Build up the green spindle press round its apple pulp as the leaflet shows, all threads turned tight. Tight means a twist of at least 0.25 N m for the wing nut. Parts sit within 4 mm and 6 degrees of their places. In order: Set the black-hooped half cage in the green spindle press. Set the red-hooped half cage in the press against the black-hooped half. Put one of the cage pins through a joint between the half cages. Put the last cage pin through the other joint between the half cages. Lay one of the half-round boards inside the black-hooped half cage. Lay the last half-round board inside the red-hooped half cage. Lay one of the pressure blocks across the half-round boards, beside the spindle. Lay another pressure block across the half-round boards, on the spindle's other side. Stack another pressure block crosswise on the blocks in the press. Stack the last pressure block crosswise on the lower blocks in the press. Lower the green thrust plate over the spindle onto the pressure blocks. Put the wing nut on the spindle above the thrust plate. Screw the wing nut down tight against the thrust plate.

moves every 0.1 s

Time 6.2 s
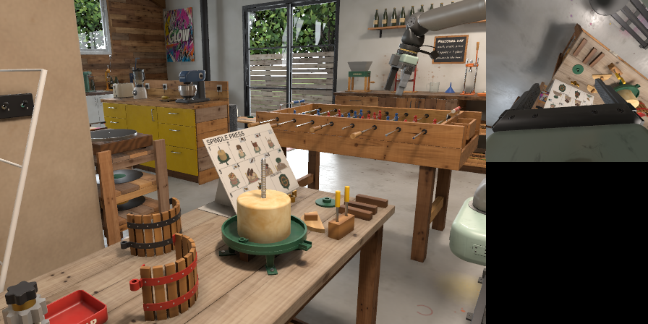C515 R634532588473596509496508400110e691473502

hold
B500502500
B500507500
B500514500
B500521500
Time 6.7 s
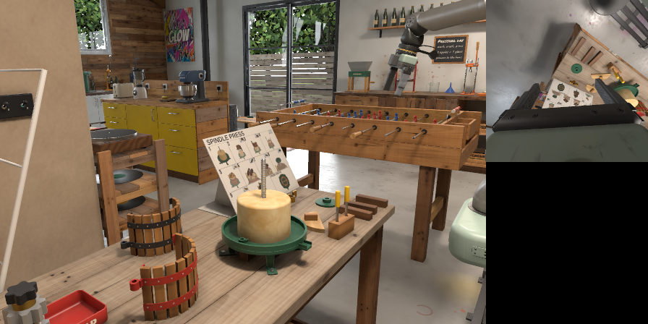C515 R632532585473596509496508400110e689473500

B500527500
B501533500
B501540500
B500546500
B500550499
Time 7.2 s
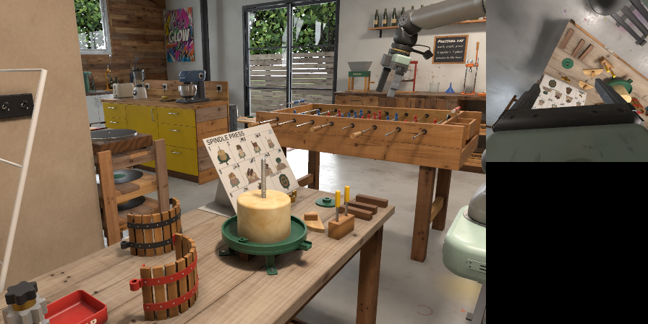C515 R619532568473596509495508400110e677473485

B501555499
B501559500
B500563500
B500566500
B501568500
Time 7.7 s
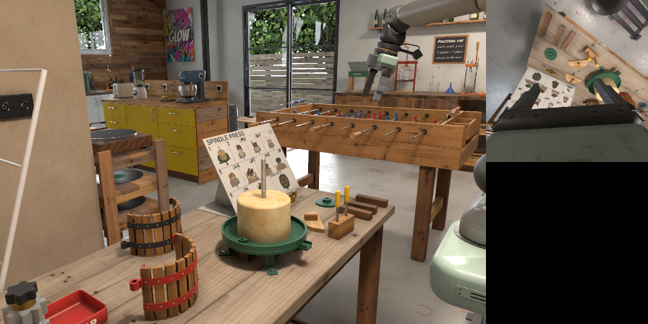C515 R597532542473596509495508400110e656473459

B501570500
B500571499
B501572499
B501571500
B500571500
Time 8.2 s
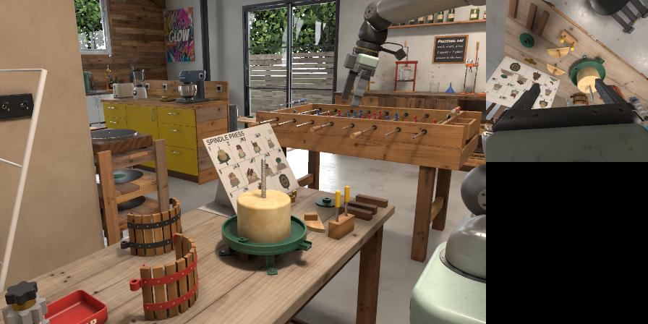C515 R573532511473596509495508400110e632473428

B500569500
B501567500
B501564500
B500561499
B500557499
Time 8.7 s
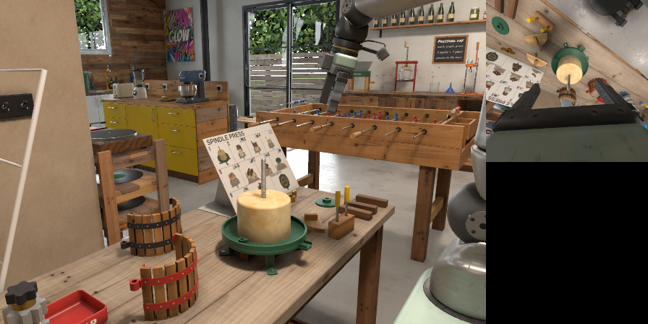C515 R551532483473596509495508400110e609473400

B500553500
B500548500
B501542500
B501535500
B500530500
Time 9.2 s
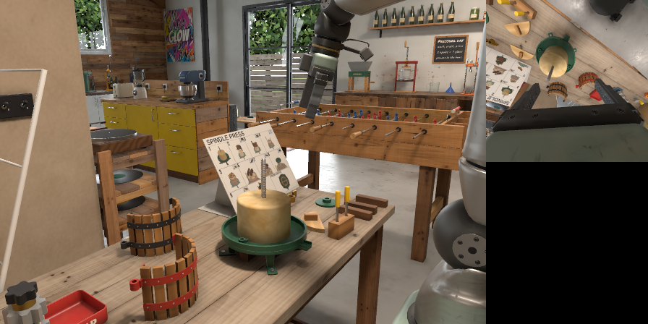C515 R536532465473596509495508400110e593473380

B500524500
B500517500
B500510500
hold
hold
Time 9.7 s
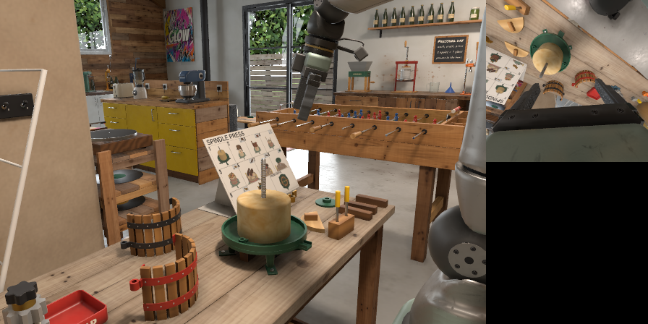C515 R532532460473596509495508400110e588473374

hold
hold
R497500501500499500490
R486502506501493500500
R472504512503486499500
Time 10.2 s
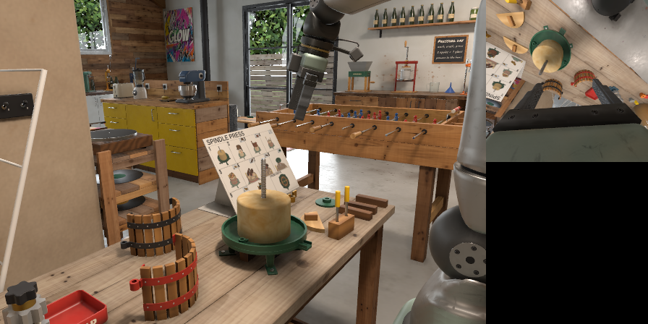C515 R528532462473596508502509400100e586473376

R466508514504479499500
R468512513505474500500
R471514513506471500500
R473515512507470500500
R474515511507471501500
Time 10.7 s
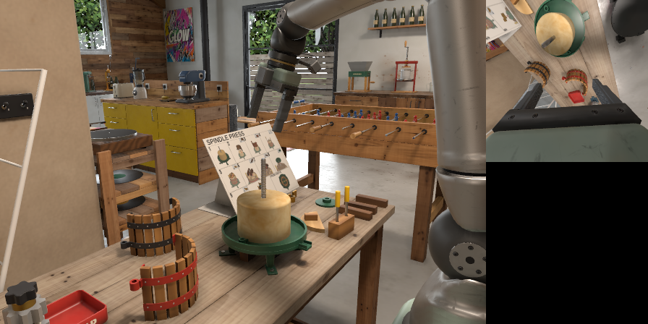C515 R511539468471595504551519416100e572475386

R476515510507471501500
R477516510507471501500
R477516509507471501500
R478515509508471501500
R479515509508471502500
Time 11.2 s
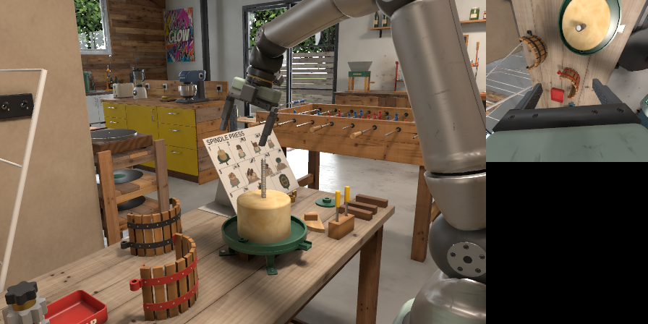C515 R499547473468595500584528453100e561478394

R480515509508471502500
R479516509508471502500
R479515508508471503500
R481516508508471503500
R481516508508472503500
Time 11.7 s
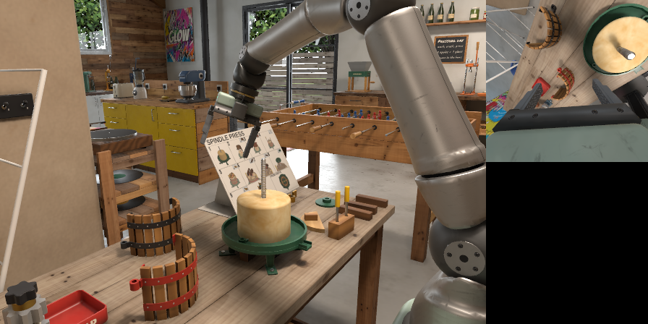C515 R487556477465593494592536514100e553483403

R480516508508472503500
R480516508509472504500
R480516508509472504500
R480516508509472504500
R480517508510472505500
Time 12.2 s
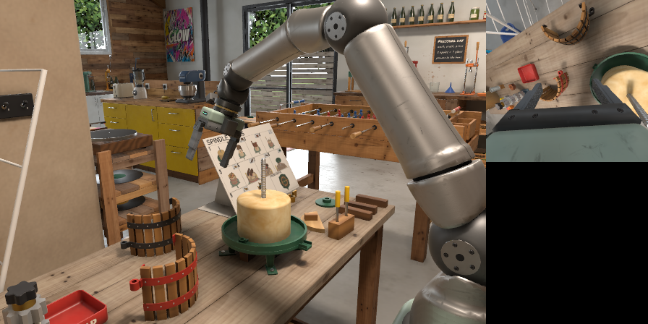C515 R476565482462592490568535565100e547489413

R480517508510472505500
R480517507510472505500
R480519508510472505500
R480519508510472506500
R478519508510473506500
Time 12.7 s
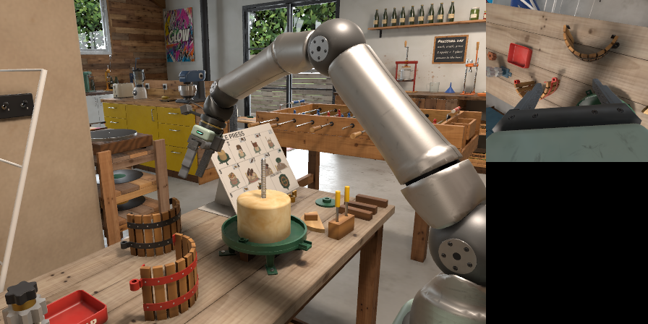C515 R465575486459590485520525595100e543498424

R477520508510473506500
R477521509511473506500
R477523509511473507500
R475525508511473507500
R474526509510475507500
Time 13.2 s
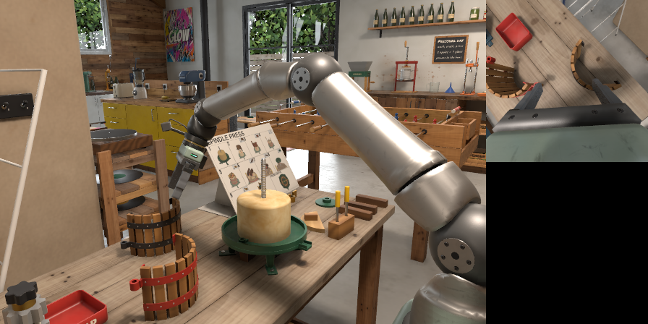C515 R451588490457588481468505595100e536512435

R477524507507485504500
R482520504503495502500
R489511501
R497504501500500500500
hold
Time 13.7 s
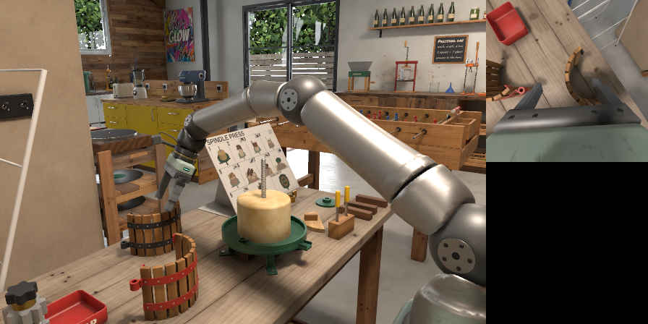C515 R445595491456588480459500591100e531522439

hold
R493511497
R487522495
R486525494
R490519496500501500500
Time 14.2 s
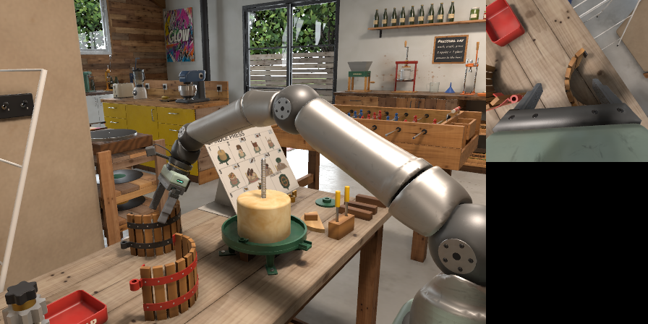C515 R440602489456588480459500591100e528527440

R495510498
hold
hold
R500499500500500500460
R500500500500500500460
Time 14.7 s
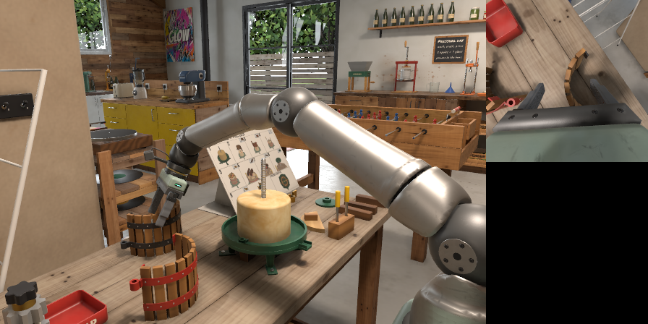C515 R439605489456588480460500592076e527528440

R500500500500500500460
R500500500500500500460
R500500500500500500460
R500500500500500500478
hold
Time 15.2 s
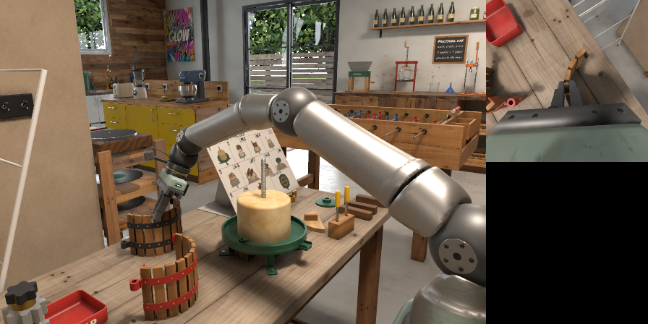C515 R439605489456588480460500592009e527528440

hold
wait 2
R499485500500503500500e498492494
R497470501500507500500
R496461502501516500500
R497463505500525500500
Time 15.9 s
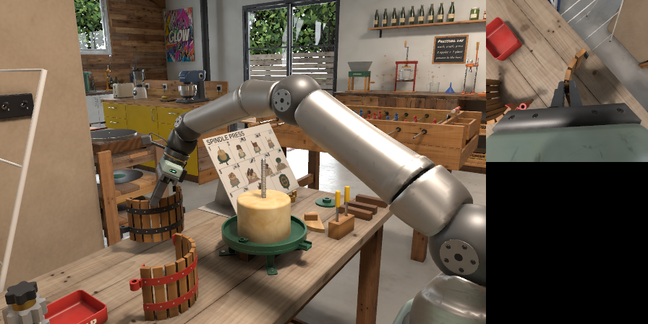C515 R438593490453588489477500597009e527522435

R498465506500529501500
R501468508501529500500
R504470510501529500500
R507472510500530500500
R511475511500530500500
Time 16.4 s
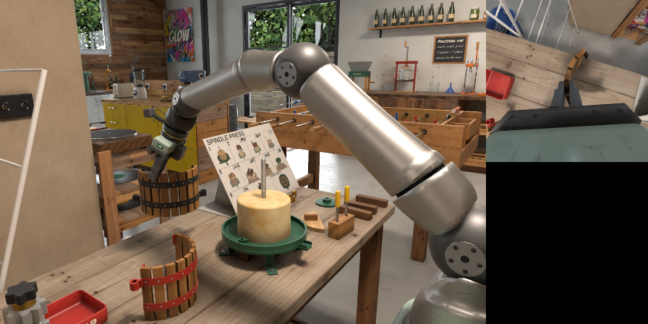C515 R440577495454588516533501594009e528508422

R513477512500529500500
R515479513500529500500
R517481513500530500500
R519484513500530500500
R521485513500530499500
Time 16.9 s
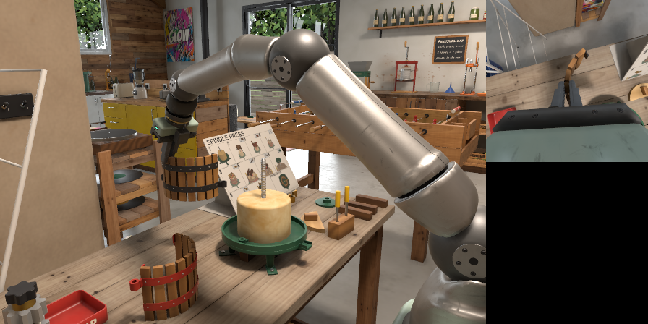C515 R449566502469588537578501562009e524503411

R523488513500529499500
R524490512501529500500
R525492512501530500500
R525494511500530500500e484512496
R526497511500530500500
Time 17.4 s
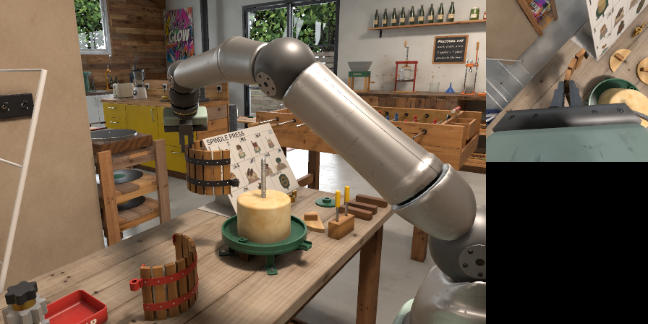C515 R462562509494588548600501510009e518507406

R527498510500529499500
R528500509500529499500
R529502508500529500500
R529504507500529500500
R529506506500530500500
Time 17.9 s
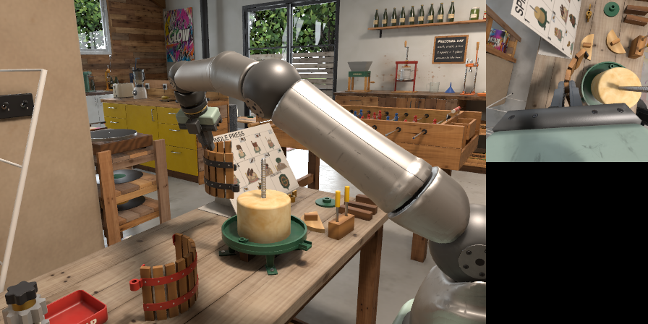C515 R478563514521588543590501455009e513515410

R529509505500530500500
R530511503500529500500
R531514500500529499500
R531518498500528499500
R531524495500523500500
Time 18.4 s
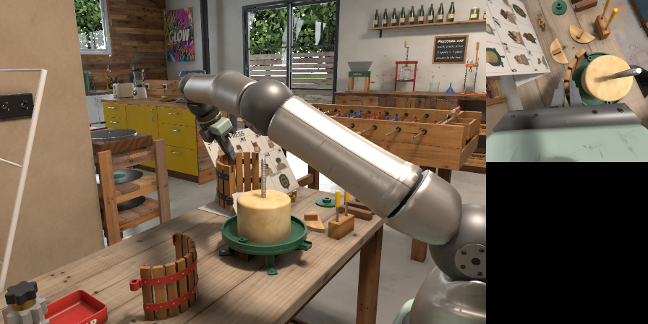C515 R495571515541587527553501415009e512523419

R530529492499517500500
R524526491499509500500
R516521493500503500500
R508511495
hold
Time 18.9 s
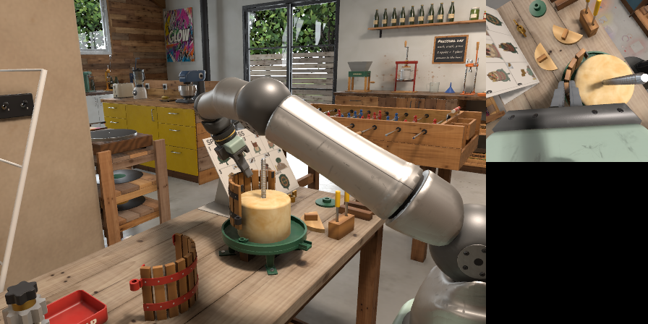C515 R504582512544587522543501410009e510522415

hold
R500499499499500500500
hold
R500500499
R503506497
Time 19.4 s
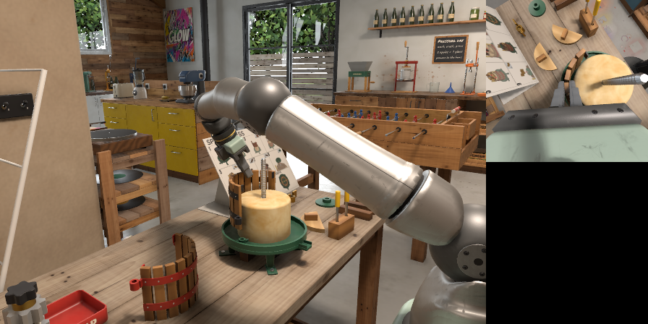C515 R504583511544587521543501410009e510522415

R505512495499500500500
R505513495
R503511496e495504496
R502510498
R501509499
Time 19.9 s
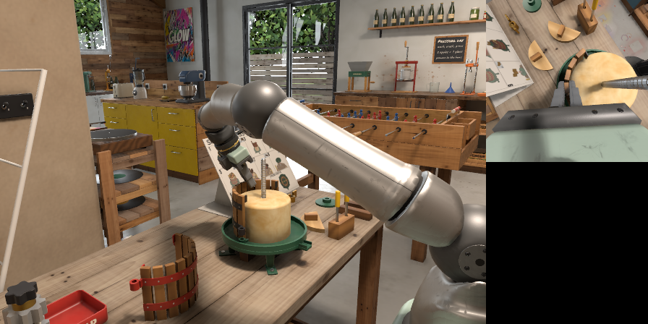C515 R506589510544588520543500410009e508523413

hold
R500501499
hold
R500500500499500500500
hold
hold
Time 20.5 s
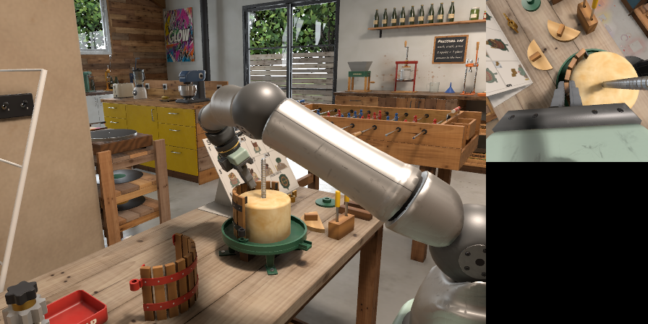C515 R506590510544588520543500410009e508524413

R500501500500500500515
hold
hold
hold
R499498499
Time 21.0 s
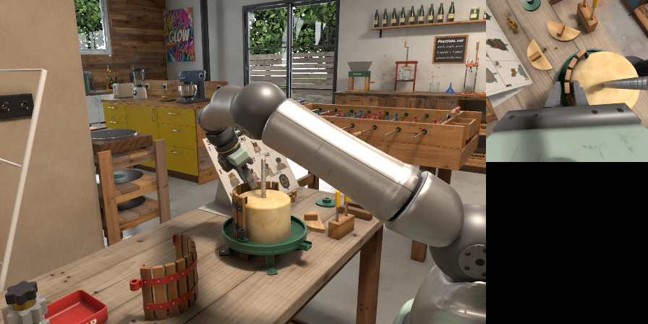C515 R506590510544588520543499410024e508524413

R495489497
R490480494500500500540
R486477486499500501540
R483478476498500504540
R479484461496500509536
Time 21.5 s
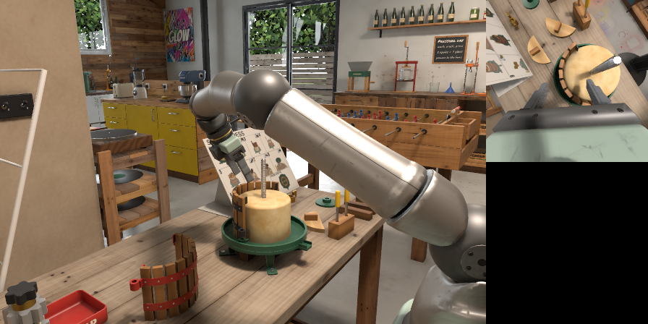C515 R501581503541589519543499410076e509519408

R475493448493499513500
R473500442491499516500
R473504442491499518500
R473507443490498519500
R472509442490498519500e522473476
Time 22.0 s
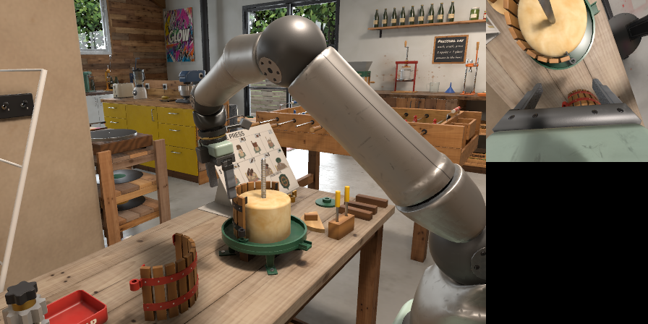C515 R486581469509600502546498411100e518500391

R472511443490498520500e522476479
R472512443490498520500
R472514445490499519500
R472515446491499518500
R473517448492499517500
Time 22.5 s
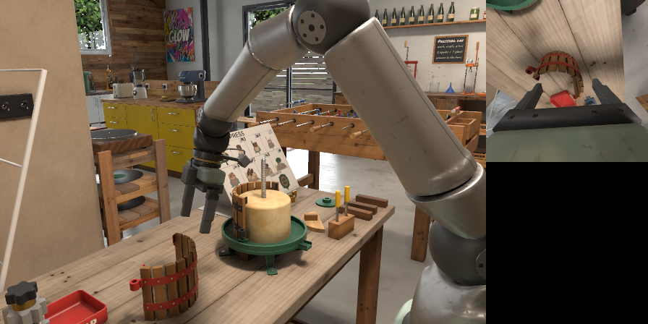C515 R471589438474595484549499413100e530489383

R475518452494499515500
R480517464496499509500
R486514476498499504500
R493509489
R498503497
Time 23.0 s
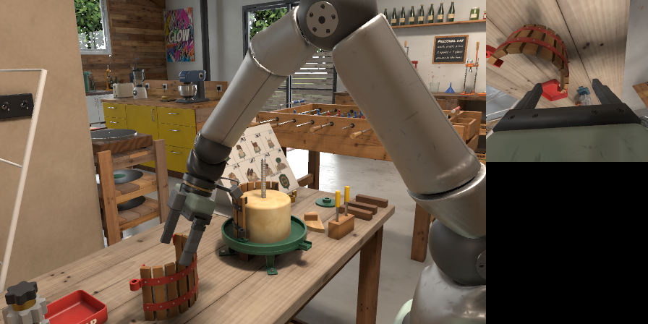C515 R464596423463591479550500413100e532488381

R500500500
hold
R500502500
R497511499
R494520497
R493520496e485510500
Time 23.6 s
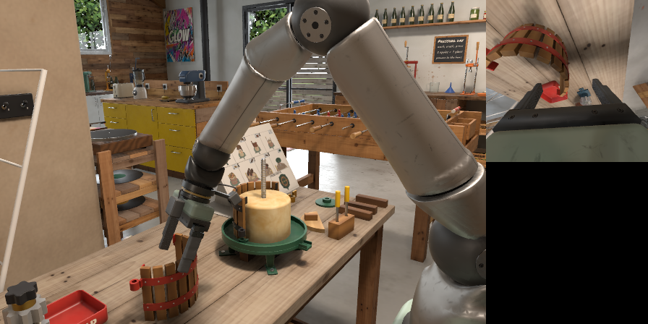C515 R462601423464591478550500414100e529490382

R495515497
R497508498
hold
hold
R500500500500500500460
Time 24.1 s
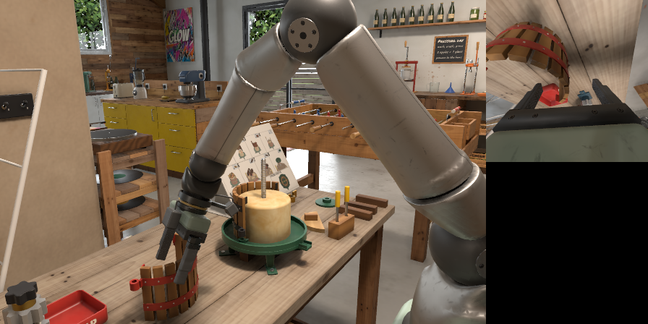C515 R461605422463591479550500413100e526492382

R500500500500500500460
R500500500500500500460
R500500500500500500460
R500500500500500500460
R500500500500500500480
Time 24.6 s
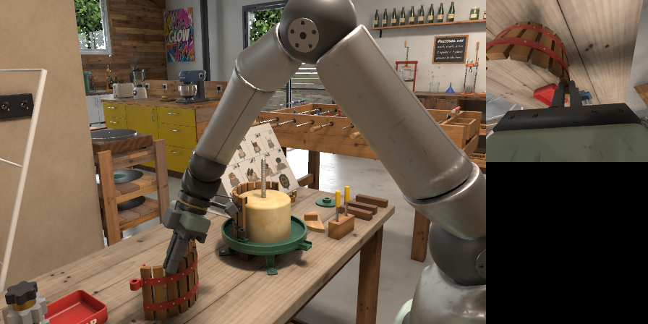C515 R461605422463591479550500413009e526492382

hold
hold
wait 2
R504487495
R510475490
R524470482500502500500
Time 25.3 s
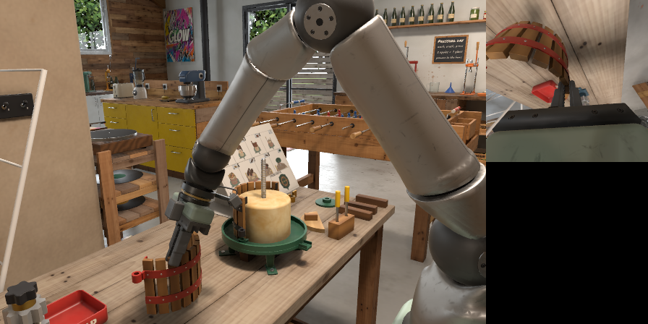C515 R464598419463591479550500413009e530489380

R538473476500504500500
R548474479500505500500
R554475488500506500500
R556478498500506499500
R557480506500506499500
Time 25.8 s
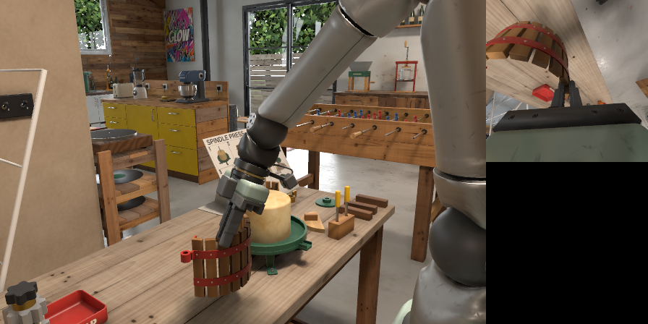C515 R492585413462591483540499408009e564475377

R555482515500507500500
R555484523500507500500
R552487530500507499500
R547489537500507499500e531503501
R541492544500507499500
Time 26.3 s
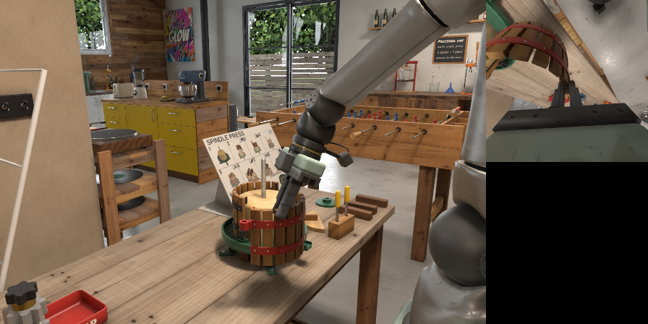C515 R519578429459590487528498404009e593474381

R534495551500507499500
R521499554501506499500
R510502554501506499500e423503511
R498506554501506499500e415512521
R487510555501505499500e423520531
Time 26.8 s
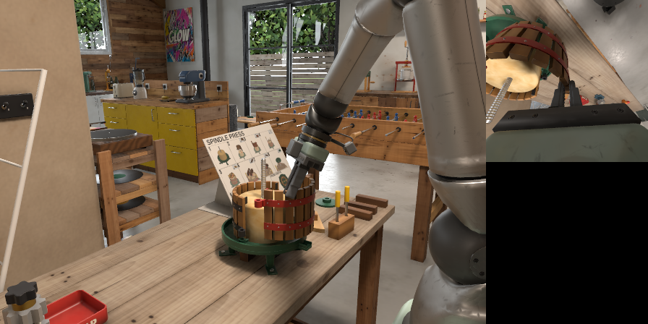C515 R525579457459591491517498401009e563476385

R482511545501503500500
R483508531
R489503516501501500500
R495501506
hold
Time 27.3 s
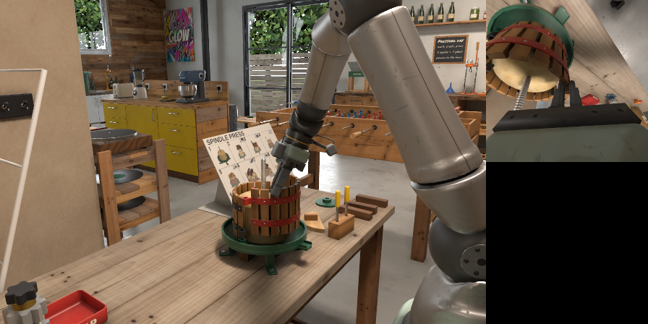C515 R518582469459591492515498401009e545483395

hold
R497505503
R494512505
R494514506501500499500
R497512504
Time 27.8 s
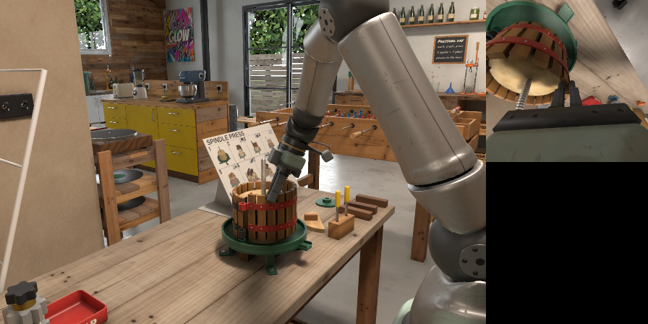C515 R516587471459591493515499401009e542486398

R499510502
R499509501
hold
R501501500
hold
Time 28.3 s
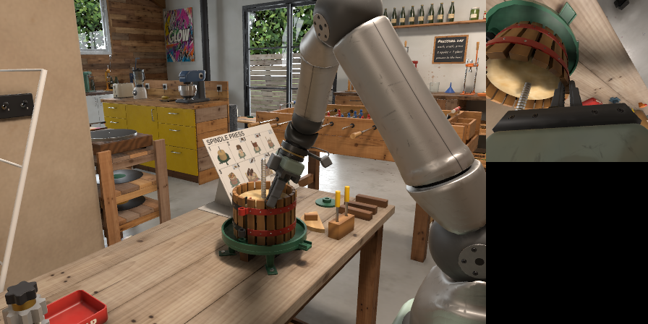C515 R516590471459591493515499401009e540487400

hold
R500501500500500500515
hold
hold
hold
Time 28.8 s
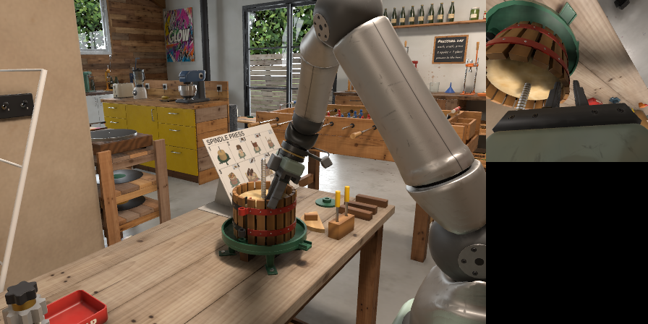C515 R516590471459591493515499401024e540487400

R503494500
R507483501
R514476504502498499518
R521474510505494499500
R527479515509488498500
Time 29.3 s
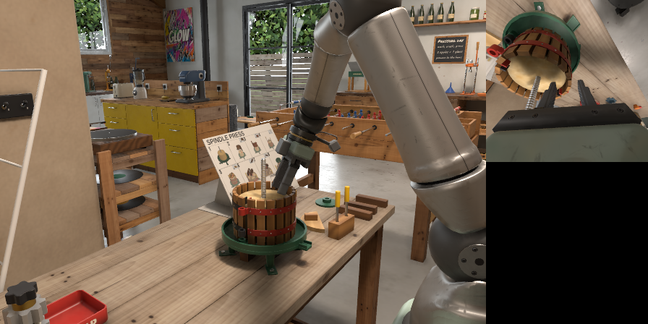C515 R523580475460592496521504402042e546484397

R532487518514481495500e510496500
R531493519517476494500
R530497519517475493500
R530499518517476492500
R528501517516476491500
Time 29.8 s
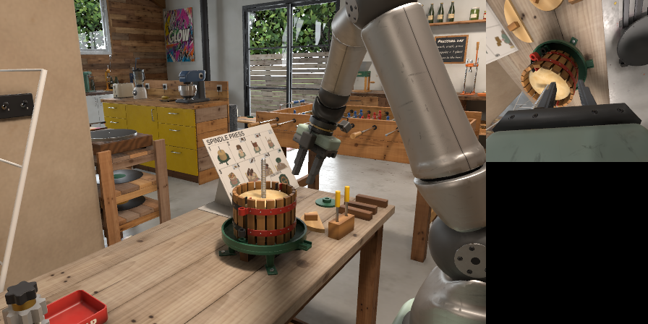C515 R540577485470595510562527426042e552482398

R528503517515475491500
R527504518515475490500
R527505517515475489500
R526506517514475488500
R527508518513475487500
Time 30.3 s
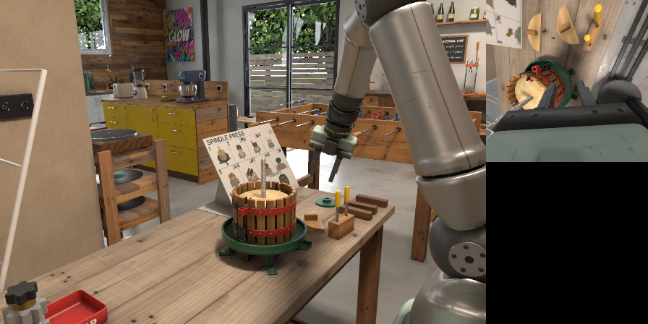C515 R554580495481595524592526472042e556481401

R526510518513475486500
R527512520513476486500
R528514521512476485500
R526516521509480487500
R521517519506486491500
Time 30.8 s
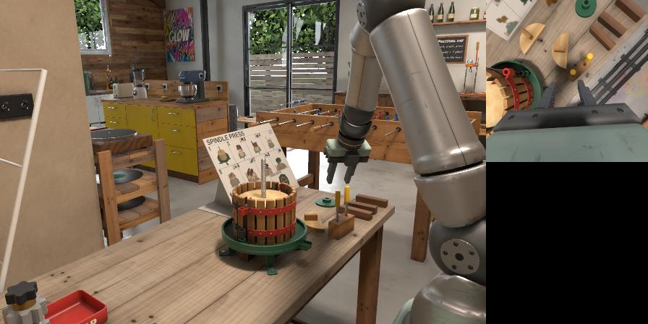C515 R568588506490592538599503517042e559483409

R514513514503493495500
hold
hold
hold
hold
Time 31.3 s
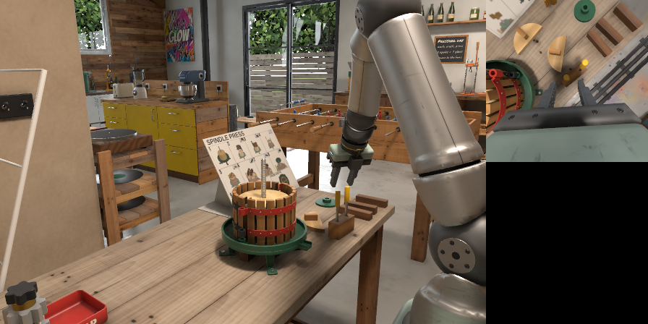C515 R571590509492591539598500520042e560485413

R498512505500499500500e495507510
R497523510
R497524512
R499518508
R499510504
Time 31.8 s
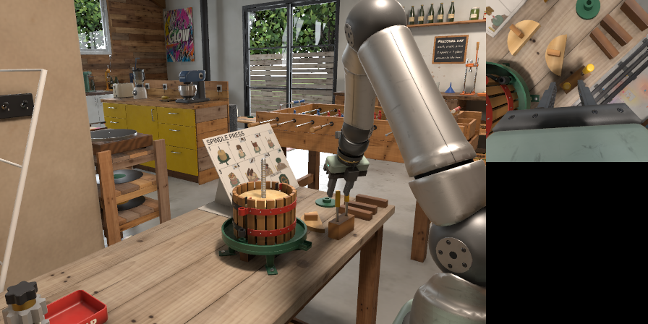C515 R569600513491592539598500521042e558490421

hold
R500500500
R500500500500500500460
R500500500500500500460
R500500500500500500479
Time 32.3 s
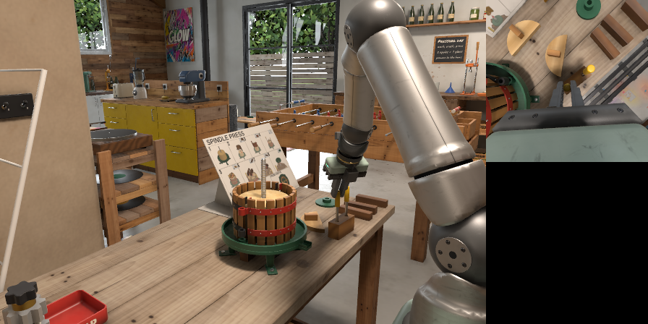C515 R569600513491591539598500521013e558490421

hold
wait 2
R500484500
R500469500
R500462499
R499461500
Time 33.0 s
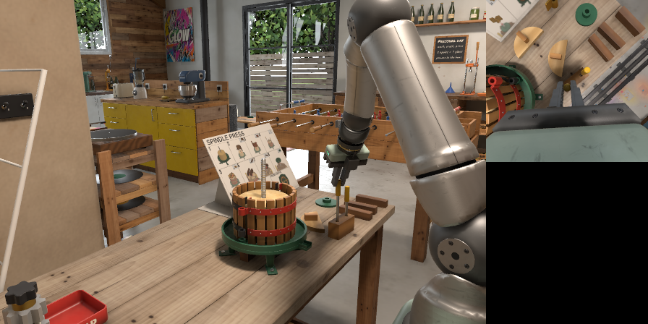C515 R569589513491591539598500521013e558487416

R495456498501499500500
R488451494501497500500
R477451487501495500500
R466455482501494500500
R457462477501494500500e506488465
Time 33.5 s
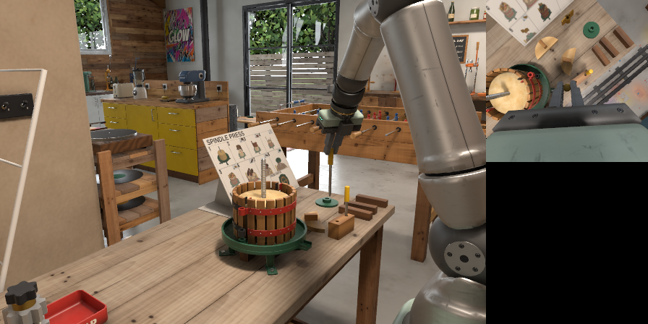C515 R560564508488591540596500528013e562479399

R452468475501493500500
R448475474501492500500
R448480473501492501500
R446485471500492501500
R444489470501492501500
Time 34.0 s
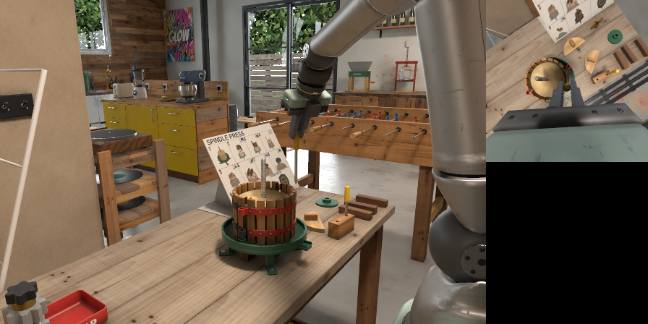C515 R532551492482590540591500541013e569475386

R444493471501493501500
R444498471501493501500
R446506471501493500500
R450514473500494500500
R465519481500497501500
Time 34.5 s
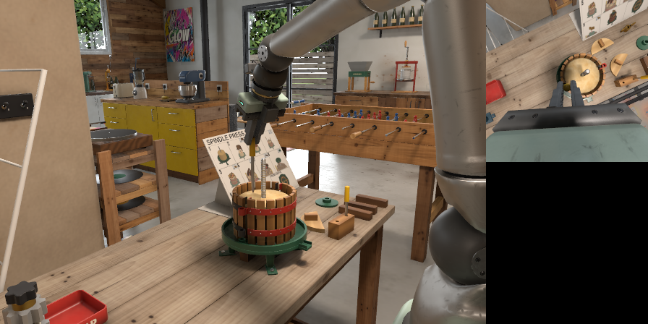C515 R503552476477589539585499552013e567475382

R481520490500499501500
R493513496
hold
hold
hold
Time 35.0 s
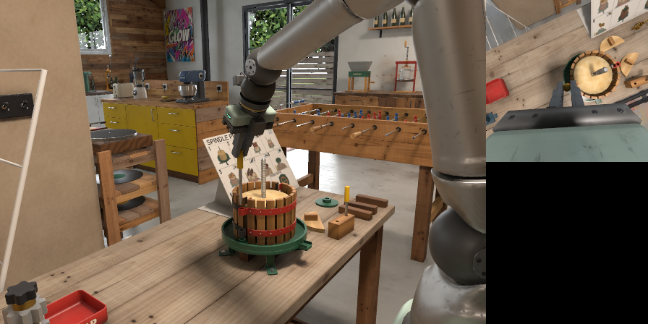C515 R498558473476589539585500553013e563475382

R501503501
R501505501499499499500
R501507500
R501508500499500500500
R501510500
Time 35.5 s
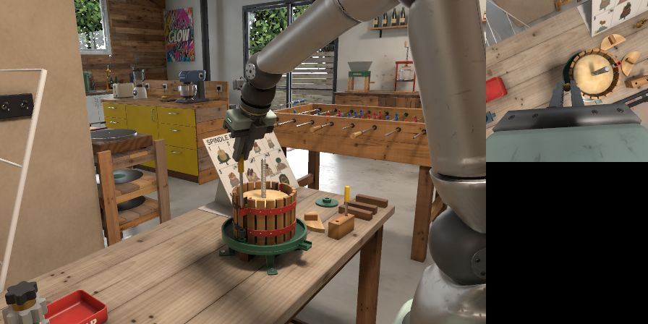C515 R498561473476590537585500553013e562476383

R500513500
R499518500
R500522500
R500522500
R500519500
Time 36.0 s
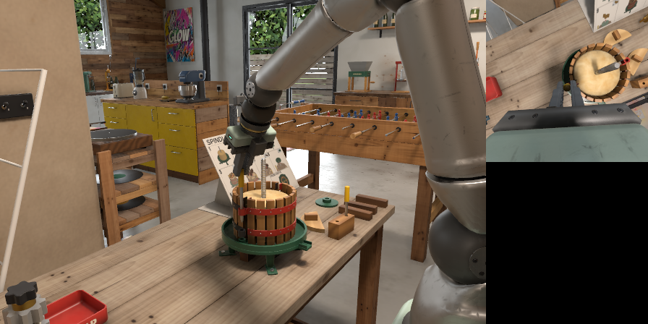C515 R498569473476590537585500553013e557477384

R500517500
R499514499
R500514500
R500514501
R500513501
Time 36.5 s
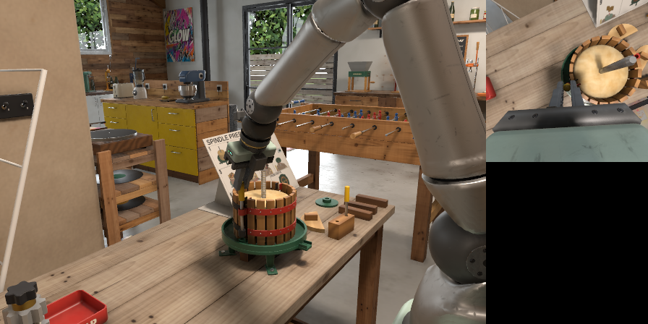C515 R498579473476590537585500553013e553479386

R500512500e491503501
R500511500
R500509500
R501505500
R500502500
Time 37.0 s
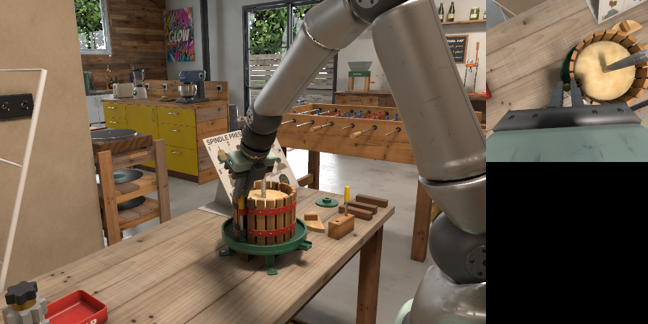C515 R498584473476590537585500553013e550480387

hold
hold
R500501500500500500517
hold
hold
hold
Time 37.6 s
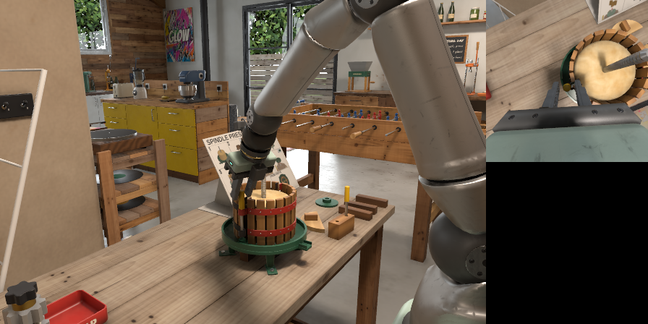C515 R498584473476590537585500553030e550480387

R501495498
R503486494
R509478493500500500512
R516476498
R527480508499502500500
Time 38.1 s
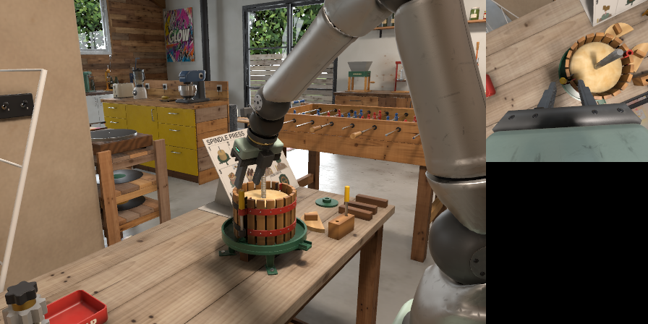C515 R503575472476590537585501553042e558477384

R539487519499504499500
R548493526499505499500
R550499527499506500500
R550502527500507500500
R550505527500507499500
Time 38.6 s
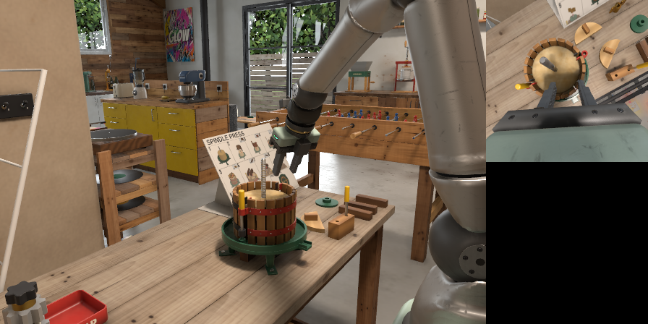C515 R529573486481590539590501543042e564476388

R550507527500507499500
R551508528500508500500
R550509528500508500500
R549512528500507499500
R548514528500507499500e494511530
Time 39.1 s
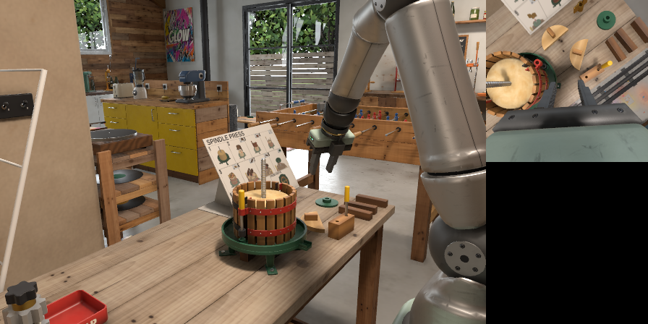C515 R556579503487591540595500531042e562479399

R548515528500507500500e496512532
R546516528500506500500
R543519528500505500500
R535519525500504500500
R524516519
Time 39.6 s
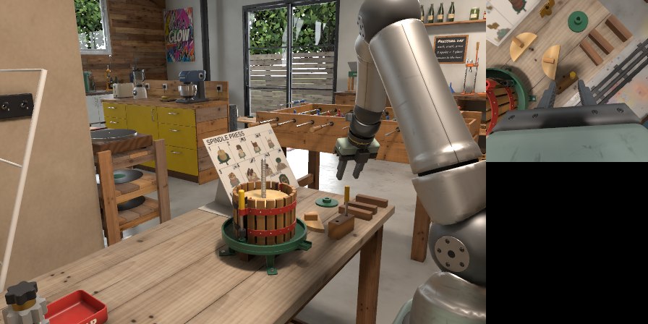C515 R578588518491591541598500522042e563487418

R513510511501501499500
R505504504
hold
R500500500
hold
R499506503
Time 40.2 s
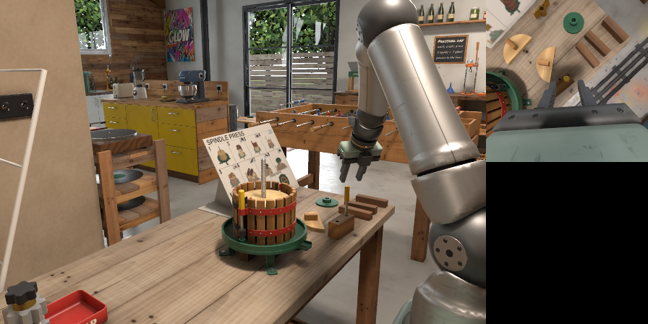C515 R580590520492591542598499521042e563489422

R497517508
R497524510
R497522509
R499514506
R499506503
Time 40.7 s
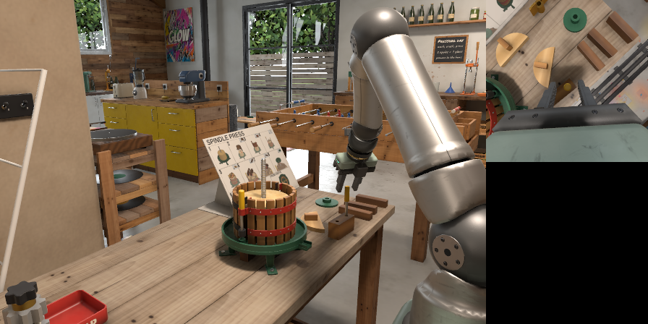C515 R579600524492591541598500521042e563494429

hold
hold
R500500500500500500460
R500500500500500500460
R500500500500500500466
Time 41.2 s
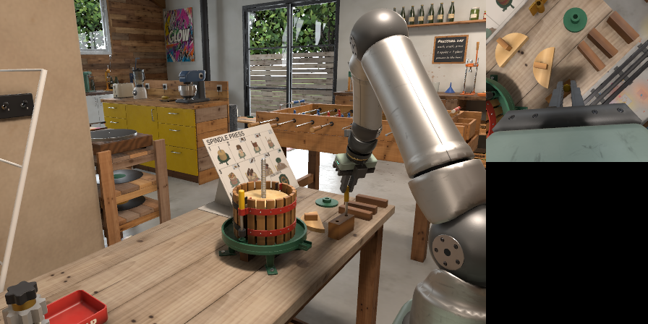C515 R579600524492591542598500521013e563494429

hold
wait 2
R500485500
R500471500
R500464499
R499464500500499500500
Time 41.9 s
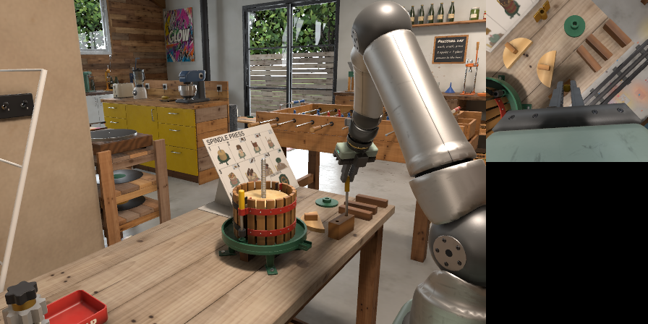C515 R579590524492591542598499521013e562491425

R494461500500496501500e498491484
R488457499500493501500
R475456497501488500500
R463457496502483500500
R454461495502479501500
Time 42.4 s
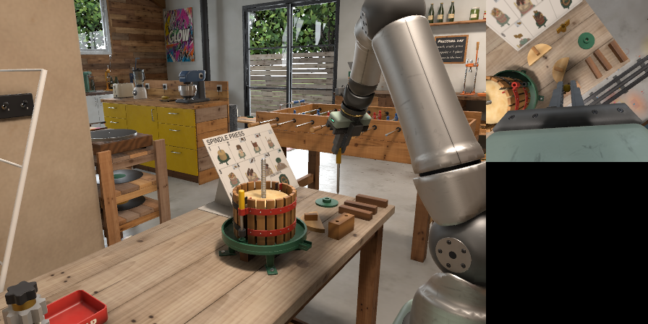C515 R568567523483590541592500538013e563485414

R450466493502478501500
R447472491502478501500
R444478490502478501500
R445488487501480502500
R448498485501483502500
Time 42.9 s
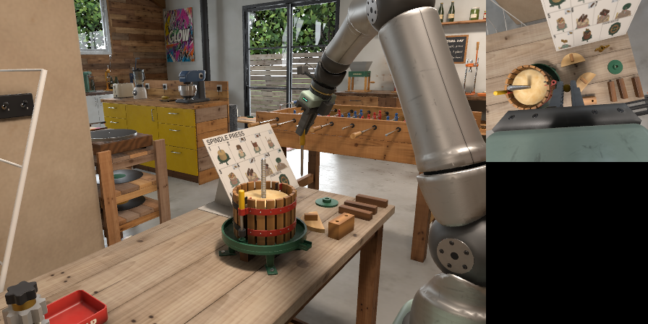C515 R539553516466588533570500572013e563482409

R462507486501489501500
R477513489500495501500
R490510494
hold
hold
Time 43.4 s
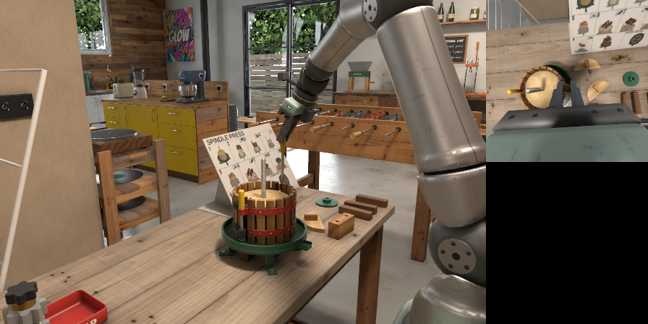C515 R528557511462587530562500579013e562482407

R501500500
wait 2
R501502500500500499500
R502505499499500498500
R501507499
R501507500
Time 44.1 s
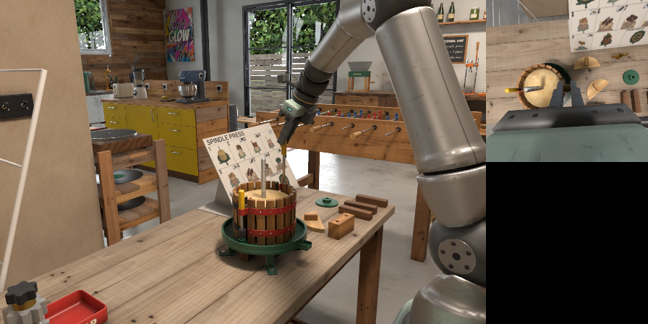C515 R528559511463588529562500579013e561482408

R501507500
R500508500
R499514500
R499520500
R500522500
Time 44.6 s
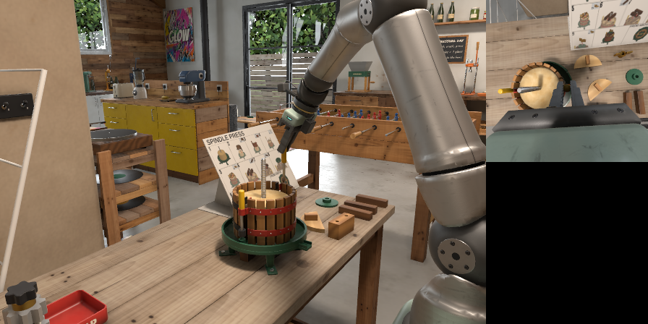C515 R528566511463588529562500579013e560483410

R500520500
R500518499e494503505
R500514500
R500512500
R500512500
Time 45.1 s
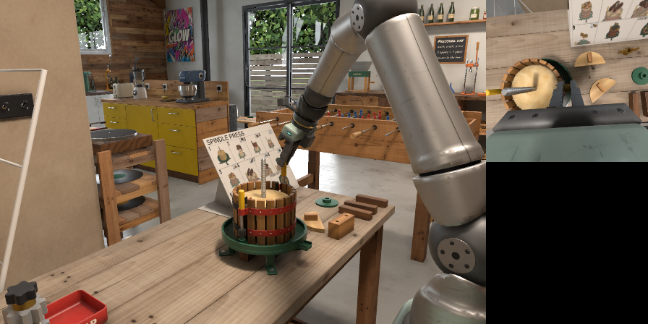C515 R528575511463588529562500579013e558485413

R499513500
R500513501
R500512501
R500510500
R500509500
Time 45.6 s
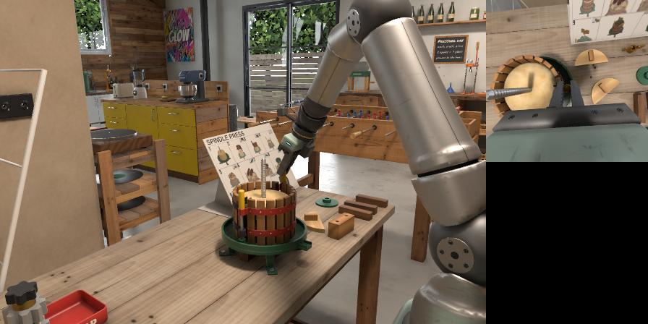C515 R528582511463588529562500579013e557487415

R500508500
R500505500
hold
hold
R500501500500500500517
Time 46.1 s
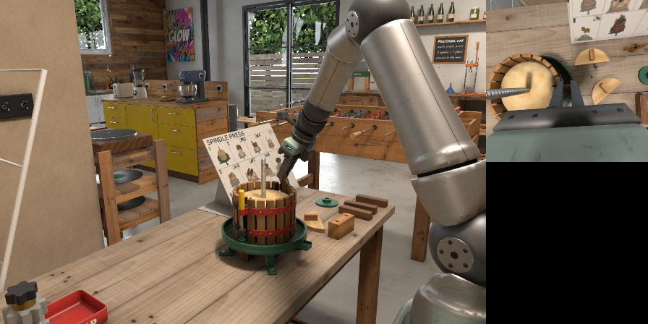C515 R528584511463588529562500579013e557487416

hold
hold
hold
R500499500
R503493498
R505487496
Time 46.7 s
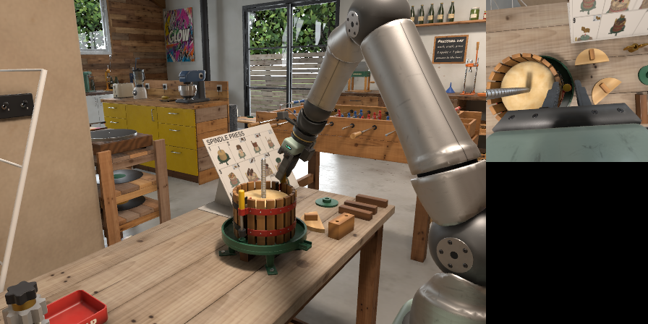C515 R528583511463588529562500579030e558487416

R507481494
R507479494
R505480495
R502483498
R501490500
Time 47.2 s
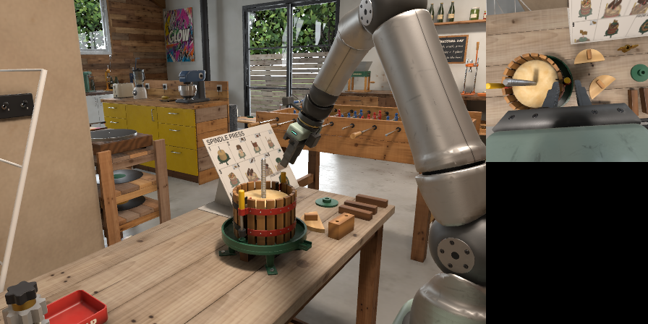C515 R531573509463588529562500579030e561483410

hold
R500500500
hold
B500499500
B500494500
B500484500
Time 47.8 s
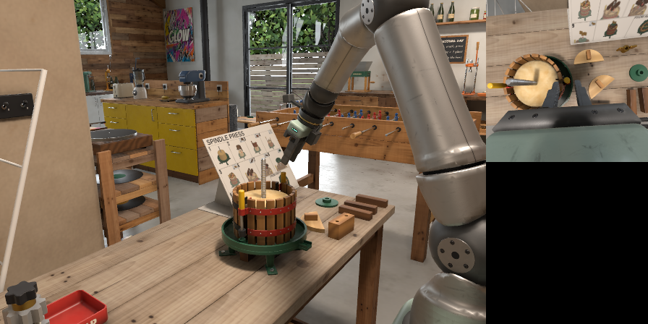C515 R532572509463588529562500579030e562483410

B500472500
B499461500
B499452500
B500445500
B500440499
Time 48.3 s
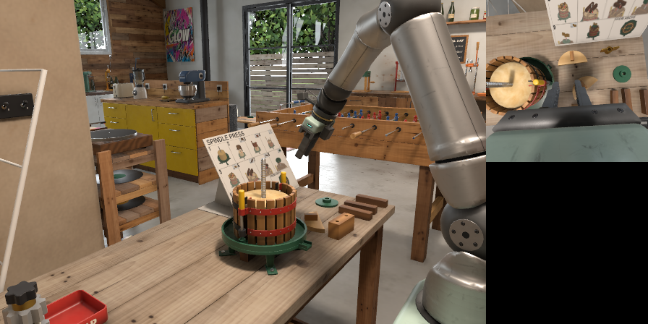C515 R546572526463588529562500579030e576483427

B500436499
B500435500
B499436500
B499438500
B500443500
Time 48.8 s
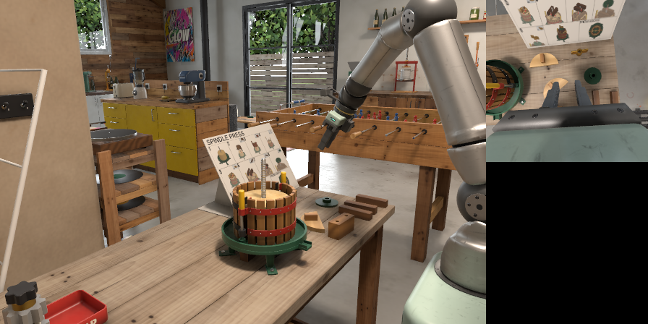C515 R568572554463588529562500579030e598483455

B500451500
B500459499
B500468499
B500480500
B500491501
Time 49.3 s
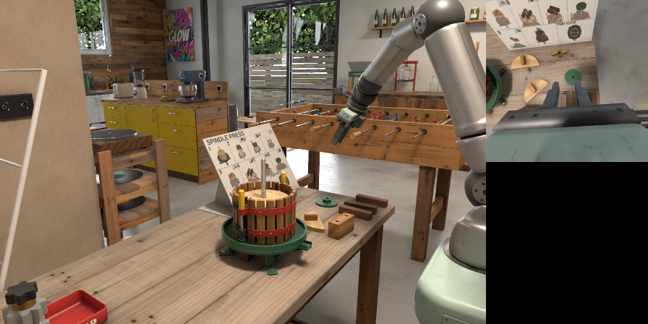C515 R581572571463588529562500579030e611483471

hold
hold
hold
hold
R483501495499500499516
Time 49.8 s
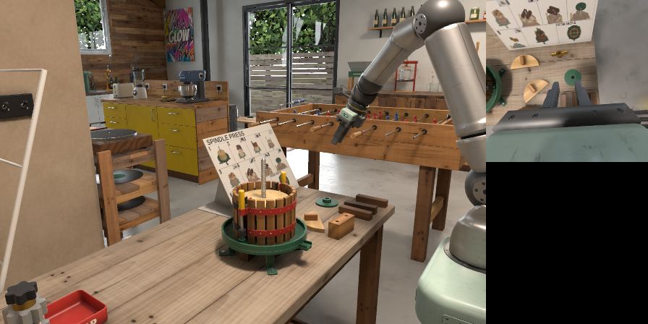C515 R581572571463588529562500579030e611483471

R465503490499500498500
R453511486498499497500
R451520484497499496500
R450528484496499496500
R452532484496499496500
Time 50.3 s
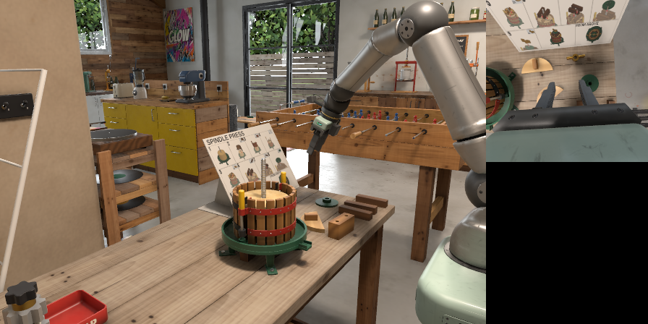C515 R560578564468591525561499579046e600486471

R454535485496499495500
R455537485496499495500
R457539486496498495500
R459540487496499496500e463527506
R460541489497499496500
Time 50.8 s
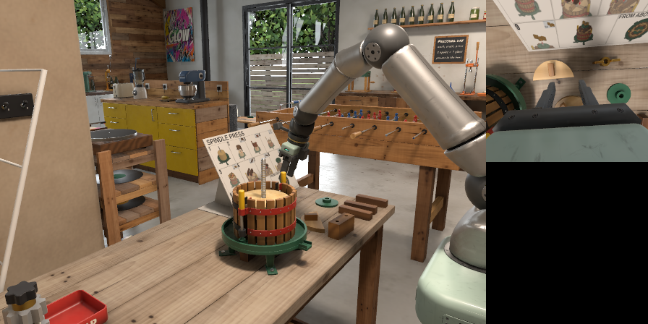C515 R534601554477596517559500581046e581498474

R463541490498499496500
R473533494498499498500
R482524496
R491512499
hold
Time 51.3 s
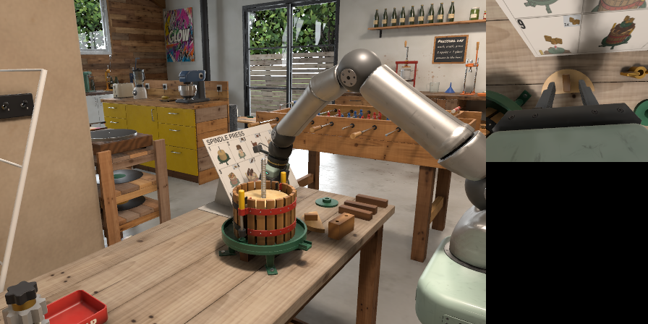C515 R521617551480597514558500582046e569510477

hold
R501500500
R500502500
R497512502
R495523504
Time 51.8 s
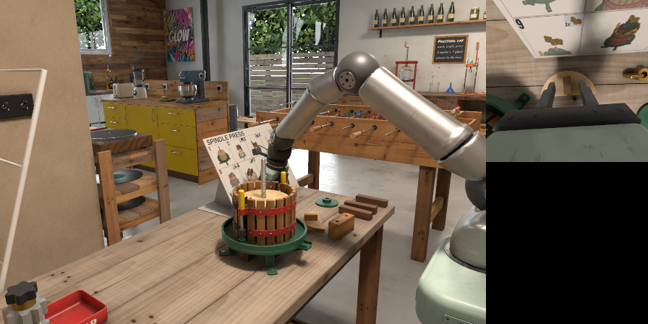C515 R520620551480597514558500582046e569511478

R495525504
R496519503
R498510502
hold
hold
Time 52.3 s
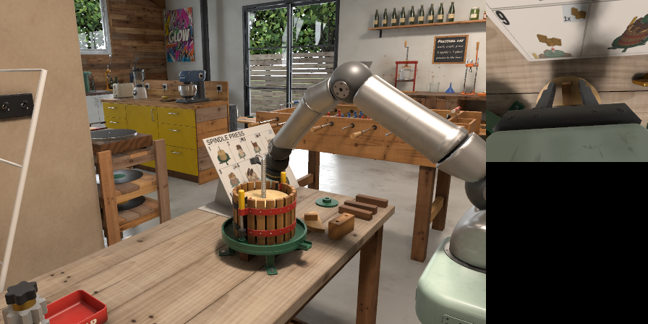C515 R518627552480597514558500582046e566516481

R500500500500501500460
R500501500500501500460
R500500500500500500460
R500500500500500500483
hold
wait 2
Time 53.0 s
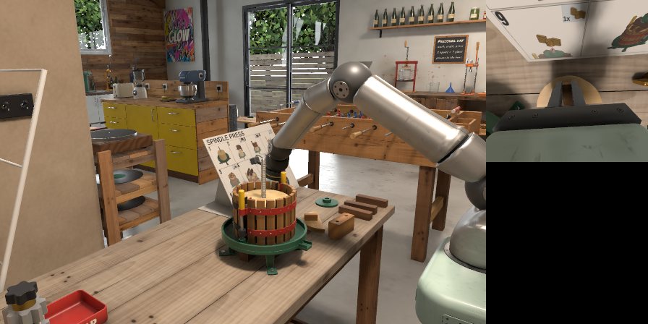C515 R518627552480597514559500581017e566516481

R500482502
R500463503
R499448503
R497442502e507480483
R493439494500501500500
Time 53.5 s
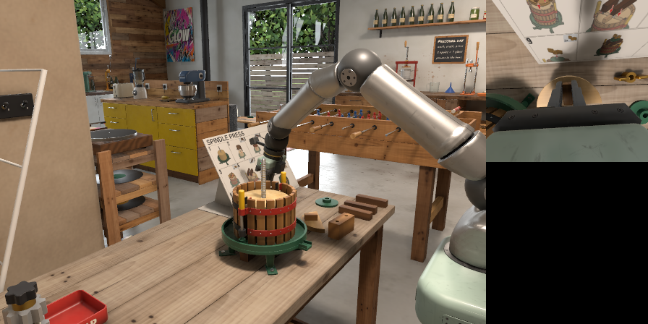C515 R518606554480597514559500581017e570508476

R490441485
R486446476500501499500
R483452467
R480460458500501500500
R479468451499502500500
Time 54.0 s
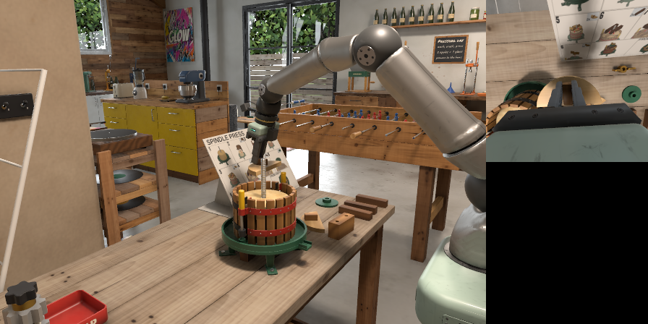C515 R510578538480597515560500580017e575496461

R478478446
R479487444500501500500
R483498443e505489466
R488508445
R495515459499501500500
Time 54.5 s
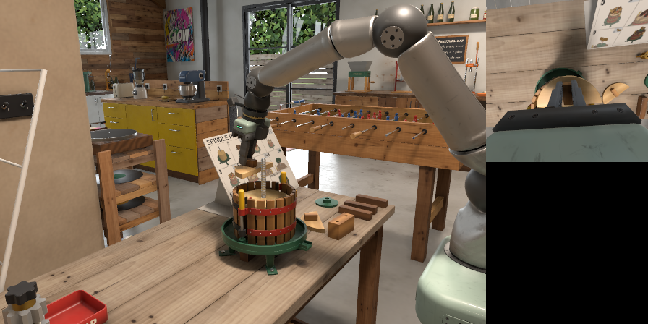C515 R501574508481597515562500579017e578490443

R502517476
R503512489
hold
hold
hold
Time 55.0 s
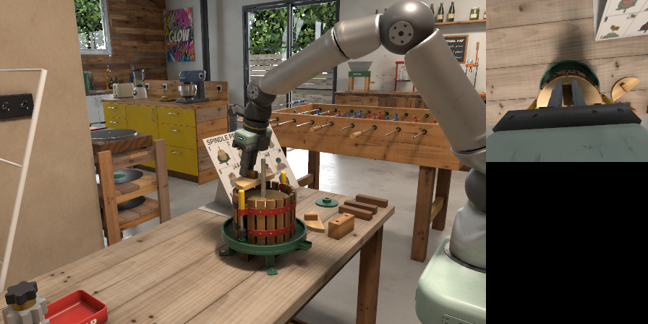C515 R502578501481597514562501578017e579489440

R501503499
R502507498
R502508499
R501508499
R500509500
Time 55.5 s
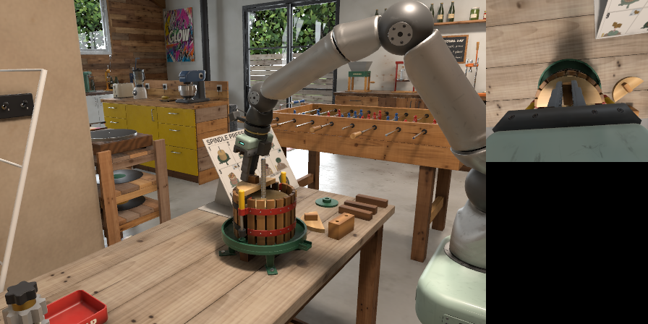C515 R503582500481597514562501578017e579489440

R500511500
R500512500
R500511500
R500506501
hold
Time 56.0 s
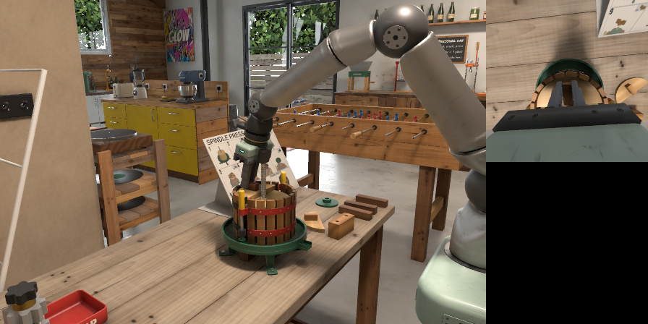C515 R502587500481597514562501578017e577490441

hold
R500501500500500500513
hold
hold
hold
R501498499
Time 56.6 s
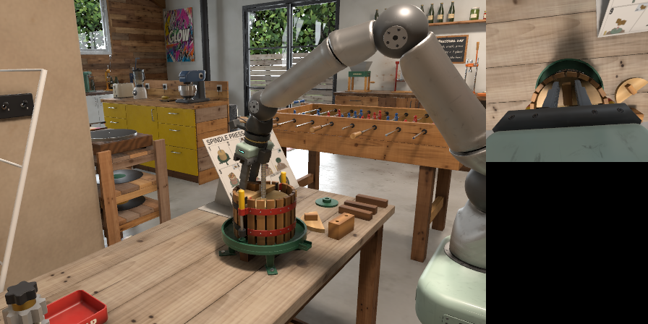C515 R503587501481597514562501578030e577491441

R503488498
R505477498500500500532
R508471507500501499500
R512470518500504499500
R523471529501510499500
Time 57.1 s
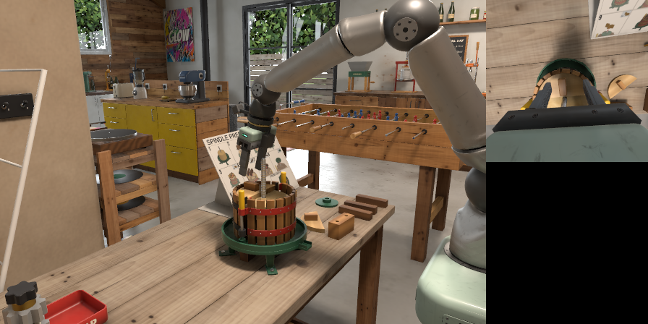C515 R506576504482597515564500577062e582487441

R536474536502515500500e514493502
R547485534502518500500e516491499
R553496528502520499500
R555509522503521500500
R553522518504521500500
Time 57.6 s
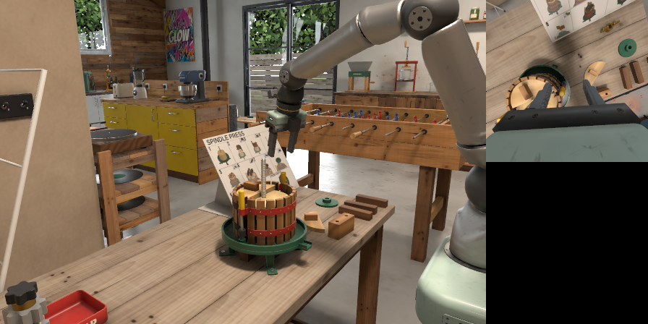C515 R531570521489596524586498550062e592482441

R548534514505522500500
R541544511505522501500
R532551509505520502500
R524554509505519502500
R517556509504518502500
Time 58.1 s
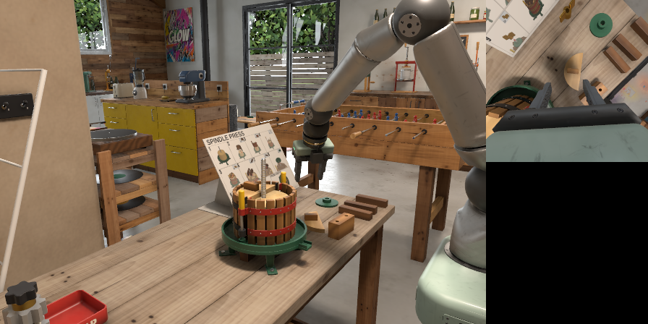C515 R551594528497594535599498513062e584486441

R512554508504515502500
R507545506503509501500
R503531503
R501516502500501501500
hold
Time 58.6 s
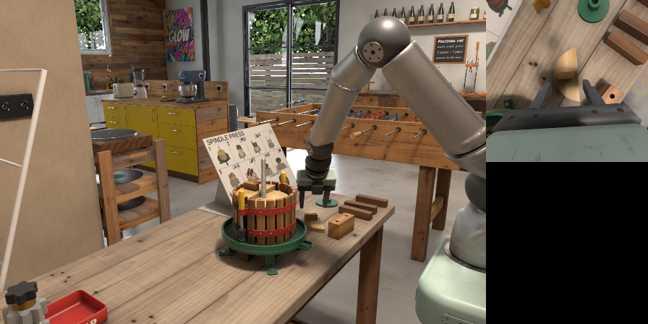C515 R555615531501592539600500497062e572495448

R499500499500500500500
R499499499
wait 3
R499500500
hold
hold
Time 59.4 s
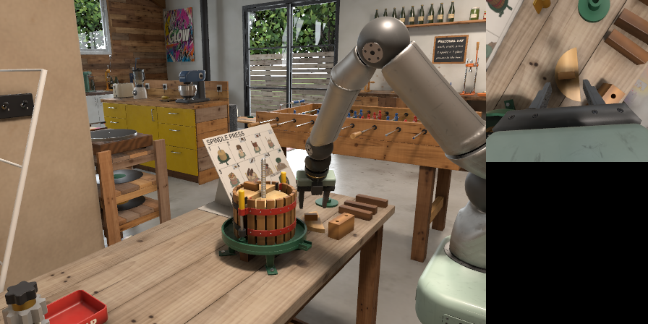C515 R555615531501592539600500497062e572495448

hold
R500512505
R500523509
R501524511
R501518508
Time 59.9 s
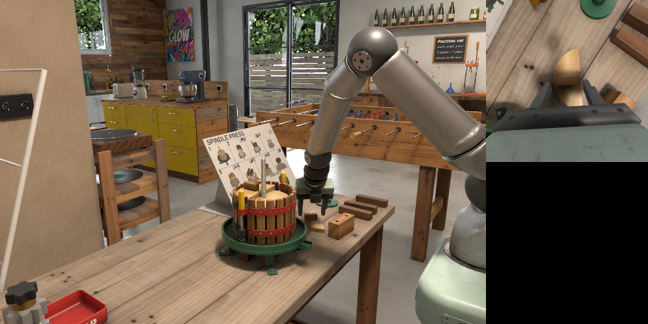C515 R555623534502592539600500497062e569499454

R500510504
R500503501
hold
R500500500500500500460
R500500500500500500460
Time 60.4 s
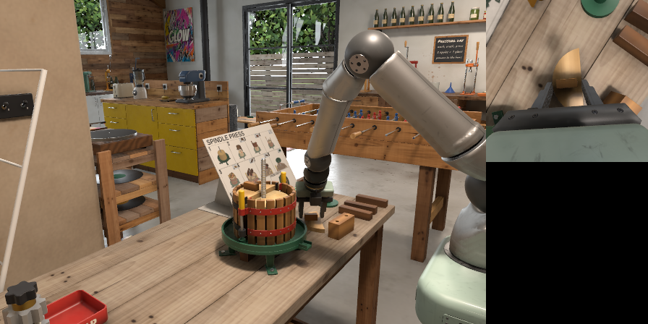C515 R555625535501592539600500497043e568501457

R500500500500500500460
R500500500500500500490
R500500500500500500490
R500500500500500500490
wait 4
R500483500500499500500
R499465500500496500500
R498452498500487500500
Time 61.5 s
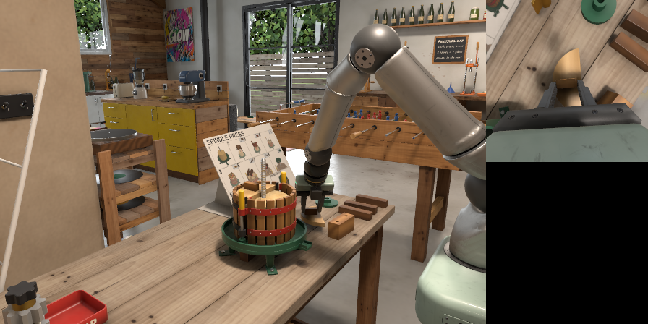C515 R554620535501592539600500499041e572497453

R496446497500477500500
R496444496500472500500
R495447494500470500500
R494451492500470500500
R493452490500470500500
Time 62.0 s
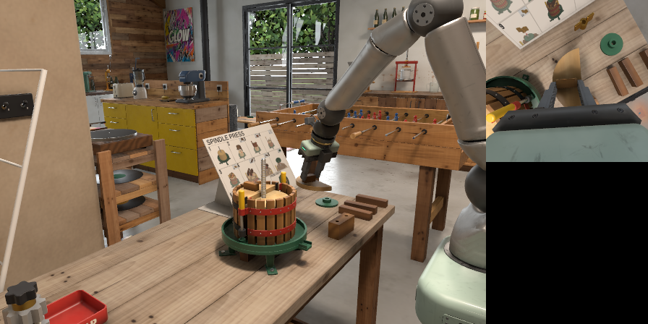C515 R552589532481592534587500549041e600480450

R492455488500470500500
R491457486500470500500
R491459484500470500500
R489460482500470500500
R488463479500470500500
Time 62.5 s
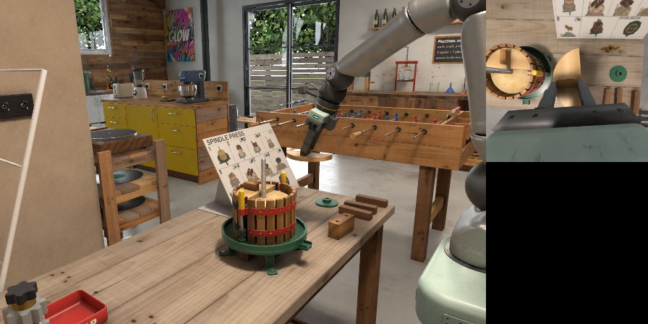C515 R548567524467592521552500586041e618475447

R487465476500470500500
R486468473499470500500
R484472470499470500500
R481478465500470500500
R479485462500470500500
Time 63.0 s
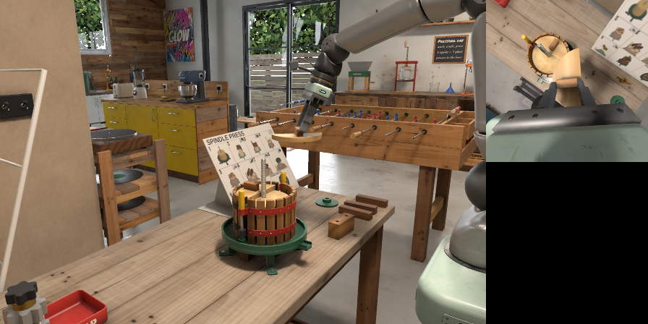C515 R540549507461592497492500600041e622474444

R477498460500470500500
R476511461500470500500
R477525466500470500500
R479536472499470500500e470507508
R482546481499472500500
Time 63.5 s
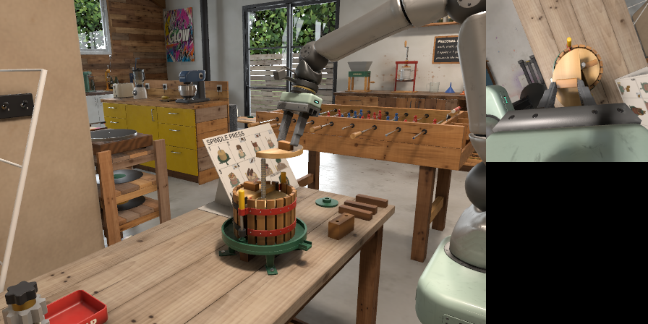C515 R529555489468592478443500582041e612476446

R486549489500476500500
R491542497500486501500
R495529501500495501500
R499515501
hold
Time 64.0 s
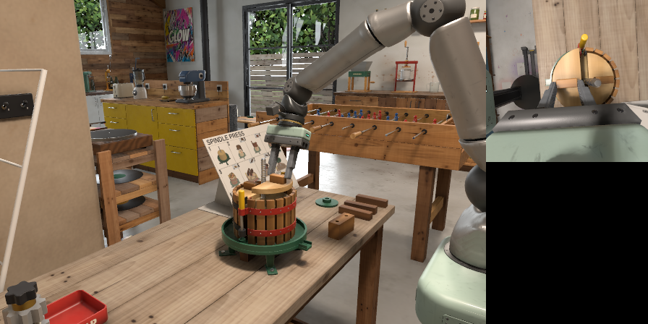C515 R523576485476592469422500562041e599480452

R500500500
hold
hold
R499502502
R498506503
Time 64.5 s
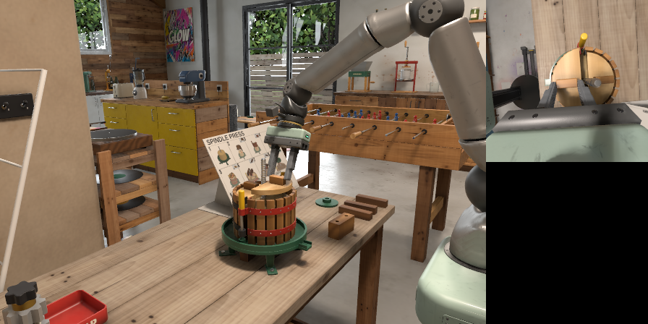C515 R523577485476592469422500562041e599481452

R498508503500501501500
R499508501
R501509501
R500510501
R500511500
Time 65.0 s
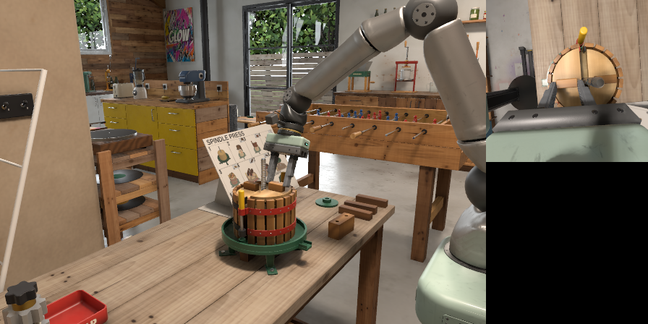C515 R522582486475592469422499563041e596482453

R500511500
R500507500
R500502500
hold
hold
R500500500500500500510
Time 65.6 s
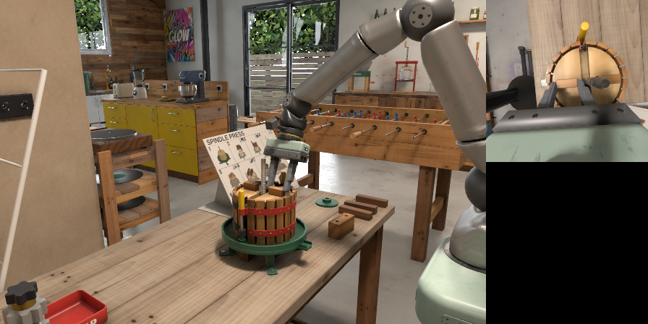C515 R522585486475592470422499563041e595482454

R500500500500500500505
hold
hold
hold
hold
hold
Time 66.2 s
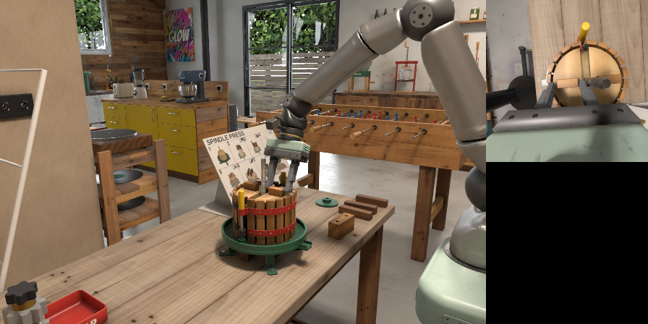C515 R523585486475592469422500563046e595482454

hold
R502494502
R505483505
R512477511500501500508
R522479517500504499500
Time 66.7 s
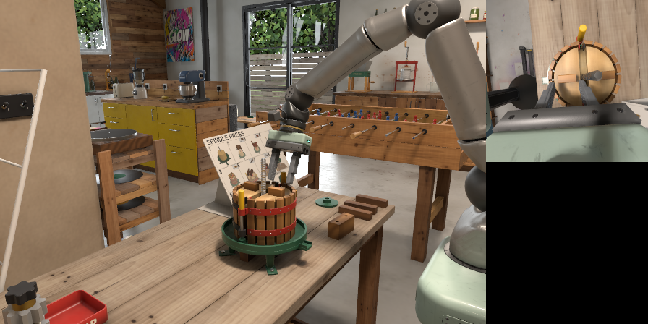C515 R525579488474592470423499563054e599481453

R533489523501510497500
R544502529502519495500
R550512533503526494500
R550517533503529495500
R548520531503530496500
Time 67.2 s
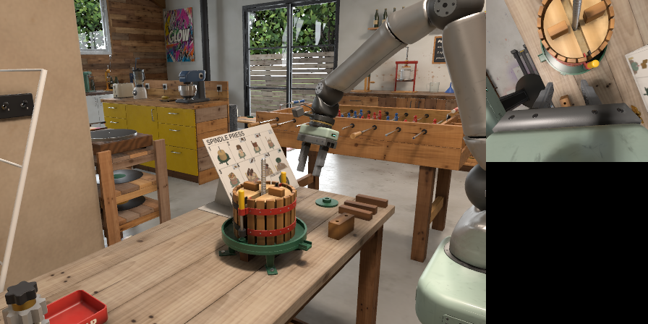C515 R548581505473595483452501587054e609477452

R545521530503531497500
R543522529503531499500e504499501
R542522529502531500500
R541524529502531501500
R542525529503531502500
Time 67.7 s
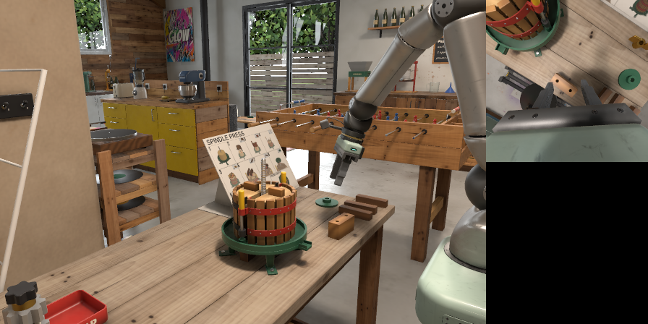C515 R571593522470595505509498600054e611477455

R542527529503531504500
R542529531502530505500
R542532532502528506500
R539534531502526507500
R533532527502520505500e499517540
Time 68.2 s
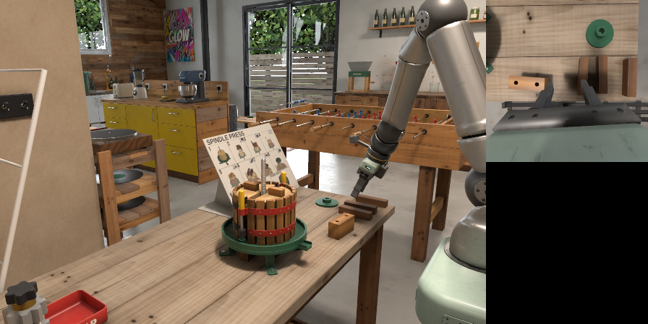C515 R593610539469592525560499580054e610483471

R522526521501510503500e496517532
R511517512e498512521
R505507505
hold
hold
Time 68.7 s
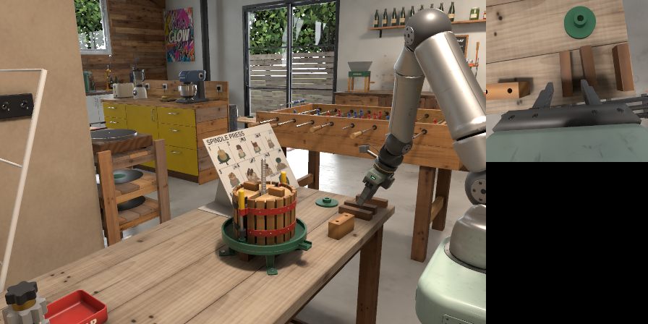C515 R600618545468591528567500574054e609488481

hold
R495511504
R491522508
R491525508
R494518505
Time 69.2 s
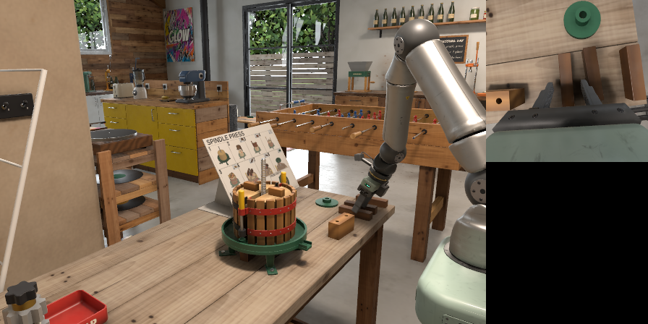C515 R597626548469591528567500574054e606493487

R497510503
hold
hold
R500499500500500500460
R500500500500500500460
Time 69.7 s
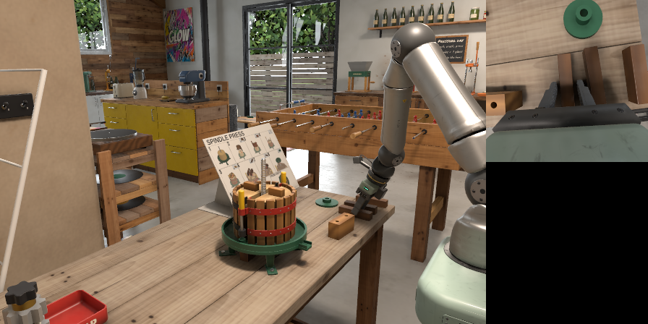C515 R596627548468591528567500574026e605495489

R500500500500500500461
hold
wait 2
R502484495
R505467490
R507455480
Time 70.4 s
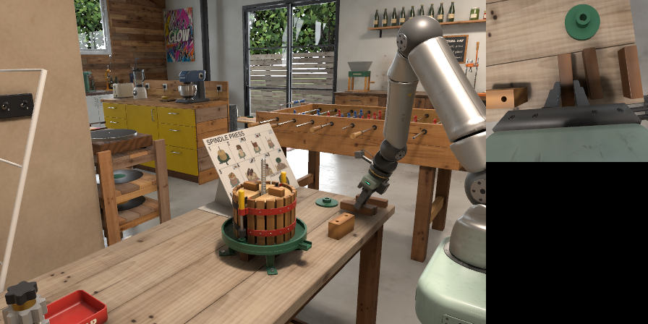C515 R597620546468590528567500574025e608490483

R507451473
R503449466
R497451463500499500500
R490456461
R485459460
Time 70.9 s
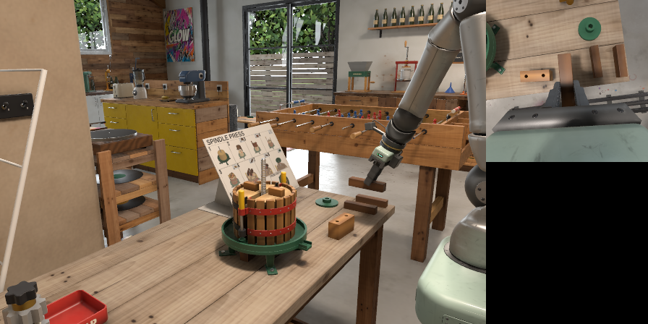C515 R597594528468590529566500575025e624475450

R478462460
R473465459499499500500
R468469458
R464472458500499500500
R459476459
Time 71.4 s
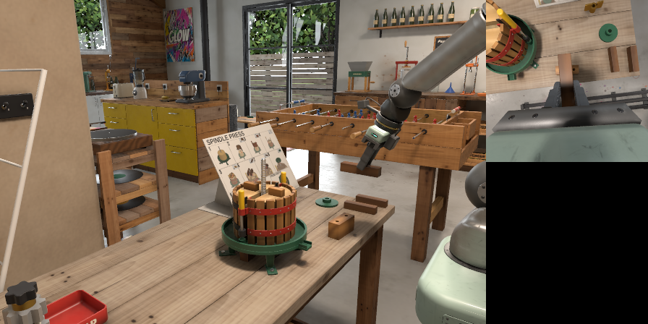C515 R583576505468590528566499575025e645475425

R456480461500499500500
R452483463
R450487464499498500500
R447491467
R445494470
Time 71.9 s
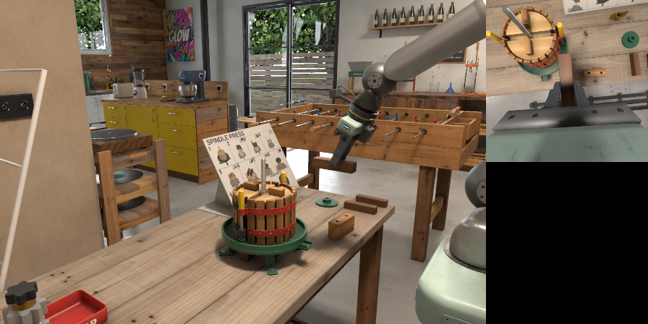C515 R558567485469591528564499577025e643475421

R442497474499499501500
R441501478
R440506486
R439510495500499501500
R443515508
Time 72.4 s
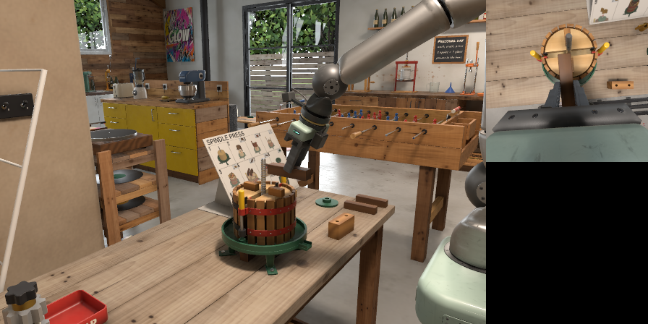C515 R526569475468591528564499577025e623474438

R450519519
R465518524
R479514523500499500500
R491507515
R497503507
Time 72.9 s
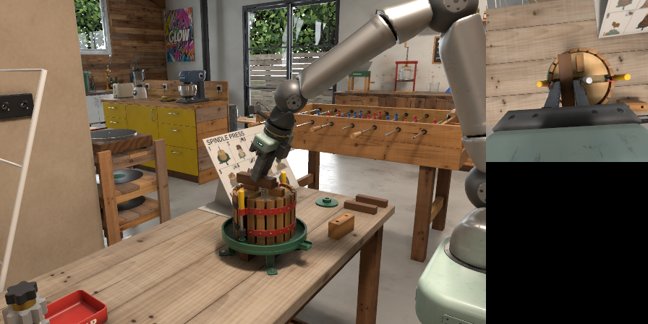C515 R509576484468591527563499578025e606479453

hold
hold
R501505500
R501511499500500501500
R501514500
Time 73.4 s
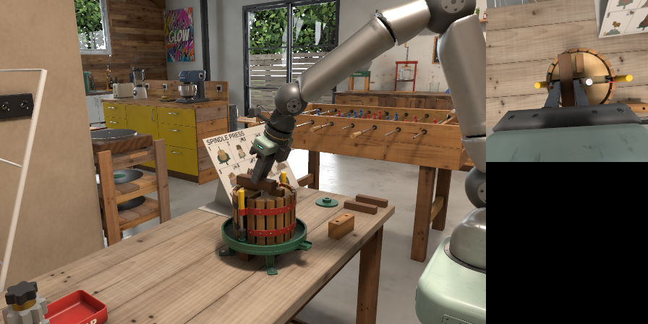C515 R509579484467590527563500578025e605479454

R500513500
R500511500
R500509500
hold
R500501500
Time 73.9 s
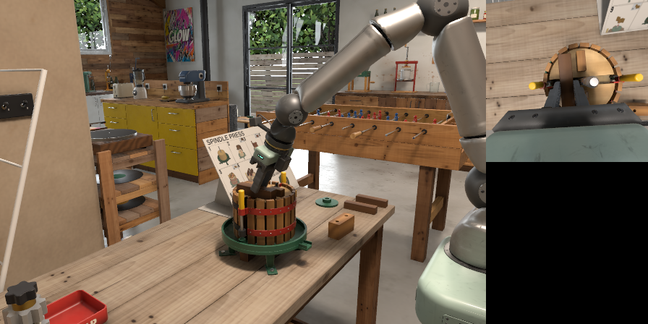C515 R510584484467590527563500578025e603480455

hold
hold
R500501500500500500510
R500501500500500500506
hold
hold
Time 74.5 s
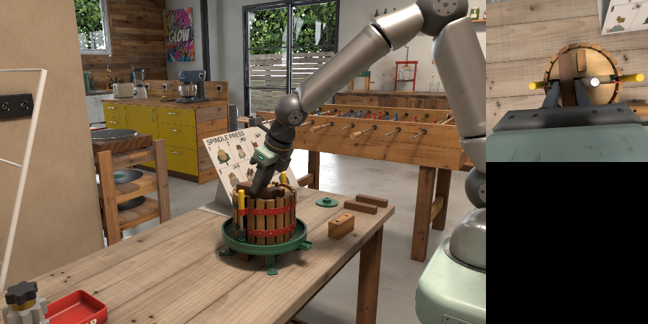C515 R509584484467590527562500578031e602480455

R502494499
R506483496
R514476498500500500523
R523478506
R534486519
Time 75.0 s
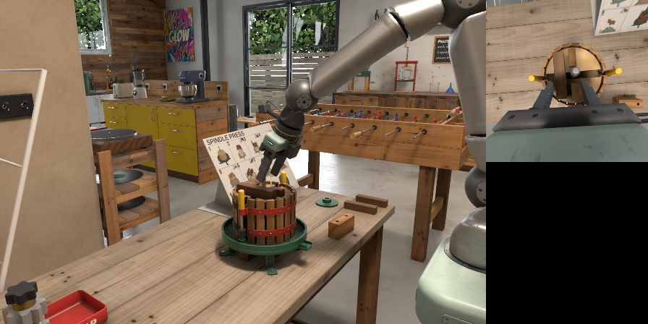C515 R517575486467590527562500578054e611477450

R543497529
R548505535
R550510536
R550512536
R549513536
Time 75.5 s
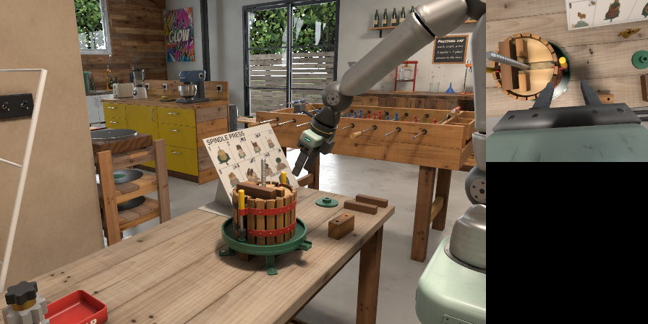C515 R543579505467590527563500578054e622474445

R549515537
R549516536
R549517536
R549517536
R548518536500501500500
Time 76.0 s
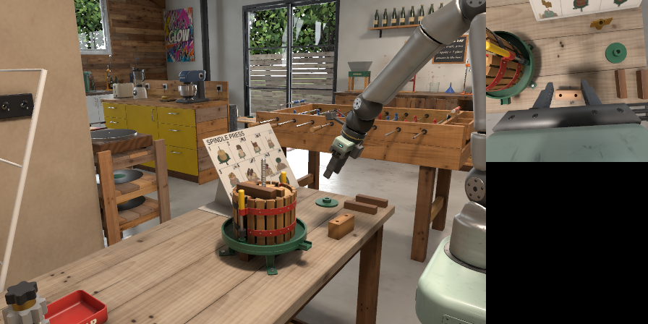C515 R569588526467590527563500578054e625475452

R548518536e513505529
R548519535e517507532
R548520536e519510534
R546521536e521513534
R546521536e524515534
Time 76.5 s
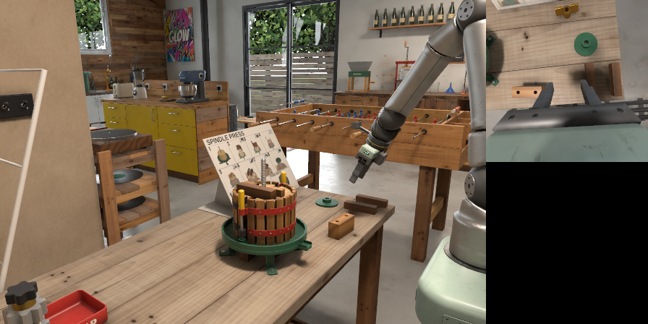C515 R595599547467590526563501577054e634480470

R546522535e526517534
R546523536e526519534
R544525536e526522534
R542527535e525525533
R534525531e521525528
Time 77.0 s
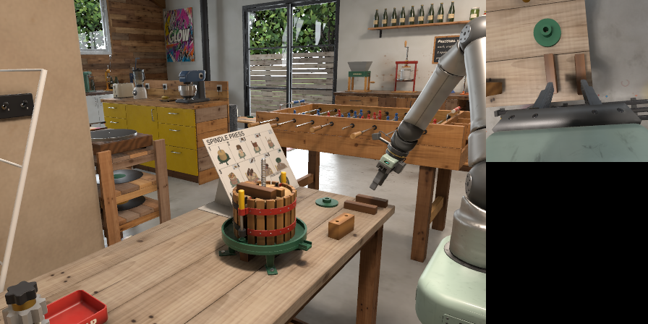C515 R618613567467591526563501578054e648491489

R524521524e515521522
R513514514e509514514
R505506506e504506506
Re500501501
hold
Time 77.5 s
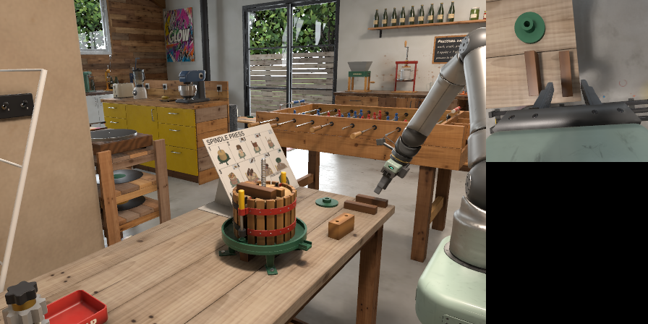C515 R623618572467590527563500577054e652498496

hold
R495512503
R490523506
R490524507500500499500
R493518505
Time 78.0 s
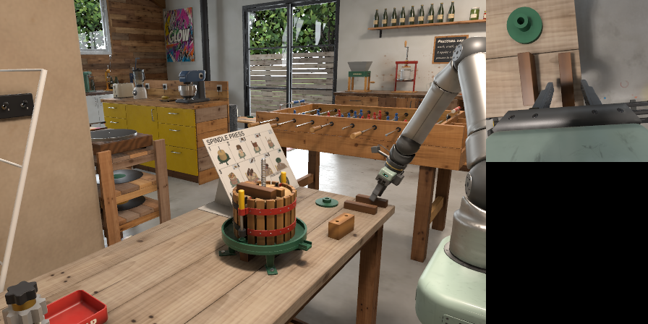C515 R620626574468591527563500577054e651503501

R497510503
hold
R500500500
R500500500500500500460
R500500500500500500460
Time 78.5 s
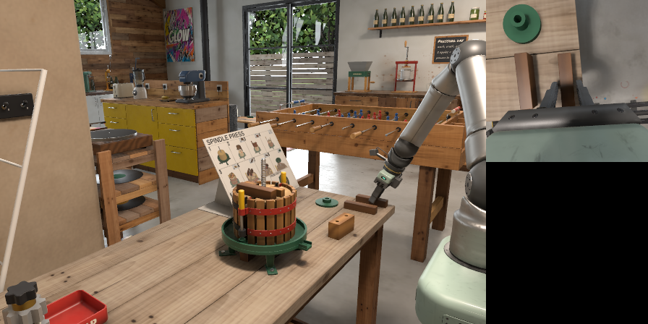C515 R619628575468591527563500577025e651505503

R500500500500500500464
hold
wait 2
R499482499
R497464498
R490451492
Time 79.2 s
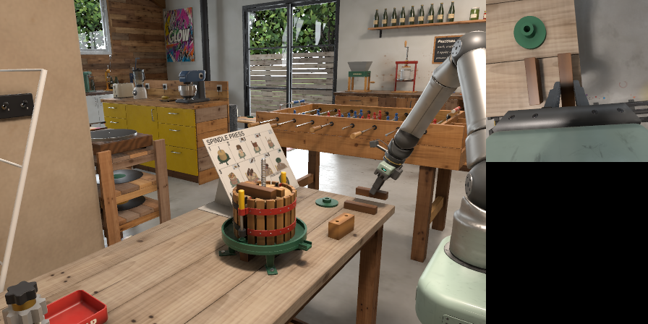C515 R618617574468591527563500577025e649500499

R482447487
R472448481
R466454476
R461461472
R458465470
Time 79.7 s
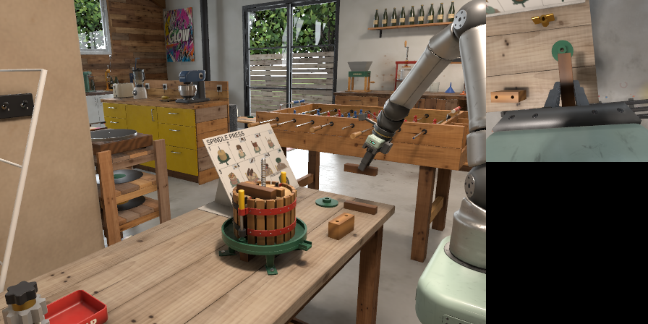C515 R601592561468591527564499577025e637484478

R455470468
R454473467
R453476466
R453479466
R451482465499499500500
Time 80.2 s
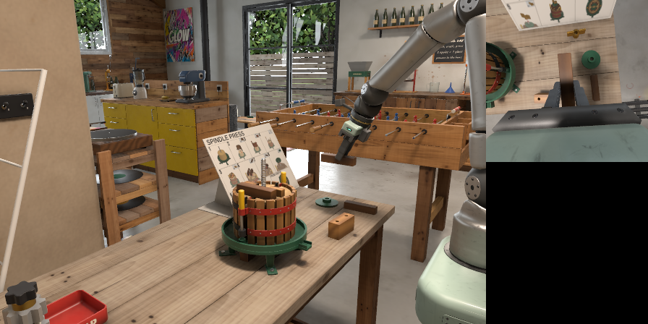C515 R576578542468591527563500577025e627476459

R451484464
R451487464
R450489464
R450491464
R450492463
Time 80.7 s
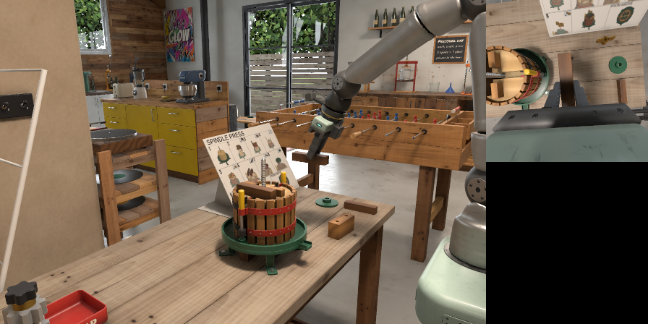C515 R549572521468591526563500578025e623474449

R450495463
R450499463
R451504463
R454508464
R465512472
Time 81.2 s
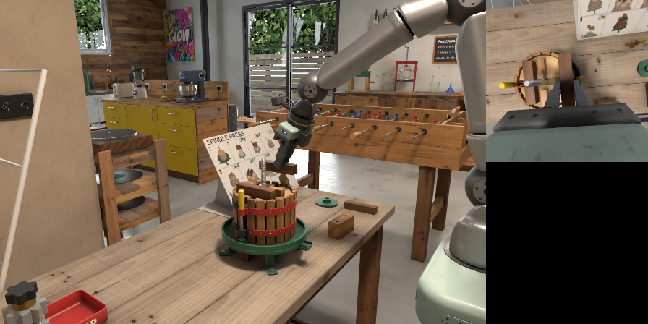C515 R524574500468591526563500578025e615476451

R478513481
R490508491
R497503497
hold
R500500500500499500500
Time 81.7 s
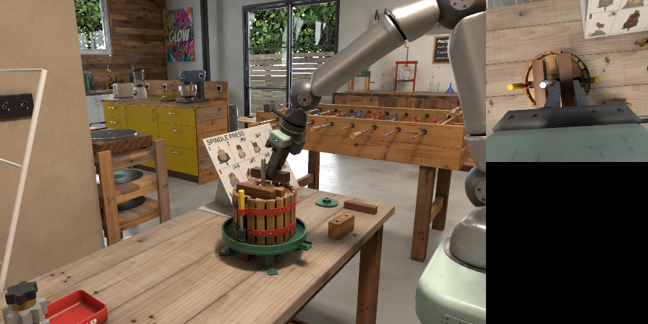C515 R520577497468591526563500578025e611477453

hold
hold
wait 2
R501505501
R501511501501501501500
R500514500
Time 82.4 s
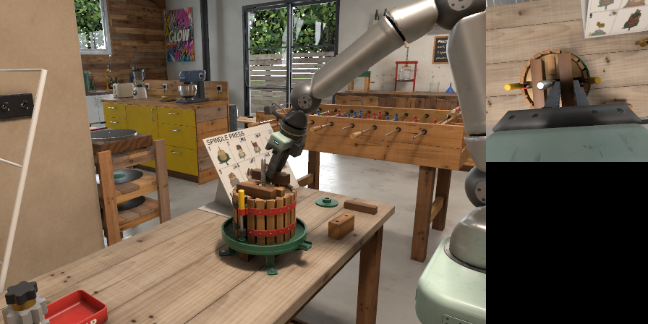C515 R520579497467591526563500578025e610477453

R500513499500500500500
R500511500
R501508500
R500505500
R500502500
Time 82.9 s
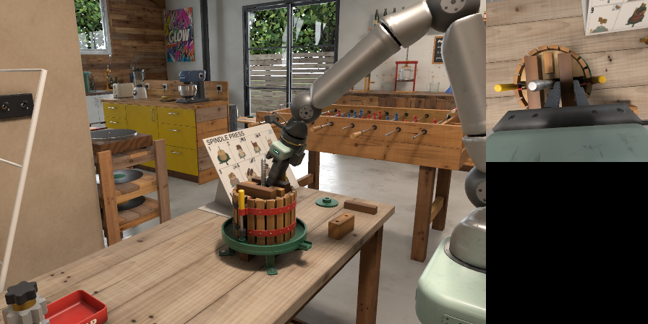C515 R520584497467591527563500578025e608478455

hold
hold
R500501500500500500510
R500501500500500500506
hold
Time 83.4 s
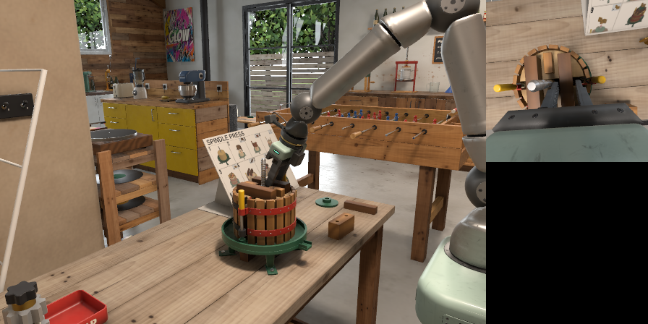C515 R520584497467591527563500578031e608478455

hold
R501496499
R503490497
R505485495
R507483495
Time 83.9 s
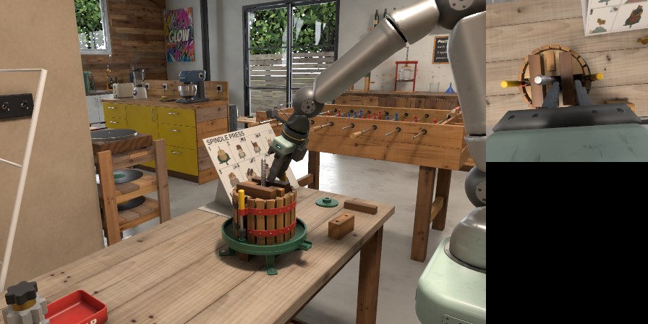C515 R522580495467591527563500578031e611477453

R500486490
R487493480
R483499479500500500540
R490500489500500500540
R498500498500500500540
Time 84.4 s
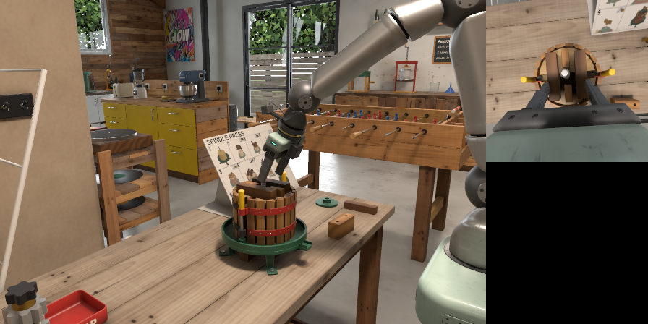C515 R517577488467591527563500578085e611477450

R500500501500500500533
hold
R500500500
R497505502e497502508
R492514507
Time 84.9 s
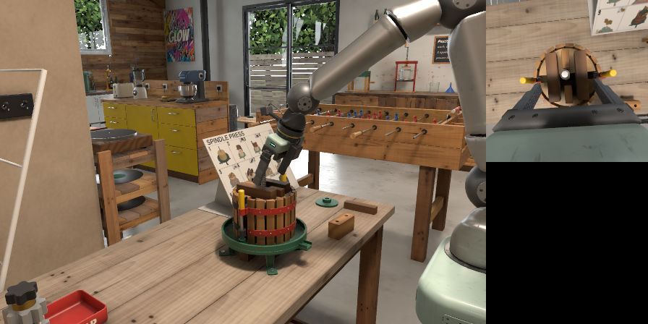C515 R517578488467591527563500578104e610477451

R489518510
R490516507
R494509505
R498504503
hold
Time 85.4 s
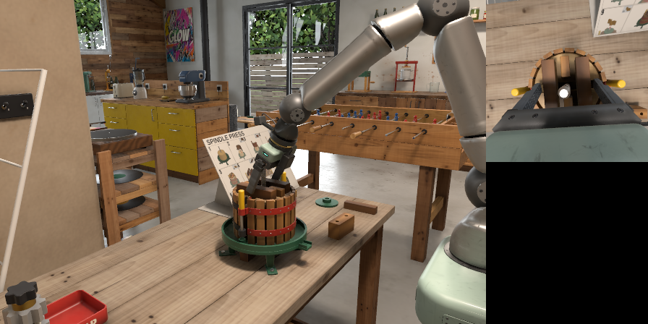C515 R513584492467591527563500578104e604480457

hold
R500500500500500500496
hold
R500500500500500500496
hold
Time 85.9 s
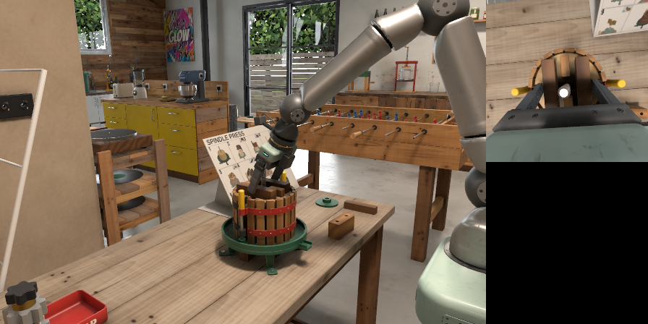C515 R513584492467591527563500578096e604480456

R500500500500500500496
hold
R500500500500500500496
hold
R500500500500500500496
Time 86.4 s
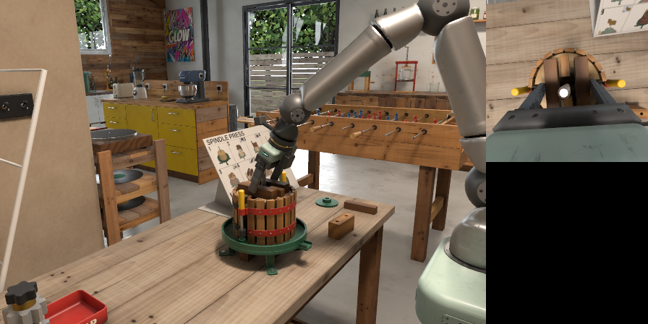C515 R513584492467591527563500578084e604480456

hold
R500500500500500500496
hold
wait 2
R500500500500500500507
hold
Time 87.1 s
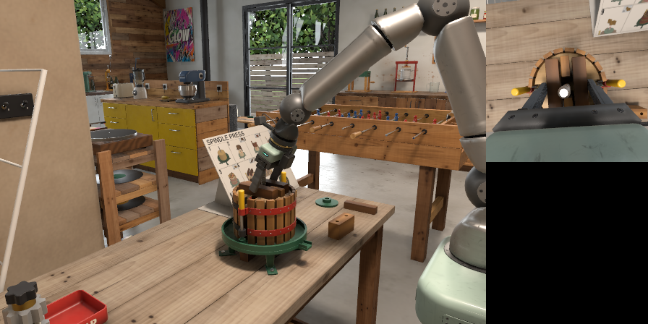C515 R513584492467591527563500578087e604480456

hold
hold
R502495498
R504487496
R506478495
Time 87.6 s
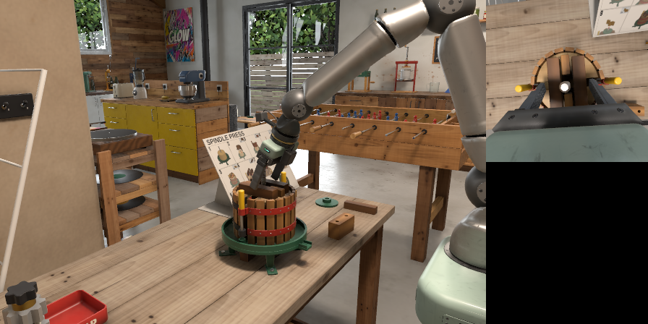C515 R514581491467591527563500578087e606479455

R506472496
R504465497
R501460498
R500462499
R500471500
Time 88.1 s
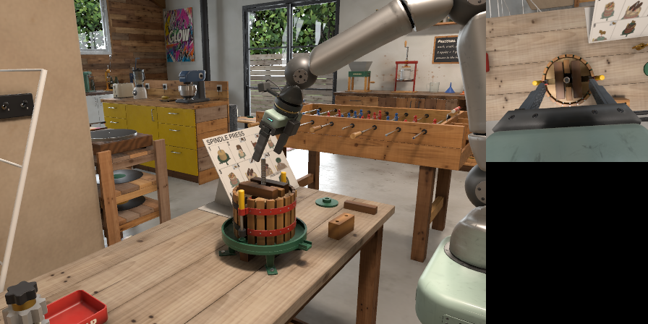C515 R516561490467591527563500578087e614475448

R500483501
R500493500
hold
hold
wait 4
R500501501
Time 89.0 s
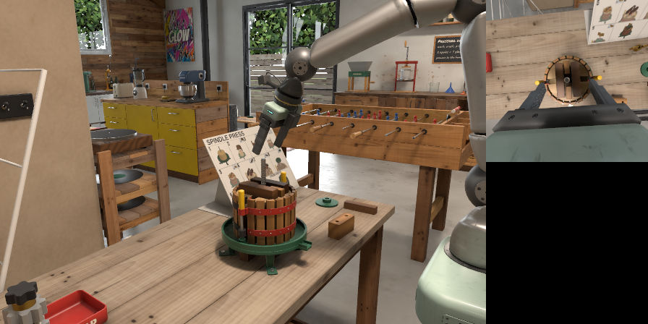C515 R516558490467591527563500578087e616475446

hold
hold
hold
B500503500
B500512500
B500524500
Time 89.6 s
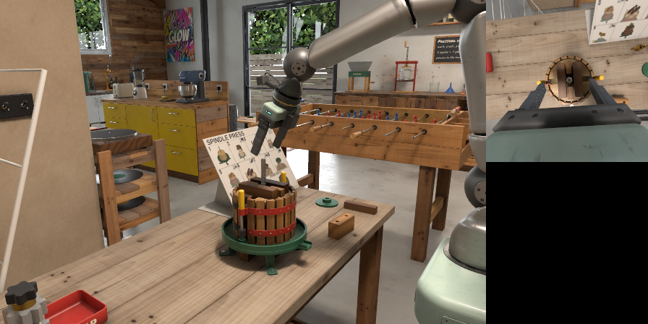C515 R514559488467591527563500578087e614475445

B500536500
B500546500
B500554500
B501560500
B501563500
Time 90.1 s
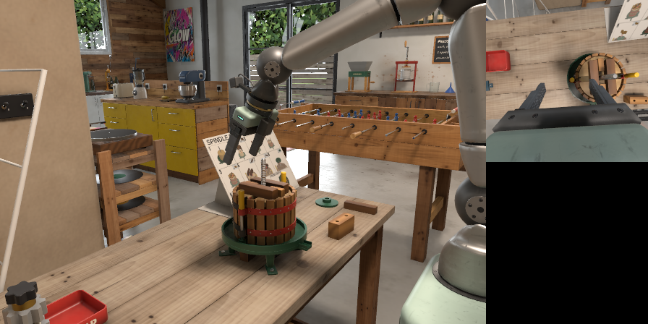C515 R496559466467591527563500578087e598475425

B500563500
B500561500
B500557500
B500551500
B500542500
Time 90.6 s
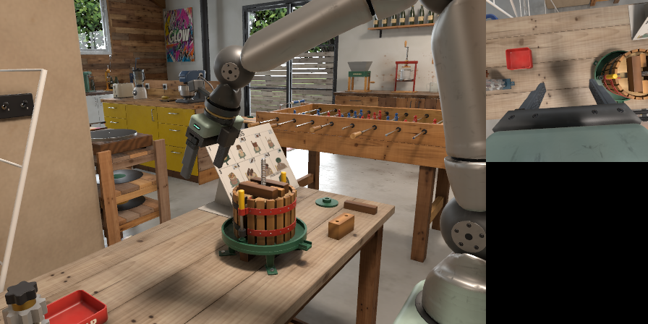C515 R477559441467591527563500578087e578475399

B500531500
B500520500
hold
hold
hold
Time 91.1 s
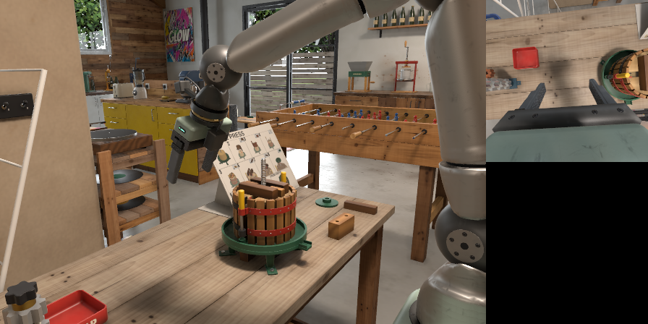C515 R473559436467591527563500578087e572475392

hold
hold
hold
R504515505504495495496
R508530511509490489500
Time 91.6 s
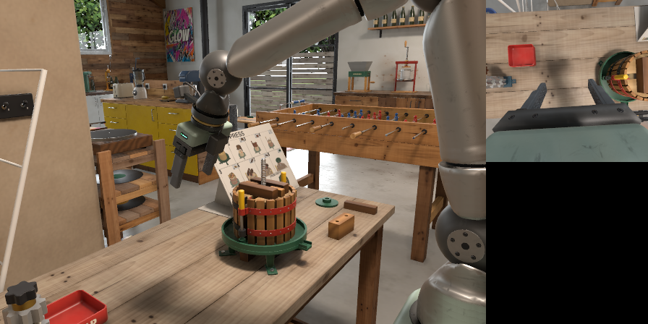C515 R474563437470591529558493581083e571475393

R509536514512486484496
R510534513514483481500
R510532513514482479496
R510530512513483478500
R509528512512483477496
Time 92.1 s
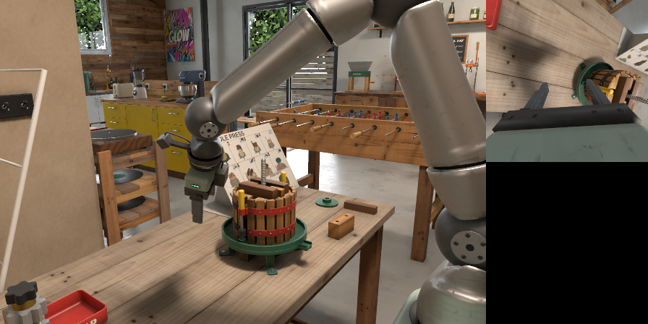C515 R479581444492588546521456587071e559480401

R509527511511483477500
R509526511510484476496
R508525510509484475500
R508525511507485474496
R509525511506486474500
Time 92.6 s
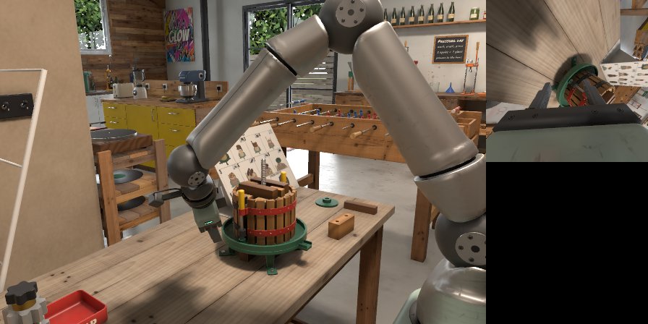C515 R483595451515577562470443577063e543489407

R509525510506486474496
R508525510505486473500
R508526511504488472496
R509527511503489472500
R509527511502489472496e471534511
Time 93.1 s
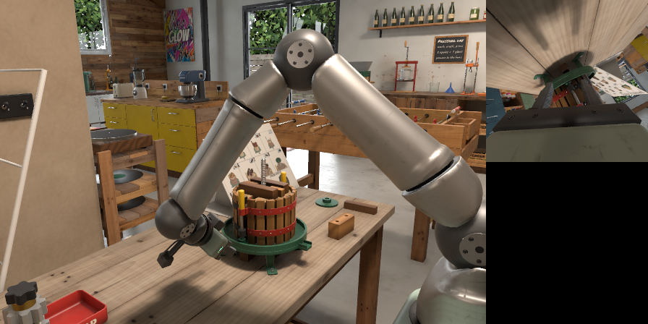C515 R488609456534558575428465560051e526503412

R509528512502490471500
R509529513501492472496
R509530512500493474500
R509527511500496482495
R506522509500498492500
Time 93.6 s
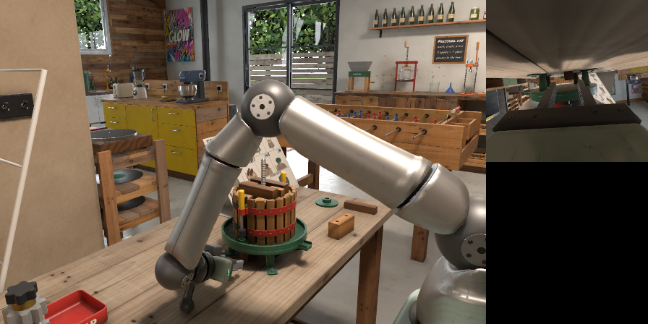C515 R492625463546538580413499550042e512523416

R503512505500499498500
hold
hold
R500499500500500500500
R501500502
R505502511500502500500
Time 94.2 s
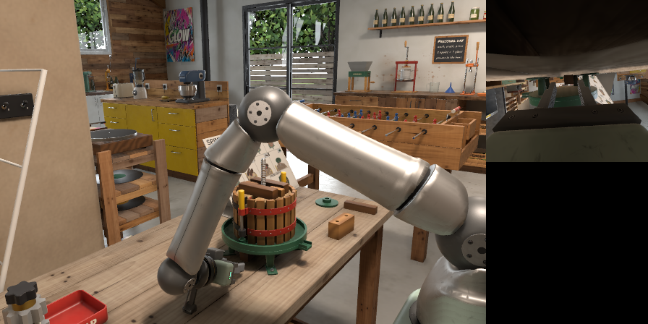C515 R493627464545538581413500549042e511526416

R509504520500503500500
R511504523500503500500
R511503522
R512503520e506501512
R512502518e506501512
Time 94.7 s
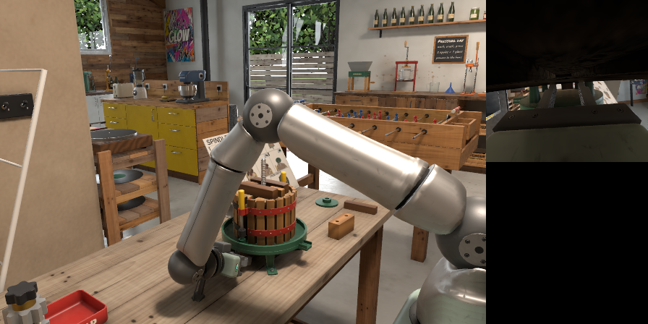C515 R498628476548537579415500552042e513527422

R510502514500500500500
R507501511
R503500506
R501500502
hold
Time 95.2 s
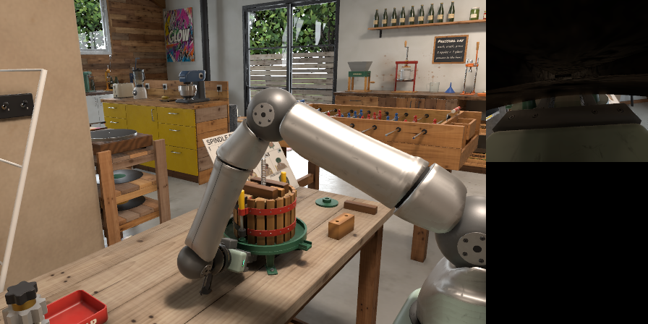C515 R501629481548537579415500552042e515527425

R500500500500500500460
R500500500500500500460
R500500500500500500470
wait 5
R501499501
hold
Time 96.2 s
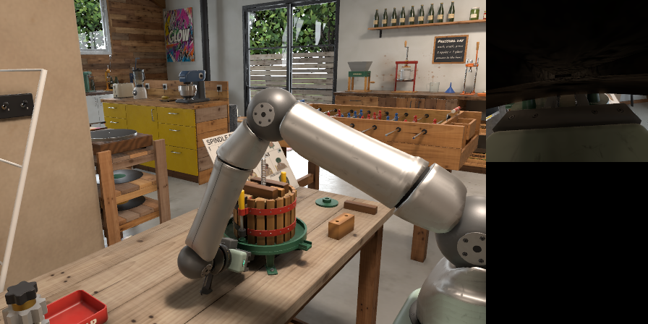C515 R502629481548538579415500552025e515527425

hold
hold
R494499491
R487499481
R481498472
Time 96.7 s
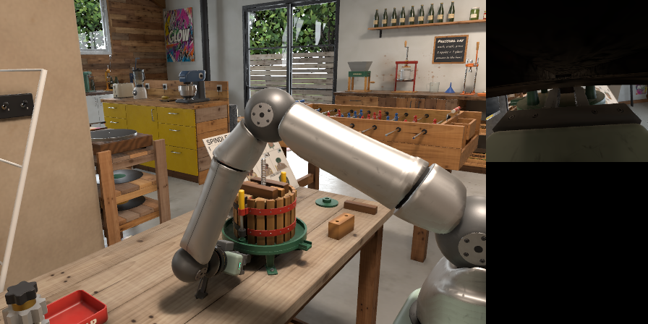C515 R498628476548538579415500552025e514527423

R478498466
R475497461
R474497459e488506482
R473497459e488508483
R474496461
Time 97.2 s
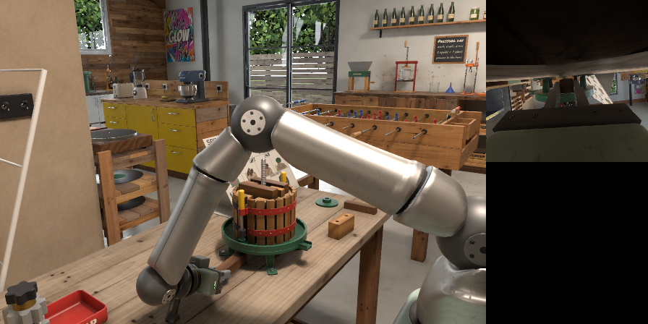C515 R486627456548538579415500552025e507530413

R478487463500501500500
R483475469
R492461482500502500500
R501451492500503500500
R505446497500504500500
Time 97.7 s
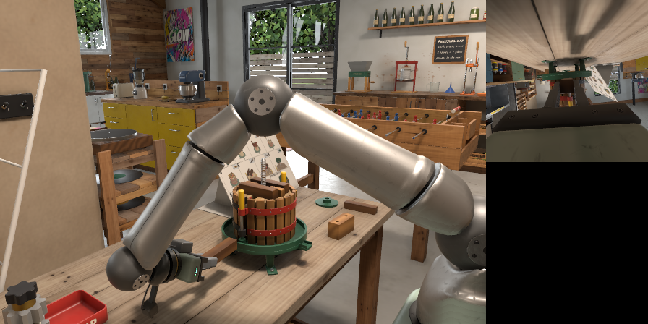C515 R480608442551538577417500555025e509521405

R506446497500504500500e521468498
R506447497501504499500e522471498
R506447499501503499500
R508448502500503500500
R513451508500503500500
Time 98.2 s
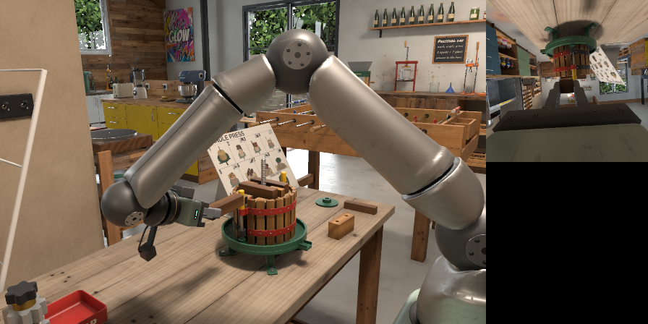C515 R484579442556538574420500560025e522504403

R520462518501503500500
R525474527
R528486533500501499500
R529495535
R529501536
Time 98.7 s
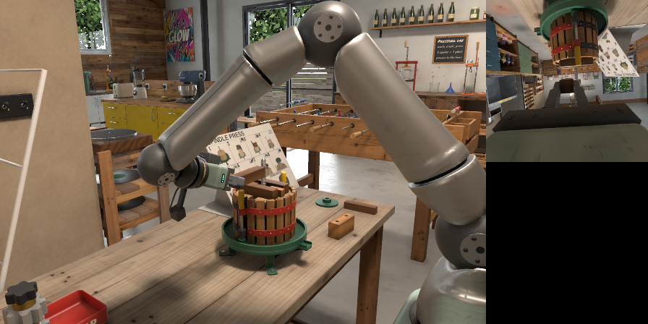C515 R498569459558537572422500562025e535494406

R529503536
R529503536e516494513
R528503535
R525503531
R519502523
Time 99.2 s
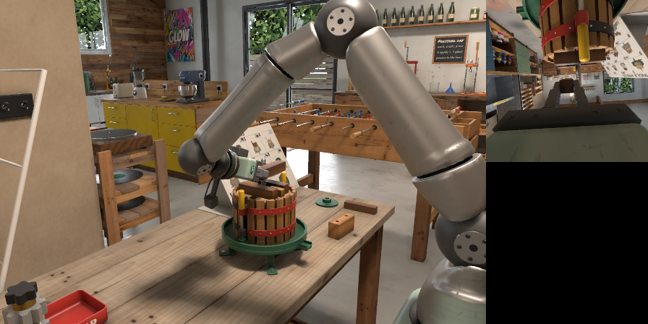C515 R512571477558537572422500562025e543490412

R510501513
hold
hold
hold
R497505499
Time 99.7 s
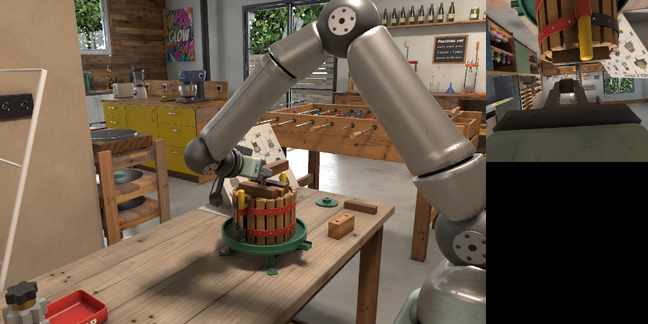C515 R514571479558537572422500562025e544490413

R494511499
R495514499
R498514500500500501500
R499512500
R500509500
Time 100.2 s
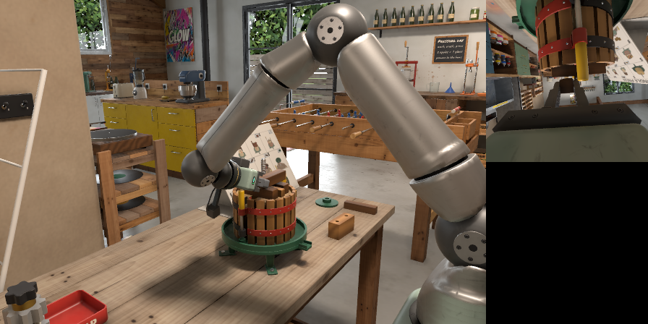C515 R512578479558538572422500562025e540493415

R500505500
hold
hold
R500499500
R500498500
R501499501
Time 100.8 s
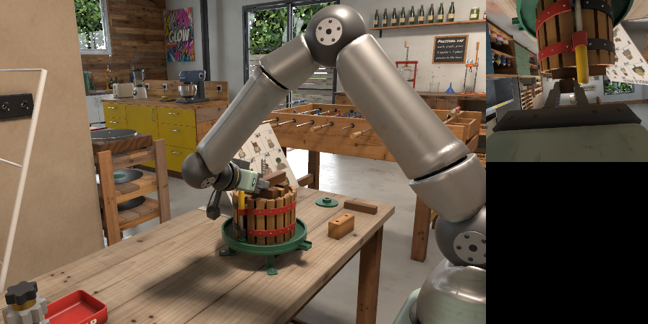C515 R512579479558538572422500562025e540494415

R501500502
R501501501
R500501500
R500501500
hold
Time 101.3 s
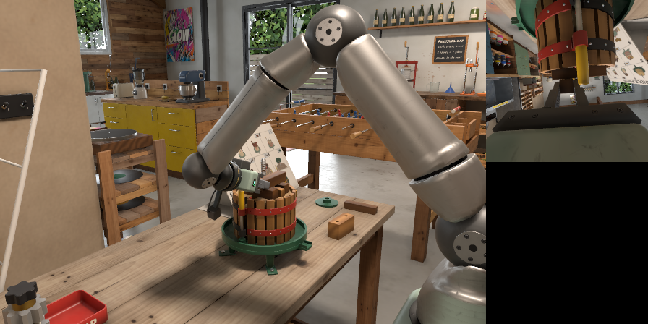C515 R512579480558538572422500562025e540494415

hold
R500500500500500500510
R500500500500500500509
hold
hold
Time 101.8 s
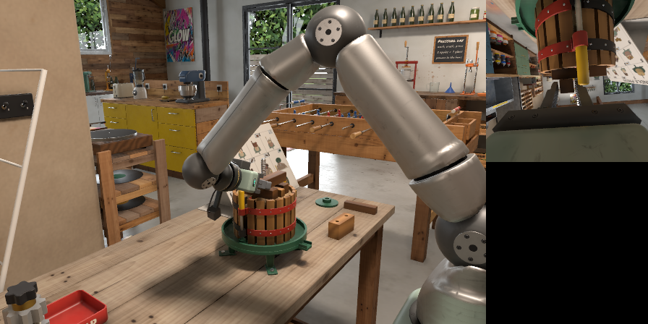C515 R512579480558538573422500562034e540494415

R496498496
R490494488
R486490483500500503520
R487488485501501510500
R492488491501503517500
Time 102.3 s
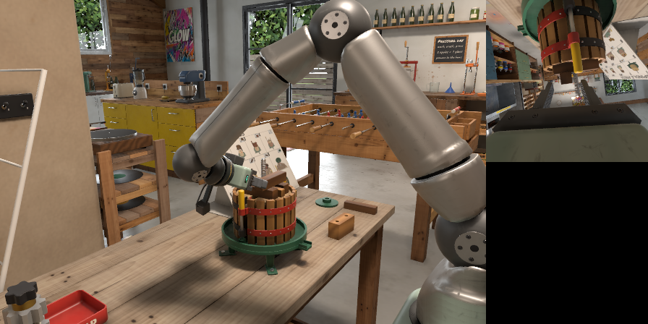C515 R507575473554543572423491563054e541492412

R496491495500505524500
R499493498500506528500
R500494498499507529500
R500495498498508529500
R500495498498509529500
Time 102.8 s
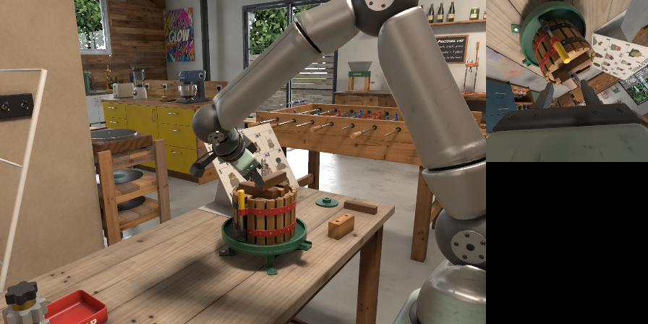C515 R506571472533569565446458573054e555482406

R500495497497510528500
R500495497495511528500
R501496497494511528500
R502496497494512527500
R503496496492512526500
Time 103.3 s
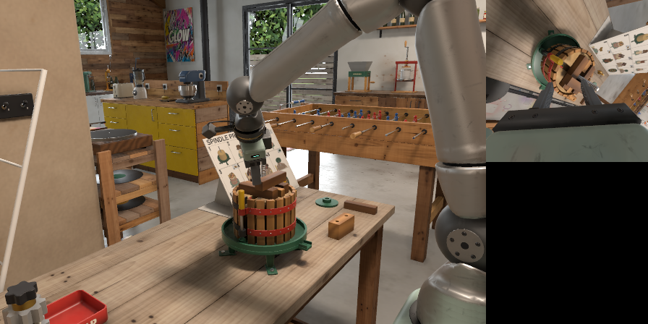C515 R507569470505586551489449585054e570476398

R503496496491512526500
R504496495490513525500
R504497495489513524500
R506497495489512522500
R508498495490510518500
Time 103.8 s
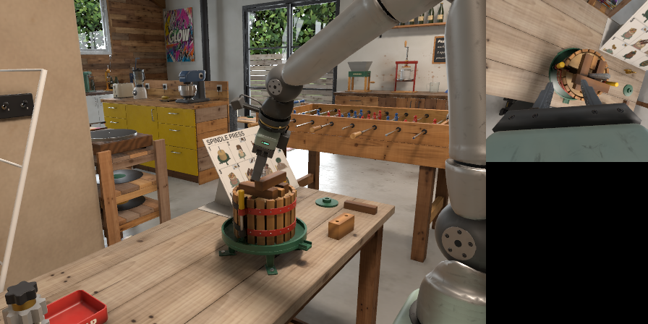C515 R509567468478590537526469591054e580474389

R506499496493507512500
hold
R500500499
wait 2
B500497500
B500489500
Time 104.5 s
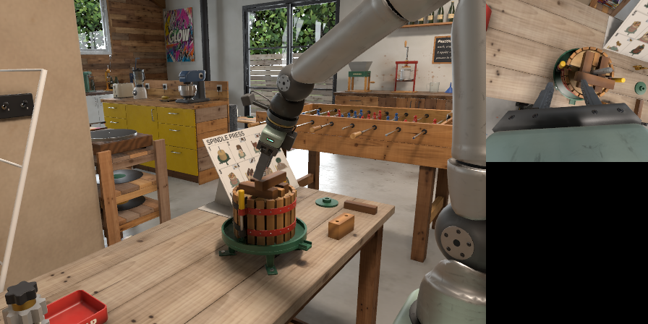C515 R511567467471590533534478591054e582473388

B500478500
B500467500
B500457500
B500449500
B500442500
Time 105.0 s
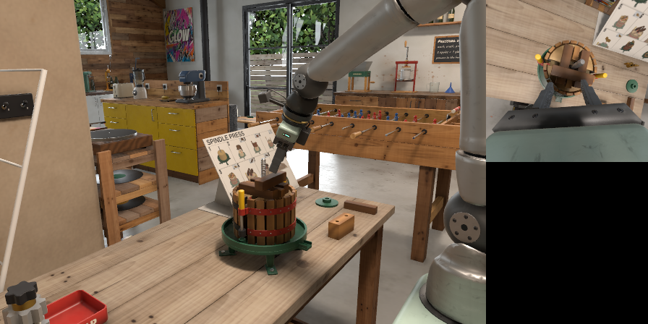C515 R523567482471590533534478591054e594473403

B500438500
B500436500
B500435500
B499436500
B499440500
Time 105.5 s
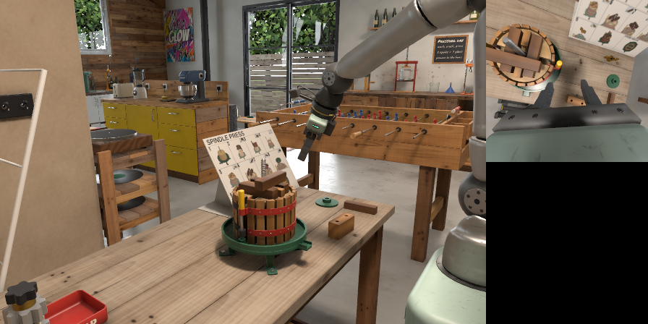C515 R545567510471590533534478591054e616473430

B500446500
B500454500
B500462500
B500472500
B500483500
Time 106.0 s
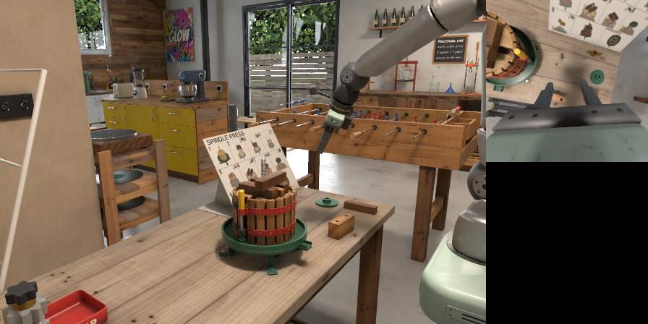C515 R560567528471590532534478591054e631473449

hold
hold
hold
hold
hold
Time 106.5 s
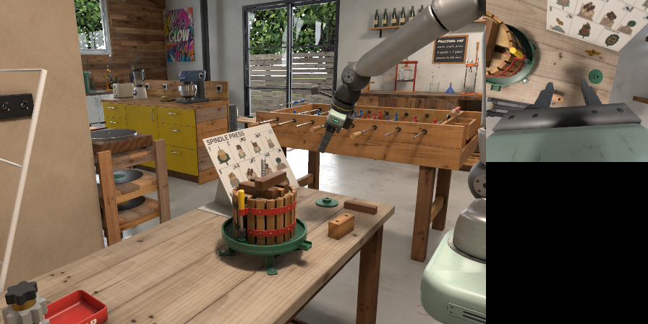C515 R561567529471590533534478591054e632473450

R502500501
R515503507499501501500
R531507514498503501500
R541516519497504502500
R544526520497506502500
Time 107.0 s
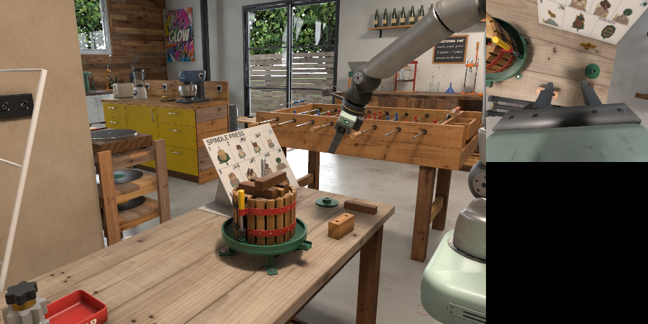C515 R572570535470590531538481591054e633473451

R544534520496507502500
R543537518495507503500
R540540518495508503500
R538543517495508503500
R536545516495508503500
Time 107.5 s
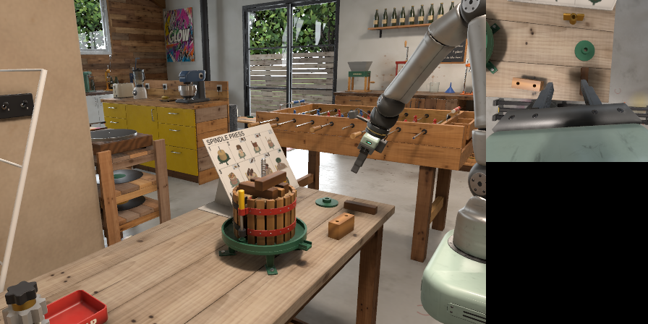C515 R594591546470591527551492585054e632476466

R534546516496507502500
R530547516496506502500
R526545516496506502500
R519537513498504501500
R511526509
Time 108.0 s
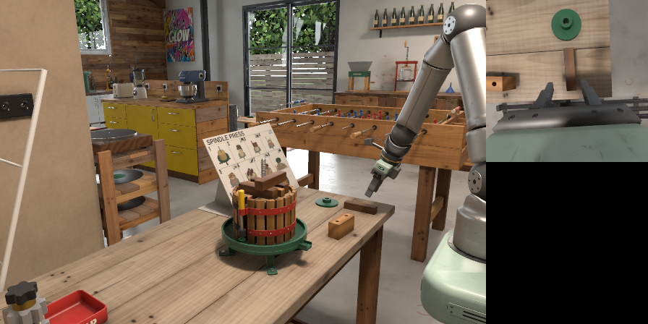C515 R609615555469592524561500579054e638486491

R505514504500501500500
hold
hold
hold
hold
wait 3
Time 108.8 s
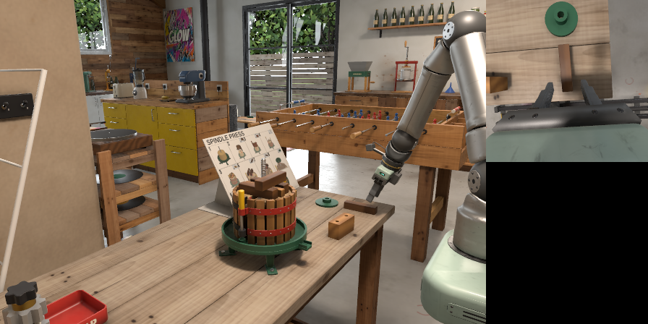C515 R610619556469592524561500579054e640488495

R499500500
hold
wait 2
R496512503
R492523506
R492525507
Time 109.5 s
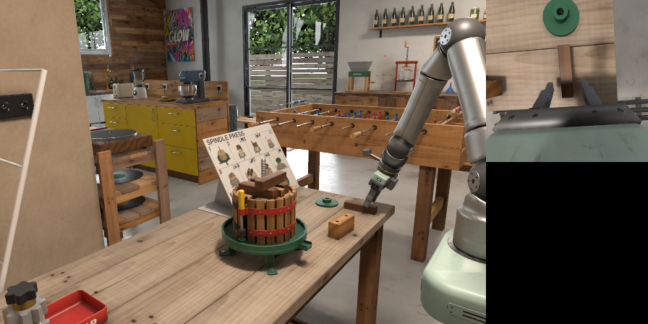C515 R608625557469592524561500579054e641491500

R494518505
R497510502
hold
hold
R500500500500500500460
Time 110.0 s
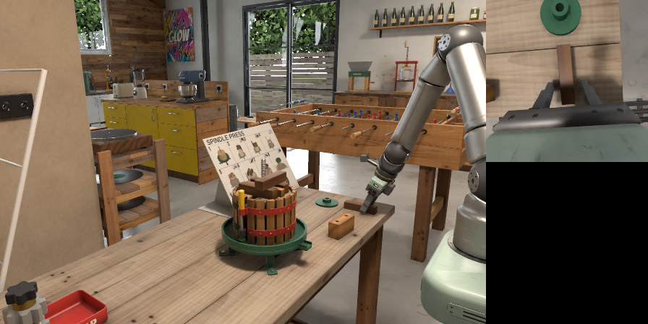C515 R607629558469592524561500579054e643495505

R500500500500500500460
R500500500500500500460
R500500500500500500475
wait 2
R499483500500499500500
R497465499500497500500
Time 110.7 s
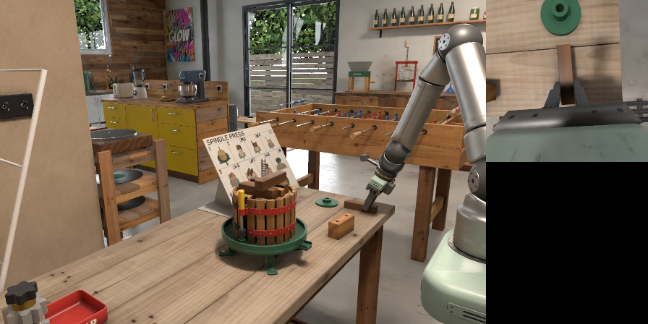C515 R607628558469592524561500579025e641493502

R491452495500492500500
R485447493500487500500
R476447488500483500500
R469451484500481500500
R463455482500479500500
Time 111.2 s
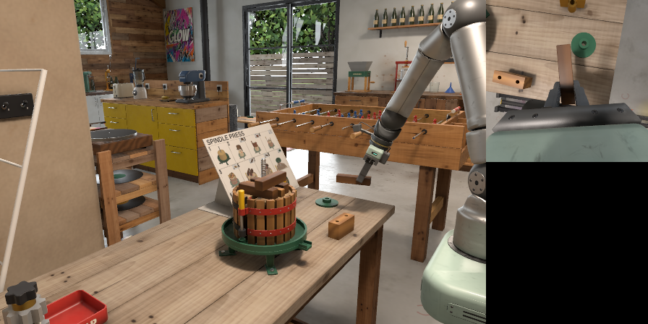C515 R597599553464592516539499592025e632481481

R458460480500478500500
R455464478499477500500
R453468476499477500500
R451472475500477501500
R450475475500476501500
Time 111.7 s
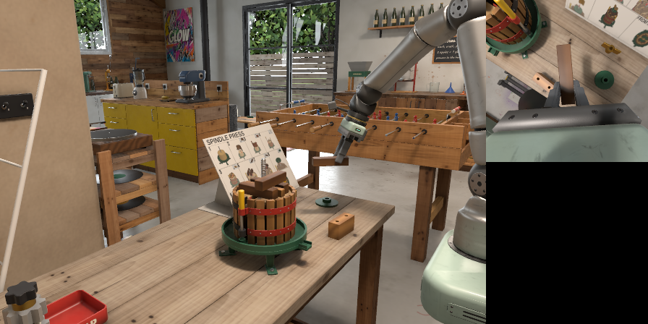C515 R572580539461592499497500600025e629478471

R450477474500476500500
R449480473500476500500
R448483472500476501500
R448486472499477501500
R448488472499478500500
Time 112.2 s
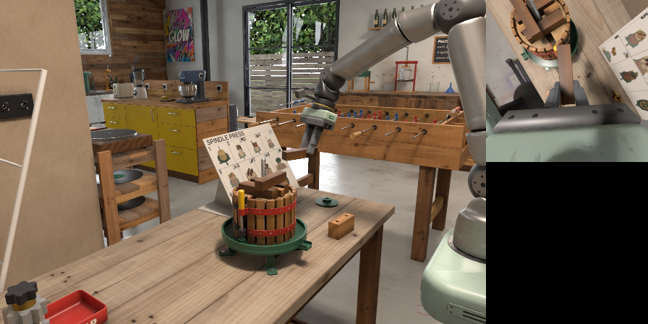C515 R547570525465592483457500590025e621479473

R448490471500479500500
R448493470500481501500
R450497469500482501500
R453505467500485500500
R460513468500489500500
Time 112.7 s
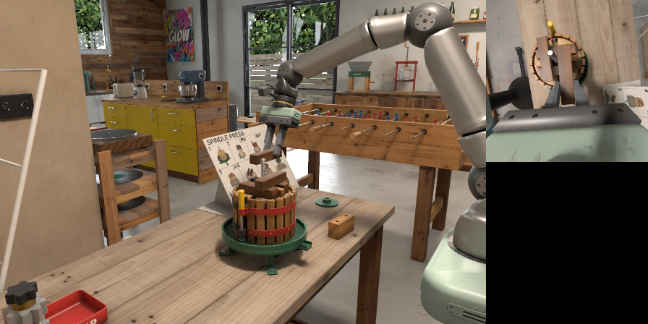C515 R517567506475592471425500566025e607486480

R477521477
R494526488500499501500
R502523495
R501517499
R500509500
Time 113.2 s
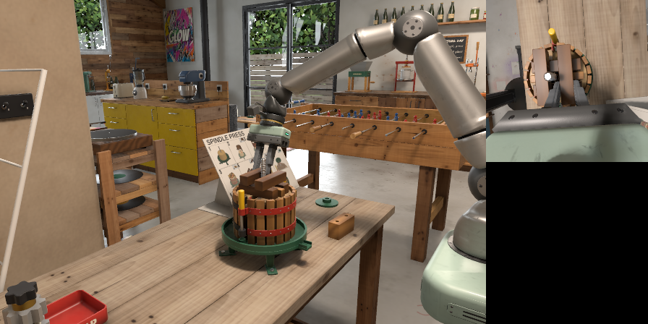C515 R512578499476592470422500562025e602489482

hold
R501500500
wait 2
R500500501
R500500502
hold
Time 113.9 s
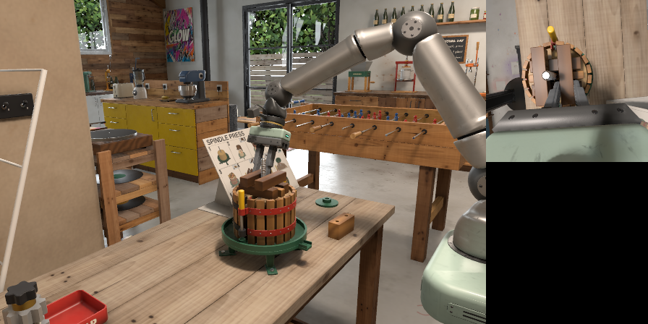C515 R512579499476592470422500562025e602489482

hold
hold
R500500500500500500510
R500500500500500500506
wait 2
R502494502
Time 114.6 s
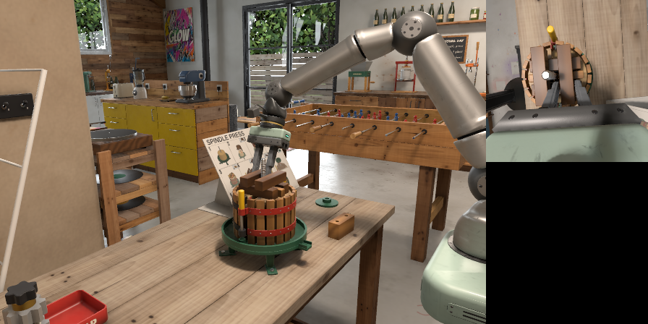C515 R512579499476592470422500562031e602489482

R505483506
R511478512500502500529
R519481520500504499500
R529491530501511497500
R538505538502520494500
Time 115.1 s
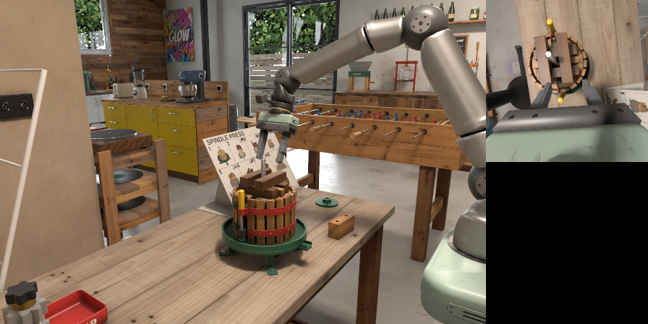C515 R520571509475593473427501569060e608486480

R541515540502527492500
R540520540502530493500
R537521538503531494500
R535522536504531495500
R533523534504531497500
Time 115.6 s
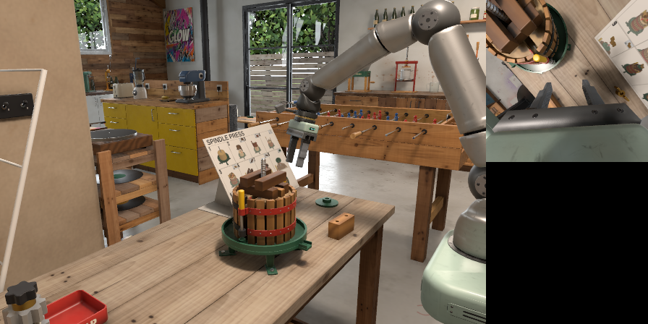C515 R541581530476597491475503597060e613484479

R533522533503531498500
R532522533503531499500
R531524533504531500500
R531525533504531502500
R531526533504530503500
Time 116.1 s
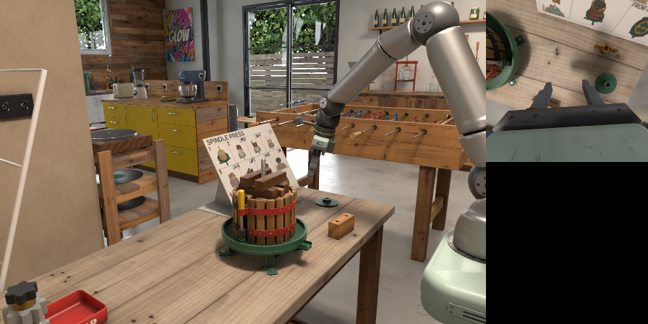C515 R558594549476597511534497594060e613485482

R532528535504530504500
R532529536504531505500
R533532537504530507500
R532534537504527507500
R527532533503520506500
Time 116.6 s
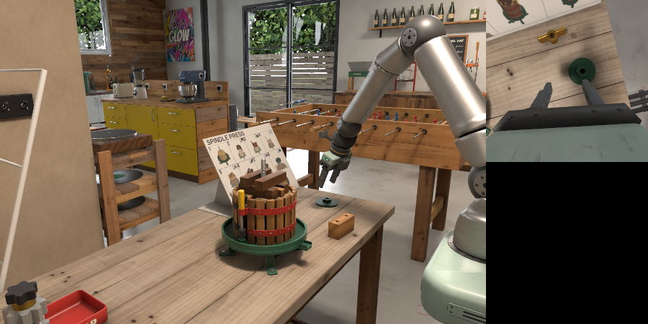C515 R575611569478593531579499561060e612491493

R518526525502510503500
R511517515501503501500
hold
R501501501501500500500
hold
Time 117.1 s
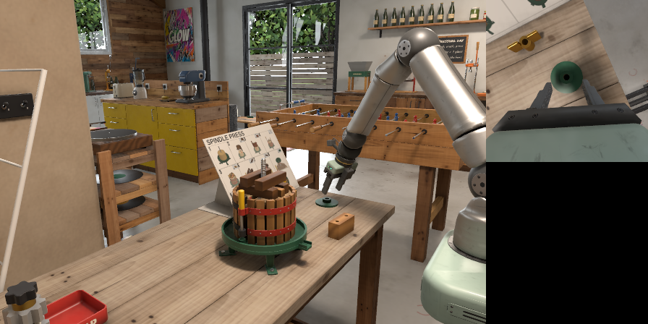C515 R580619577478591534585500553060e614497501

hold
R496512504
R494523508
R494524510
R496518507
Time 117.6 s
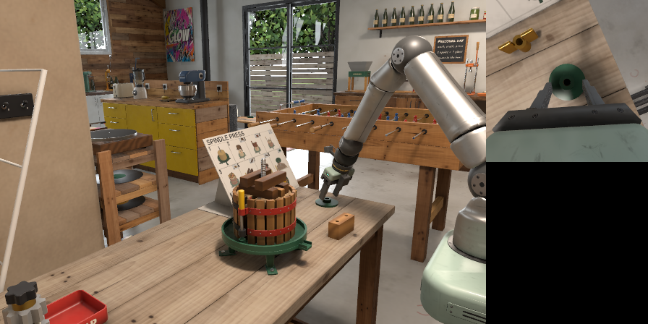C515 R578626580478591534585500553060e612502507

R498510504
hold
hold
R500500500500500500460
R500500500500500500460
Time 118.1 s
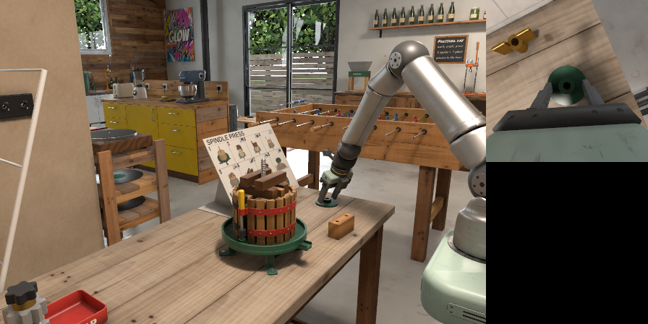C515 R578629581478591535585500553060e612504509

R500500500500500500460
R500500500500500500490
R500500500500500500490
R500500500500500500490
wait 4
R497483496
R493466491500499500500
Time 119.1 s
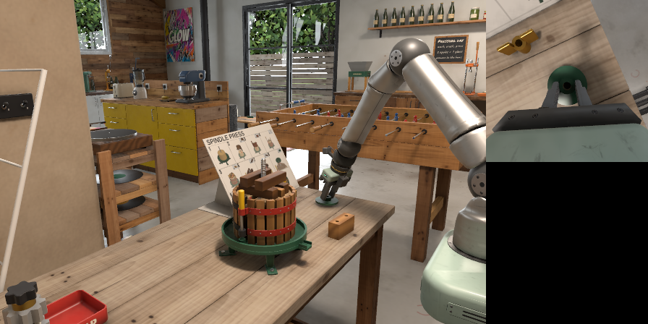C515 R577624580478591535585500553031e611502507

R484455481500496500500
R477454471500493500500
R473455465500491500500
R472459463500490500500
R470462462500490500500
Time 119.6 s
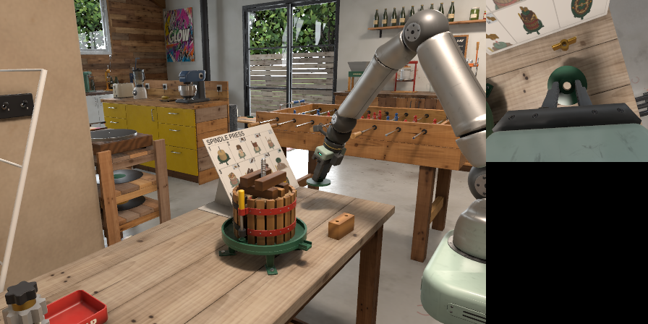C515 R564601562474591531576500565031e611488487

R469462460500489500500
R469463459500489500500
R469465459500489501500
R468466459500489501500
R468466459500488500500
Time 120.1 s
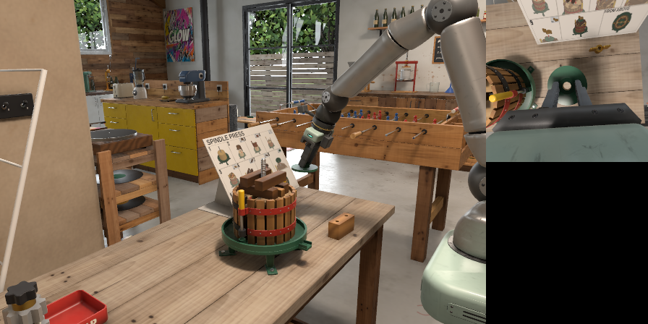C515 R549583541468591525562500578031e615479468

R467467458500488500500
R467468457500489500500
R467469457500489501500
R467471456500489501500
R467472456500490500500
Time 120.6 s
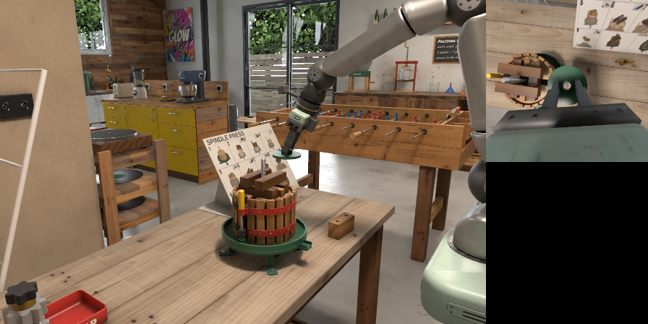C515 R530565515463591517542500591031e620476457

R466474455500491500500
R466478455500491500500
R467483456500492501500
R475496467
R484506479
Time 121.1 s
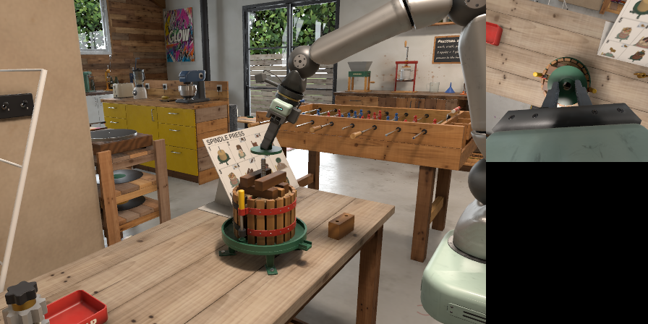C515 R515558493461591513531500595031e618476453

R492507490
hold
hold
hold
R500502500
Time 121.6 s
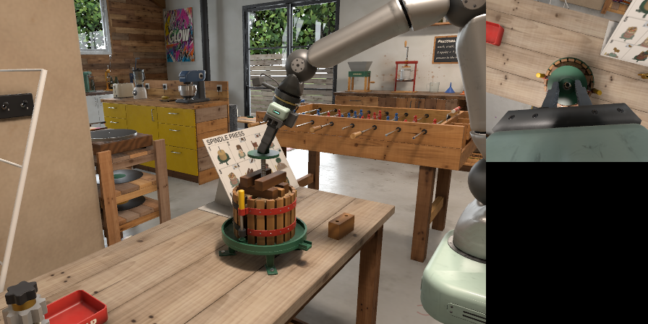C515 R513559491460591513531500595031e616476453

R500505501500500499500
R501507501
R501508500
R501511500
R500514500
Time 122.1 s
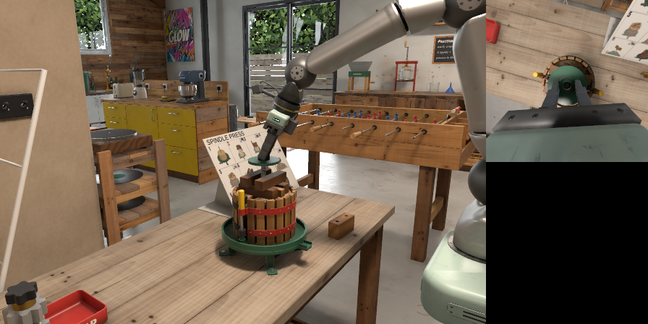C515 R513565492461591513531500595031e615476454

R500516500
R500516500
R500513500
R500509500
R501504499
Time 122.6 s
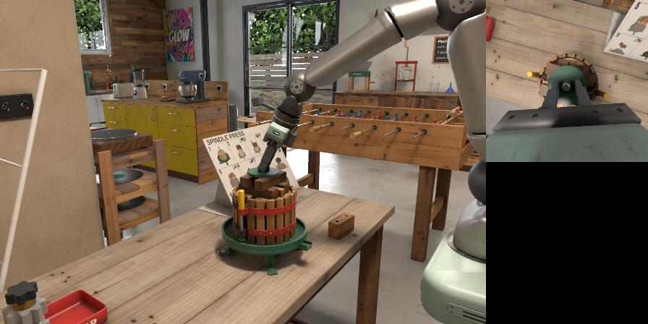C515 R513572492461591513531500595031e612477455

hold
hold
hold
R500500500500500500515
hold
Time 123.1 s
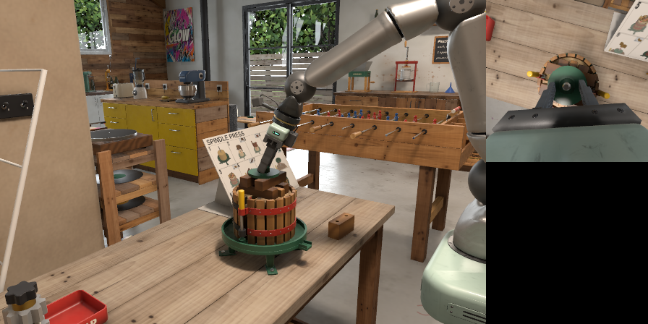C515 R513572491461591513531500595046e612477455

hold
hold
R501498500
R504489499
R509479499500499500510
R514473505500498500500
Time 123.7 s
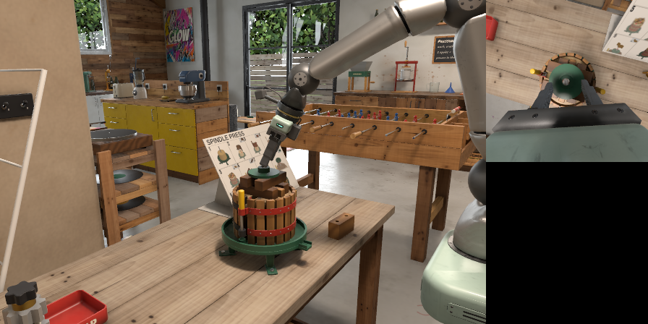C515 R516566491461591512530500595056e615476454

R517475517501496498500
R518490535502492496500
R519507550504487493500
R519518556504483492500
R518522555504481492500
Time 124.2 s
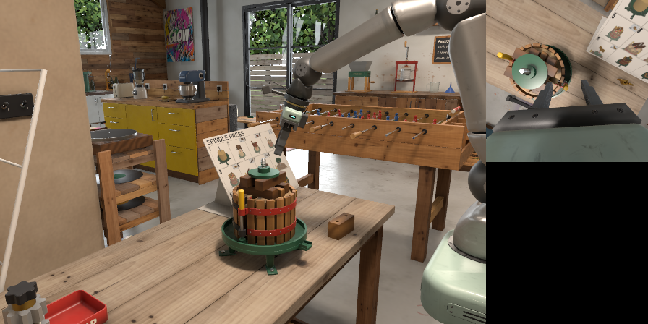C515 R526566515468594510508492599056e615477460

R517525555504479491500
R517526554504478491500
R517527553504478491500e481518535
R516529552504477491500
R515531552503477491500
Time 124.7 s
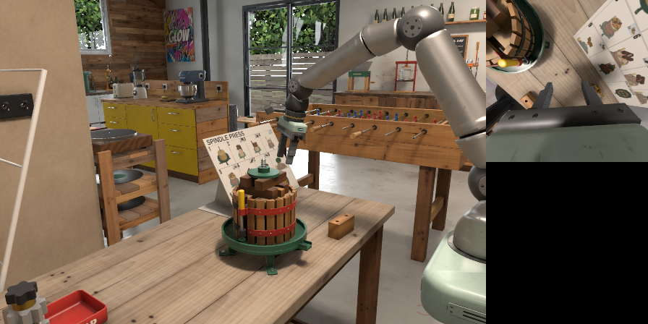C515 R534581544482598506464488593056e604487479

R516531552502477492500
R516532550501477492500
R515534549500478492500
R514535549500479493500
R514537548500480494500
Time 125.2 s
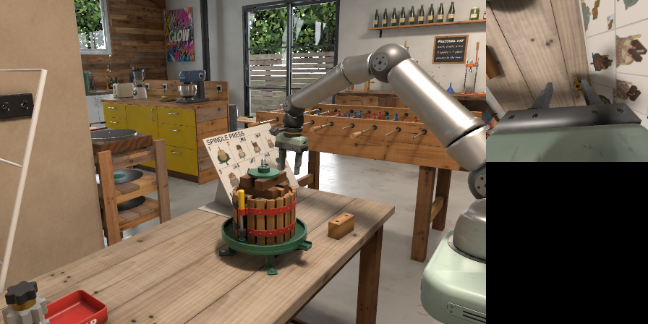C515 R542600572495600501428495569056e597506503

R513539544500482495500
R511540539499485495500
R508535527500491497500
R505528516
R501514507
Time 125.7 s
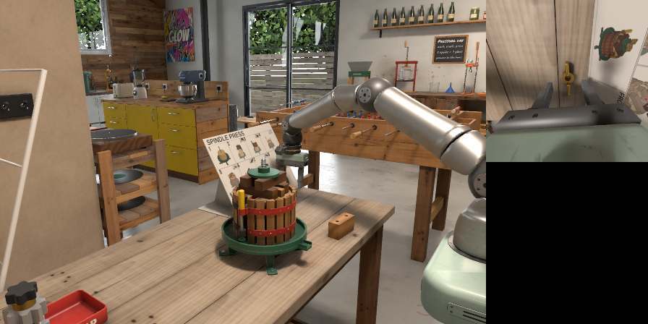C515 R546618588500600500416500555056e594528518

R500504502500500500500
hold
hold
R499510500500501500500
R499520500
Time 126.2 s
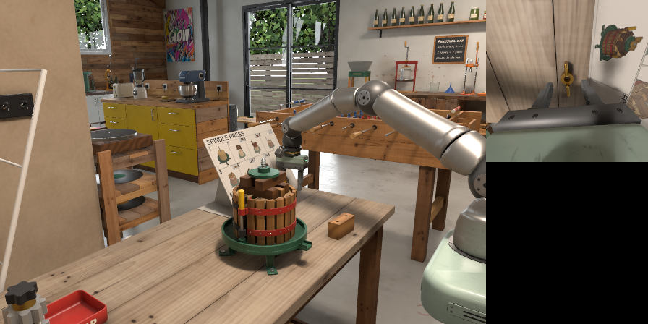C515 R546621588500600500417501555056e594529518

R499524499500501500500
R500521499
R500517500
R500513501
R500506500
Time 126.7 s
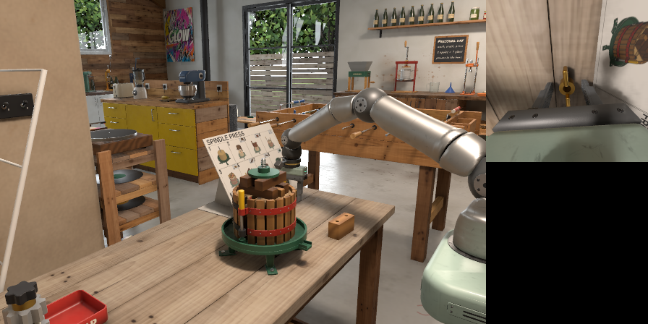C515 R545630588500600500417500556056e593535520

hold
hold
R500500500500500500460
R500500500500500500460
R500500500500500500462
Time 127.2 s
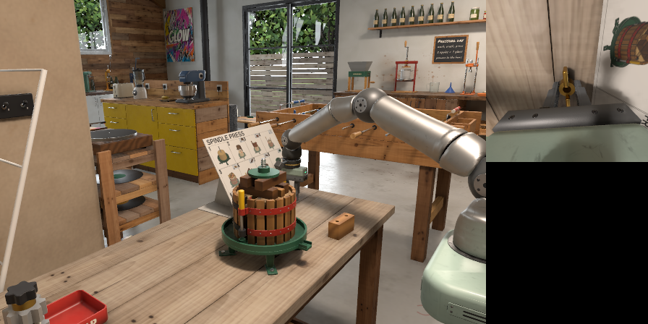C515 R545631588500600500417500556029e593535520

hold
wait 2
R498484497
R496467491
R492456479
R489456468500501500500
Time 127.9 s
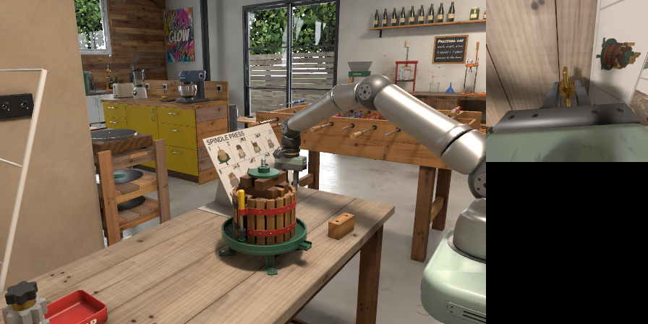C515 R543617581500600500417500556029e594525516

R487456462
R486458460500501500500
R485461458499501500500
R484463456499501500500
R484464456
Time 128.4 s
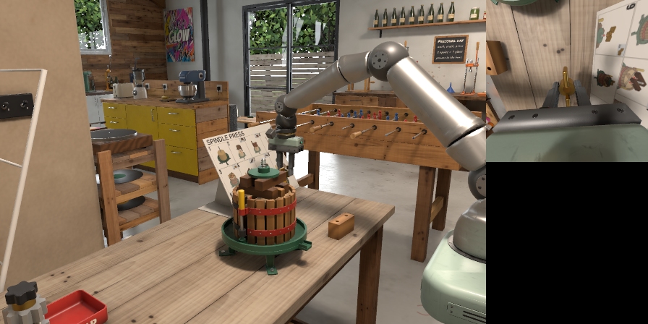C515 R536595558500600500418500558029e595505500

R484465455500501499500e499475467
R483465455499502499500e499478468
R483466454
R484467454500501500500
R483468453500501500500
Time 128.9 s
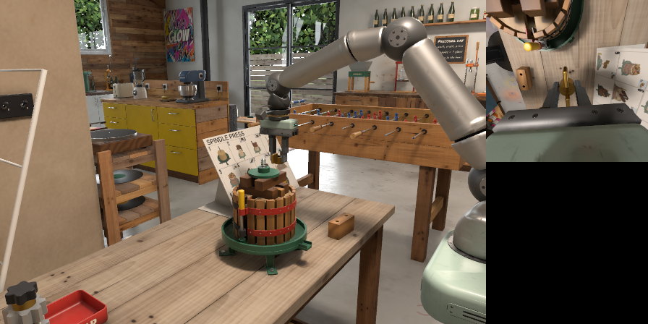C515 R527577532500600500420500560029e597492483

R483469453499501500500
R483471453499501500500
R482472451500501500500
R481474450500501500500
R482478450500501500500
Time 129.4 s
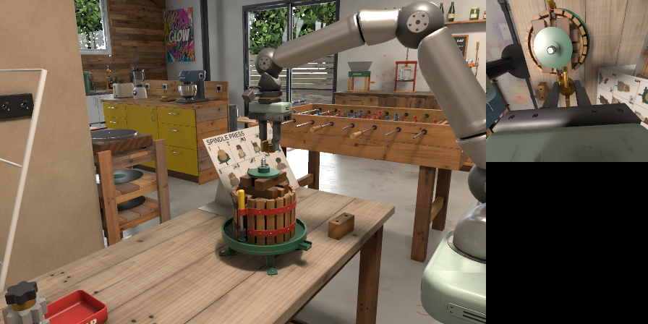C515 R518562505500600500421500562029e599486470

R483484452
R487496463
R492506478499501499500
R496507490
hold
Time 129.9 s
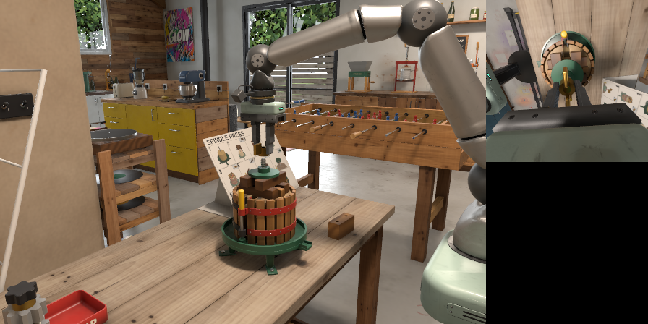C515 R514561491501600499422501563029e597485464

hold
hold
R500503500500500501500
R499506501
R499506501
R500505500
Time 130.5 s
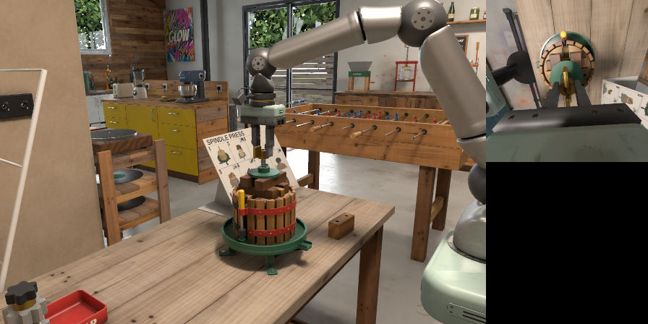C515 R513563491500600499422501563029e597485464

R500504500
R499503500500503500500
R500502500500523500500
R500502500500544500500
R500502500500554500500
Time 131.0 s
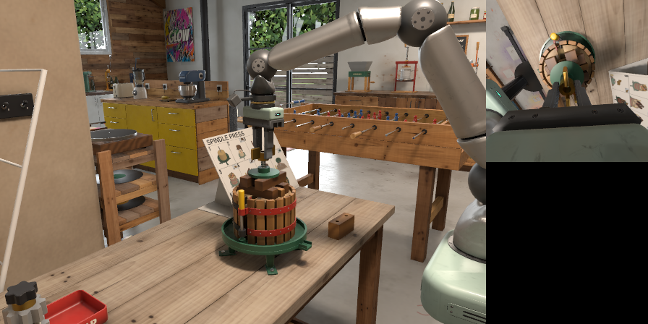C515 R514564491500600499447501585029e597485463

R500502501500556500500
R500502501500556500500
R500502501500556500500
R500502501500556500500
R500502501500556500500
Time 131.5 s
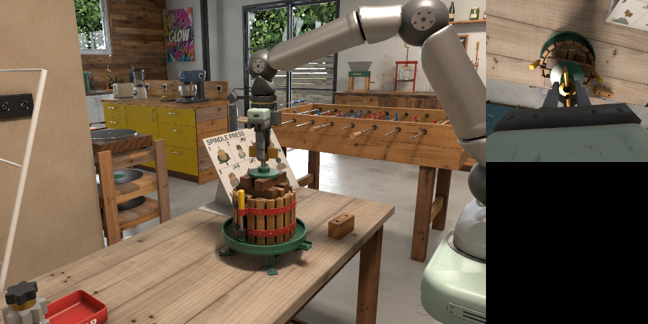C515 R513564491499600500547501588029e595484459

R500502500499556500500
R501502500499556500500
R501502500500555500500
R501502500500556500500
R501502500500556501500
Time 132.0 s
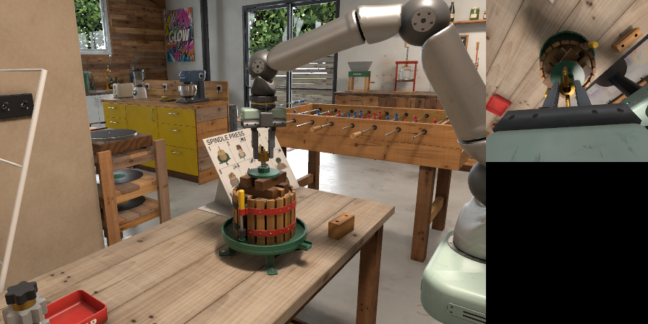C515 R514565491499600500600501504029e594485455

R501502500500556501500
R501502500500556501500
R501502500500552501500
R501502500500532501500
hold
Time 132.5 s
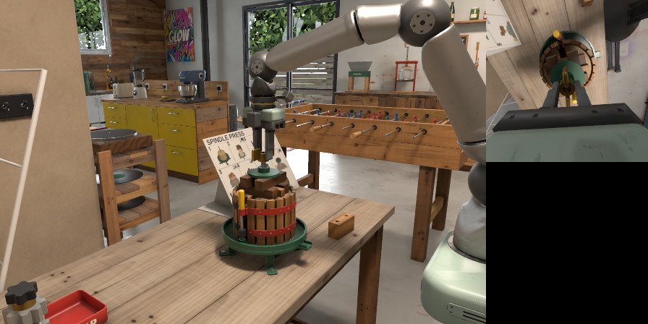C515 R514565491500600501567501426029e592485451

R501501500500502500500
hold
hold
R501502500500500500540
R501502500500500500540
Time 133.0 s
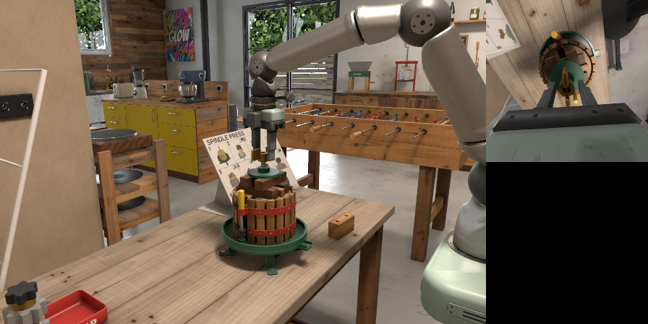C515 R514565491500600501564501423059e592485451

R500501500500500500540
R500500500500500500540
R500500500
hold
R502499500
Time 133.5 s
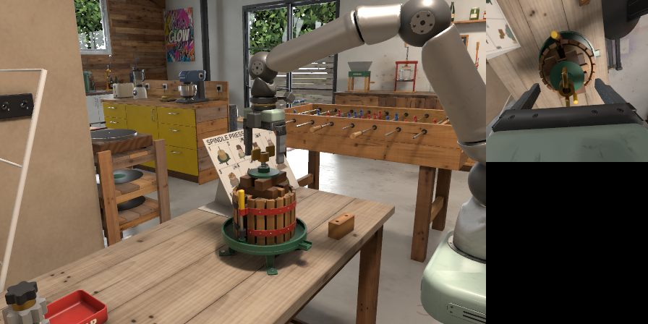C515 R514565491500600501564501423109e592485451

R516497500
R530495498
R533495491
R527498482
R522500475
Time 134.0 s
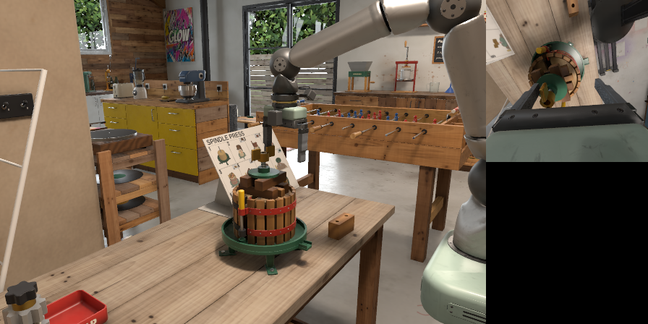C515 R528564486499600501564501423110e605479449

R517501471
R504501468
R491501469
R477501477
R469501487499500500500
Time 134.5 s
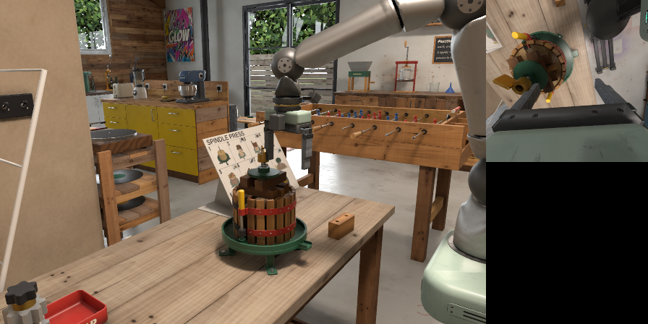C515 R525564472500600501563501423109e609478445

R468501503
R473501517e470512502
R484501528
R496501532
R512500532
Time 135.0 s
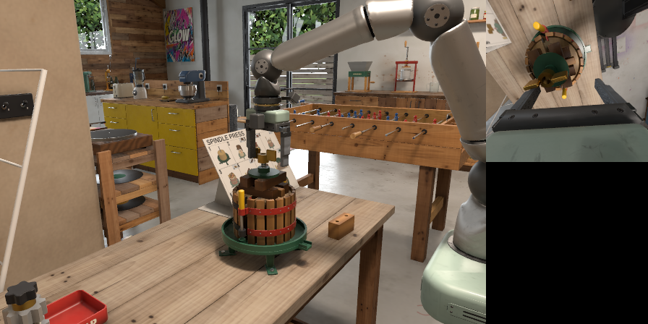C515 R516565483500600500564500423109e596483447

R523501524
R531501509
R532500495
R526500481
R516501472
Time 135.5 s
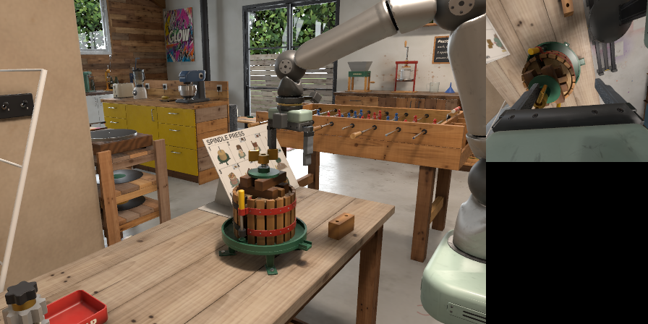C515 R531565483499600500563500423110e608478447

R501501468
R487501469
R475501479
R468500491
R468501507
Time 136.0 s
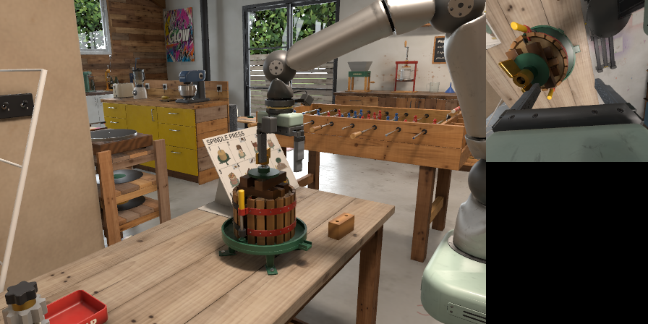C515 R520565472500600500563500423109e604479445

R474501520
R487501530
R500501533
R516501528
R526501520
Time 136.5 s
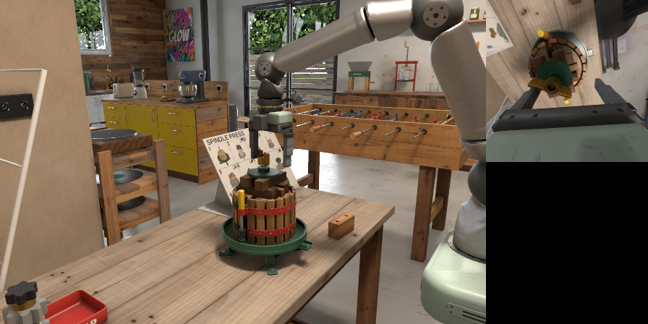C515 R519566486500600500564500423109e597482448

R532500506
R532500492
R524501478
R512501470
R497501468
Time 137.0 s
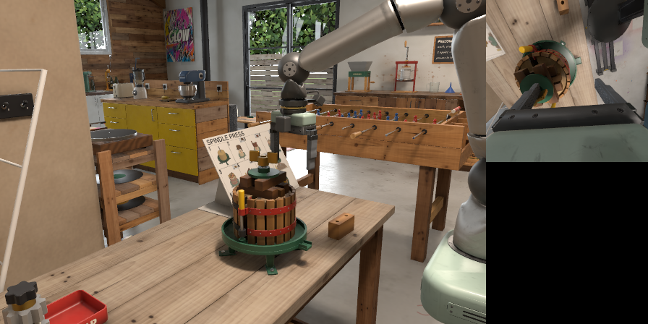C515 R531566478499600500563501423110e610477447

R484500471
R473501483
R468501495
R470501510
R476501523
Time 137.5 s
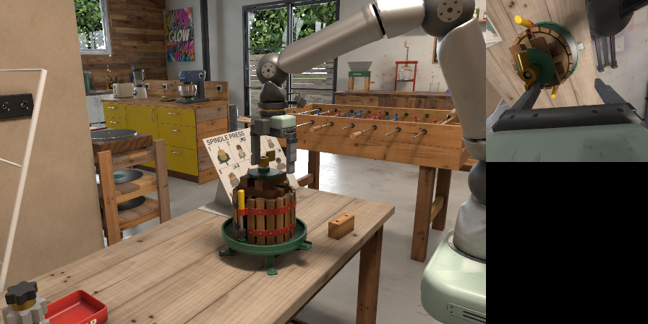C515 R517567475500600500563500423109e600481445

R490501531
R504501533
R519501527
R528501518
R532500502
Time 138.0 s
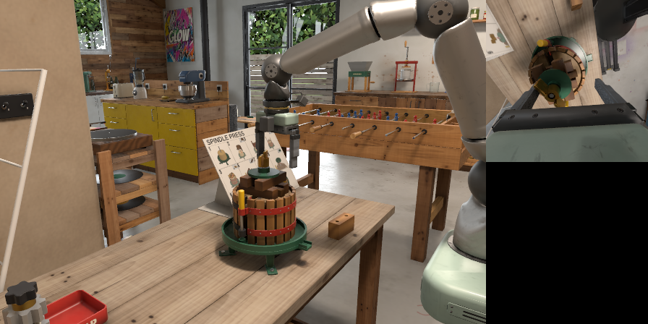C515 R524567488499600500564500423109e600481449

R531500487
R521501475
R509501469
R492501468
R481500473
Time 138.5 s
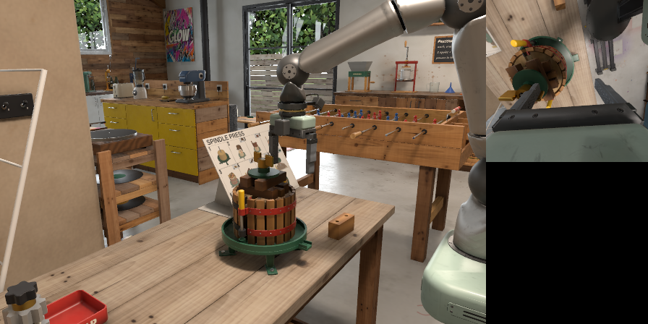C515 R529568474499600500563501423110e610477446

R476501485
R478501495
R482501503
R487500506
R491500506
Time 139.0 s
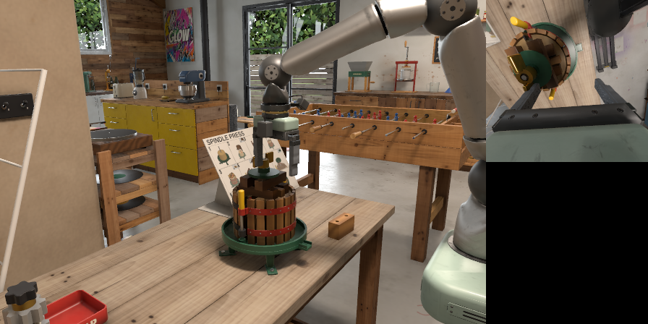C515 R520568473500600500563500423109e601480445

R492500506
R493500506
R494500506
R494500505
hold
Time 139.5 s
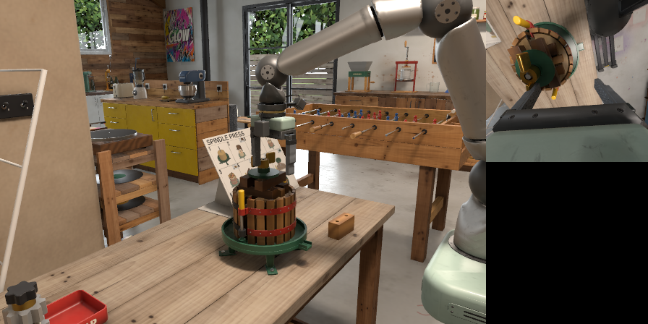C515 R518568474500600499563499422107e599481446

hold
R500499498
R505495493
R506483492
R506470494501499501500
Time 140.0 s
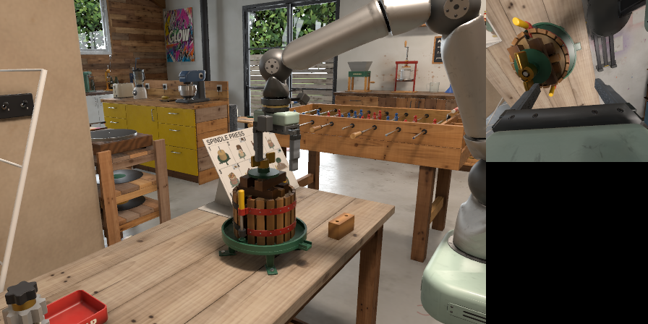C515 R520563471499600500563500423109e603480445

R509461496502499505500
R515455496503500510500
R525453494504500515500
R529455492505500519500
R526463493504500517500
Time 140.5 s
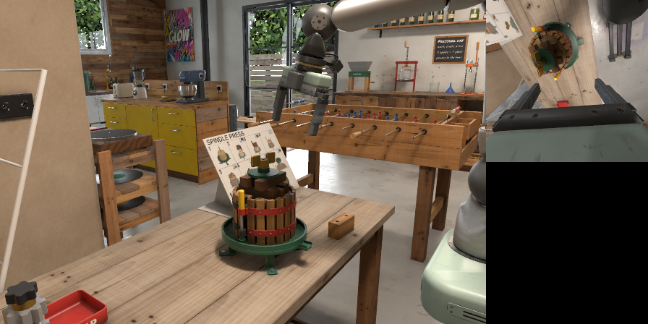C515 R530541469477597506561519423109e631473445

R518475495503500512500
R508488497
hold
R499500501500500500500
hold
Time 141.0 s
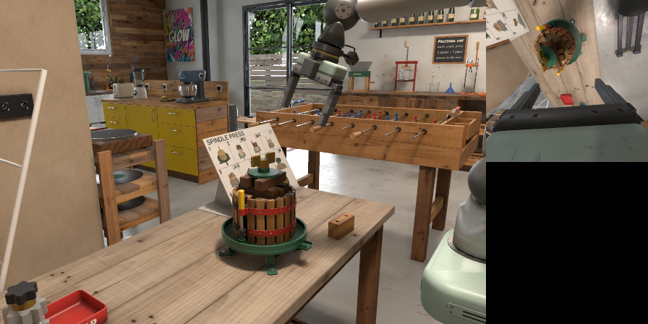C515 R535534468467594508559528424109e643473446

hold
hold
hold
hold
hold
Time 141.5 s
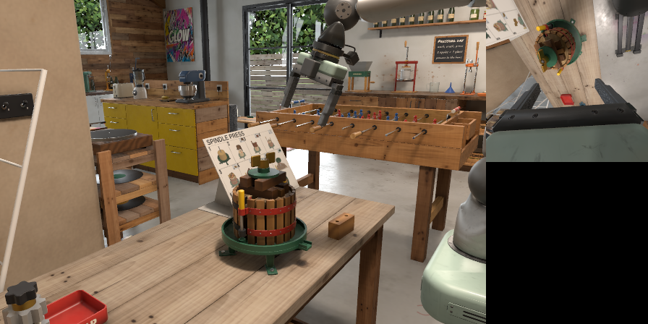C515 R535534468467594508559527424109e643473446

hold
hold
hold
hold
hold
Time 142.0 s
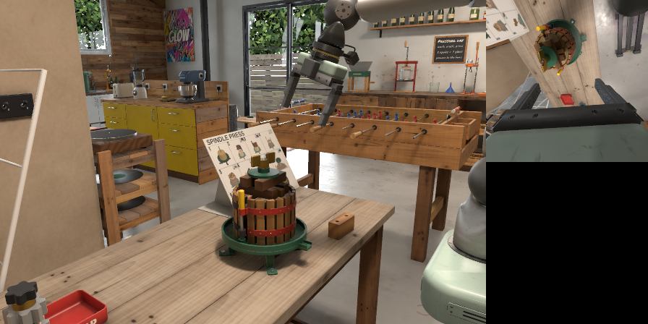C515 R535534468467594508559527424109e643473446

done
